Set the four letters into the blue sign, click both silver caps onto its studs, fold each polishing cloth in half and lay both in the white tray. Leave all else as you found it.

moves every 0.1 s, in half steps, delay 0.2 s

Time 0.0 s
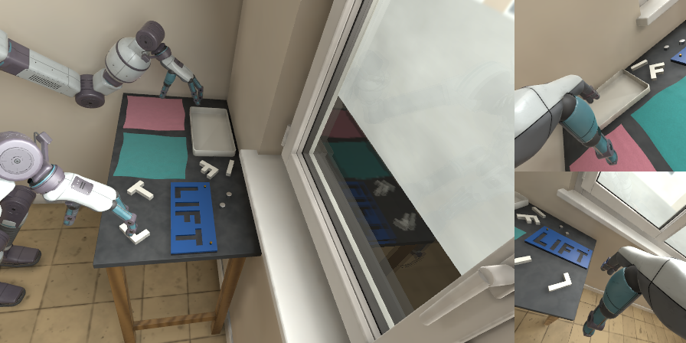C543 R436672367501600501600499504119t521486652i530630654m506630655e342666286 L458680533500600500400500497119t521513652i530370654m506370654e357707557

hold
B500499501
B500497502
B499493504
B498489507
B498486510
B498483512
B497480514
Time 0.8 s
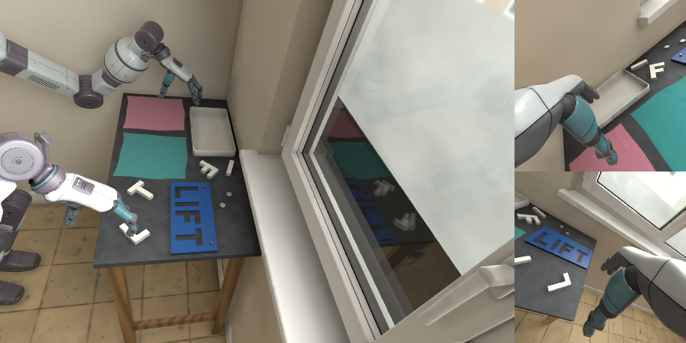C543 R437672367500600500600499505119t521486652i530630654m506630655e344666284 L456680533500600499400500496119t521513652i530370654m506370654e355707555

B497477516
B497474517
B496471519
B496469521
B496467523
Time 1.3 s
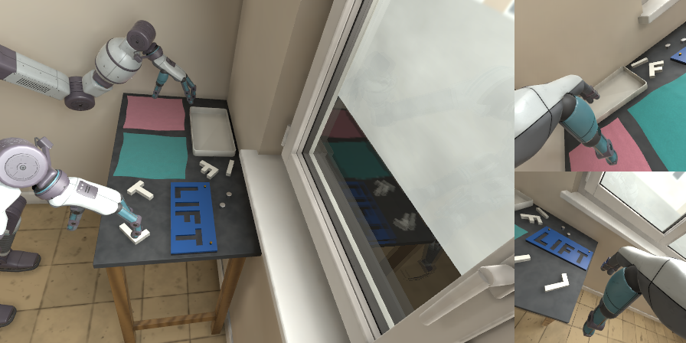C543 R440671365501600500599499510119t521486652i530630654m506630655e351666277 L450680531500600499400500490119t521513652i530370654m506370654e348707548

B496466523
B496464524
B496462525
B495461527
B495461527
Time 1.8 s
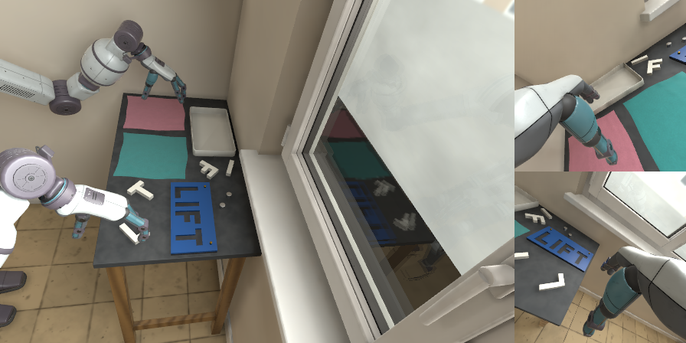C543 R445671361500600500598499519119t521486652i530630654m506630655e364666266 L440680528500600499402500482119t521513652i530370654m506370654e338707537

B495461527
B495461526
B495461526
B496461526
B496462526
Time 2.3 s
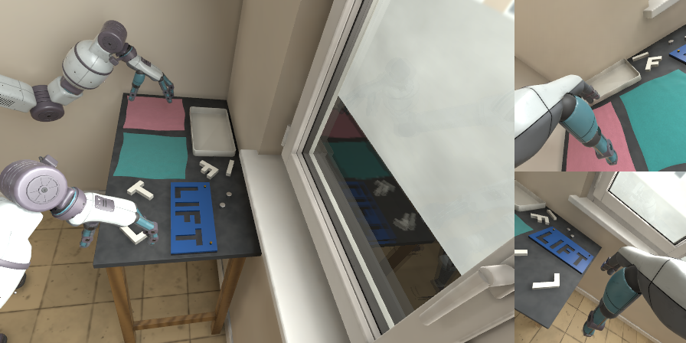C543 R450671358500600501596499529119t521486652i530630654m506630655e380666255 L429680523500600499404500472119t521513652i530370654m506370654e326707521

B496464525
B496466524
B496467523
B496469521
B496471519
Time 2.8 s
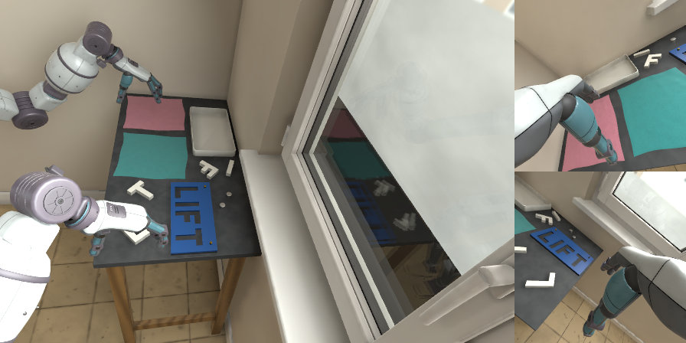C543 R456672355500600501593499538119t521486652i530630654m506630655e396666246 L420680518500600500407500463119t521513652i530370654m506370654e317707506

B496474517
B497477516
B498480514
B498482512
B498486510
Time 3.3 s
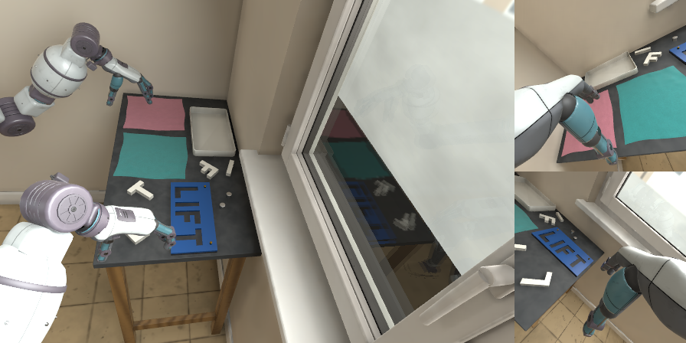C543 R461672353500600501590499544119t521486652i530630654m506630655e408666240 L413680513500600500410500456119t521513652i530370654m506370654e311707494

B498489508
B499493505
B499496502
hold
hold
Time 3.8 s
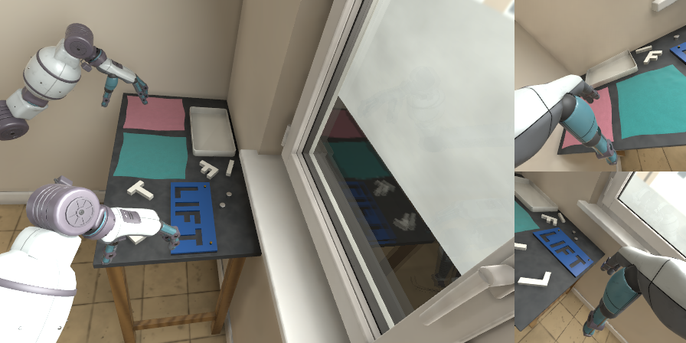C543 R463671352500600501588499547119t521486652i530630654m506630655e414666238 L410680510500600500412500453119t521513652i530370654m506370654e309707488

hold
Le488492513
Le469474534
Le454462547
Le449454549
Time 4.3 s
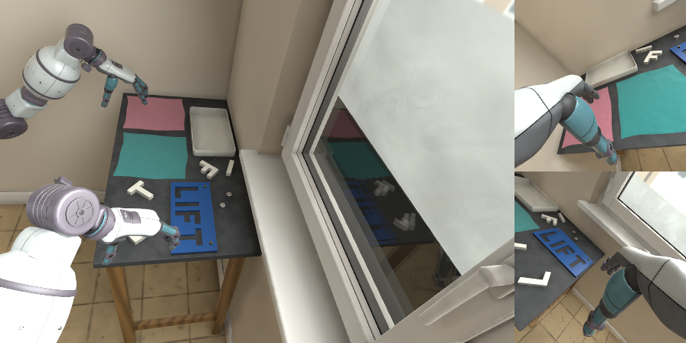C543 R463672352500600501588499547119t521486652i530630654m506630655e414666238 L410680510500600500412500453119t521513652i530370654m506370654e308706489

Le449450549
Le452448548
Le455446545
Le456444541
Le459442540
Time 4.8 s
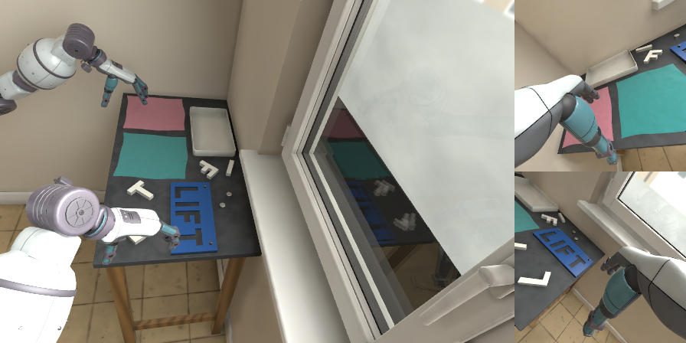C543 R463672352500600501588499547119t521486652i530630654m506630655e414666238 L410680510499600500412500453119t521513652i530370654m506370654e295694502

Le462440536
Le465440533
Le466438529
Le469440526
Le472440525
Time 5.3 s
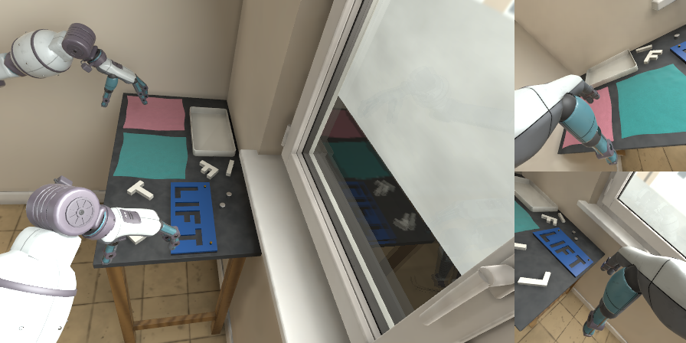C543 R463672352500600501588499547119t521486652i530630654m506630655e414666238 L410680510499600500412500453119t521513652i530370654m506370654e285678512

Le475442522
Le478444518
Le478446516
Le483448514
Le484450512
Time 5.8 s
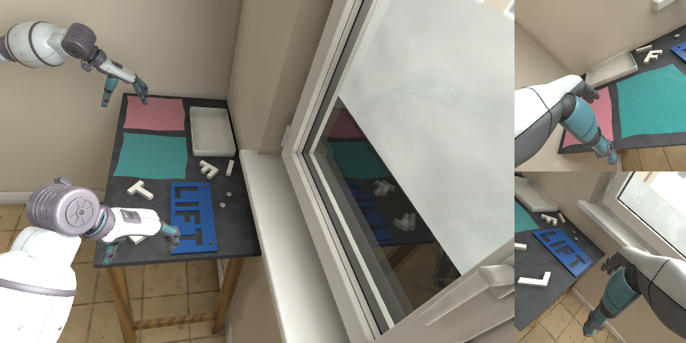C543 R463671352500600501588499547119t521486652i530630654m506630655e414666238 L410680510500600500412500453119t521513652i530370654m506370654e279662518

Le486450510
Le489452509
Le489458507
Le492460506
Le492456506
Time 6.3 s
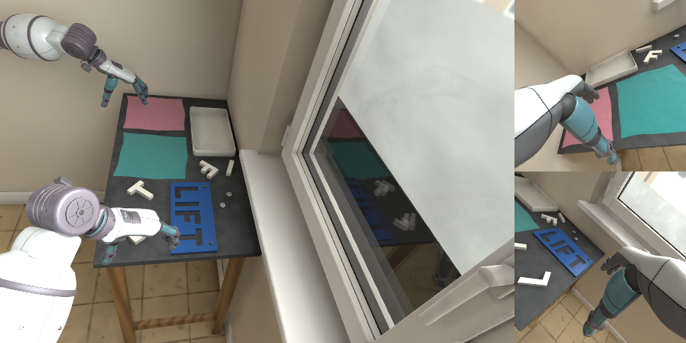C543 R463672352500600501588499547119t521486652i530630654m506630655e414666238 L410680510500600500412500453119t521513652i530370654m506370654e275649521

Le494454505
Le495466503
L500500500
hold
hold
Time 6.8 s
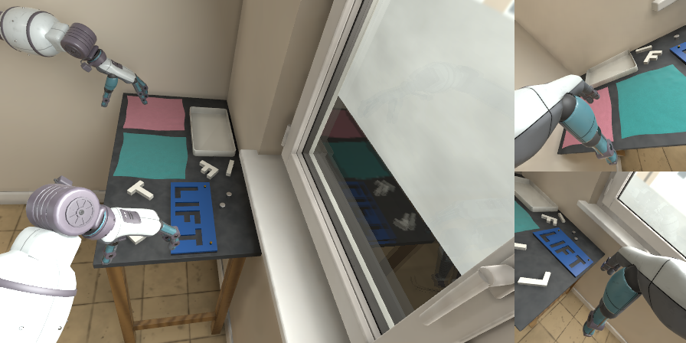C543 R463671352500600501588499547119t521486652i530630654m506630655e414666238 L410680510500600500412500453119t521513652i530370654m506370654e273638523

hold
Le498486501
Le498476501
Le498468501
Le498466501
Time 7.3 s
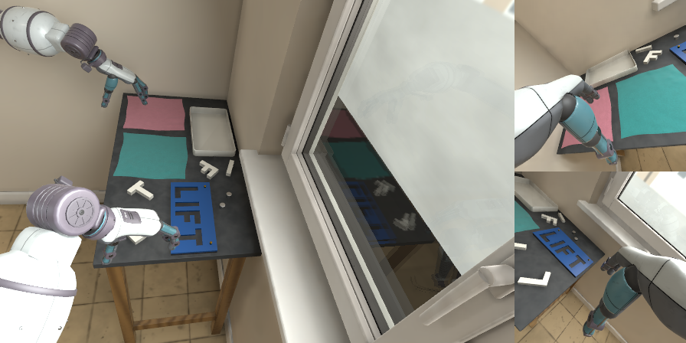C543 R463672352500600501588499547119t521486652i530630654m506630655e414666238 L410680510500600500412500453119t521513652i530370654m506370654e273636523

Le496470501
Le500470500
Le500472500
Le498468499
Le498466499
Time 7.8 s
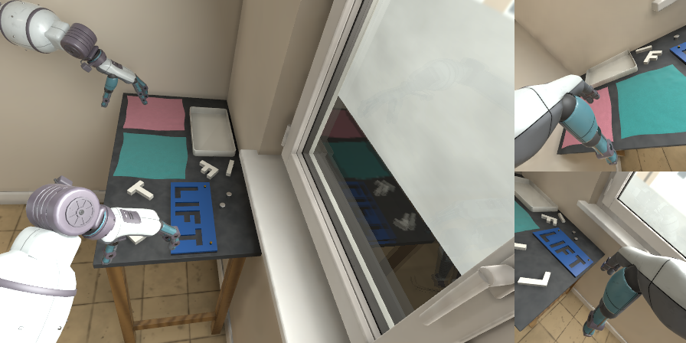C543 R463672352500600501588499547119t521486652i530630654m506630655e414666238 L410680510500600500412500453119t521513652i530370654m506370654e273628523

Le500468500
Re501504502 Le501472498
Re500502500 Le501468498
Le503468497
Le501464496
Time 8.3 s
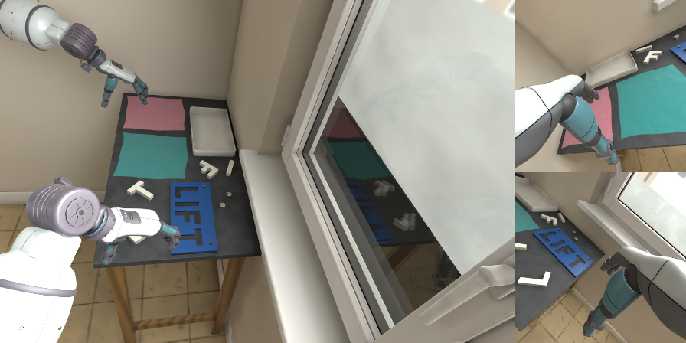C543 R463671352500600501588499547119t521486652i530630654m506630655e414666238 L410680510500600500412500453119t521513652i530370654m506370654e272620523

Le501466496
Le504464495
L501500498e504466495
Le506464494
Le504462493
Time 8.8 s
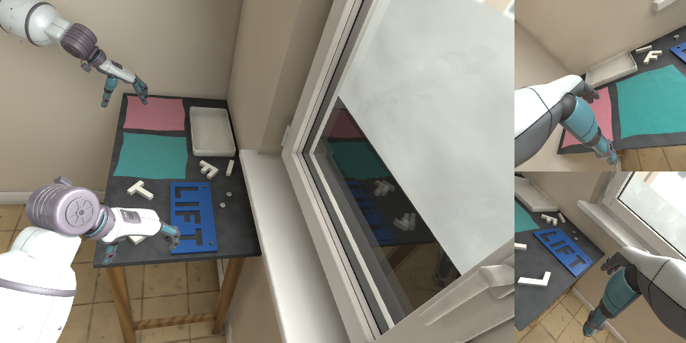C543 R463672352500600501588499547119t521486652i530630654m506630655e414666238 L410680510500600500411500453119t521513652i530370654m506370654e273611522

Le507460492
Le505458491
hold
hold
hold
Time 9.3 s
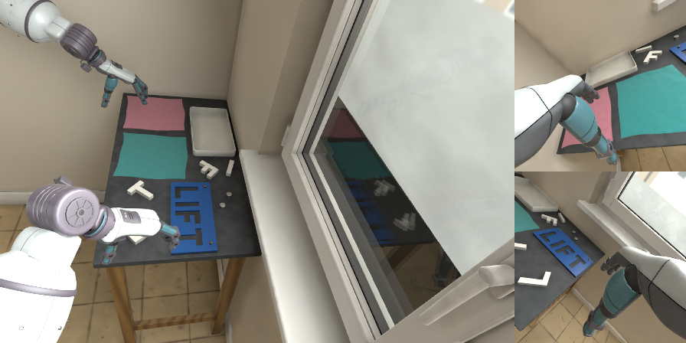C543 R463671352500600501588499547119t521486652i530630654m506630655e414666238 L410680510500600500412500453119t521513652i530370654m506370654e275600520

hold
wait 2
Lm500501500
Li498500500m500515501
Li495500500m500553484
Li493500499m502569455
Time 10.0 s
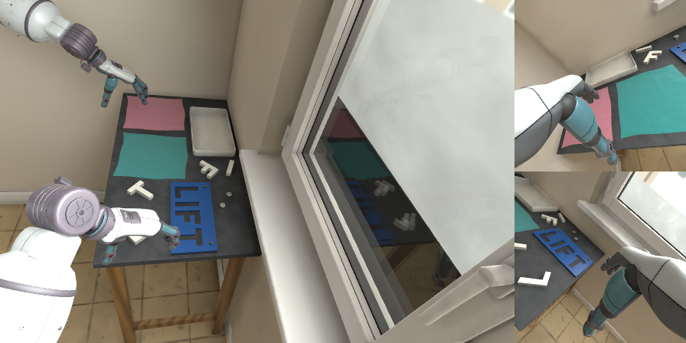C543 R463672352500600501588499547119t521486652i530630654m506630655e414666238 L410680510500600500412500453119t521514652i530370654m506370654e275599519

Li494500499m503550447
Lm502520463
Lm501505485
Lm500502492
Lm500500494
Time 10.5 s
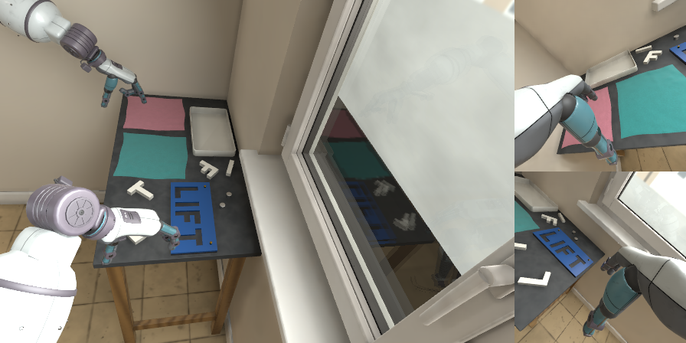C543 R463672352500600501588499547119t521486652i530630654m506630655e414666238 L409680510500600500412500453086t521514652i522371653m508445602e275600519

L502502494500498500500t500499500i500508502
L517512459500490500500t500495501i500512502e530514503
L534524416500478500500t500493501i500513501e568526504
L545532394500472500500t500491501i500511500
L548532389500472500500t500490500i500510500
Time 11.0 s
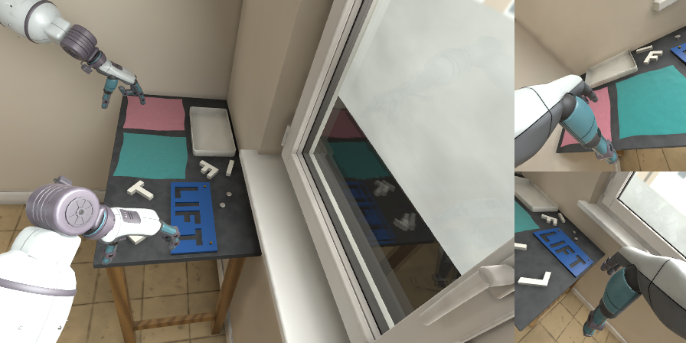C543 R463671352500600501588499547119t521486652i530630654m506630655e414666238 L411681507500600500413500451079t521512652i522378654m508446593e277601520

L546532389500472500500t500489500i500510500e625486475
L544532390500472500500t500490500i500510500e629484466
L543530392502472501500t500490500i500510500e632488458
L543530392502474501500t500489500i500511500e632496450
L546532391500474500500t500489500i501511500e633502440
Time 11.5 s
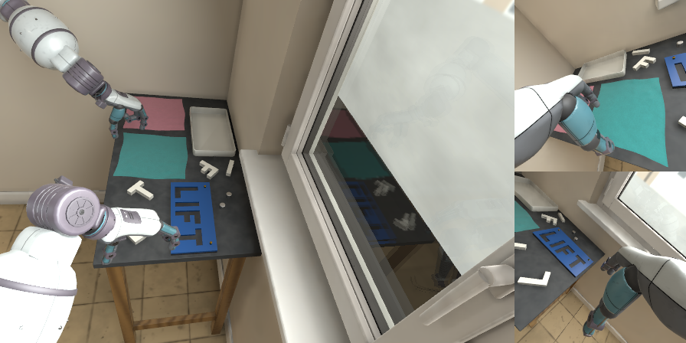C543 R463671352500600500588500547119t521486652i530630654m506630655e414666238 L423690478500600499429500430054t522496653i522396654m508446593e307600515

L545532392500472500500t500489500i501510500e629508435
L543532394500472500500t500489500i500504500e625514427
L541532400500474500500t500490500i500503500e612520427
L534536414500480500500t500501500i500502500e594524432
L527538433500484500500t500497499i501508499m500500498
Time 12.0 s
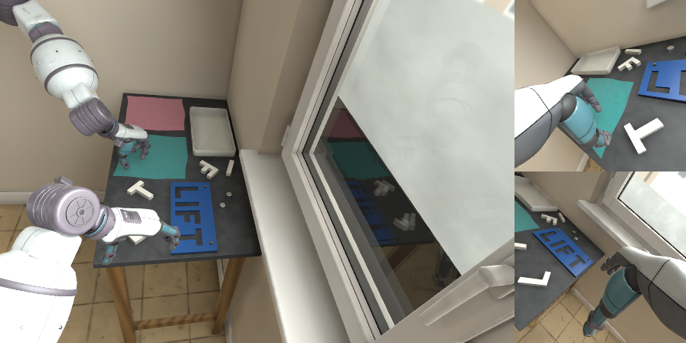C543 R463671352500600500588500547119t521486652i530630654m506630655e414666238 L435698449500600500450500414030t522479653i523411655m508446593e342601499

L516526461500490500500t500499500i500501500m500500501
Lt500495500m500500501
Lt500497500i500501500m500500501
Lt499500500i500498500
L500504500t500499500
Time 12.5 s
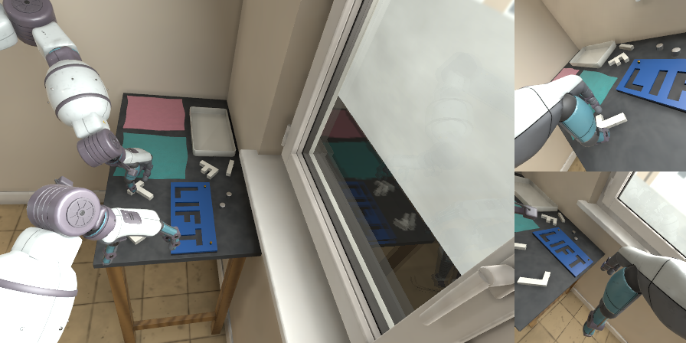C543 R463672352500600501588500547119t521486652i530630654m506630655e414666238 L441706434500600500461500408023t522473653i523414654m508446593e358607487

L504526495500502500500
L504552493499504502500t500499500e515528492
L504548495i499500500e513524491
L502526499
hold
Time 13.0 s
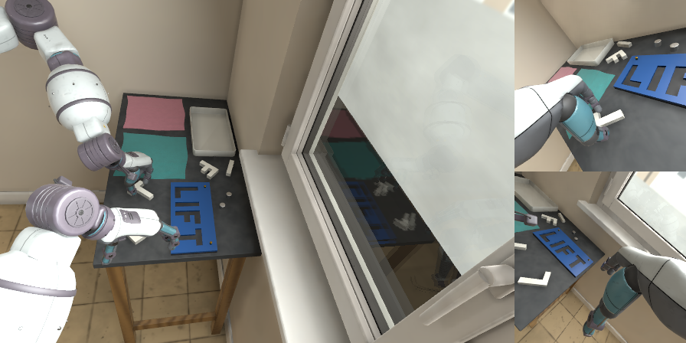C543 R463672352500600501588499547119t521486652i530630654m506630655e414666238 L441711433500600500460500408022t522472653i523412654m508446593e360610487

hold
L498508499t500498500i500501500
Lt500494499i500505499m500500497
L498506499t500490498i501509498m500501496
L498500499t501487498i502513498m500500496
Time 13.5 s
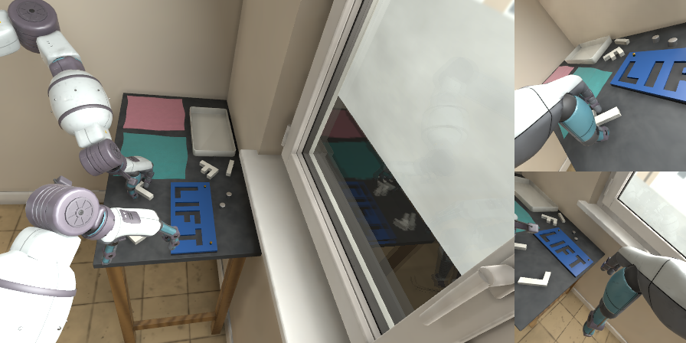C543 R463671352500600501588499547119t521486652i530630654m506630655e414666238 L442714433500600500459500409022t521471653i522412654m508446593e361612486

L499492498t501491498i502512498m500500496
L500490500t501493499i501508499m500500496
Lt500494499i500506499m500500496
Lt500494499i501506499m500500496
Lt500492498i501507498m500500496
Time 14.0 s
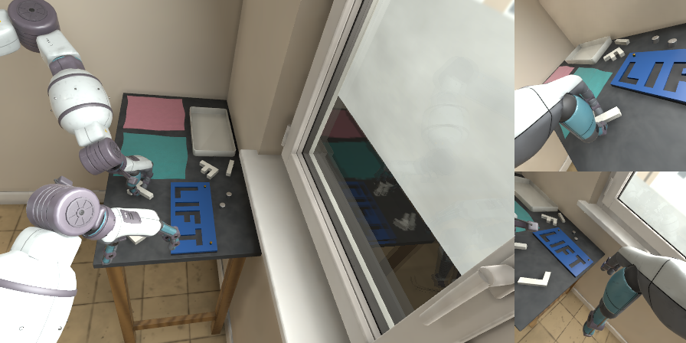C543 R463672352500600501588499547119t521486652i530630654m506630655e414666238 L441713433500600500459500409004t522459651i524424653m509446586e360611486

Li501508498m500500496
Lt501492498m500499497
hold
Lt501491498i501508498m500498499
Li501509498
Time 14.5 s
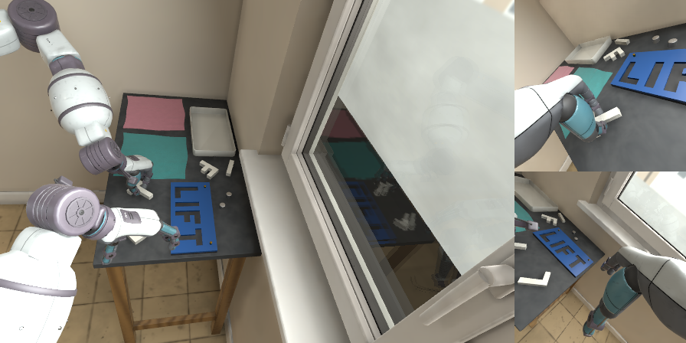C543 R463672352500600501588499547119t521486652i530630654m506630655e414666238 L441713433500600500459500409003t522458651i524425653m509445580e360611487

hold
hold
Lt501490498i502511497
L500496500
L502476499500502500500
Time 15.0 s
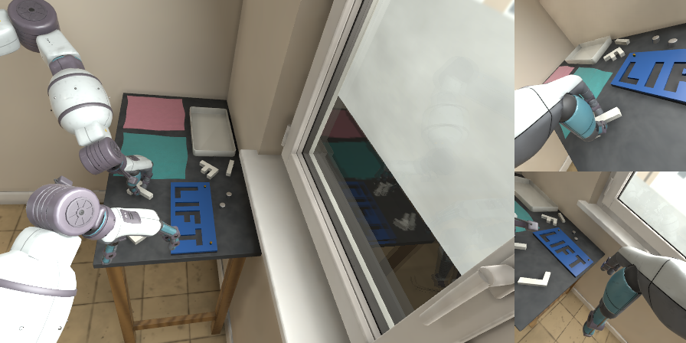C543 R463672352500600501588499547119t521486652i530630654m506630655e414666238 L441713433500600500459500409004t522458652i524424654m509444579e360611487

L504452495500506500500e491470502
L509448490500516500500t501489497i501512497e489466503
L517458484500528500500e492470500
L528476477500540500500e494480500
L536490471500550500500e492492506
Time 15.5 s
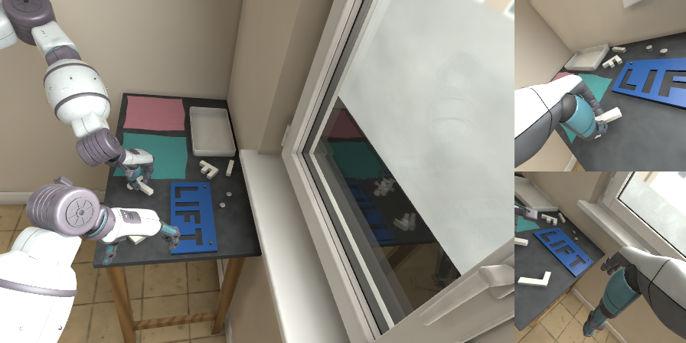C543 R463671352500600501588499547119t521486652i530630654m506630655e414667238 L443704431500600500452500412003t522458652i524425654m509444579e359606487

L540498466498558499500e491498508
L542498465498562499500e491502510
L540500464499562498500e493508508
L542500465499562498500e493506508
L542500465498562499500e496504505
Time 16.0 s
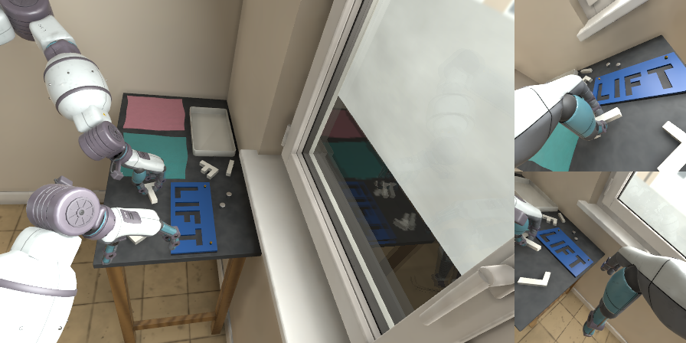C543 R463672352500600501588499547119t521486652i530630654m506630655e414666238 L453701423499600501415499447003t522458652i524425654m509444579e357603488

L542502465498562499500e499508504
L541502462496562499500e505508497
L540502464496562499500e508508494
L541498467499560498500e514508488
L540500466498558499500e519516485
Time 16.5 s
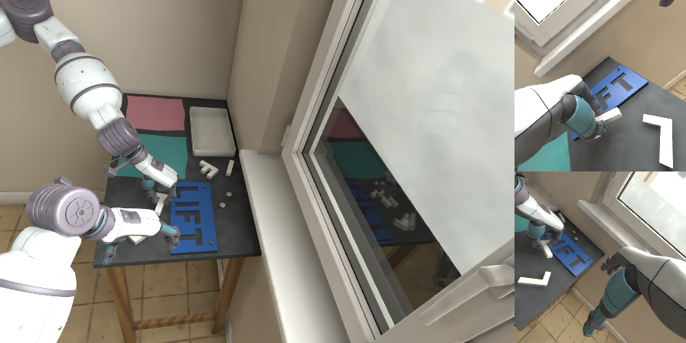C543 R463672352500600501588499547119t521486652i530630654m506630655e414666238 L464702413499600501400499501003t522458652i524425654m509444579e358605487

Re499494498 L537500467496556499500e521526486
L536498469496552499500e523542486
L536504471498550499500e521584494
L539500468498552499500e521622492
L536504469498556499500e533624473
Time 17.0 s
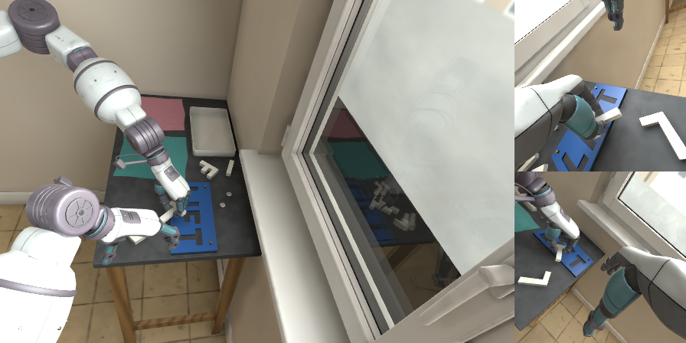C543 R463672352500600501588499547119t521486652i530630654m506630655e414666238 L474701404500600501414499551003t522458652i524425654m509444579e364610483

L539502468498558499500
L540502466500560500500
L535506467500554500500
L530512471500546500500
L522522482501532498500
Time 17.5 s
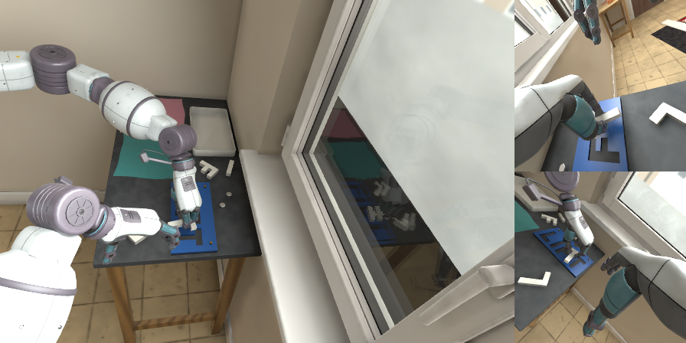C543 R463671352500600501588499547119t521486652i530630654m506630655e414666238 L485701396500600500451500587003t522458652i524425654m509444579e373636473

L514528490501520498500
L505518497
L501506498502502501500
Le502490499
hold
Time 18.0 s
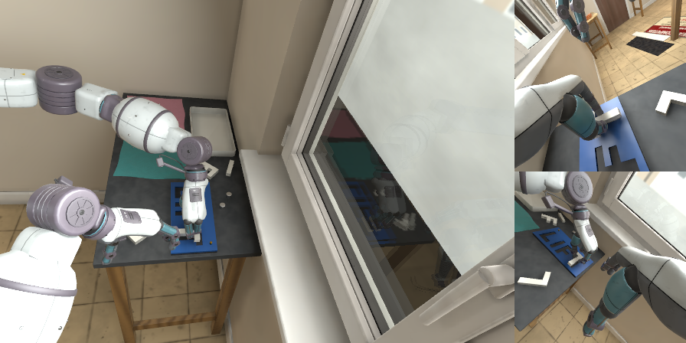C543 R463672352500600501588499547119t521486652i530630654m506630655e414666238 L489707392500600499471501596003t522458652i524425654m509444579e381644459

hold
L506508500500502500500
L511514497500504500500
L510516495
L508512494
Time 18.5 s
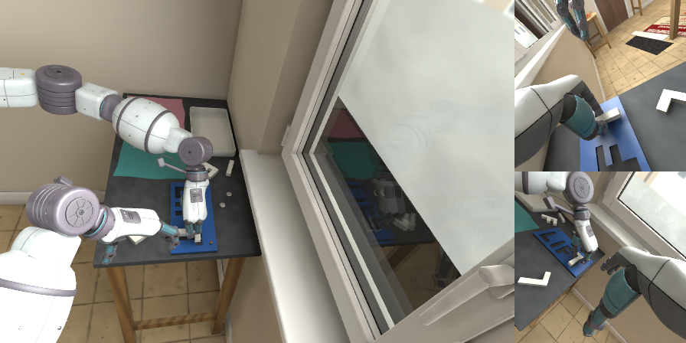C543 R463671352500600501588499547119t521486652i530630654m506630655e414666238 L489707392500600500472500596003t522458652i524425654m509444579e382643458

L507508498
L503508497
hold
hold
Lt501491497i501509497
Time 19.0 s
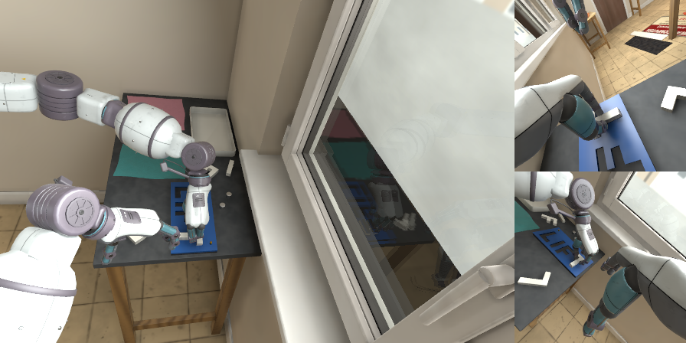C543 R463671352500600501588499547119t521486652i530630654m506630655e414666238 L491710391500600500473500596004t522458653i524425654m509444579e383645454

L499502502t500497499i500503499
Lt500501500i500499500
hold
Li500499500
L500500500t500501500i500499500
L500490500t500503500i499496500
L501478502t500504500i499494500
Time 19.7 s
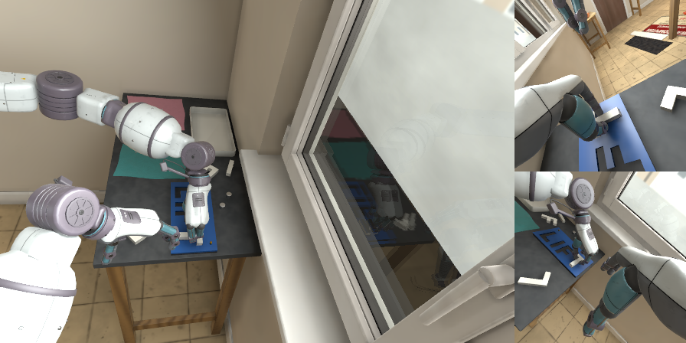C543 R463672352500600501588499547119t521486652i530630654m506630655e414666238 L491710391500600500473500596006t522460653i524424654m509444579e383645455

L505468525500494500500t500504500i499496500m500500502
L508470550500486500500t500502500m500502505e489476530
L508478576500478500500t500503500i500498500m500502509e478480546
L507490588500468500500m500500506e470486558
L500496596498458499500m500499505e458486575
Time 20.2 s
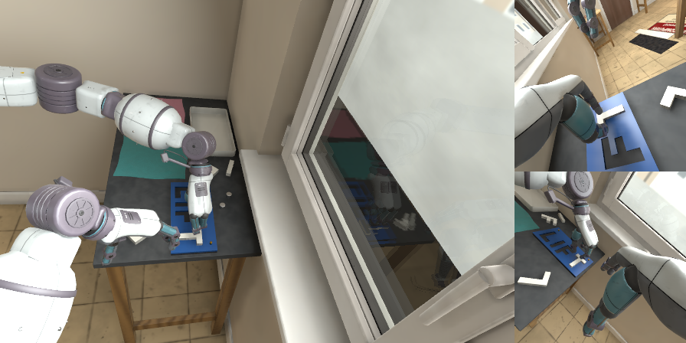C543 R463671352500600501588499547119t521486652i530630654m506630655e414666238 L492704398500600500466500594013t521465653i523418654m509445583e382642458

L494498596498450499500m500500503e447480584
L486498594500444500500m500500503e441472584
L483500591500442500500m500500503e439464578
L481498590501440498500e446458569
L483500591501440498500m500500502e447452559
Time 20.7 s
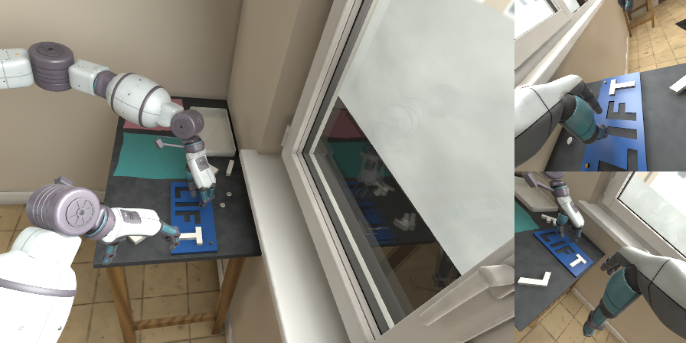C543 R463672352500600501588499547119t521486652i530630654m506630655e414666238 L491703424499600500429500571016t521467653i523417654m509445590e370637477

L488500588500442500500e460454542
L499498585500446500500e473456525
L517502581500456500500e494476506
L541500577500466500500e510492488
L565502570500476500500e531510468
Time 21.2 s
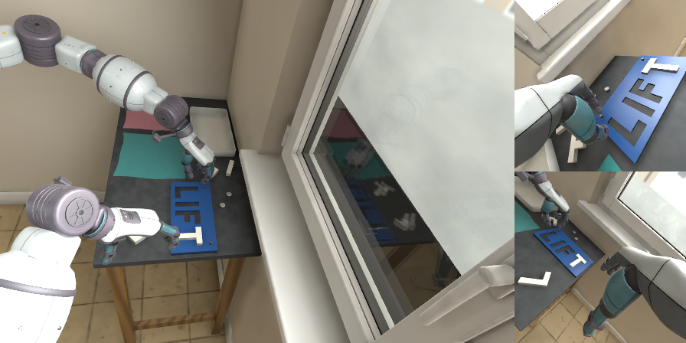C543 R463671352500600501588499547119t521486652i530630654m506630655e414666238 L488703448500600500403500525016t521467653i523417654m509445592e358625491

L581502564502482501500e552524447
L587504558502488501500e561532431
L586504553502490499500
L572514545502492499500
L555520533502494499500
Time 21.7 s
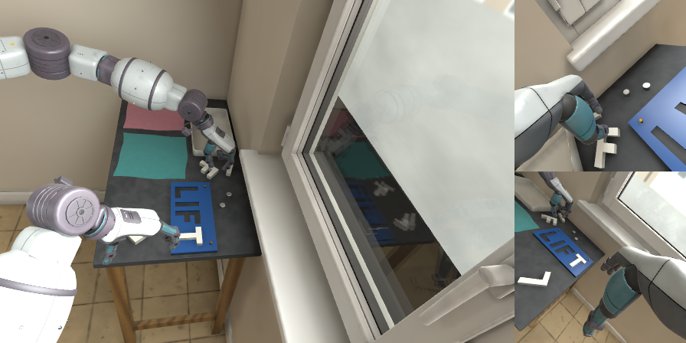C543 R463672352500600501588499547119t521486652i530630654m506630655e414666238 L507703466499600499400499507016t521467653i523417654m509445592e368629481

L530516518
L511506505
hold
hold
L501502498
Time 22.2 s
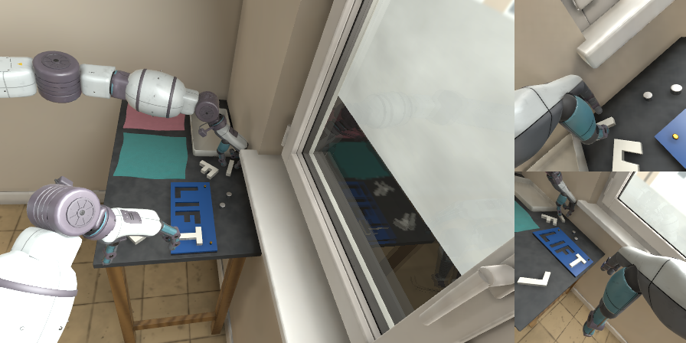C543 R463672352500600501588499547119t521486652i530630654m506630655e414666238 L517706473500600500400500503016t521467653i523417654m509445592e379637464

hold
L501502498
L501502496
hold
hold
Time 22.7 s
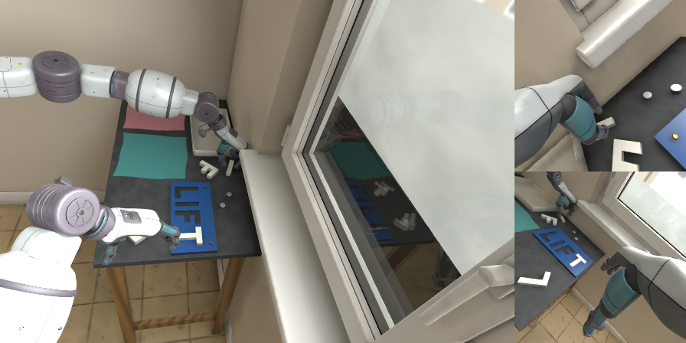C543 R463672352500600501588499547119t521486652i530630654m506630655e414666238 L517706472500600500400500503016t521467653i523417654m509445592e379637464

hold
L499528504
L499552504498498499500
L499548502
L501522502
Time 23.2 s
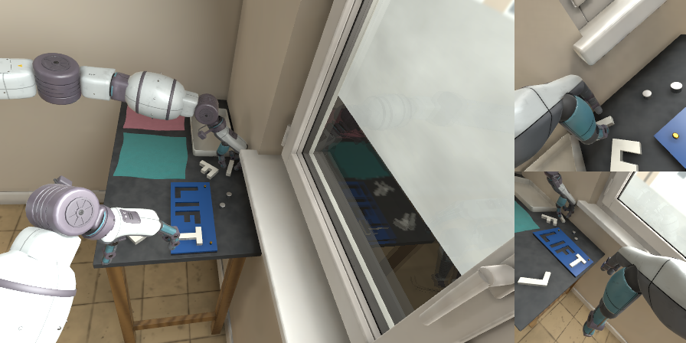C543 R463671352500600501588499547119t521486652i530630654m506630655e414666238 L517710472500600500400500503016t521467653i523417654m509445592e379638464

L498510501
Lt500495499i500503499m500500499
Lt501491498i501508498m500501496
Lt501488498i501511498
Li501508498m500500496
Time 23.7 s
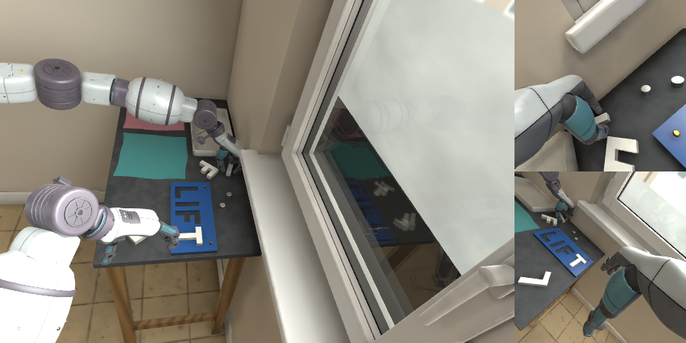C543 R463671352500600501588499547119t521486652i530630654m506630655e414666238 L517714472501600499400501502014t521466653i523418654m509445592e379642463

L502500501t501490498i501506499m500500496
L501492498t501490498i501506499m500500496
L500492500t500491498i501507499m500500496
Li501509498m500500496
Lt500491498i501510497m500500496
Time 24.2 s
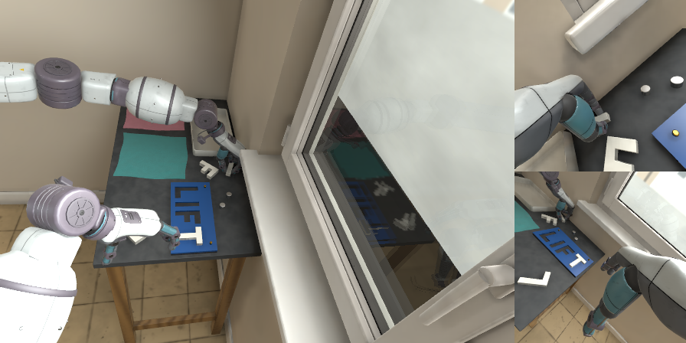C543 R463672352500600501588500547119t521486652i530630654m506630655e414666238 L517713472500600499400500502003t522459652i524425653m509446585e379641463

Lt501490498m500500497
Lm500499498
Li502510497m500499498
hold
hold
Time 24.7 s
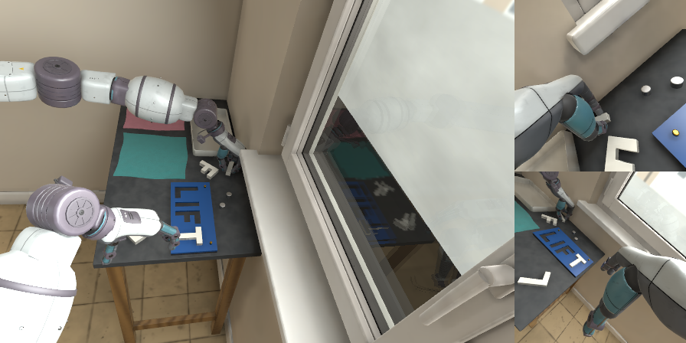C543 R463672352500600501588499547119t521486652i530630654m506630655e414666238 L516713472500600499400500502003t522459652i524425653m509445580e379641464

hold
hold
L500498500
hold
L499498502
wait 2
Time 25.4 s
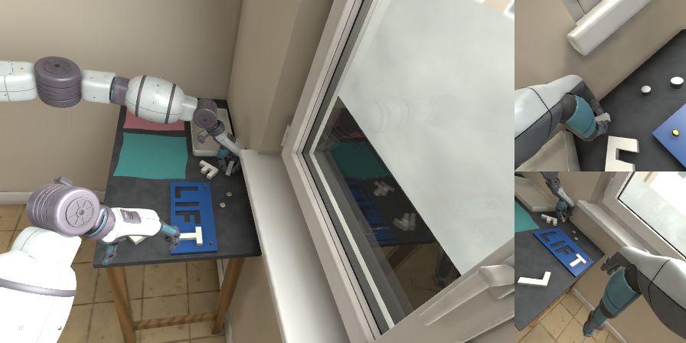C543 R463672352500600501588499547119t521486652i530630654m506630655e414666238 L516713473500600499400500502003t522459653i525425654m509445579e379641464

hold
L495472496e492472519
L485446493500498500500
L466440488500494500500
L446458477500492500500
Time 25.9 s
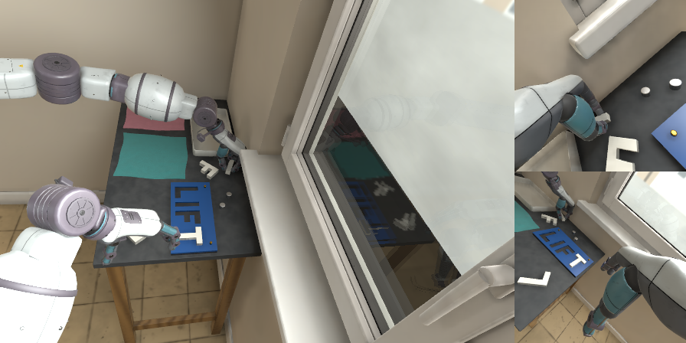C543 R463672352500600501588500547119t521486652i530630654m506630655e414666238 L516709472500600500400500502003t522459653i525425654m509445579e378639466

L426478467500488500500
L412492459499484502500e439430569
L410498454498480501500e444428554
L415498451498474501500
L433502452499464502500
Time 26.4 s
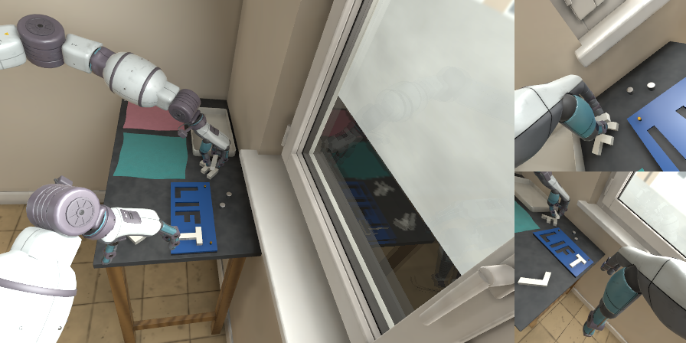C543 R463671352500600501588499547119t521486652i530630654m506630655e414666238 L498701464501600501400501491003t522459653i525425654m509445579e364622485

L458500454499456502500
L484500457499446502500e529476467
L502500459499438502500e545478447
L508500459499434502500t502489497i501511497m500499500e558488434
L510498459501434502500e557496429
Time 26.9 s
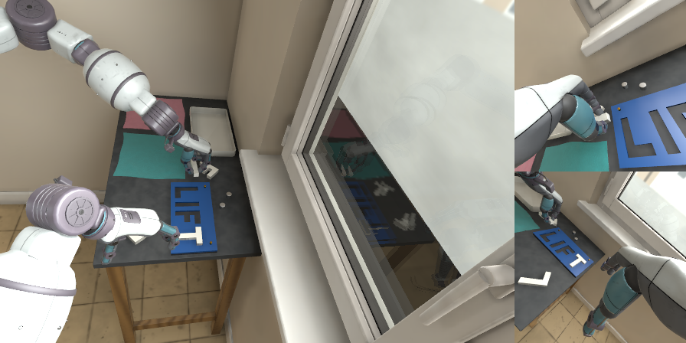C543 R463672352500600501588499547119t521486652i530630654m506630655e414666238 L485701452501600499412501452003t522459653i525425654m509445579e359610487

L510498459501434502500e561504422
L510498459501434502500e563508415
L510498459503434503500
L509502457503434503500
L510502453502434501500
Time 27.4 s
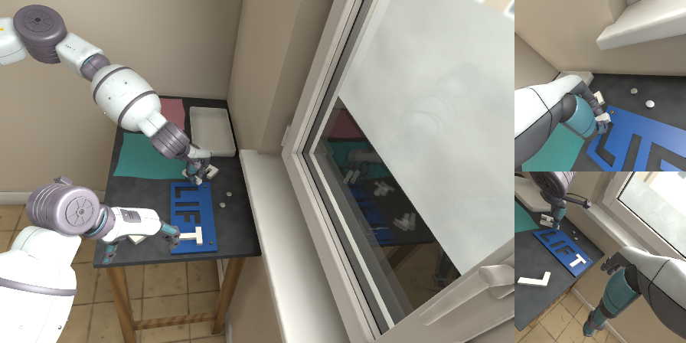C543 R463671352500600501588499547119t521486652i530630654m506630655e414666238 L487701442501600499456499410004t522459653i524425654m509444579e374609469

L509500448502434501500
L507504448501440502500e544560409
L508510446501448502500e536574415
L504524453499462502500e527574433
L503532463499474502500e516562446
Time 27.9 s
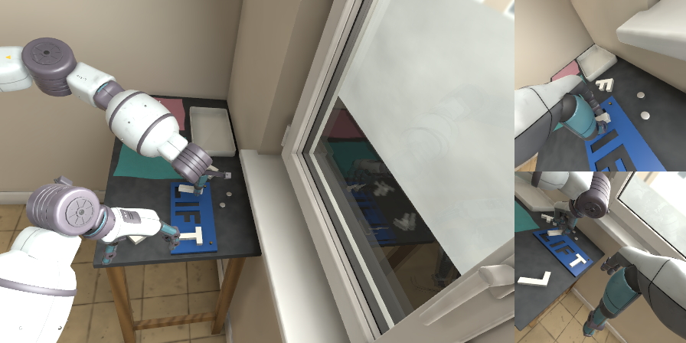C543 R463671352500600501588499547119t521486652i530630654m506630655e414666238 L489701430501600500512500401004t522459653i524425654m509444579e387619447

L501524482499486502500e510540466
L500510492e505518485
hold
hold
L496508501502496501500
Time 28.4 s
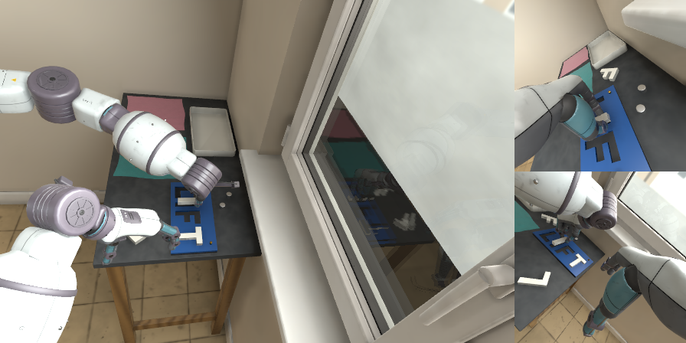C543 R463672352500600501588499547119t521486652i530630654m506630655e414666238 L490706423500600500528500404004t522459653i524425654m509444579e392632435

L491516502502494501500e497520503
L491518502500496500500e495524511
L493514504e497520511
L494510505
L495508503
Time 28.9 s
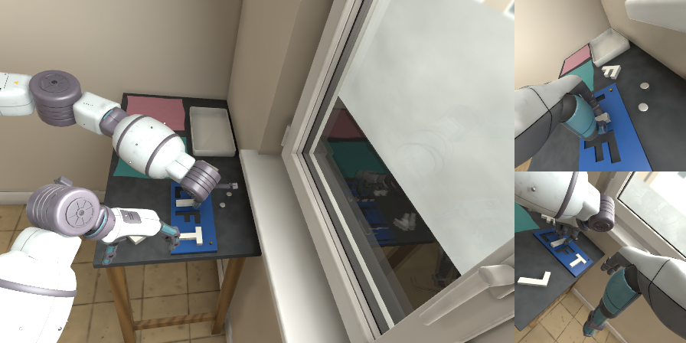C543 R463672352500600501588499547119t521486652i530630654m506630655e414666238 L488709424500600500531500405004t522459653i524425654m509444579e391635436

L498506501
hold
hold
R523500459 L501502498t500492498i501509498
R544500417 L502502499t500497499i500503499
R550500398 Lt501500500i500499500
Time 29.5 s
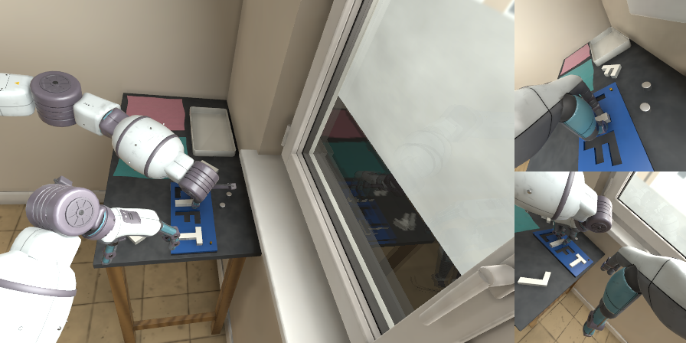C543 R463671352500600501588499547119t521486652i530630654m506630655e414666238 L488710424500600500531500405004t523459653i524426654m509444579e391637438

R546500405 Lt501500500
R540500424 Lt500501500i500499500
R532498443 L500502500
R518500468 L500490500t500503500i500497500
L497478497500502500500t500504500i499496500
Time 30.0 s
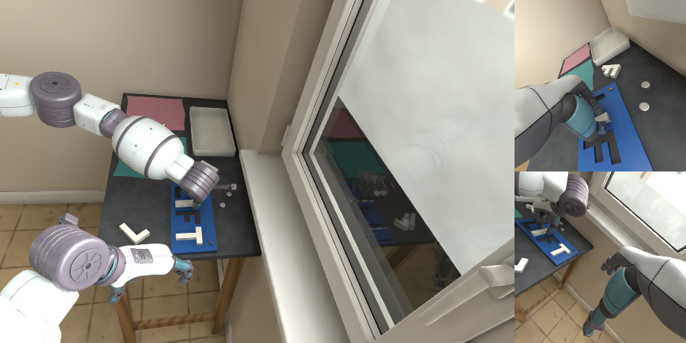C543 R475672330500600501588500547119t521486652i530630654m506630655e401651219 L488710424500600500531500405006t523460653i524424654m509444579e391637437

L483470487500510500500m500500501
L463470470500522500500m500501506
L444476456500534500500t499505500i499495500m500500507e477472568
L431488444500542500500t499507500i499494500m500500506e473472569
L423496437499546502500i499495500m499499505e473478563
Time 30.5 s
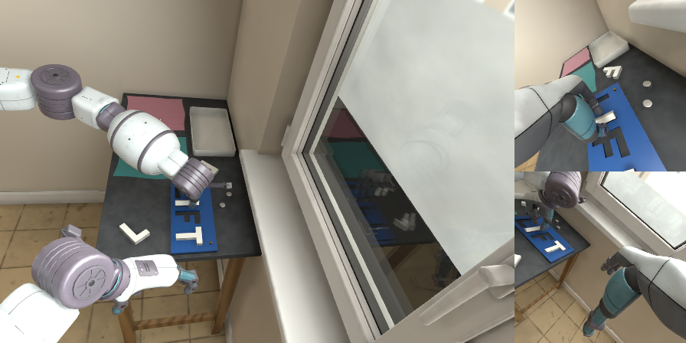C543 R477672326500600501588499547119t521486652i530630654m506630655e399647216 L484705421500600500523500403012t522464653i523420654m509445581e389633444

L418498433498548501500m500500503e475482555
L416502433498548501500m500500503e478482546
L418502433499550502500m500500503
L422504434499548504500i500499500
L427506438499544504500m500500502e487492523
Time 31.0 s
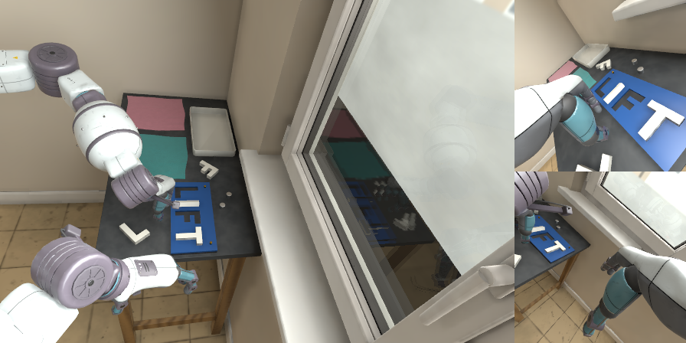C543 R477672326500600501588499547119t521486652i530630654m506630655e399647216 L464703404501600501481501402022t521471653i522413654m509444589e382627460

L438514448499536502500m500501502e491494516
L453520461499528502500e495500509
L475514478498516501500
L492504493498506501500
hold
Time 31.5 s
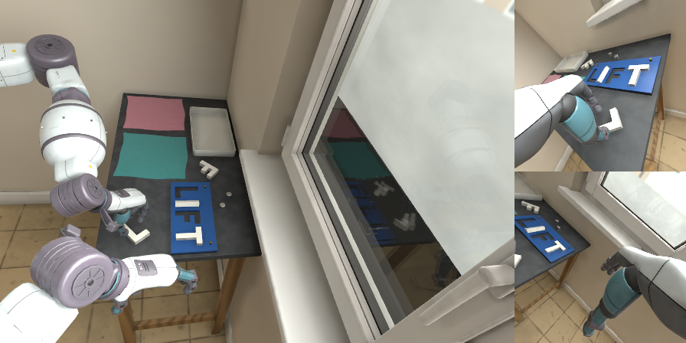C543 R477672326500600501588499547119t521486652i530630654m506630655e399648216 L446706389501600501447501415022t521471653i522412654m509445592e379625465

hold
L500528500
L500550500499498502500
L501546498e504524493
L501522498500500500500
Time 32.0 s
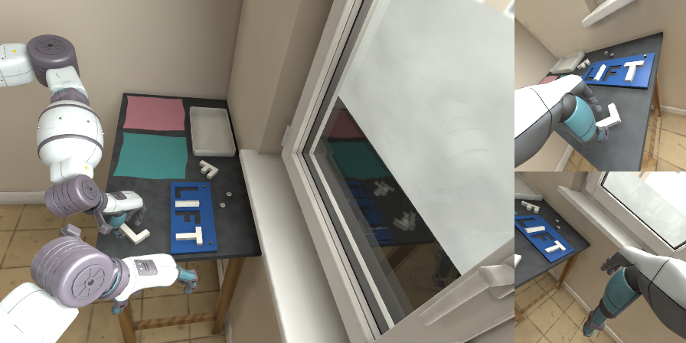C543 R477671326500600501588499547119t521486652i530630654m506630655e399648216 L445708388500600500444500417022t521471653i522412654m509445592e379627465

L498508499
hold
L500508500t500495500i500505500m500500498
Lt501489498i501510498m500501496
Lt501486498i502513498
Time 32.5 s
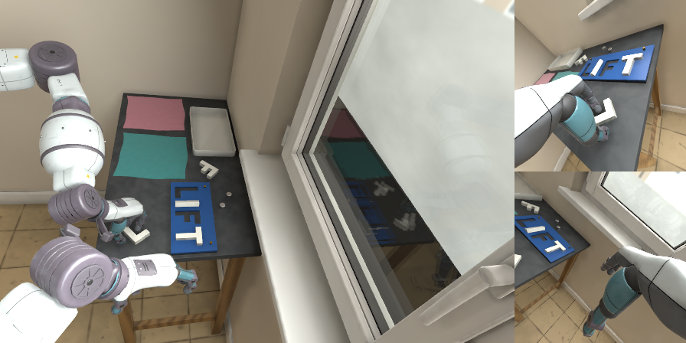C543 R477671326500600501588499547119t521486652i530630654m506630655e399647216 L445714388500600500445500417022t522471653i522412654m509445592e379630464

L498500499t501489498i502513498m500500496
L499492498t500494499i501511498m500500496
L501492498t500494499i501507499m500500496
Lt500493499i501507499m500500496
Lt500492498m500500496
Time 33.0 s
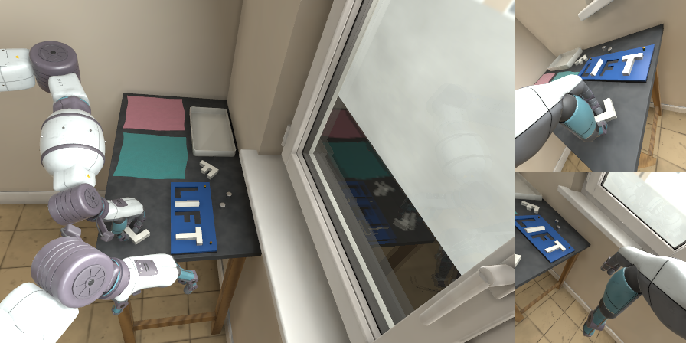C543 R477672326500600501588499547119t521486652i530630654m506630655e399648216 L445713388500600500445500417004t522458651i524423653m509446586e379630465

Lt500491498i501509498m500500496
Lt501491498m500499497
Lt501491498i502510498m500499498
Lt501490497i502511497m500499498
Lm500499499
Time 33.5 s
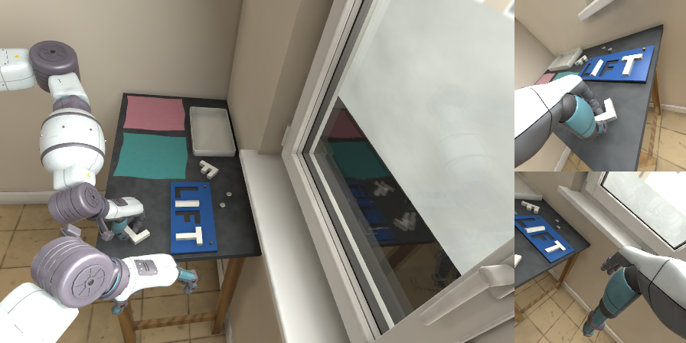C543 R477672326500600501588499547119t521486652i530630654m506630655e399648216 L445713388500600500445500417002t522457652i524424654m509446580e379630465

Lt501489497
hold
hold
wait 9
L501472502500502500500
L503448505500508500500e492462512
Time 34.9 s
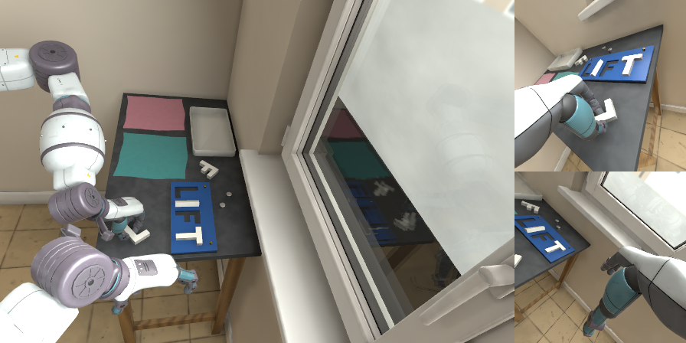C543 R477672326500600501588499547119t521486652i530630654m506630655e399648216 L445713388500600500445500417003t522457652i524424654m509444579e379630465

L508444515500518500500
L513460525500530500500
L522478538500544500500
L528490546498554499500e451480565
L530496553498560499500e443484571
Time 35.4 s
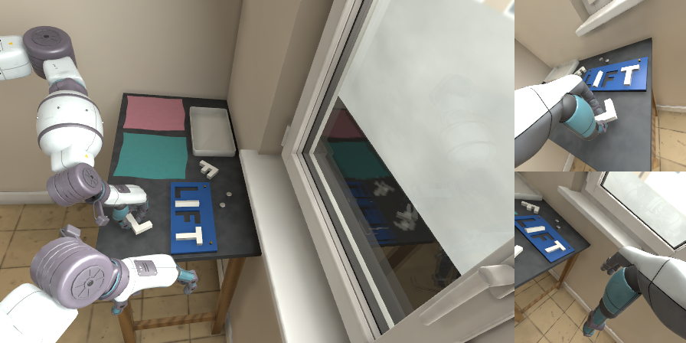C543 R477671326500600501588499547119t521486652i530630654m506630655e399647216 L447702392500600500431500427003t522457652i524424654m509444579e376622470

L530498553498562499500e439490571
Re501506502 L530502553498564499500e438498567
L532500554498564499500t502490497e439502563
L531500555498564499500e447500551
L532500554498564499500e454502542
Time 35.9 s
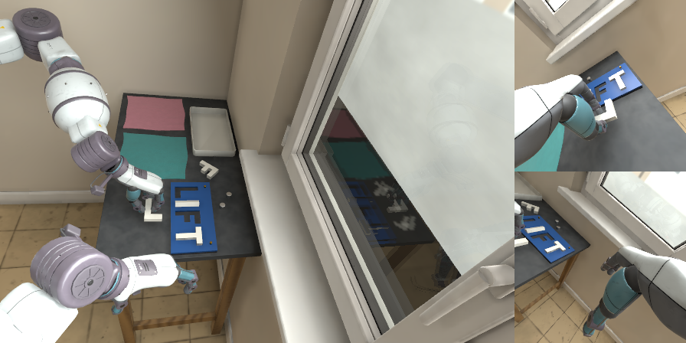C543 R477672326500600501588499547119t521486652i530630654m506630655e398647216 L455701405499600501403499476003t522457652i524424654m509444579e362618486

L530500551496560499500e466498529
L527502548496554499500e475488520
L526498545498550499500e484490512
L525500541498548499500e488514511
L526500539498548499500
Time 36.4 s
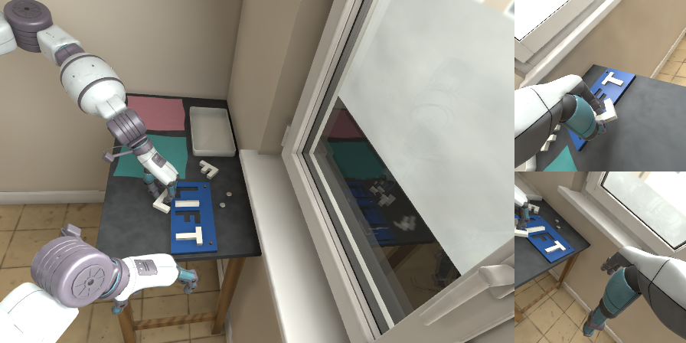C543 R477671326500600501588499547119t521486652i530630654m506630655e399648216 L463701419499600501405499530003t523457652i524424654m509444579e351617496

L525500541498548499500e498564506
L525500541498548499500e502586501
R500500500 L525502543500550500500e512590489
L526506545500556500500e527574475
L530502547500558500500e541546460
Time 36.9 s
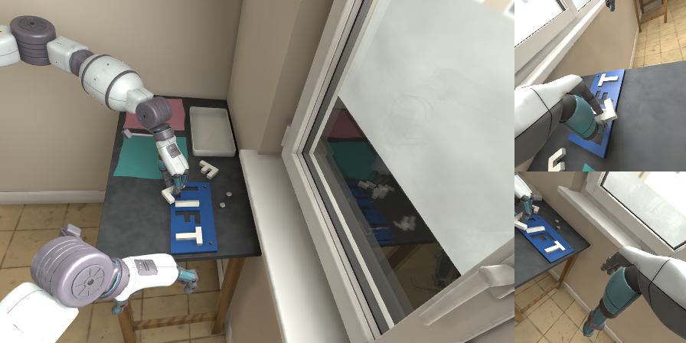C543 R477672326500600501588499547119t521486652i530630654m506630655e399648216 L470701430500600500427500569003t523457652i524424654m509444579e351629497

L527508542500554500500e550528452
L523512534502544501500
L515522526502532501500
L510526516502520501500
hold
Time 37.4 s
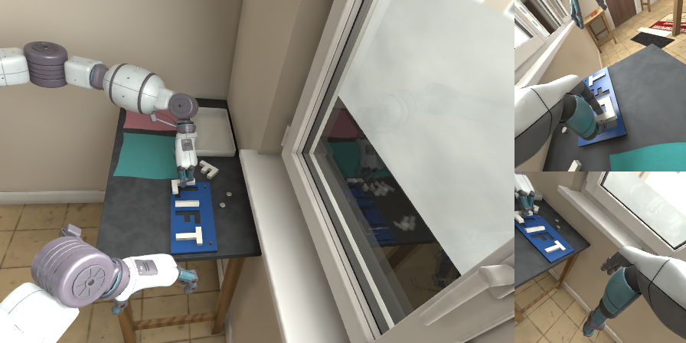C543 R477672326500600501588499547119t521486652i530630654m506630655e399648217 L476703441500600499466501594003t523457652i524424654m509444579e360642487

L502504501
hold
hold
L502506501502498501500
L506514502
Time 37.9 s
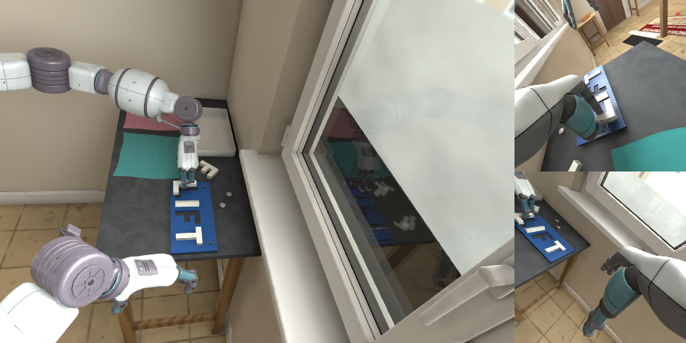C543 R477671326500600501588499547119t521486652i530630654m506630655e399648217 L477706442500600499472500596003t523457652i524424654m509444579e364644484

L507516498500498500500
L507512496
L506508495
L503508497
hold
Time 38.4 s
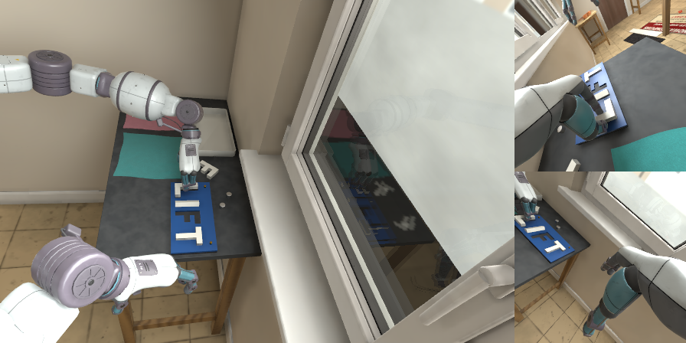C543 R477672326500600501588499547119t521486652i530630654m506630655e399648216 L479710442500600500470500595003t523457652i524424654m509444579e365645482

hold
L500502500
hold
Lt502492498i501508498
Lt500497499i500503499
L499502502t499500500i500499500
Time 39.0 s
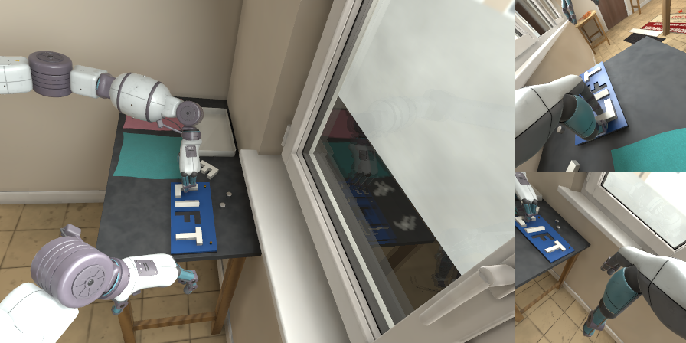C543 R477671326500600501588499547119t521486652i530630654m506630655e399648216 L479710442500600500470500595003t523457652i524424654m509444579e365646482

Lt500501500
Li500499500
Lt500501500i500499500
L500500500t500502500i500497500
L500490500t500503500
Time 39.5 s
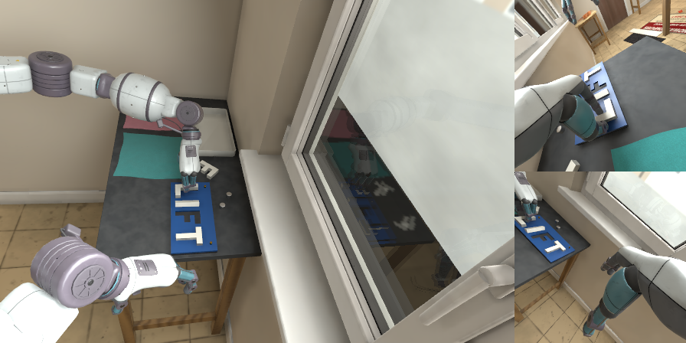C543 R477671326500600501588499547119t521486652i530630654m506630655e399648216 L479710442500600500470500595006t523459652i524422654m509444579e365646482

L501476502500498500500t500502500i499497500
L509468513500488500500t500503500m500501505
L519470527500476500500t499505501i499498501m500500507e490478512
L531480543500464500500t499508501i499495501m500500507e490478512
L538488553500454500500t499510500i499492500m500500503e488484513
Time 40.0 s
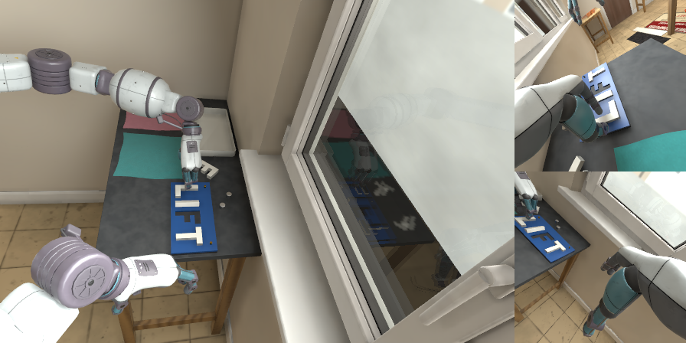C543 R477671326500600501588499547119t521486652i530630654m506630655e399648216 L480705444500600500464500593011t522463653i523419654m509445582e365644483

L540498560500448500500t500511500i499490500m500500503e485490514
L542498563501446498500t500512500i499489500m500500503e490486514
L542502561501448498500t500512500i499489500m500501506e496486507
L539506556501452498500t500511500i500489500e497488503
L532514545501460498500
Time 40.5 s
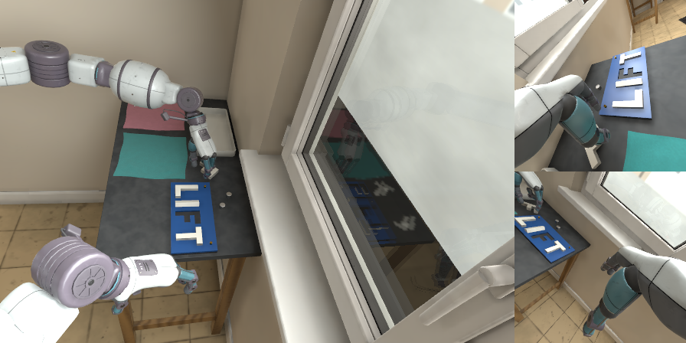C543 R477671326500600501588499547119t521486652i530630654m506630655e399648216 L490703459499600500428500569034t521479653i522405655m509445589e363640485

L525518535501468498500t500504500
L515514519502482499500i500499500
L505506506
hold
L500500500501500498500
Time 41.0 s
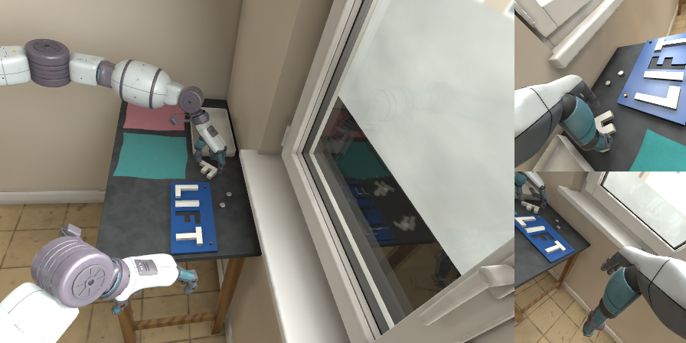C543 R477672326500600501588499547119t521486652i530630654m506630655e399648216 L497706468499600500411500546047t521488653i522396655m509446593e363639485

L500500500
L500506500
L500526500
L498548499
L498544499
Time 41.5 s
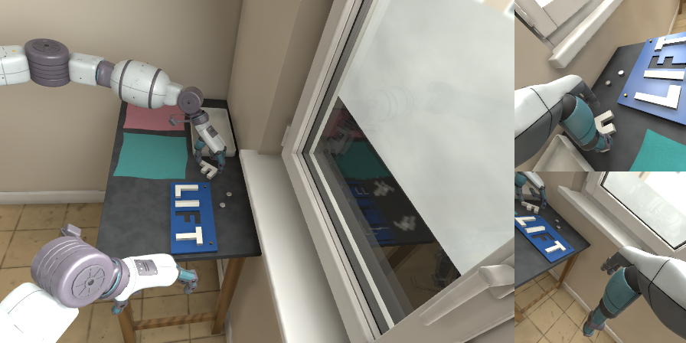C543 R477671326500600501588499547119t521486652i530630654m506630655e399648216 L497707468500600500411500546047t521488653i522396655m509446593e363639485

L500524500
hold
hold
hold
hold
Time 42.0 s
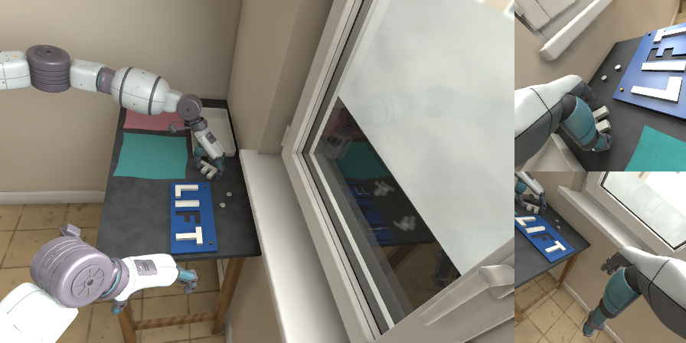C543 R477671326500600501588499547119t521486652i530630654m506630655e399648217 L496714468501600500411501546047t521488653i522396655m509446593e363643484

L499500502t501496500i500503500
L499494502t501494500i500505500e499486502
L500492500t500495500e499486502
Lt500496500i500505500
Lt500496500i500505500
Li500505500
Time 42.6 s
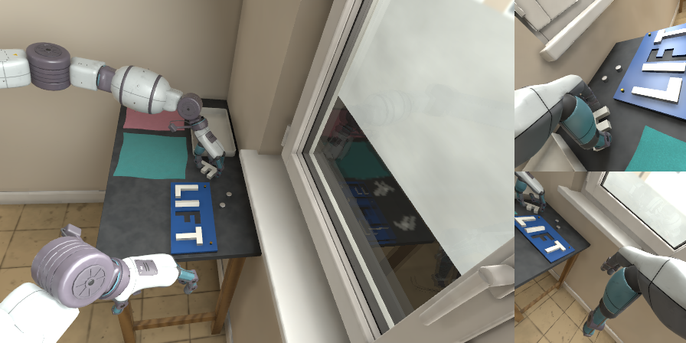C543 R477672326500600501588499547119t521486652i530630654m506630655e399648216 L496713468500600500411500546039t522483653i522401655m509446593e363642485

Lt500496500i500505500
Lt500496500i501505500
Lt500496500i501506500
Lt500499500i500503500
Lt500494499i500507499m500500498
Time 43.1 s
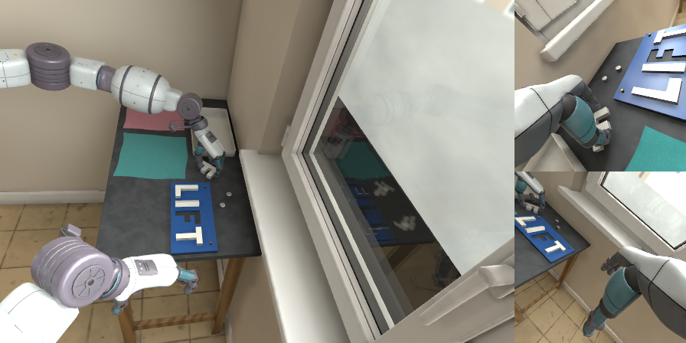C543 R477672326500600501588499547119t521486652i530630654m506630655e399648216 L496713468500600500411500546031t521478653i522408655m509446593e363641485

Lt501488498i501512497m500501496
Lt501486498i502514497
Lt501485498i502514498m500500496
L500496500i502514498m500500496
L500472494500498500500m500500496
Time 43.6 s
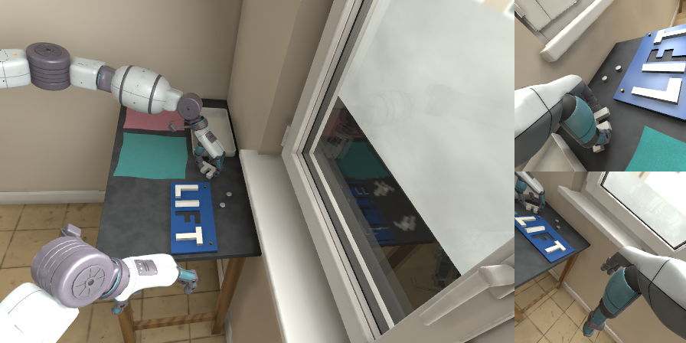C543 R477672326500600501588499547119t521486652i530630654m506630655e399648216 L496713468500600500411500546029t521477653i522410654m509447589e363641485

L498448485501494498500m500500496
L494446465501488498500
L488460442500480500500m500500496
L488478417499472502500e491436508
L487490400499466502500e504428495
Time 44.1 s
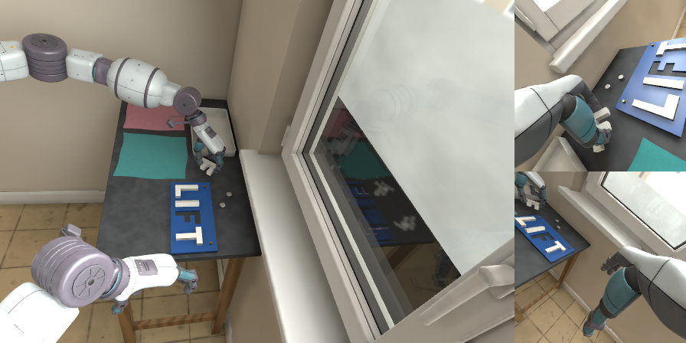C543 R477671326500600501588499547119t521486652i530630654m506630655e399648217 L496704462501600500408501540029t521477653i522410655m509446583e361636487

L483498390499464502500m500498498e513442485
L483500390500462500500e516472482
L484500388500460500500e525484472
L483498384498460499500e536476459
L486500389500462500500e540478450
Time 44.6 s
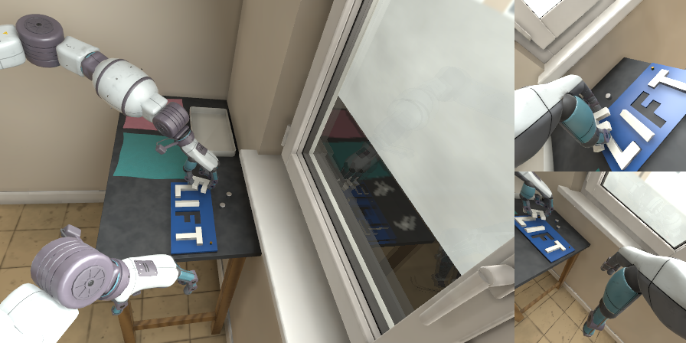C543 R477672326500600501588500547119t521486652i530630654m506630655e399648216 L491702435500600501400500509030t521477653i522410655m509444579e363622486

L486508402500466500500e541486448
L489520426500474500500
L494528452500484500500
L497522476499492502500
L498510491
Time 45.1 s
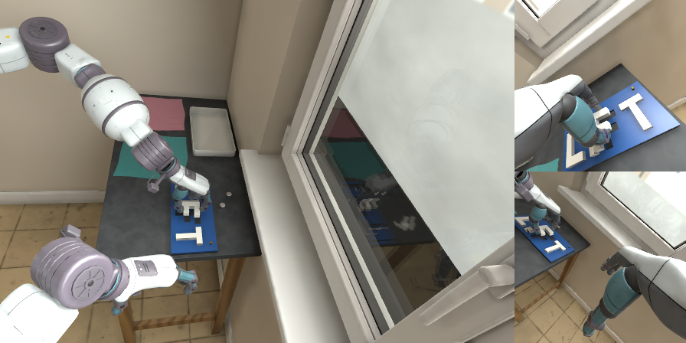C543 R477672326500600501588499547119t521486652i530630654m506630655e399649217 L488704410501600500402501479030t521477653i522410655m509444579e372618474

hold
L498500499500500500500
hold
L500500500
L505504504
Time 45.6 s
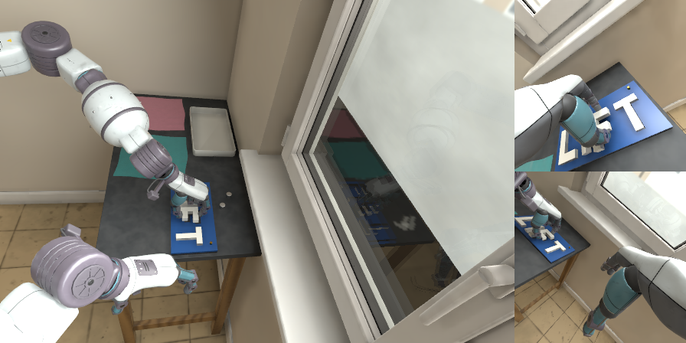C543 R477671326500600501588499547119t521486652i530630654m506630655e399648217 L488706408500600500403500477030t521477653i522410655m509444579e374620472

L508512507
L508514507
L508512507
L507508504
L503508503
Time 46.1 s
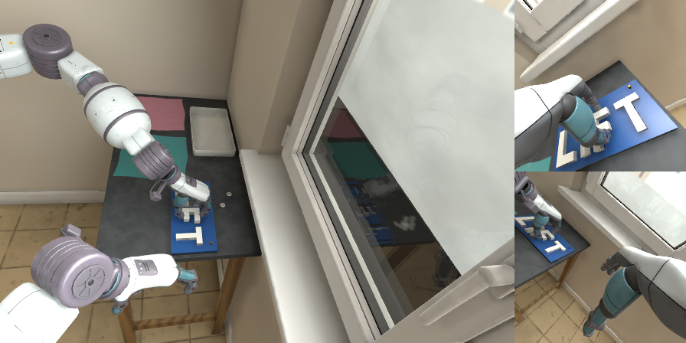C543 R477672326500600501588499547119t521486652i530630654m506630655e399648216 L489709409500600500403500477030t521477653i522410655m509444579e374622471

L501506502
hold
hold
L500504500500498500500t501490499i501509499
Lt500498500i500502500
L498504499500500500500t500501500i500499500
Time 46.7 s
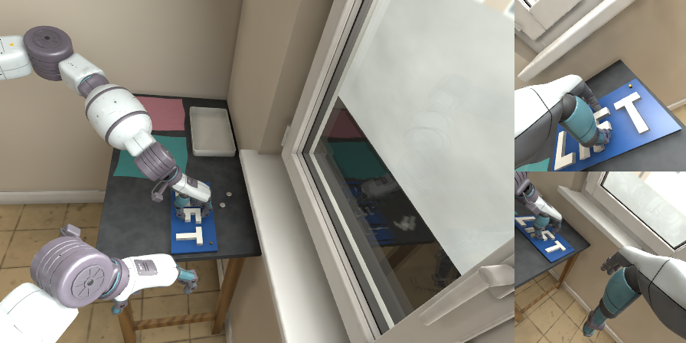C543 R477671326500600501588499547119t521486652i530630654m506630655e399648216 L490710410500600500403500477030t522477653i522410655m509444579e375623471

hold
Li500499500
L501500498t500501500i500499500
L501490498t500503500i499496500
L504478501498498499500t500507500i499490500m500501505e501482498
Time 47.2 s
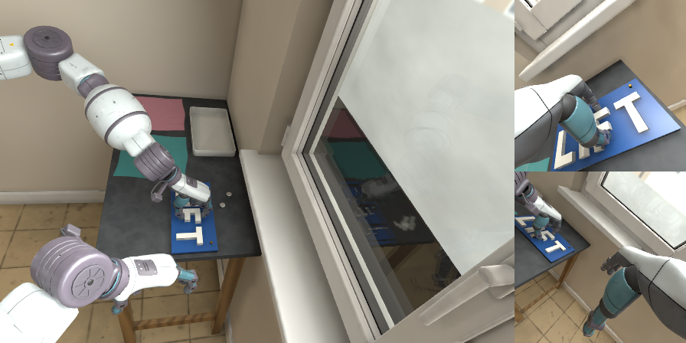C543 R477671326500600501588499547119t521486652i530630654m506630655e399648217 L490710410500600500403500476032t522479653i522409655m509444579e374623471

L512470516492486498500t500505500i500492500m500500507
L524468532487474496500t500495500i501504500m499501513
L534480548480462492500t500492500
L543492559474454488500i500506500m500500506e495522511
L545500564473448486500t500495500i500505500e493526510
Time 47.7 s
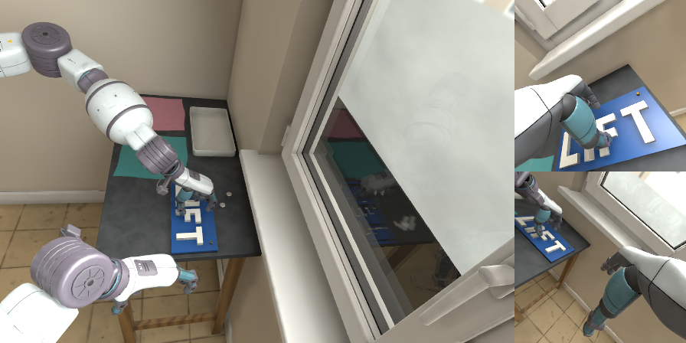C543 R477671326500600501588499547119t521486652i530630654m506630655e399648216 L492704412502600495406500467040t522484653i522402655m509445587e374621472

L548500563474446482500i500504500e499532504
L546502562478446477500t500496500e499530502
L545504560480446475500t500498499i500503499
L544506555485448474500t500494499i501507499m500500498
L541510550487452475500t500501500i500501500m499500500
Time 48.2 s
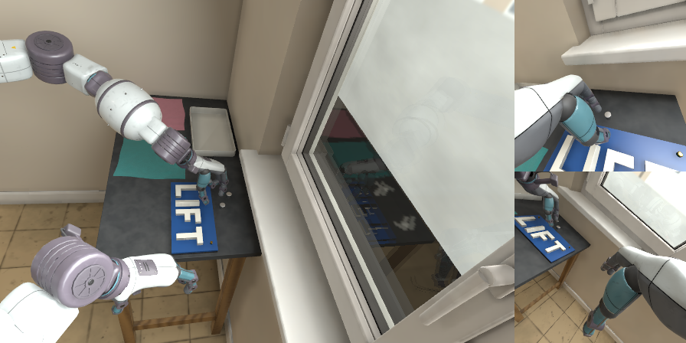C543 R477671326500600501588499547119t521486652i530630654m506630655e399648216 L505703428524594477431499427026t522475653i522411655m509446593e373628474

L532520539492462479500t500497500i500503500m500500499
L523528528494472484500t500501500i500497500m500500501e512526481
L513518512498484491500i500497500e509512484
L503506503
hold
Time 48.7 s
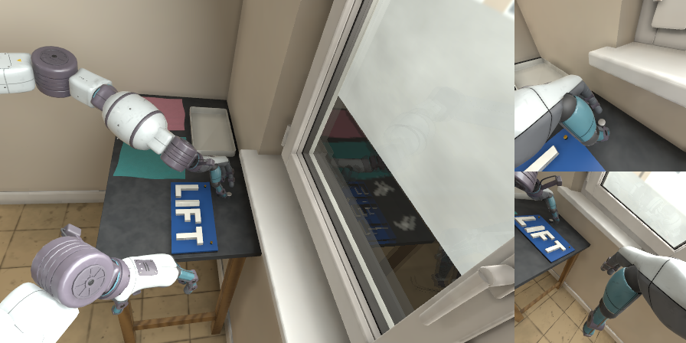C543 R477672326500600501588499547119t521486652i530630654m506630655e399648216 L516707441550585480464499407021t522471653i523415654m509446592e375637470

hold
L498522499t500499500i499500500
L499542498t500496500i500504500
L499538498
L501516498501500498500t500496500i501504500
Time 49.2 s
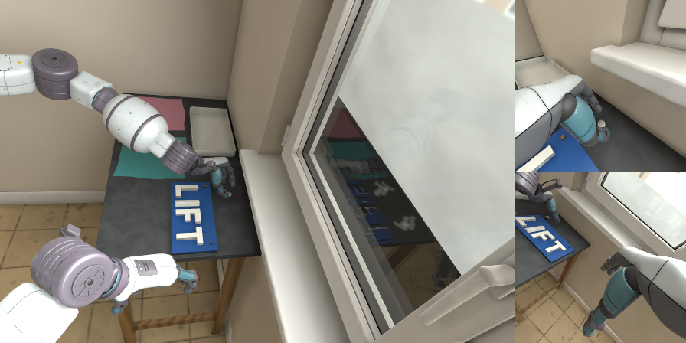C543 R477671326500600501588499547119t521486652i530630654m506630655e399648216 L516709441551584482467500406023t522472653i523412654m509446593e375639469

Li500504500
Lt500497500
Lt499497500i500504500
Lt499497500i500504500
Lt499496500i500504500
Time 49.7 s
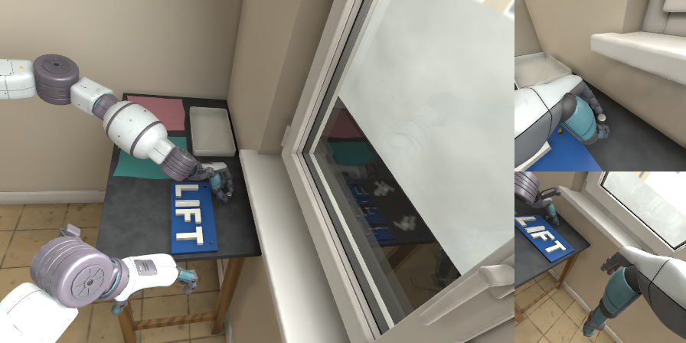C543 R477671326500600501588499547119t521486652i530630654m506630655e399648216 L516714441552584482467500406016t522467653i523418655m509446593e375642469

Lt500496500i501504500
Lt500495500i501504500
Lt499495500i500504500
Lt499495500i500504500
Lt499494499i500504500
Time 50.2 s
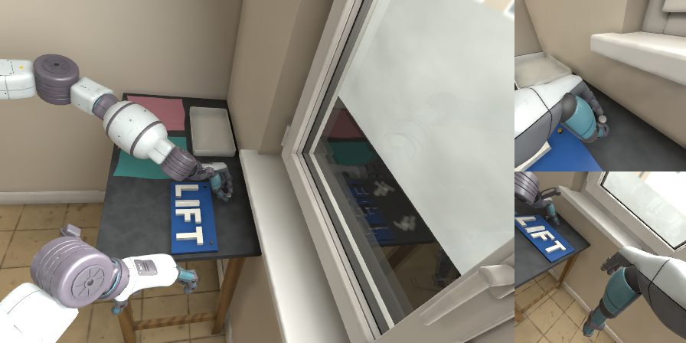C543 R477671326500600501588499547119t521486652i530630654m506630655e399648216 L516714441552584482467500406010t522464653i524424655m509446593e375642469

L501504502t499496499i500502500
Lt500492498i501506498m500500498
Lt500488496i502510496m500501496
Lt500487496i502511496
Lm500500496
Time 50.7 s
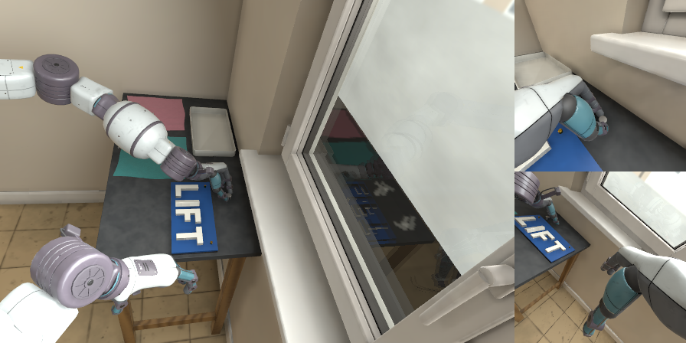C543 R477671326500600501588499547119t521486652i530630654m506630655e399648216 L516714441552584482467500406006t522462654i524426655m509446592e375642469

Lt500487497m500500496
Lm500500496
Lm500500496
hold
L500498500m500500496
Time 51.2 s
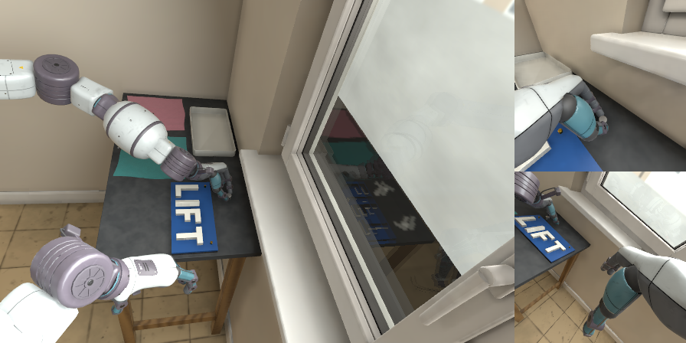C543 R477671326500600501588499547119t521486652i530630654m506630655e399648216 L516714441552584482467500406004t522461653i524427654m509446586e375642469

L501474498e501480502
L498448491t501489497i501509497m500499497e500466506
L493442475t502491498i501508498m500499498e501466504
L489456453t502494499i501504499m500499498e506474494
L485474426m500499500e512484483
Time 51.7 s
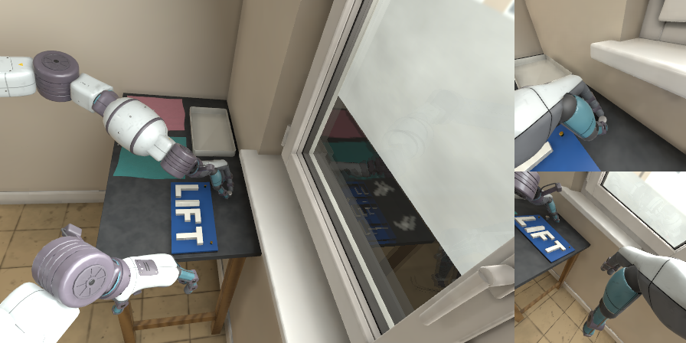C543 R477672326500600501588500547119t521486652i530630654m506630655e399648217 L516708440552584482467501406004t521461653i524427654m509446580e375639470

L482486407m500500502e516490474
L478498393i500506498e521496465
L476498386t501493498i501507498m500500501e525498458
L474500386t501495499i501505499e527500452
L475502388499500502500t501494498i501506498e526502449
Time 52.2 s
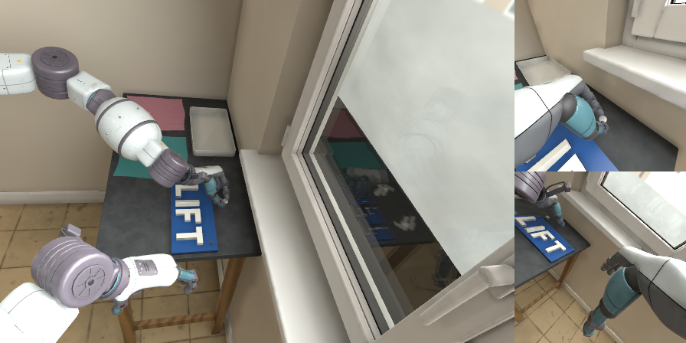C543 R477672326500600501588500547119t521486652i530630654m506630655e399648216 L512702420552584482467501406005t522461654i524426655m509445581e379634465

L478506399t501495499e523504453
L482514413i500505499e520510456
L488522438m500500501e515514463
L493524462e509514476
L495518482
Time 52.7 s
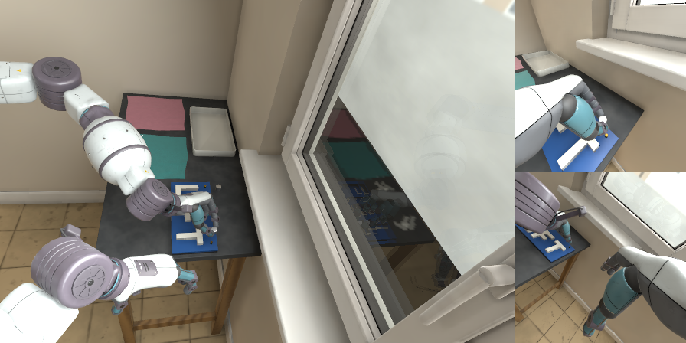C543 R477672326500600501588500547119t521486652i530630654m506630655e399648217 L505703392551584482467500406006t522461654i524426655m509445581e385636452

hold
L500500500
hold
L501502502
L502504507
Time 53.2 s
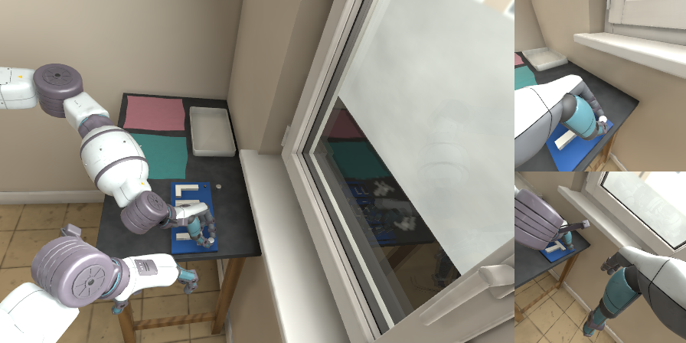C543 R477671326500600501588499547119t521486652i530630654m506630655e399648217 L504706386551584482467500406005t522461654i524426655m509445582e387638449

L505508512
L505510512
L504510507
L501512502
L502514501t501494498i501506498
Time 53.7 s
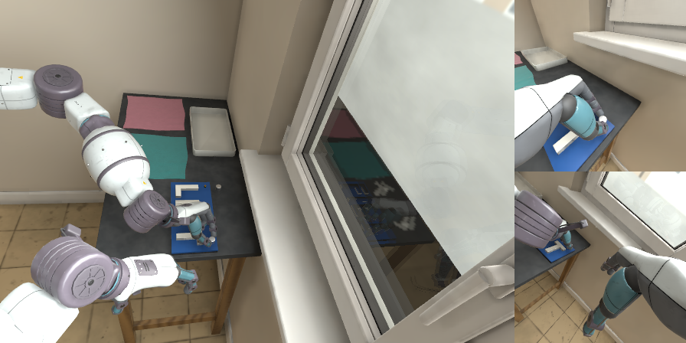C543 R477671326500600501588499547119t521486652i530630654m506630655e399648216 L505708388551584482467500406006t522461654i524426655m509445582e386639449

L502512501t500492498i501507498m500500499
Lt500494498i500505498
Lt501492498i501505498
Lt501491498i501507498m500500499
Lt501493499i501505499
L501502502t500498500i500502500
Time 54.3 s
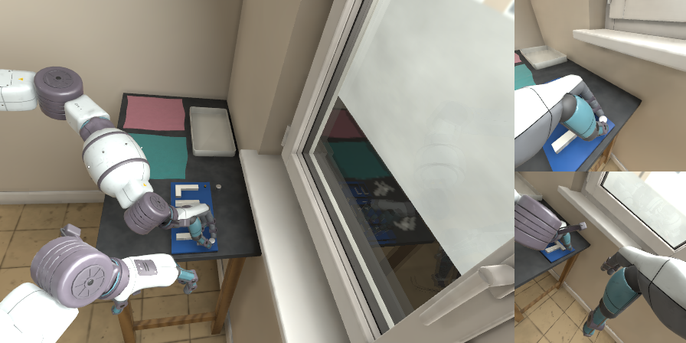C543 R477671326500600501588499547119t521486652i530630654m506630655e399648217 L505710388551584482467500406006t523461653i524427654m509445581e386640449

L501504502t500501500i500499500m500500501
hold
Lt500501500i500499500
Li500499500
L500500500t499503500i499496500
L500488500t499505499i499493500m500500503
L501476498t498505499m500501506e502480499
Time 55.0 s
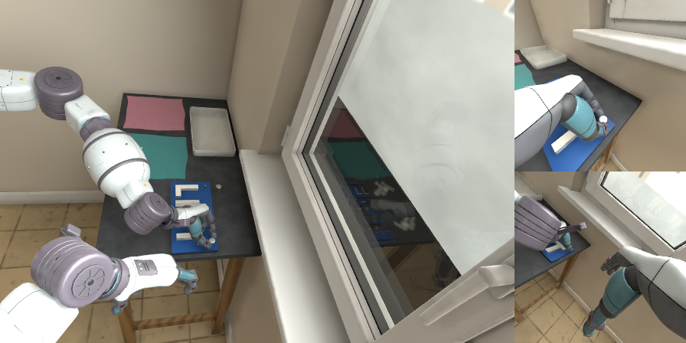C543 R477671326500600501588499547119t521486652i530630654m506630655e399648217 L505710389551584482467500406008t523464654i524425655m509444581e386640449

L498474491t499501500m500499505
L496480480t500498500m500498504
L491494468t500498500m500500503e504516487
L492504464m500500503e503536484
L495514475e499544489
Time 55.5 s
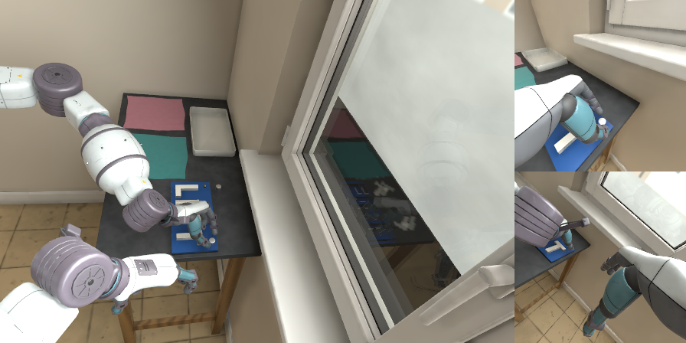C543 R477671326500600501588499547119t521486652i530630654m506630655e399648216 L505705387551584482467500406016t522467653i523418655m509444587e387637449

L498516491m500500502e497536495
L498522499e496532499
L500528500m500501502e494536500
L501534498i499499500m500501502e495540496
L502540499e495538494
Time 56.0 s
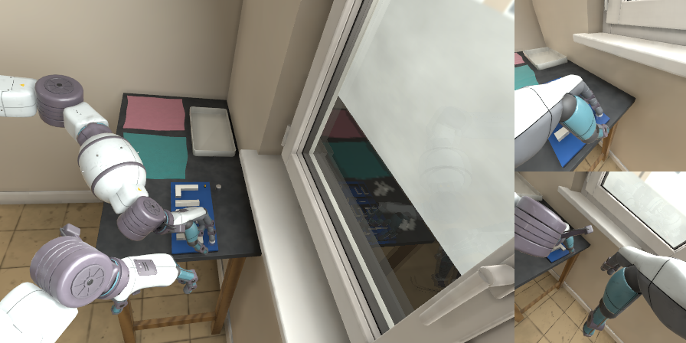C543 R477671326500600501588499547119t521486652i530630654m506630655e399648217 L503706382552584482467501406014t522466653i524419655m509444591e387646446

Li498498501e497530495
L501538496i497497501
hold
Li496496501
L503536497
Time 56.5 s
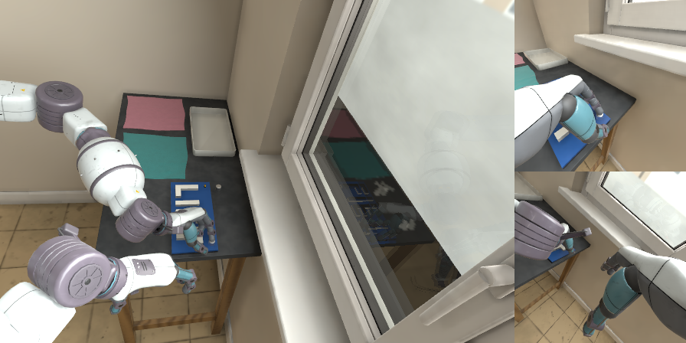C543 R476671326501600501588499547119t521486652i530630654m506630655e399648216 L503707382554583484467503406013t522466653i525420654m509445593e386650446

L503520497i496496502e497522497
L502504501496498507500t499503500i495492502e494528500
L503492526496492507500t499506500i495489501
L505484554498488508500t500505500i495488500
L505482581499482510500t500503500i497492499
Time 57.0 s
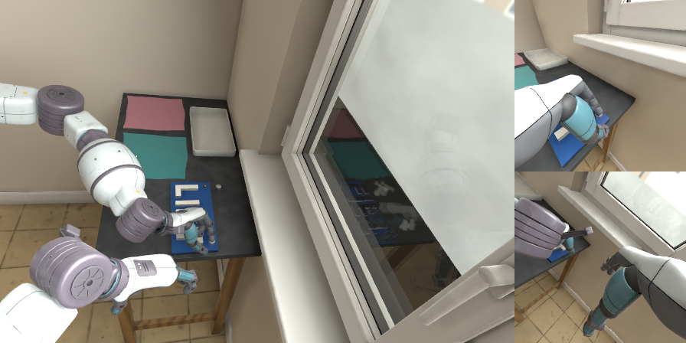C543 R477672326500600501588499547119t521486652i530630654m506630655e399648216 L503706382552584484468502405016t521468653i523418655m509445593e385653446

L506486592501480511500i500502499e494484519
L507494600503476511500e495484517
L507498600502476513500i500504499e499486510
L507502602502476513500i500502499e497490510
L508498605501476511500i500501500e497490510
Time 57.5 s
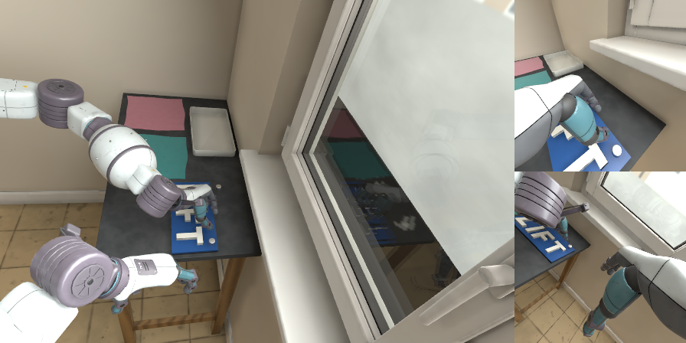C543 R477671326500600501588499547119t521486652i530630654m506630655e399648217 L505703406546588493485500401024t521472653i522410655m509445593e384650451

L505500606500476513500e501488504
L506500604500476513500e502488499
L508500597501478511500e504488495
L507506588501480511500
L504516570500482508500
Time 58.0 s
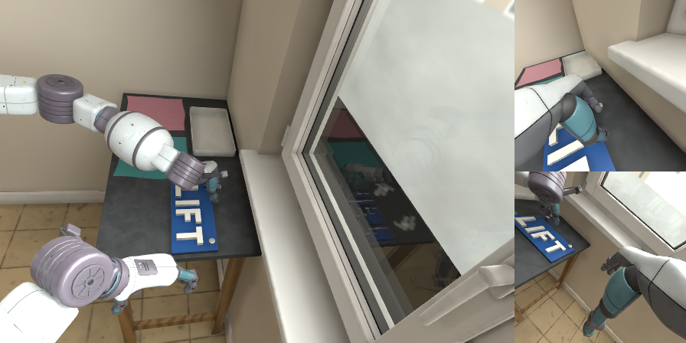C543 R477671326500600501588499547119t521486652i530630654m506630655e399648216 L506704434536593502507499400024t521472653i522411655m509445593e383648453

L503522551501488504500
L503518526501494502500
hold
hold
hold
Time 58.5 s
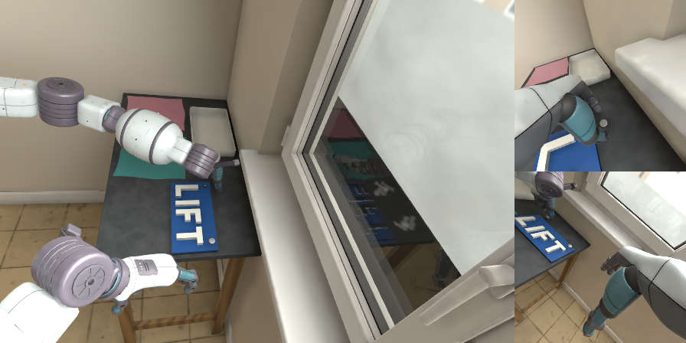C543 R477671326500600501588499547119t521486652i530630654m506630655e399648216 L507707449530595505519499402024t521472653i522411655m509445593e385648450

L499520498t500498500i500503500
L499540498t500495500i501506500
L501536498i501506500
L502516499501500498500t500496500i501506500
L500504500t500496500i500506500
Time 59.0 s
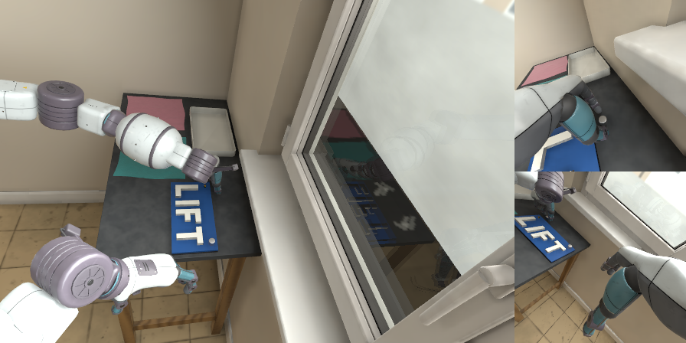C543 R477671326500600501588499547119t521486652i530630654m506630655e399648216 L507712448530595506519500402019t521469653i523415655m509445593e385650449

Lt500496500i500506500
Lt500496500i501506500
Lt500496500i501506500
Lt500495500i501506500
Lt500498500
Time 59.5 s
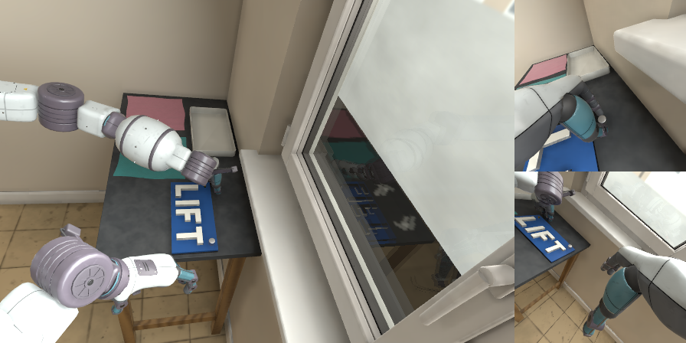C543 R477671326500600501588499547119t521486652i530630654m506630655e399648216 L507713448531595506519500402009t521464653i524424655m509445593e385652449

Lt500495498i500505498m500500499
L500502500t501491497i501508496m500500496
Lt501492498i501506498
Lt501494499i501504499m500500496
Lm500500496
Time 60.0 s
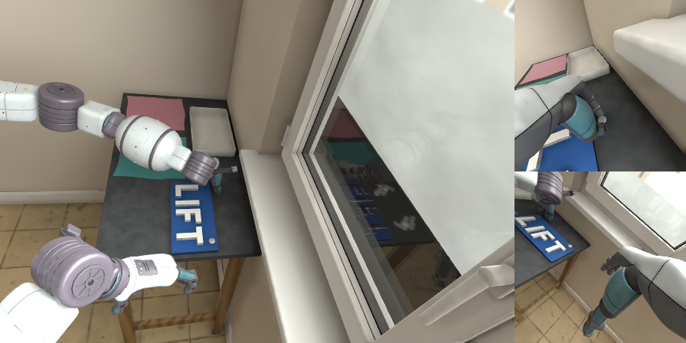C543 R477671326500600501588499547119t521486652i530630654m506630655e399648216 L507713448531595506519500402006t521463653i524427655m509445590e385652449

Lt500495499m500500496
L500496500m500500496
L500476500e503482505
L496452499e500470515
L483448495i501506498m500500498
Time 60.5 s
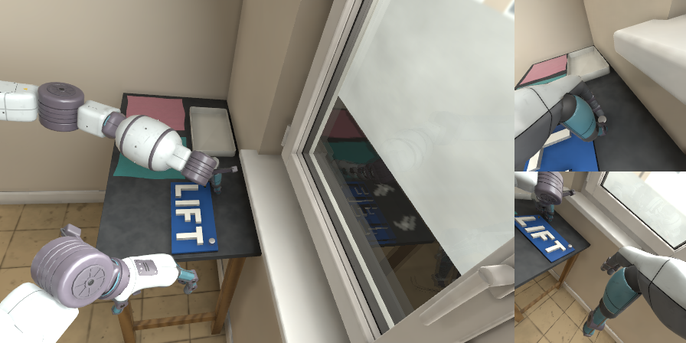C543 R477672326500600501588499547119t521486652i530630654m506630655e399648216 L507713448531595506519500402006t521462653i524427655m509445584e385651449

L469460493t501495499
L459478490
L455496489499500502500t501493498i500507498m500500499
L462516488t501492498m500499498
L473526492t501490498i501509498
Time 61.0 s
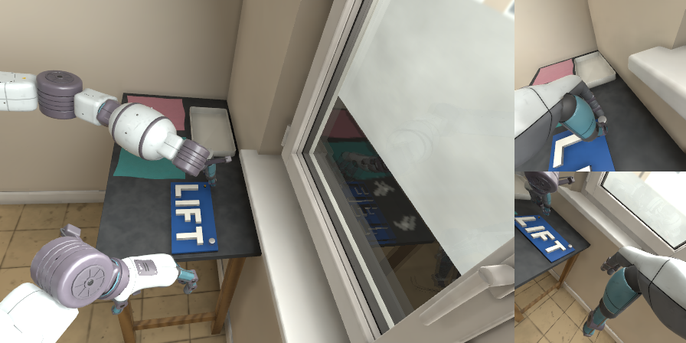C543 R477671326500600501588499547119t521486652i530630654m506630655e399648216 L500702446531595506519500402006t521462653i525427655m509445582e382647457

L487520496t501492498i501508498m500499498
Lt501496499i501505498m500500499
Lm500501501
Lt501495499
Lm500500502
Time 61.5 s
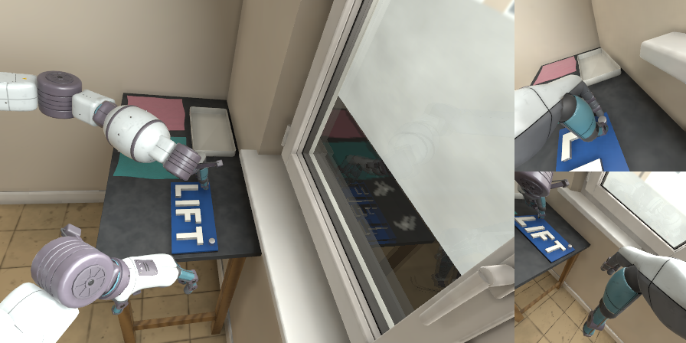C543 R477672326500600501588499547119t521486652i530630654m506630655e399648216 L495706445531595506519500402007t521463653i524427655m509444579e379650461

L496504505e498494506
L495508511
L497510511
L498512508
L499512502
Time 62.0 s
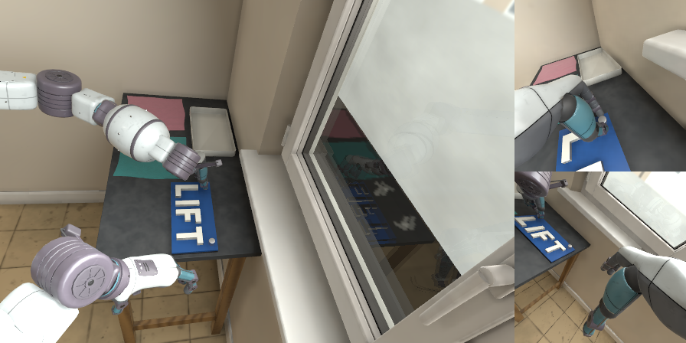C543 R477671326500600501588499547119t521486652i530630654m506630655e399648216 L494707446531595506519500402007t522463653i524427655m509444581e378649462

L498512499
L500508500
hold
Lt501494498
hold
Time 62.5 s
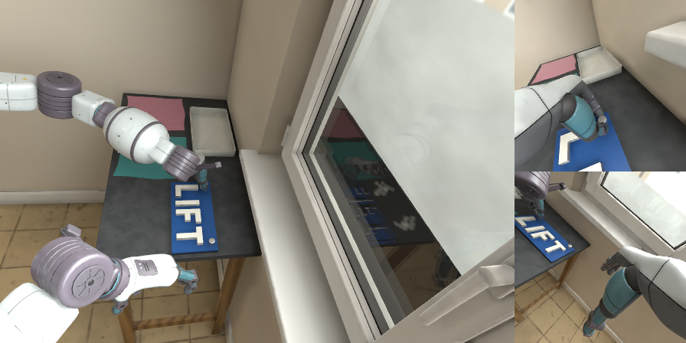C543 R477671326500600501588499547119t521486652i530630654m506630655e399648216 L494710447531595506519500402007t522463653i524427654m509444581e378651463

Lt500496499i500503499
L499502502t500499500i500501500
Lt500501500i501500500
L500504500i500499500
Lt500501500
L500502500t500501500i499499500
L500500500t500504501i500497500
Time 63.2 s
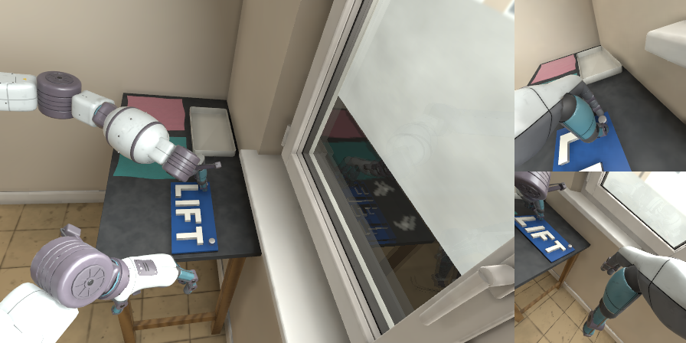C543 R477671326500600501588499547119t521486652i530630654m506630655e399648216 L494710447531595506519500402009t522464653i524426655m509444581e378651463

L500488500t500505501i500496500
L501476498t500505500
L503472490t500501500i499496500m500500503
L504480480t499498500
L507492469m500503506
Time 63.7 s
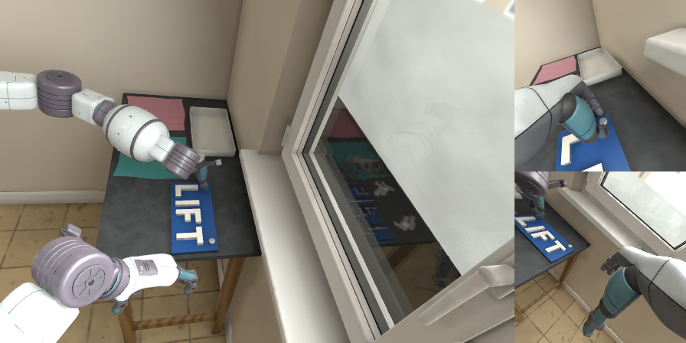C543 R477672326500600501588499547119t521486652i530630654m506630655e399648216 L494707447531595506519500402016t522469653i524422655m509444582e378650463

L509502463500498500500i500499500m500500504e517496472
L508512475m500500503
L502516492m500500503
L500518500m499500503
L500526500t500499500i499498501m499500503
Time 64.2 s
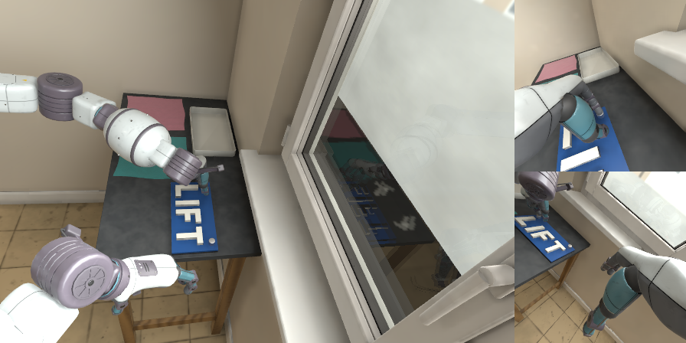C543 R477672326500600501588499547119t521486652i530630654m506630655e399648217 L496706440531595506520500402014t521467654i523419654m509445588e381649458

L500532500m500500503
L502538501i498496501m500500502
L502540499i498494502
Li498493502
Li498492502
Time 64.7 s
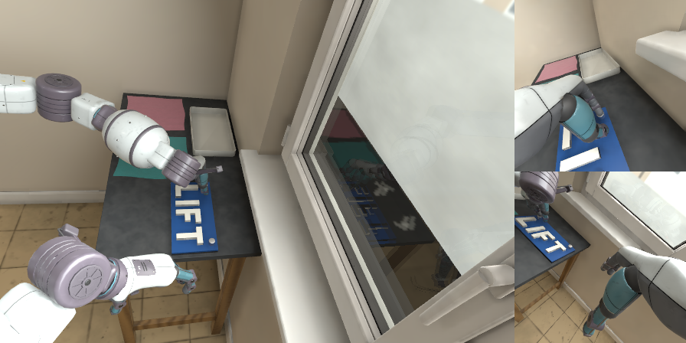C543 R476671326501600501588499547119t521486652i530630654m506630655e399648217 L495707440531595508520502402012t521466654i524422654m509446592e381650458

Li498492502
Li498491502
Ri499500500m500492500 Li497491502
Ri496500500m500468494 Li497490502
Ri493500499m501439471 Li497490502
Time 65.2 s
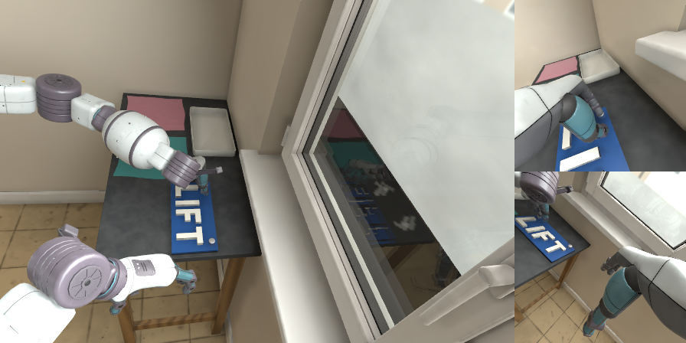C543 R476671325501600501588499547119t521486652i530630654m506630654e399648216 L495706440531595509520502402012t521466654i524421654m508446593e381650457

Ri493500499m502438446 Li497489502
Rm502464454 L502538501
Li497489502
Rm501497491 Li497489502
Rm501499493 Li497488503
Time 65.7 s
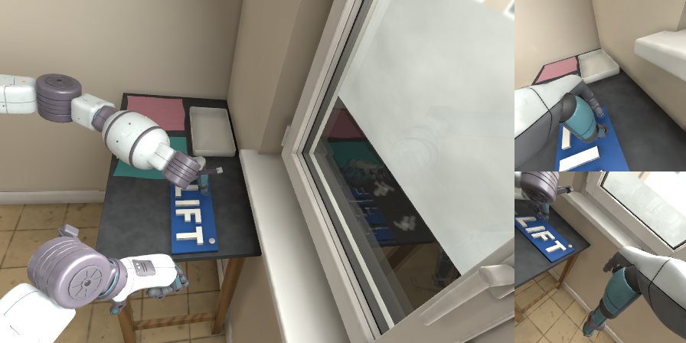C543 R477671325501600501588499547086t522486652i522629653m508556601e399648216 L495707440532595509519502402013t521466654i523420654m508446593e381650457

Rm500500495
hold
R504506507t500501500i500492502 L501538502i497488502
R495514543499504502500t500505501i500488502 L501524504i497488501
R487524586499506502500t500508501i500487501 L498506506i497488501
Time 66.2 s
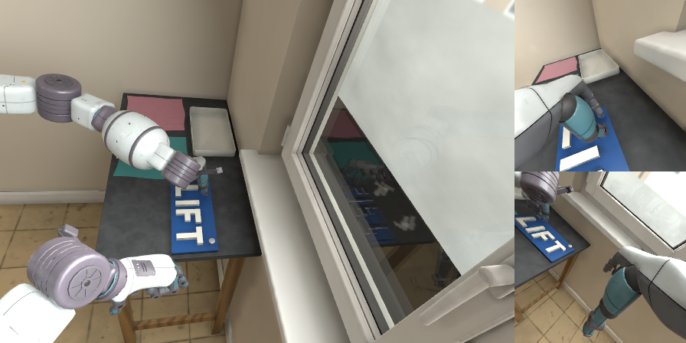C543 R476671325501600501588499547085t522486652i521629653m508555593e399648216 L495706439532594509519502402013t521466654i523419655m508446593e381650457

R481528611500508500500t500509501i500489500 L490486518494508505500e486488531
R476526614500508500500t500510500i500495500 L477468533494518505500e468474563
R468522612502508501500t500510500i500497500 L459464552497532503500t500503499i499500499e446474596
R469522610502508501500t500503500i500495500 L445474565499544504500t500507499i500502498e423482617
R471526608500508500500t500510501i501487500m500500497 L434490580498554506500t500509500i500499499e397486632
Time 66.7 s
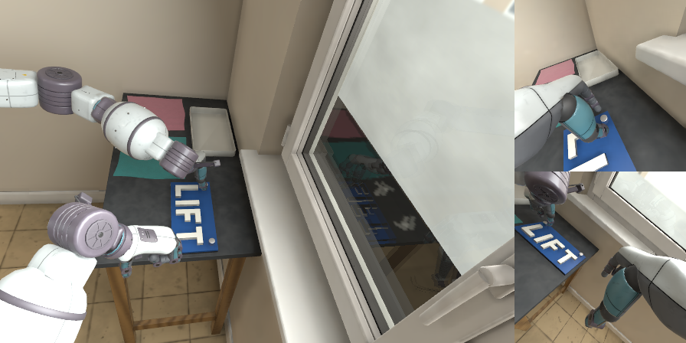C543 R472677349499600502591500542063t522500653i521612655m508555593e411666234 L493702444529596504510501401019t521466654i521408656m508446593e378647464

R475528609500510500500t500503500i500501500m501500500 L429498589498560508500t500511500i499495499e381488631
R473528609500510500500i500505500m500500501 L425500594500562508500t500511500i499492499e371488622
R473524609500508500500e536524601 L424498592502564507500t500511500i500490500e369486609
R471526608500508500500e541488586 L422498591502564507500t500511500i500489500e368486598
R474524607502508499500e546460575 L424498592502564507500t500511500i500489500e367486581
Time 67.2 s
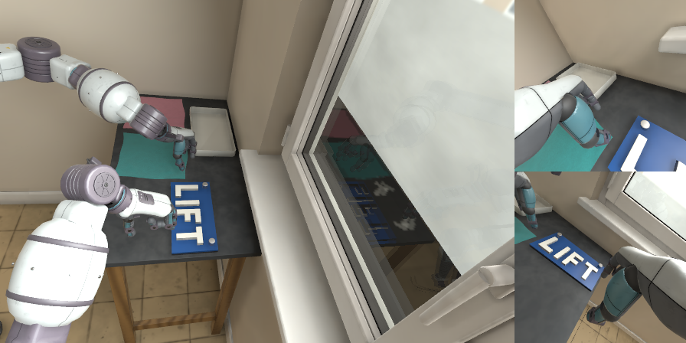C543 R464684378499600503594500534056t522506653i522609655m509555593e423680262 L474700465522597491459501409036t521481653i521403654m508446593e351643495

R474526605502508499500e541462577 L426500592503564505500t500509500i500492500e371488567
R474526605502508501500e537464584 L427502591503564503500e377488555
R474524605502508501500e537458586 L427500589503562503500t500502500e387486543
R475522603502508499500e532460589 L428500585503560503500e401488531
R473524603502508499500e527456592 L438506575504554501500e420496522
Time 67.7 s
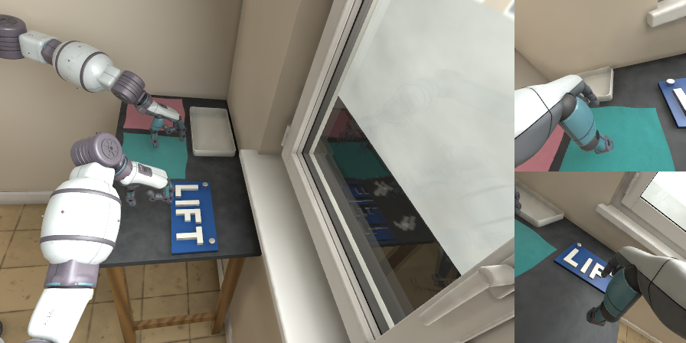C543 R457690407499600504597500526056t522506653i522610655m508555593e434673285 L454700489509599487415501447056t521494653i521390655m508446593e318639515

R474524605502508501500e523454597 L449514564504546501500e442502514
R476524608504508501500e517452601 L463528547502532501500e464510508
R474526607504508501500e506468604 L479538529500518500500e480514502
R475526603502508499500e500468602 L490530514500508500500
R475528595502506499500e493478598
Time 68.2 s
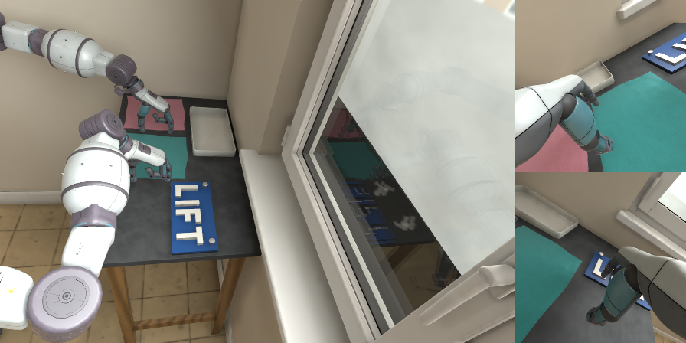C543 R449697436499600506598500518056t522506653i522610655m508555593e441661312 L439704505503599488401501485056t521494653i521390655m508446593e299638520

R480530580502506499500
R483534562502504501500
R491526535502502501500
R498510512
hold
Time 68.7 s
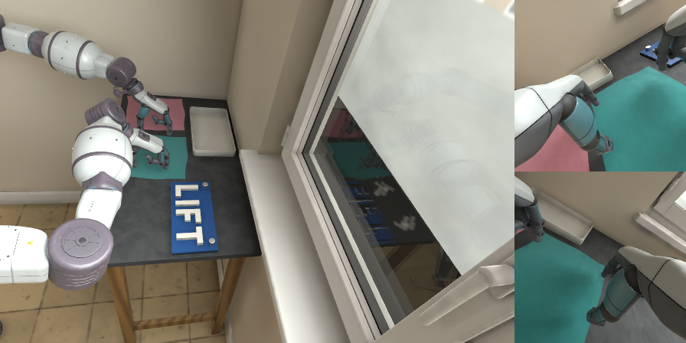C543 R444705458499600506599500513056t522506653i522610655m508555593e439658336 L439707506503599488401501487056t521494653i521390655m508446593e298640521

hold
R496516501 L498516501500502500500
R495532503500502500500 L498534501
R497536503 L499538502
R498528501 L499528502
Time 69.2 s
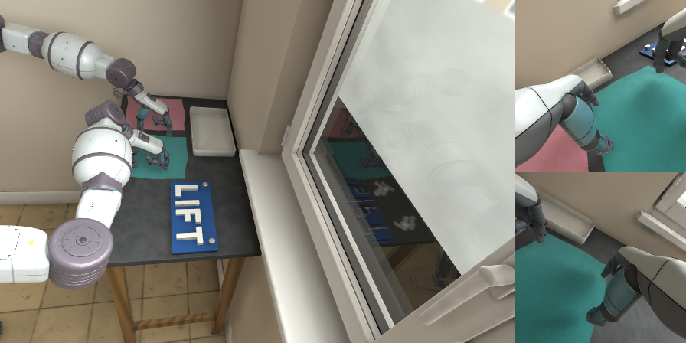C543 R443708458500600507599499512056t522506653i522610655m508555593e438659337 L438709506502599488401501488056t521494653i521390655m508446593e298640520

R499520498 L498520499
R501514498 L498512499
Rt499500500 L500512500
L499512502500500500500
hold
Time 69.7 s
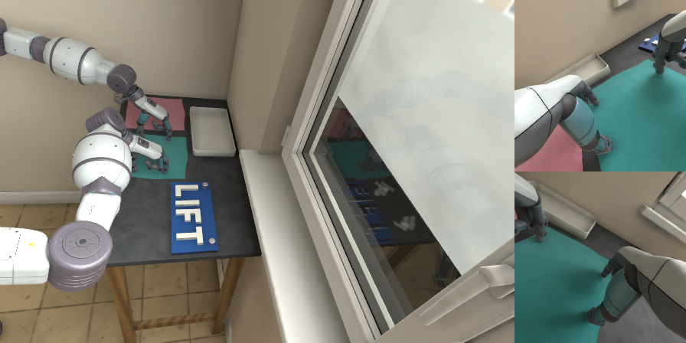C543 R443713459500600507599500512056t522506653i522610655m508555593e437662338 L438714506502599488401501488056t520494653i521390655m508446593e298643520

Lt501501500
hold
R500504500t498500500 L499508502500500500500t502501501
R500502500t499503500i500498500 L500504500t501498501i500501500
Rt499506500i500494500 Lt501495500i500504500
R502502499500500500500 L499504502t501497500i500504500
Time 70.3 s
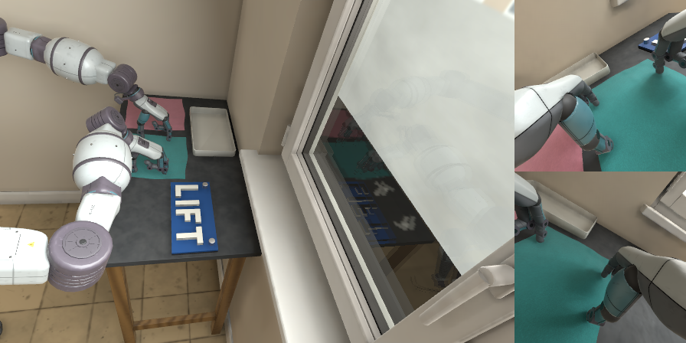C543 R443713459499600507599500511056t522506653i522610655m508555593e437662338 L438714506501599488401500489056t521494654i521390655m508446593e298643520

Ri500494500 Li500505500
Rt500505500i500495500 Lt500496500i500505500
Rt500505500i500495500 Li500505500
Ri500495500 L500504500i500505500
Rt500505500i500495500 Lt500496500i500505500
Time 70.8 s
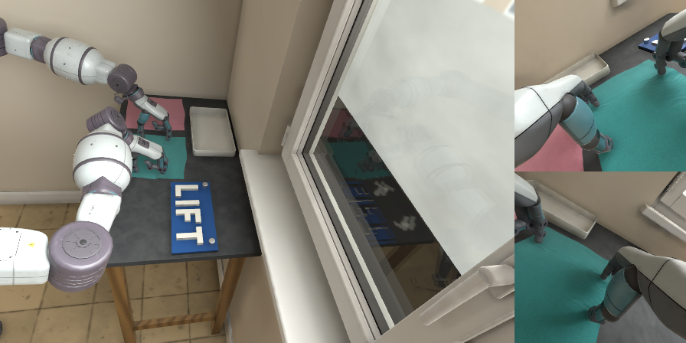C543 R443713459499600507599500511048t522510653i522603655m508555593e437662337 L438714506501599488401500488052t521492653i521394655m508446593e298643520

Rt500505500i500495500 Lt500496500i500505500
Rt500505500i500495500 Lt500495500i500505500
Rt500505500i500495500 Li500505500
Rt500505500i500495500 Lt500495500i500505500
Rt500505500i500495500 Li500505500
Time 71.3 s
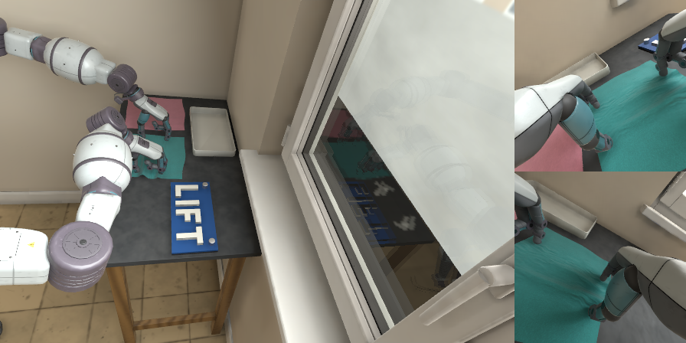C543 R443713459499600507599500511042t522514653i522597655m508555593e437662337 L438714506502599488401500488047t521490653i521398655m508446593e298643520

Rt499505500i500495500 Lt500495500i500505500
Ri500495500 Lt501495500i501505500
Rt499505500i500495500 Li501505500
Rt500505500i501494500 Lt500495500i500505500
Rt500505500i501494500 Lt500495500i500505500
Rt500505500i501494500 Lt500495500i500505500
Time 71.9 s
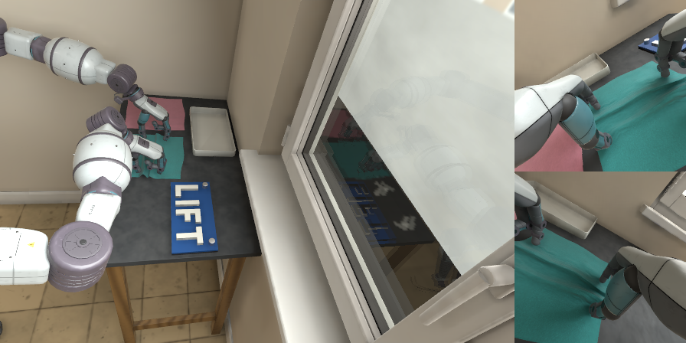C543 R443713459499600507599500511034t521519653i522592655m508555593e437662337 L438714506502599488401500488041t521485653i521403655m508446593e298643520

Rt500505500i500494500 Lt500495500i501506500
Rt500505500i500493500 Lt500495500
Rt500506500i501492500 L499504502499500502500t500495500i501506500
Rt500506500i501491500 Lt500495500i500506500
Rt500506500i501490499 Lt500495500i500507500
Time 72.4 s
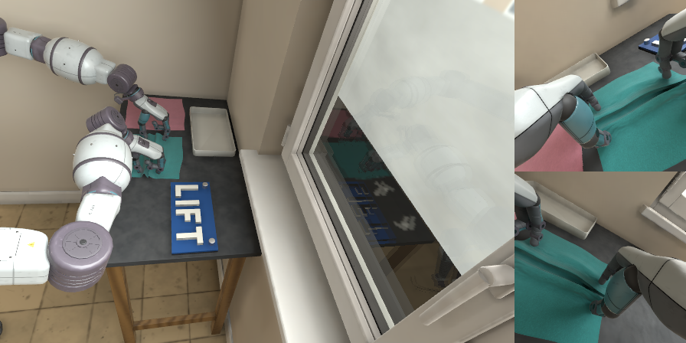C543 R443713459499600507599500511026t521524654i522586656m508555593e437662337 L438714506502599488401500488034t521481653i522407655m508446592e298643520

Rt500505500i501489499 Lt500496500i501508500
Rt500506500i501489499 Lt500495500i500503499
Rt500506499i501491499 L498506501t500495500
Rt500507499i501491499 Lt500495500
Ri501492499 Lt500495500
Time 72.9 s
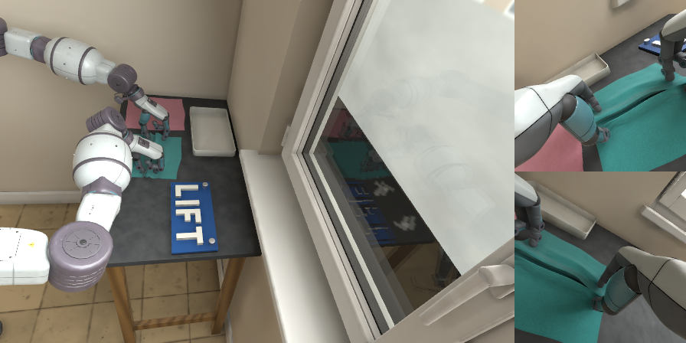C543 R443713459500600507599500511013t521531654i524576656m508555593e437662337 L438714506502599488401500488025t521474654i522410655m508446592e298643520

Rt500504500i501492499 Lt500494499
Rt500504500i501492499 Lt500493499
Rt500504500i501493499 Li500505499
Rt500505500i501493498 Lt501484496i502517497m500500497
Rt500505500 Lt502473491i504528492m500501496
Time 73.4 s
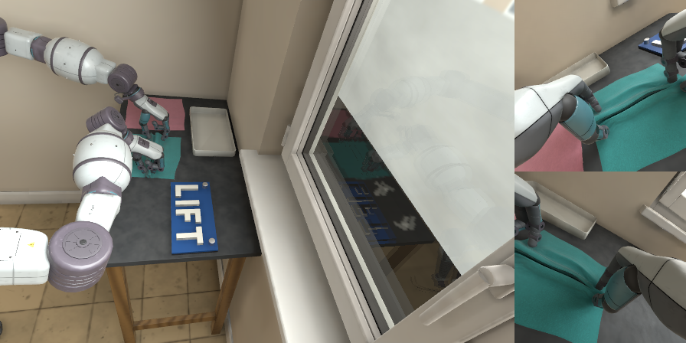C543 R443713459499600507599500511003t522538653i525567656m508555593e437662337 L438714506501599488401500488019t522468653i522411654m508446593e298643520

Rt500506500 Lt503472490i505528491m500500496
Rt500504500 Lt502481493i503517494m500500496
Rt501514496i501492497m500500498 Li503516494m500500496
Rt503526491i504479491m500499496 Lt502482493i503518493m500500496
Rt504535486i506470485 Lt502481493i503519493m500500496
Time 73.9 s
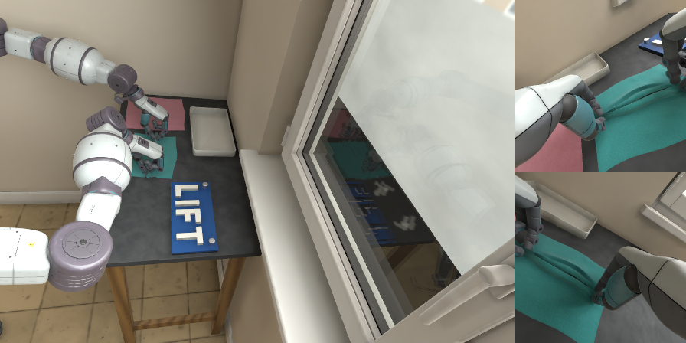C543 R443713459499600507599500512000t521541654i525562654m508555593e437662337 L438714506501599488401500488000t523450649i525430651m508446587e298643520

Rm500500496 Lt502480492i503520492m500500496
Rm501500496 Lt502479492i503521491m500500496
Rm501500496 Li504522491m500499497
Rt504535485m500500496 Lt502478492
Rt504536485i506470484m500500496 Lm500499499
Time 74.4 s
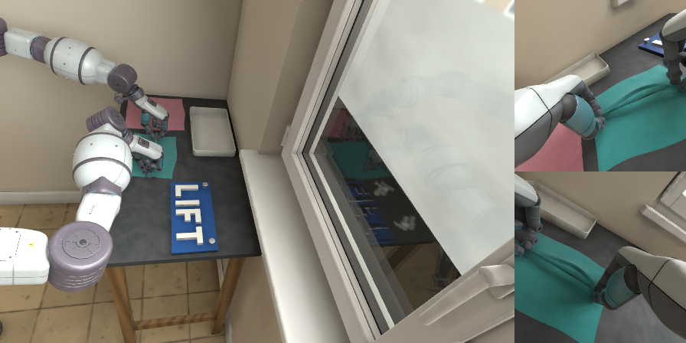C543 R443713459499600507599500512000t522542654i526561654m509554586e437662337 L438714506501599488401500488000t523449650i525429652m509446580e298643520

R502504501m500500496 Lt501478491i501524490
R502502501m500500496 L500502500t500477490
Rm500501497 Lt501477490i501525489
L501502502t501476490
R502498501m500501499 L501500502
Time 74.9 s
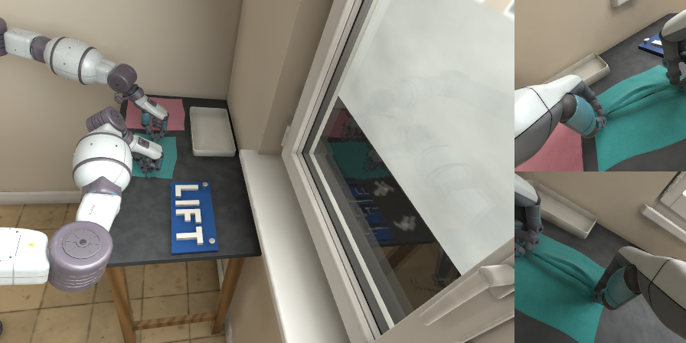C543 R443713459499600507599500511000t522542654i526561654m509554580e437662337 L438713506501599488401500488000t524449651i527429653m509445579e298643520

R501494502 L500496500i505526489
R501484502 L500486500t503475489
R499476502 L500476500
R498468501 L501468498e499482502
R498468501 L499468496i505527488
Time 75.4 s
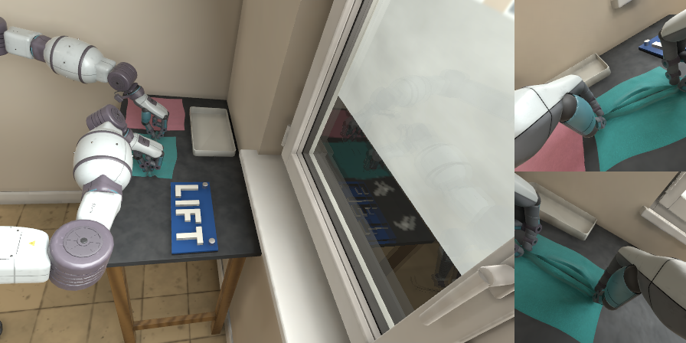C543 R443710459499600507599500511000t522542654i526561654m509556579e437661338 L438711506501599488401500488000t522449651i524429653m509445579e298642520

R500472500 L501472498
R502480501 L501480498t503474489
R501488502
R499496502 L500498500
hold
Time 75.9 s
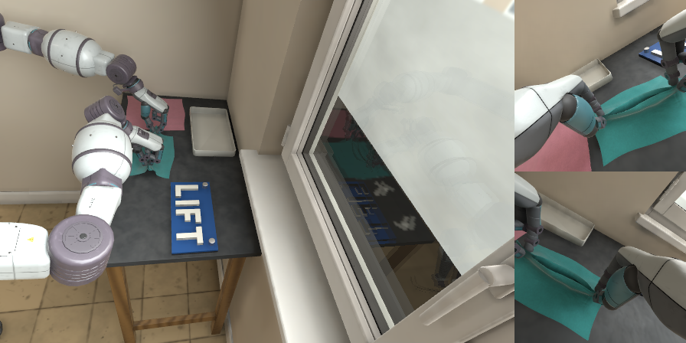C543 R443704459499600507599500511000t522542654i526561654m509556579e438657338 L438704506501599488401500488000t522449651i525429654m509445579e298639521

Lt503474488
hold
R500484500e506478502 L502484501
R501456504500498500500e511446503 L501456504
R506436516501492498500e510440509 L502436515503500497500
R509436532502486494500 L505436531508498494500
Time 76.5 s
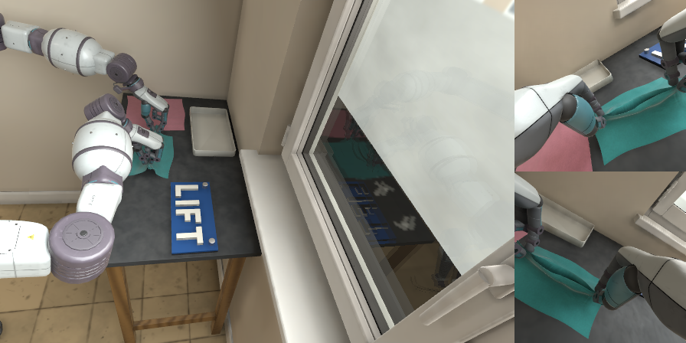C543 R443701459499600507599500512000t522542654i526561654m509556579e439655339 L438702506501599488401499488000t522449651i525429654m509445579e298639521

R513448552504478493500 L508448550512496493500
R521456569507470492500 L513458567517494493500e498480501
R523470582507464490500 L516472578519494491500e496486501
R527482590510460488500 L516480584522494490500e496490501
R531496591512460489500 L518494587522494488500
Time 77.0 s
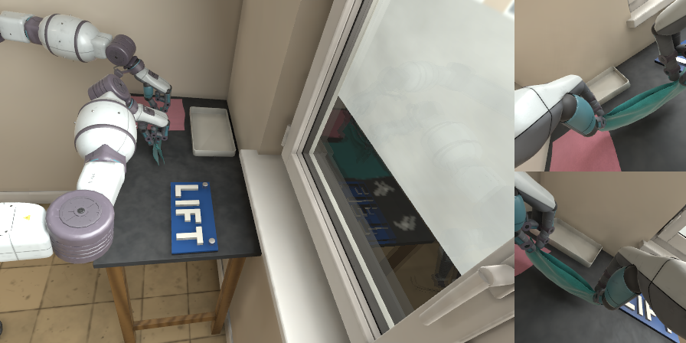C543 R447686472503599510595493531000t522542654i526561654m509556579e440643343 L441688519507600498401507485000t522449651i525429654m509445579e296633521

R535508586514464490500 L523508584521494487500
R542518575516468488500 L530520574519496487500
R548528563516474488500 L540528560517496486500
R555534546514482488500 L549530544513498485500
R562534529514490490500 L558532530509500484500e541522489
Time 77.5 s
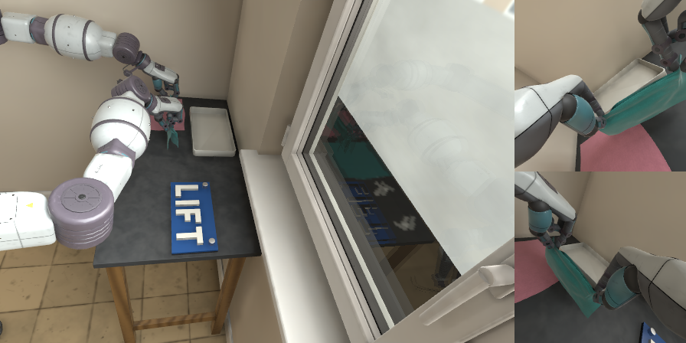C543 R456687495508597522579480558000t521542654i526561654m509556579e437643351 L447688541517597517403520483000t522449651i525429654m509445579e298634521

R566534518514496490500 L564532522507500485500e548522485
R569532513512500489500 L566530516507500485500e555526483
R568532510510500488500 L567532512504500487500e556528479
R568528510509500490500 L567528512503500489500e561524477
R566530510507502492500 L564526511503500490500e560522474
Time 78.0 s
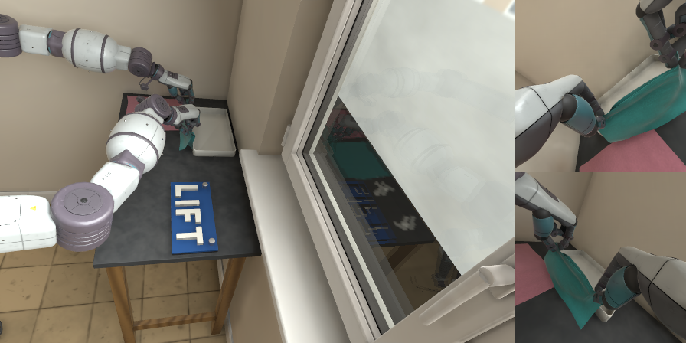C543 R473695503516594532573467561000t521542654i526561654m509556579e435650354 L464696549529593523407533485000t522449651i525429654m509445579e310640518

R562528508506502494500 L561526512503500490500e561522472
R556526509 L557526511502500492500
R554530508503500497500 L552528509
R550530507 L550528509
R548532506 L547528510
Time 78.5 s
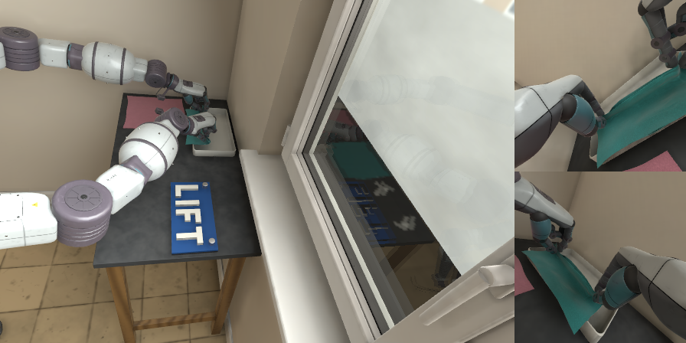C543 R490701506521591536571461559000t521542654i526561654m509556579e432653359 L481703552536590524409540485000t522449651i525429654m509445579e326646511

R546532506 L547528510
R544532507 L547528510502500499500
R536526507 L535524509
R518514501 L517512505
L503500503
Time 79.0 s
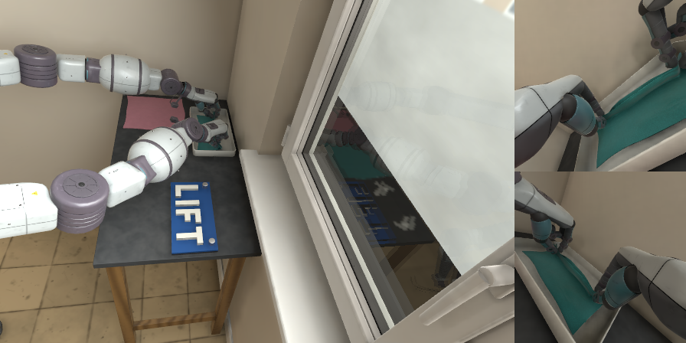C543 R502709509521591537570460559000t521542654i526561654m509556579e427655368 L493710554536590524409540486000t522449651i525429654m509445579e344652499

hold
R500504500
hold
Rt504532487i505474487m500500501 Lt503477490i504524489m500500501
R501500498t502517494i502492496m500499506 L500498500t501492497i501511496m500501506
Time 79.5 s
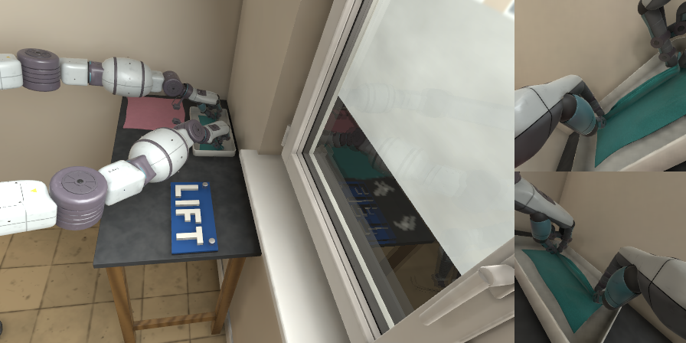C543 R503710509521591537571460558000t521542654i526561654m509556579e426655370 L494711555536590525410540486000t522449651i525429654m509445579e348653496

Rt500499499i498514501m500499511 Lt500510501i499495500m500502507
Rt500492500i497519501m500501509 Lt500516502i499490501m500500507
R504500501t500489500i496520500m500500507 L504498501t499517502i498487502m500500504
R510496503t500492500i498511500m500500504 L510496503t500509501i499493501m500500503
R516494503t500495500i500503500 L516494503t500504500m500500503
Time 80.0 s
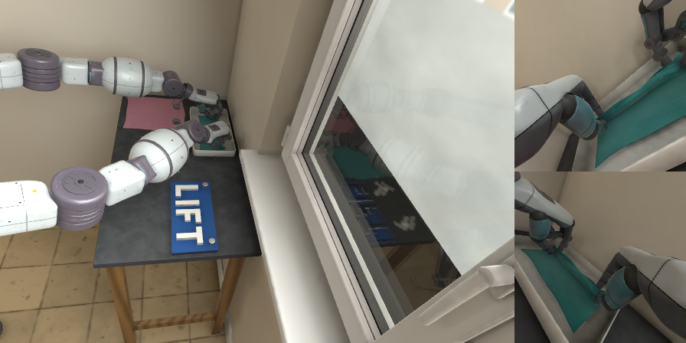C543 R503710509521591537571460558005t521540653i524576655m509555589e426655370 L494711555536590525410540486006t522460653i524422654m509446587e348653496

R518490503 L520490502m500500503
R515482505 L518484501t500499500m500500503
R511476503t500501500i500499500 L512478502t500499500m500500503
R496470505500502500500 L498468506498500501500
R472462508497506503500 L478462510496500505500
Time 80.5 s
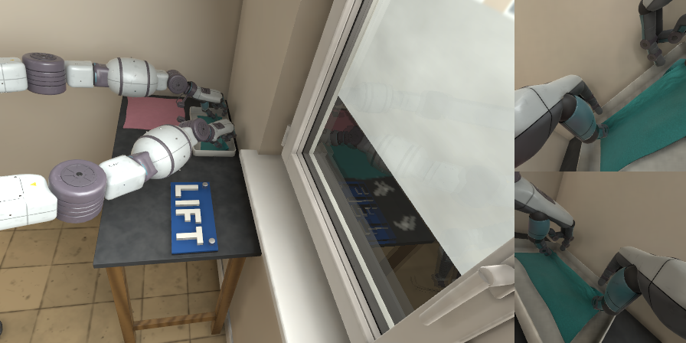C543 R507707510521591537571460558015t522533653i523582655m509555592e424653373 L498708555536590524410540486013t522466653i523418655m509446592e354652491

R443464516494512506500t500495500i499505500 L454464515493500508500t500504500i500496500e449466551
R418474523491516508500t500492500i499508500 L431472521490500514500t500508500i499493500
R399488530490518512500t500489501i499511500 L415480526487502517500t500511500i499490500
R390494533490522514500t500489501i499511500e483474535 L405488530483502520500t500511500i499490500
R385498534489522515500t500489500i499511500e476468545 L398494532483502522500t500511500i499489500
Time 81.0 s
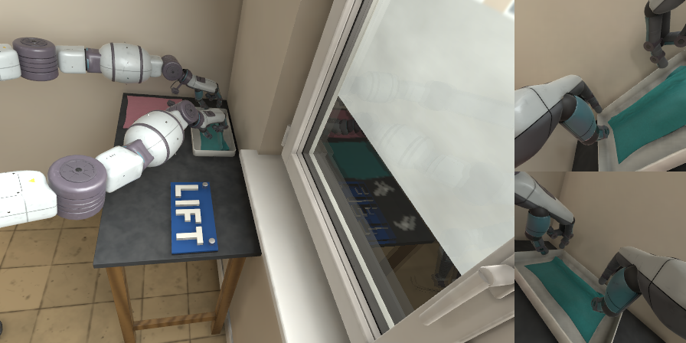C543 R494699513520593531578466553023t521528653i522588655m509555592e425648373 L487699559529594520407532484021t522471653i523413655m509446593e346645499

R383498534489522515500t500489500i499510500 L398494532483502522500t500511500i499489500
R384498532488522517500t500489500i500510500 L401492531483502522500t500511500i500489500
R381502533490522518500t500489500i500510500 L406492528485502521500t500511500i500490500
R383502534491522516500 L417494525486500519500e463482518
R386502532491522516500 L431496521488500517500e476484511
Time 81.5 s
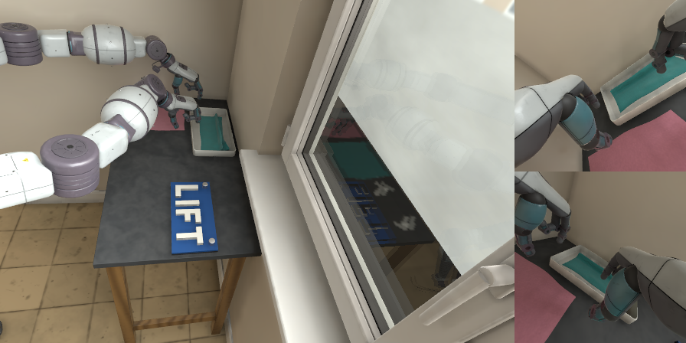C543 R463698521511597520591482538049t521511654i521605655m509555592e419643383 L460698567511599506402512482048t521488653i522395655m509446593e329641510

R395506529493522517500t500499500 L454496513490502512500e488490505
R409514525493518515500 L479502506e496496501
R432526519495512511500
R457536512498508508500
R480532504
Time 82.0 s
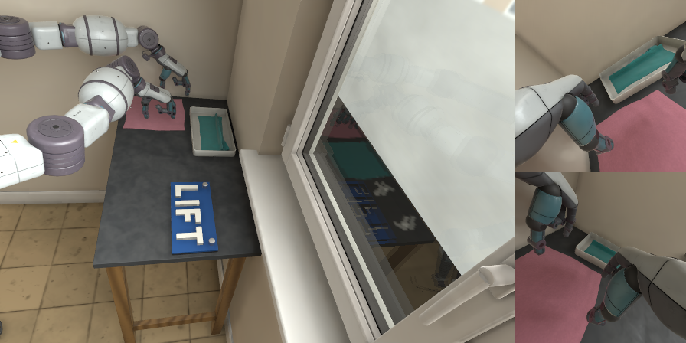C543 R436701528501599513598497521057t521505653i521610655m509555592e406642398 L447697570501600498402501482055t522494653i521391655m509446593e322638513

R493516502
hold
hold
hold
R501516502 L500500500
R503532505
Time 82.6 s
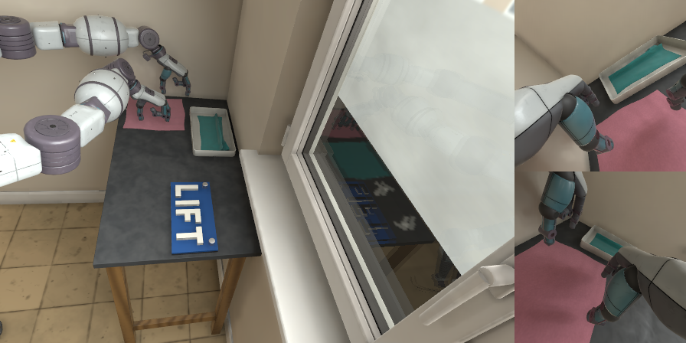C543 R431706529499599512598499519057t521506653i521610655m509555592e401645401 L447697570501600498402501482055t522494653i521391655m509446593e323638513

R501536504
R501528502500498500500
R502520501
R501514498
hold
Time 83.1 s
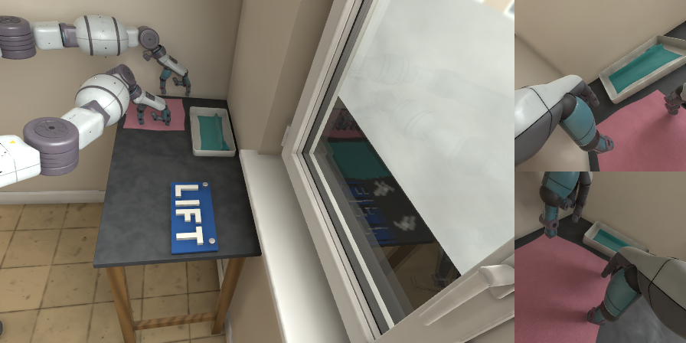C543 R432712530498599512598499519057t521506653i521610655m509555592e399648402 L447697570501600498402501482055t522494653i521391655m509446593e323638513

R500508500t500504500i501496500m500500499
Rt500508500i501492500m500499496
hold
Rt500506500i500495500m500500496
R502506501m500500496
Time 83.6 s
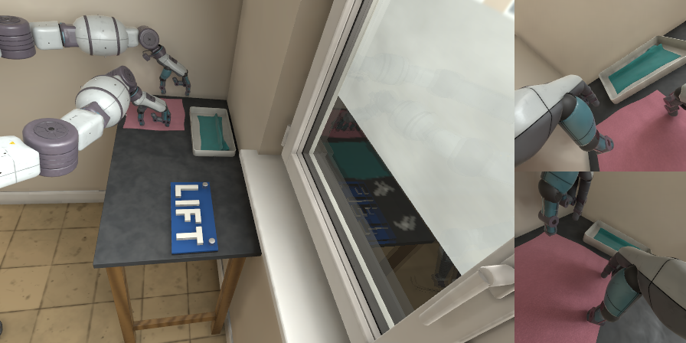C543 R432713530498599512598500519054t522507653i522607655m509554590e399649402 L447697570501600498402501482055t522494653i521391655m509446593e323638513

R502504499500500500500
R504504493t500504500i500499500
R505504483m500500501 L494502498
R507504469m500500502 L456506487
R508504459i499499500m500500503 L416514473500498500500
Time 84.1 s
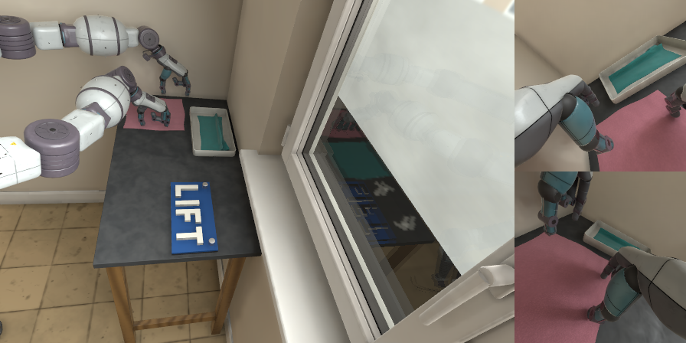C543 R432713529498599512598500520050t523510653i522605655m509554585e400649401 L447697570501600498402501482055t522494653i521391655m509446593e323638513

R510504453t498502500m500500503 L404522471e371498538
R508504454 L422528474
R509504463i500499500m500500502 L451538483
R509504476 L472546489
R503504489 L489546497
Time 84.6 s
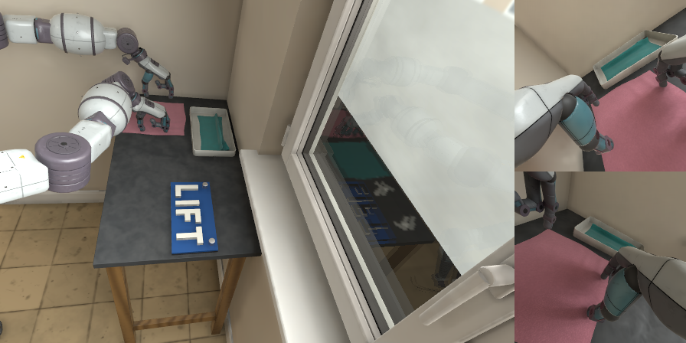C543 R433713518498599513598500519047t524512653i521604655m509554589e411650391 L428702564501600499402501481055t521494653i521390655m509446593e298638521

L496542501
R501504498498500499500t497501500m500500501 L500534500500500500500
L500528500
L500520500
L500514500
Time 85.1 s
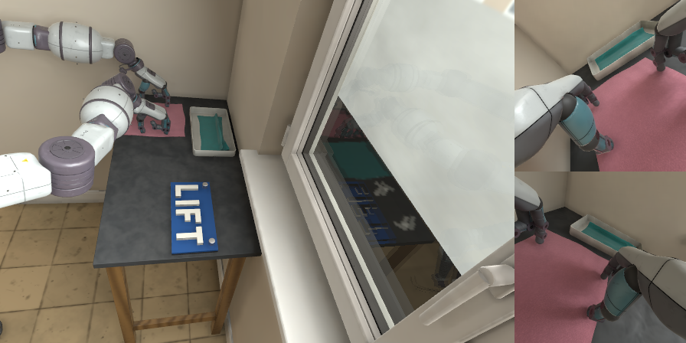C543 R434713516497599512598500519047t524512653i521604655m509554591e413649389 L426713563501600498402501481055t521494653i521390655m509446593e294642521

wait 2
L499510502
hold
Li500499499
L499506502
Rt498503500i500496500 L499504502t500496501i500501500
Rt498513499i501487499m500500498 L500502500t500494500i500505500
Rt500525497i503475497m500500496 Li500507500
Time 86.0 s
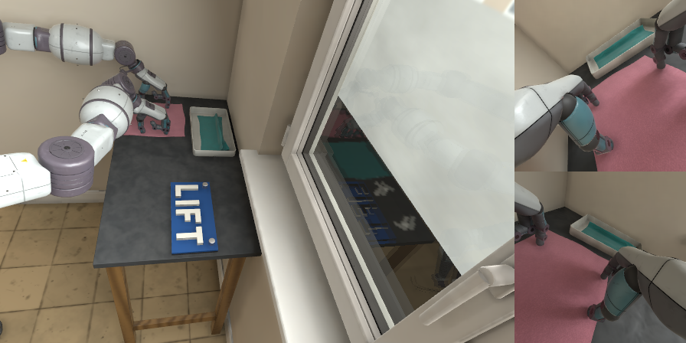C543 R434713516497599512598500519046t523512653i521604655m509554591e413650389 L426714563500600498402500481056t521494653i521390654m509446593e295643521

Rt501535494i504467494 Li500506500
Rt502532492i504472493m500500496 Lt500495500i500506500
Rt501524493i503480494m500500496 Lt500495500i500506500
Rt500512497i501490498m500500496 Lt500494500i500506500
Rt499506499i500495500m500500496 Li500505500
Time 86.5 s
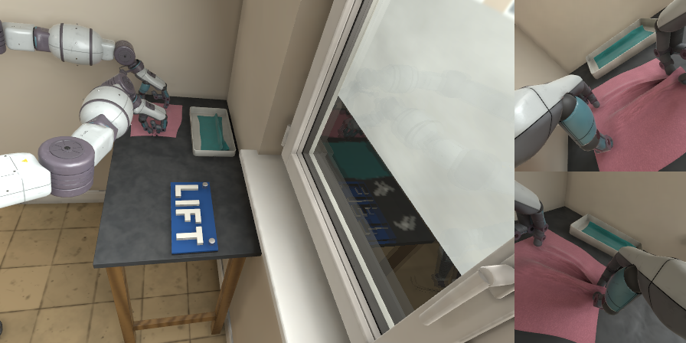C543 R434714516498599512598500519000t524546648i525569649m509554587e413650389 L426714563501600498402500481049t521491653i521397654m509446593e295643521

Rt499501501i500499501m500500496 Lt500494500i500505500
Rt499502501m500500496 Li500505500
Rt499504500i500497500m500501497 Lt500494500i500505500
Rt500505499i501496499 Li500505500
Ri501495499m500502499 Lt500495500
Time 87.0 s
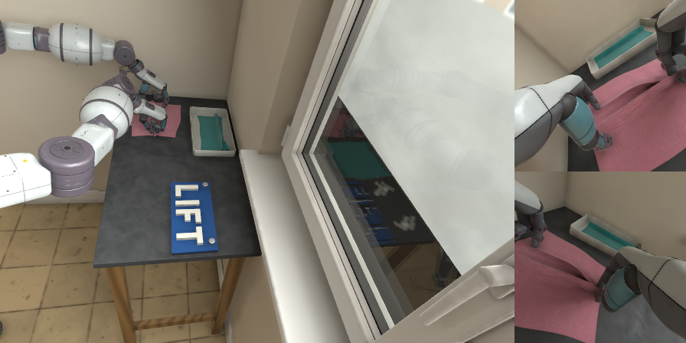C543 R434713516498599512598500519000t523547650i525569651m509554580e413650389 L426714563501600498402500481042t521487653i521404654m509446593e295643521

Rt500505499m500501500 Lt500495500i500504500
Ri500495499 Lt500495500i500504500
Rt500506499i501494499 Lt500495500i500505500
Rt500508498i501492498 Lt500494500
Rt500513496i502488496 Li500505500
Rt501516494i503485494 Lt501495500i501505500
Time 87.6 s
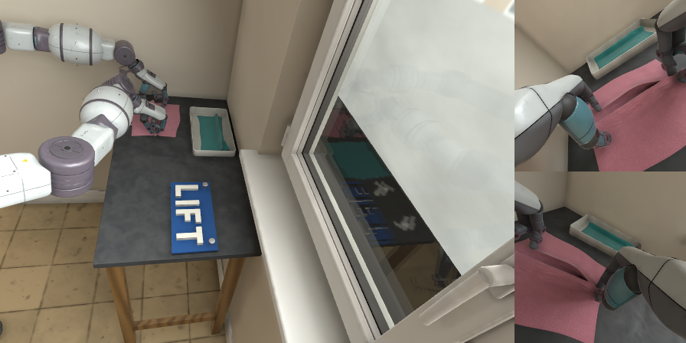C543 R434713516498599512598500519000t523548651i525568653m509556578e413650389 L426714563501600498402501481034t521482653i522410655m509446593e295643521

Rt501520492i503481492 Lt501494500i501505500
Rt501523491i503478491 Lt500495500i501506500
Rt502525489i505476489 Lt500494500i500506500
Rt502525489i501476488 Lt500494500i501507500
Rt504523490i496478489 Lt500494500i501508500
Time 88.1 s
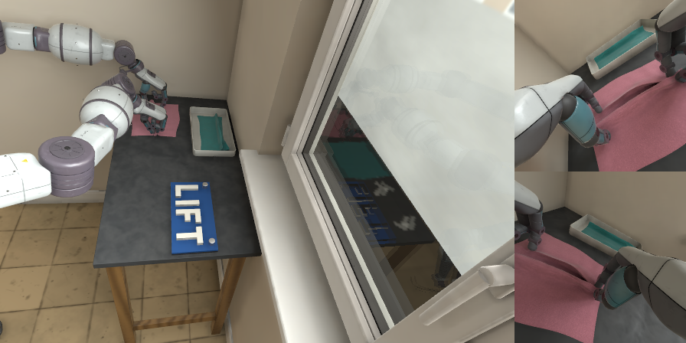C543 R434713516498599512598500519000t523551651i534565653m509556578e414650388 L426713563501600498402501481027t521477653i523414655m509446593e295643521

Lt500494500i501509500
Ri505475488 Lt500494500i501504499
Rt508524490i503475488 Lt500495500
Lt500494500i500502499
Rt509524490 Lt500494500
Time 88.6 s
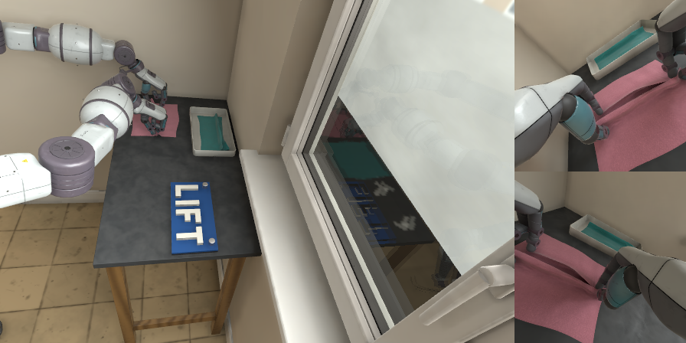C543 R434713516498599512598500519000t516552650i526566653m509556578e414649388 L426713563502600499402501481016t522469654i523419656m509446593e294643521

Ri504474487 Lt500494500
L501506502t499493499
Lt500492498i501506499
Lt501480494i503519494m500500497
Lt503471490i505529489m500501496
Lt503473489i505526488m500501496
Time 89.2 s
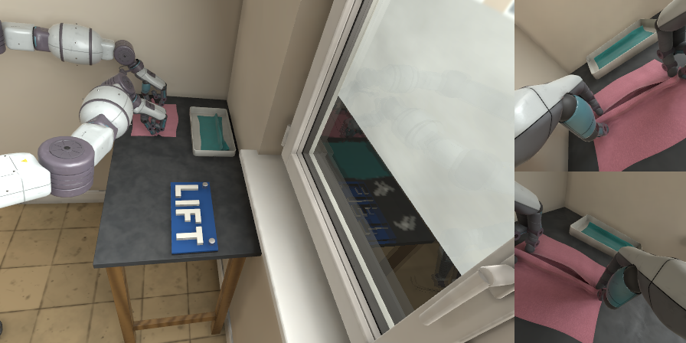C543 R434713516498599512598500519000t515552650i525566653m509556578e413649389 L426713563501600498402501481009t522463654i523422655m509446593e295643521

R500504500 Li504521490m500500496
Lm500500496
Lt502476490i504522490m500500496
Lt502476490i504523489m500500496
Li504524489m500500496
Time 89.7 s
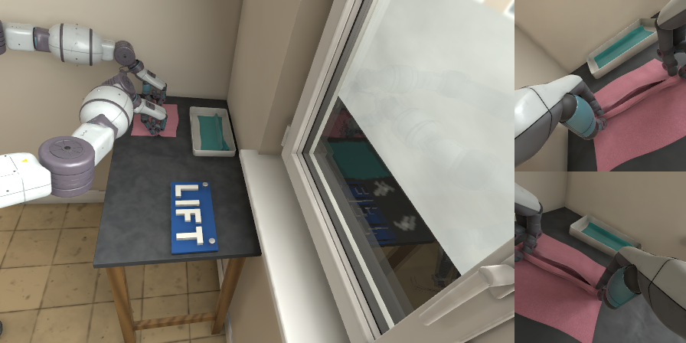C543 R434713516498599512598500519000t515552650i525566653m509556578e414649388 L426714563501600498402501481000t523452651i526433652m509446587e295644521

L500500500t503475490m500500496
R500502500 Lm500499497
Lm500499498
L502498501i505525489m500498498
R500500500 L502496501t503474489
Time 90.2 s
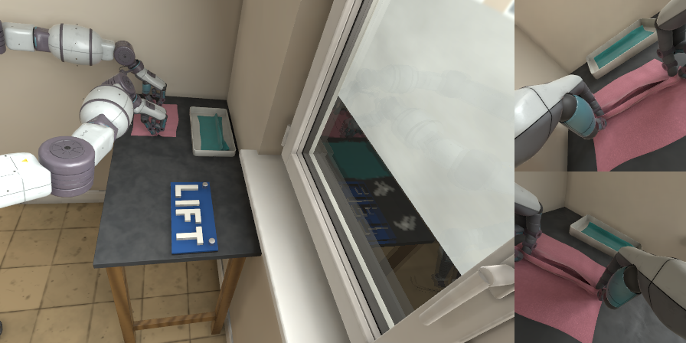C543 R434713516498599512598500519000t515552650i525566653m509556578e414649388 L426714563501600498402501481000t522452651i525433653m509446580e294643521

R499494502 L500492500
R499484502e498500499 L500484500t503473489i505526488
R499474502t509519493i504479491 L500476500
R499470502t508512497i502486495m500501499 L501468498
R499468502t508508499i502490497m500500499 L499468498t503472488
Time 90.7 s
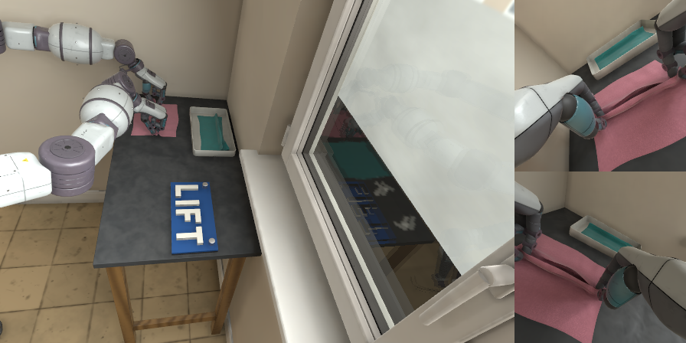C543 R434711516498599512598500519000t515552650i525566653m509556578e413649389 L426712563501600498402501481000t522453652i525433653m509444578e294643521

R499472502t508509498 L501472498i505526487
R500480500i502489496 L501482498e499486502
R500490500i501488496m500500501 L501490498
hold
Rt507510497
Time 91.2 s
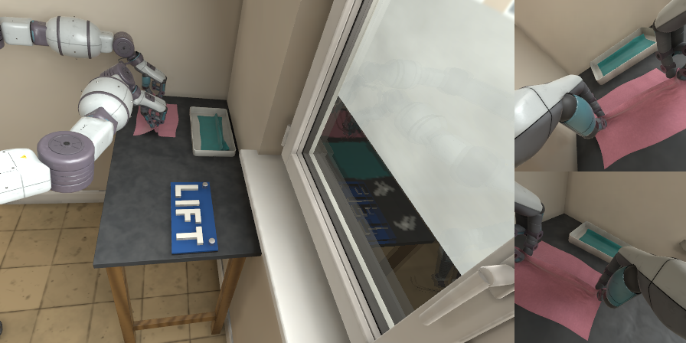C543 R434704517498599512598500519000t515551651i526567654m509556577e414646389 L426705563501600498402501481000t523453652i525433653m509444578e293639521

Rt508511497
R500496500 L500496500
R502472499 L502472499
R506444495500498500500 L506446495
R515432486501494496500 L515434484505500497500
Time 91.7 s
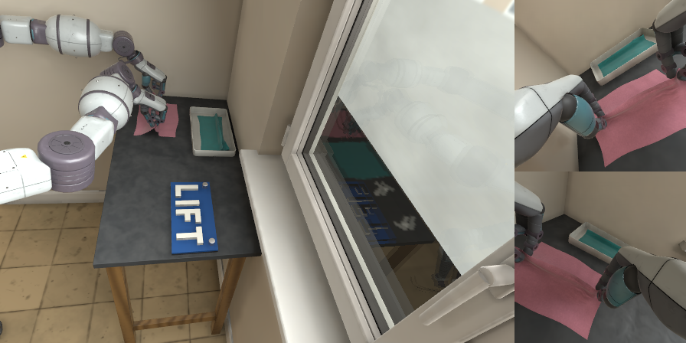C543 R434703517498599512598500519000t515550651i525566654m509556578e414645389 L426703563501600498402501481000t523453652i525433653m509444578e293639521

R527438473502490492500 L527438473511500493500
R543452461503484489500 L542452458516498490500e502480501
R554466454507480485500t508513496i502487495 L552466451518498489500e504480499
R563484452509480484500 L562486448519500485500
R568504454507482483500 L566502453517500484500
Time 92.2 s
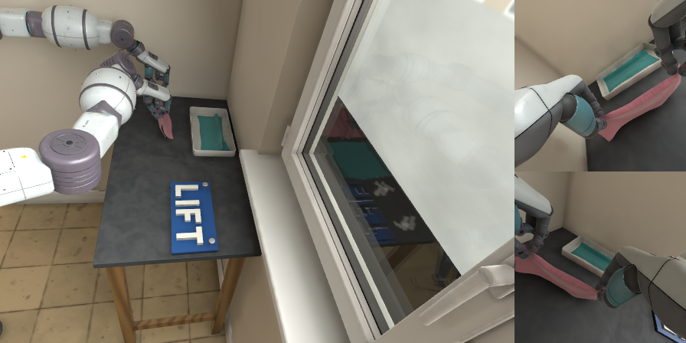C543 R442687510504599514596492528000t515550651i525566654m509556578e421637381 L433688556507600507402508480000t523453652i525433653m509444578e293634522

R569516467507484483500t508516495i503484493 L569516465515500484500
R570528477509488484500t509520493i504481491 L568528477513502483500
R569534492508492486500t509523492i504478490 L567534491510502482500
R568534502508496486500t507519493i500481492 L565534505505500483500e548524487
R567530508506500487500t506521491i499479490 L565532512504500487500e549518483
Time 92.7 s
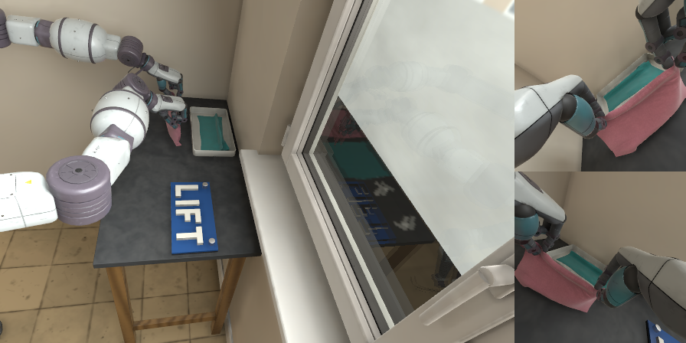C543 R461690501517596523588475540000t518551651i530564654m509556578e433638363 L452690547521596521404524483000t523453652i525433653m509444578e301636520

R566528510505502489500t510525490i505474488 L565528513504502487500
R564524511507502490500t511528488i506472486 L563526513503502489500
R563522513507502490500 L562522517503500490500
R559522512504500493500 L558522516503500490500
R555522511504500495500 L556524515502500492500
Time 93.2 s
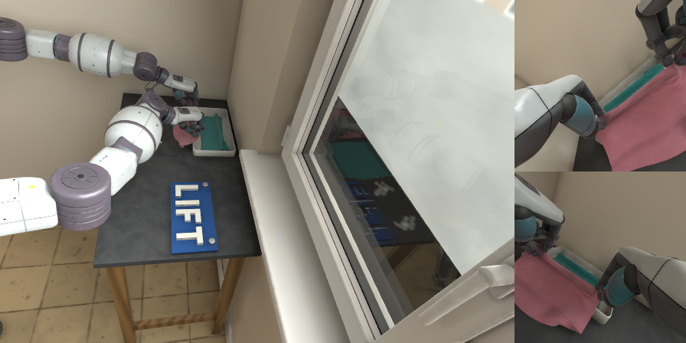C543 R479697504526592528585464539000t514551651i525565654m509556578e432644363 L470698550532592523408536485000t523453652i525433653m509444578e315642516

R553522510504502495500 L552524514
R549524511 L551524511501500496500e562510467
R547524510 L547524512
R546524508501500498500 L547522512
R543526509 L545526510
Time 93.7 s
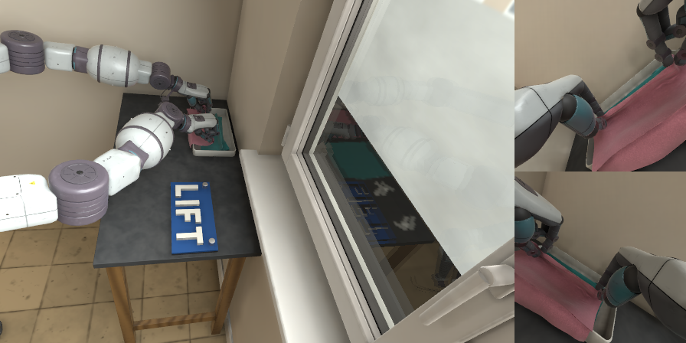C543 R494703507530591530583460538000t514551651i525565654m509556578e428647368 L485704553536590524409540486000t523453652i525433653m509444578e331647508

R541522508 L543522509
R525512506 L527514508
L509506505
R498498501t510526489i505474487 L499498502
Rt509519493i503481491m500500499
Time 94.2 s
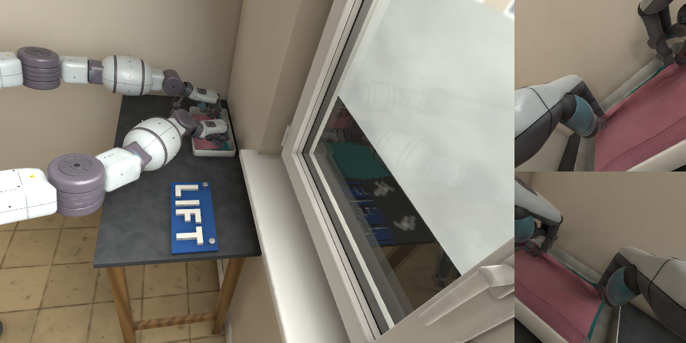C543 R504709509530591530583460538000t514551651i525565654m509556578e423650376 L494710555536590524409540486000t523453652i525433653m509444578e347652497

Rt508513496i502487495
Rt508512497i502488496
R502502501 L502502501
R501502502m500500501
hold
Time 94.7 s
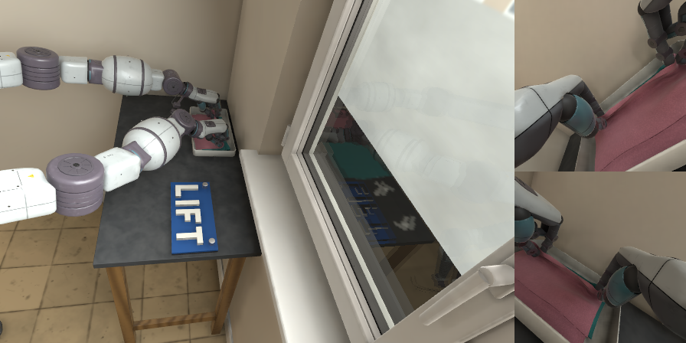C543 R503708509530590530583459538000t514551652i525565654m509556577e423650376 L494709555536590524410540486000t523453652i525433653m509444578e347652497

R500500500t509513496i502487495
hold
hold
Rt509511497i502490496m500499501 L500498500t502475490i504523489m500500501
R500498500t508500500i500500499m500499506 Lt500490496i501509496m500502504
Rt507488501i498512500m500498512 L500498500t499506500i498492500m500502511
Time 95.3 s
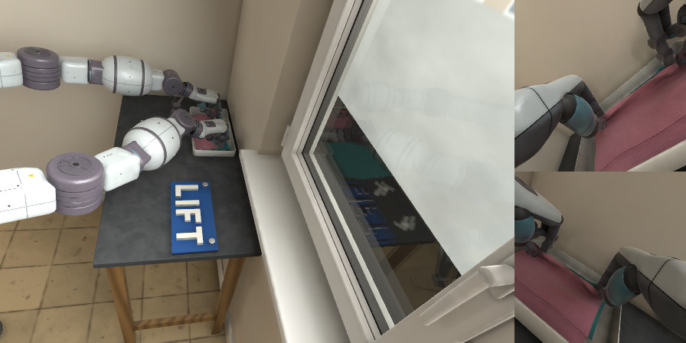C543 R503708509530590530583459538000t514551652i525565654m509556578e422651377 L494709555536590524410540486000t523453652i525433653m509444578e348652496

R502498501t507484502i497516501m499500510 L502498501t499513501i498486501m500501511
R508498500t504486501i498515501m499500507 L508498502t499514502i498484502
R512494502t501493500i499507500 L514496502t500508502i499491502
R516490503t500498500i500501500m500500502 L518492501i500498501m500500503
R518486503 L518486501i500501500
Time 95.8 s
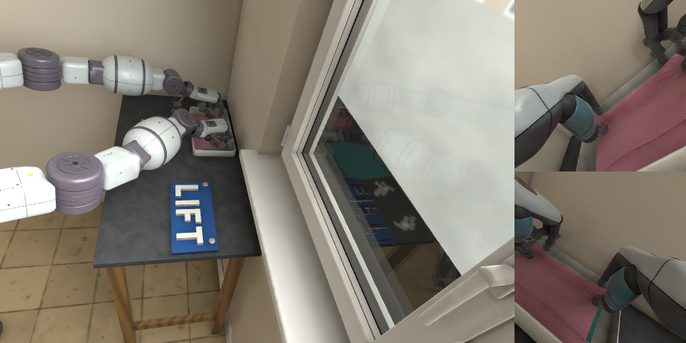C543 R504708509530590530583459538013t521535653i523581655m508555591e422650377 L495709555536590524410540486012t521465653i523419655m509446591e349652496

R513480504 L513480504t500499500
R510474503t500501500 L510474503
R506460502 L504460501
R501448498 L501448498
R493440496 L492440498e474460532
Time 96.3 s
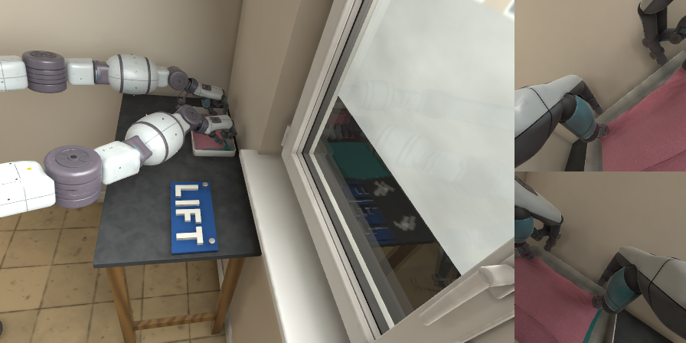C543 R508703510530590530583459538013t521534653i523581655m508555592e420648380 L499703556536590524410540486013t522465654i523419655m509446593e355650491

R485438493t500499500i500501500 L485440493t500501500i500499500
R474440488t500495500i499505500 L474440488t500505500i499496500
R463440483t500492500i499508500e533474454 L464440481t500508500i499492500
R455440476t500490500i498510500 L453438475t500510500i499490500
R449438474 L446438471
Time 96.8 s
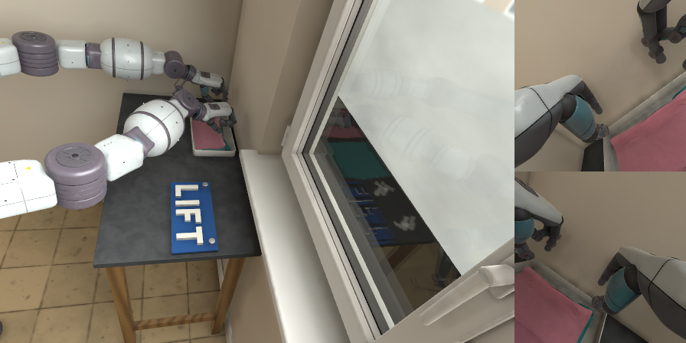C543 R504687508531590530583459538017t521532653i523584655m508555593e426640374 L495688554536590525410540486017t521468654i523416655m509446593e347641499

R446438471 L444438471i499496500
R447444474t500498500 L448444472t500502500
R469464484 L468464482
R489490495
hold
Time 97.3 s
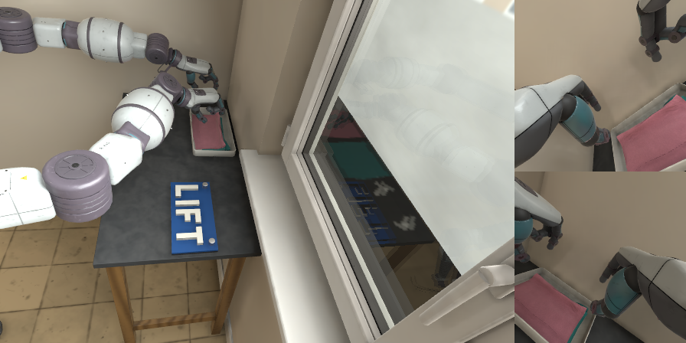C543 R491671501531590530583458538030t521523653i521593655m508555593e434632360 L482672547537590525410541486030t521477654i522407655m509446593e327631512

hold
L500500500
hold
R498496499 L496496499
R498496501 L496496499
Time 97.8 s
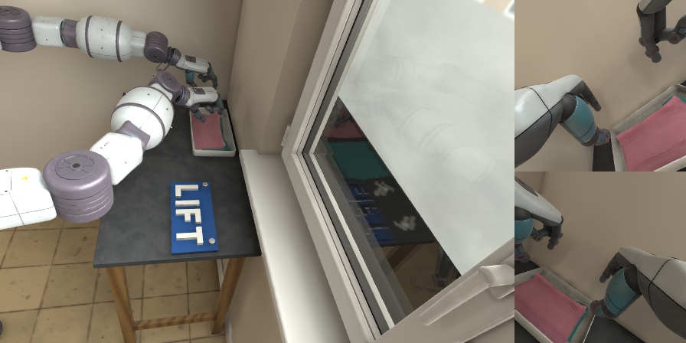C543 R490671501530590530583459538030t521523653i521593655m508555593e435631359 L482672546536590524410540486030t521477654i521407655m509446593e325630513

R498498501
R498498499
hold
L500498500
hold
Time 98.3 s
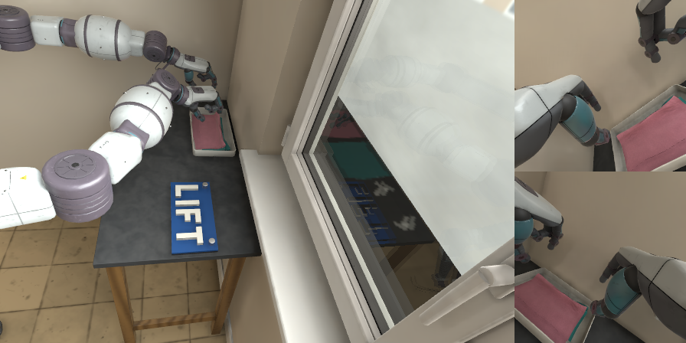C543 R490670501531590530583459538030t521523653i521593655m508555593e435631359 L481671546536590524410540486030t521477654i521407655m509446593e324630513

hold
hold
hold
hold
hold
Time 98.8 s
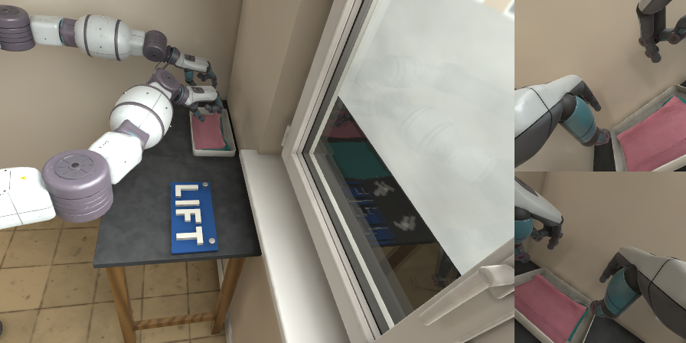C543 R490670501530590530583459538030t521523653i521593655m508555593e435631359 L481671546536590524410540486030t521477654i521407655m509446593e324630513

hold
hold
hold
hold
hold
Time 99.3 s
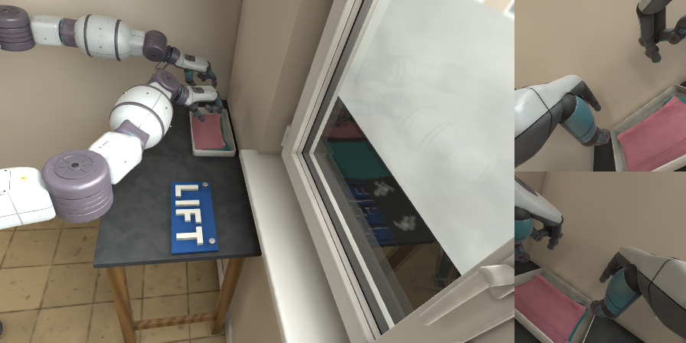C543 R490670501530590530583459538030t521523653i521593655m508555593e435631359 L481671546536590524410540486030t521477654i521407655m509446593e324630513

done
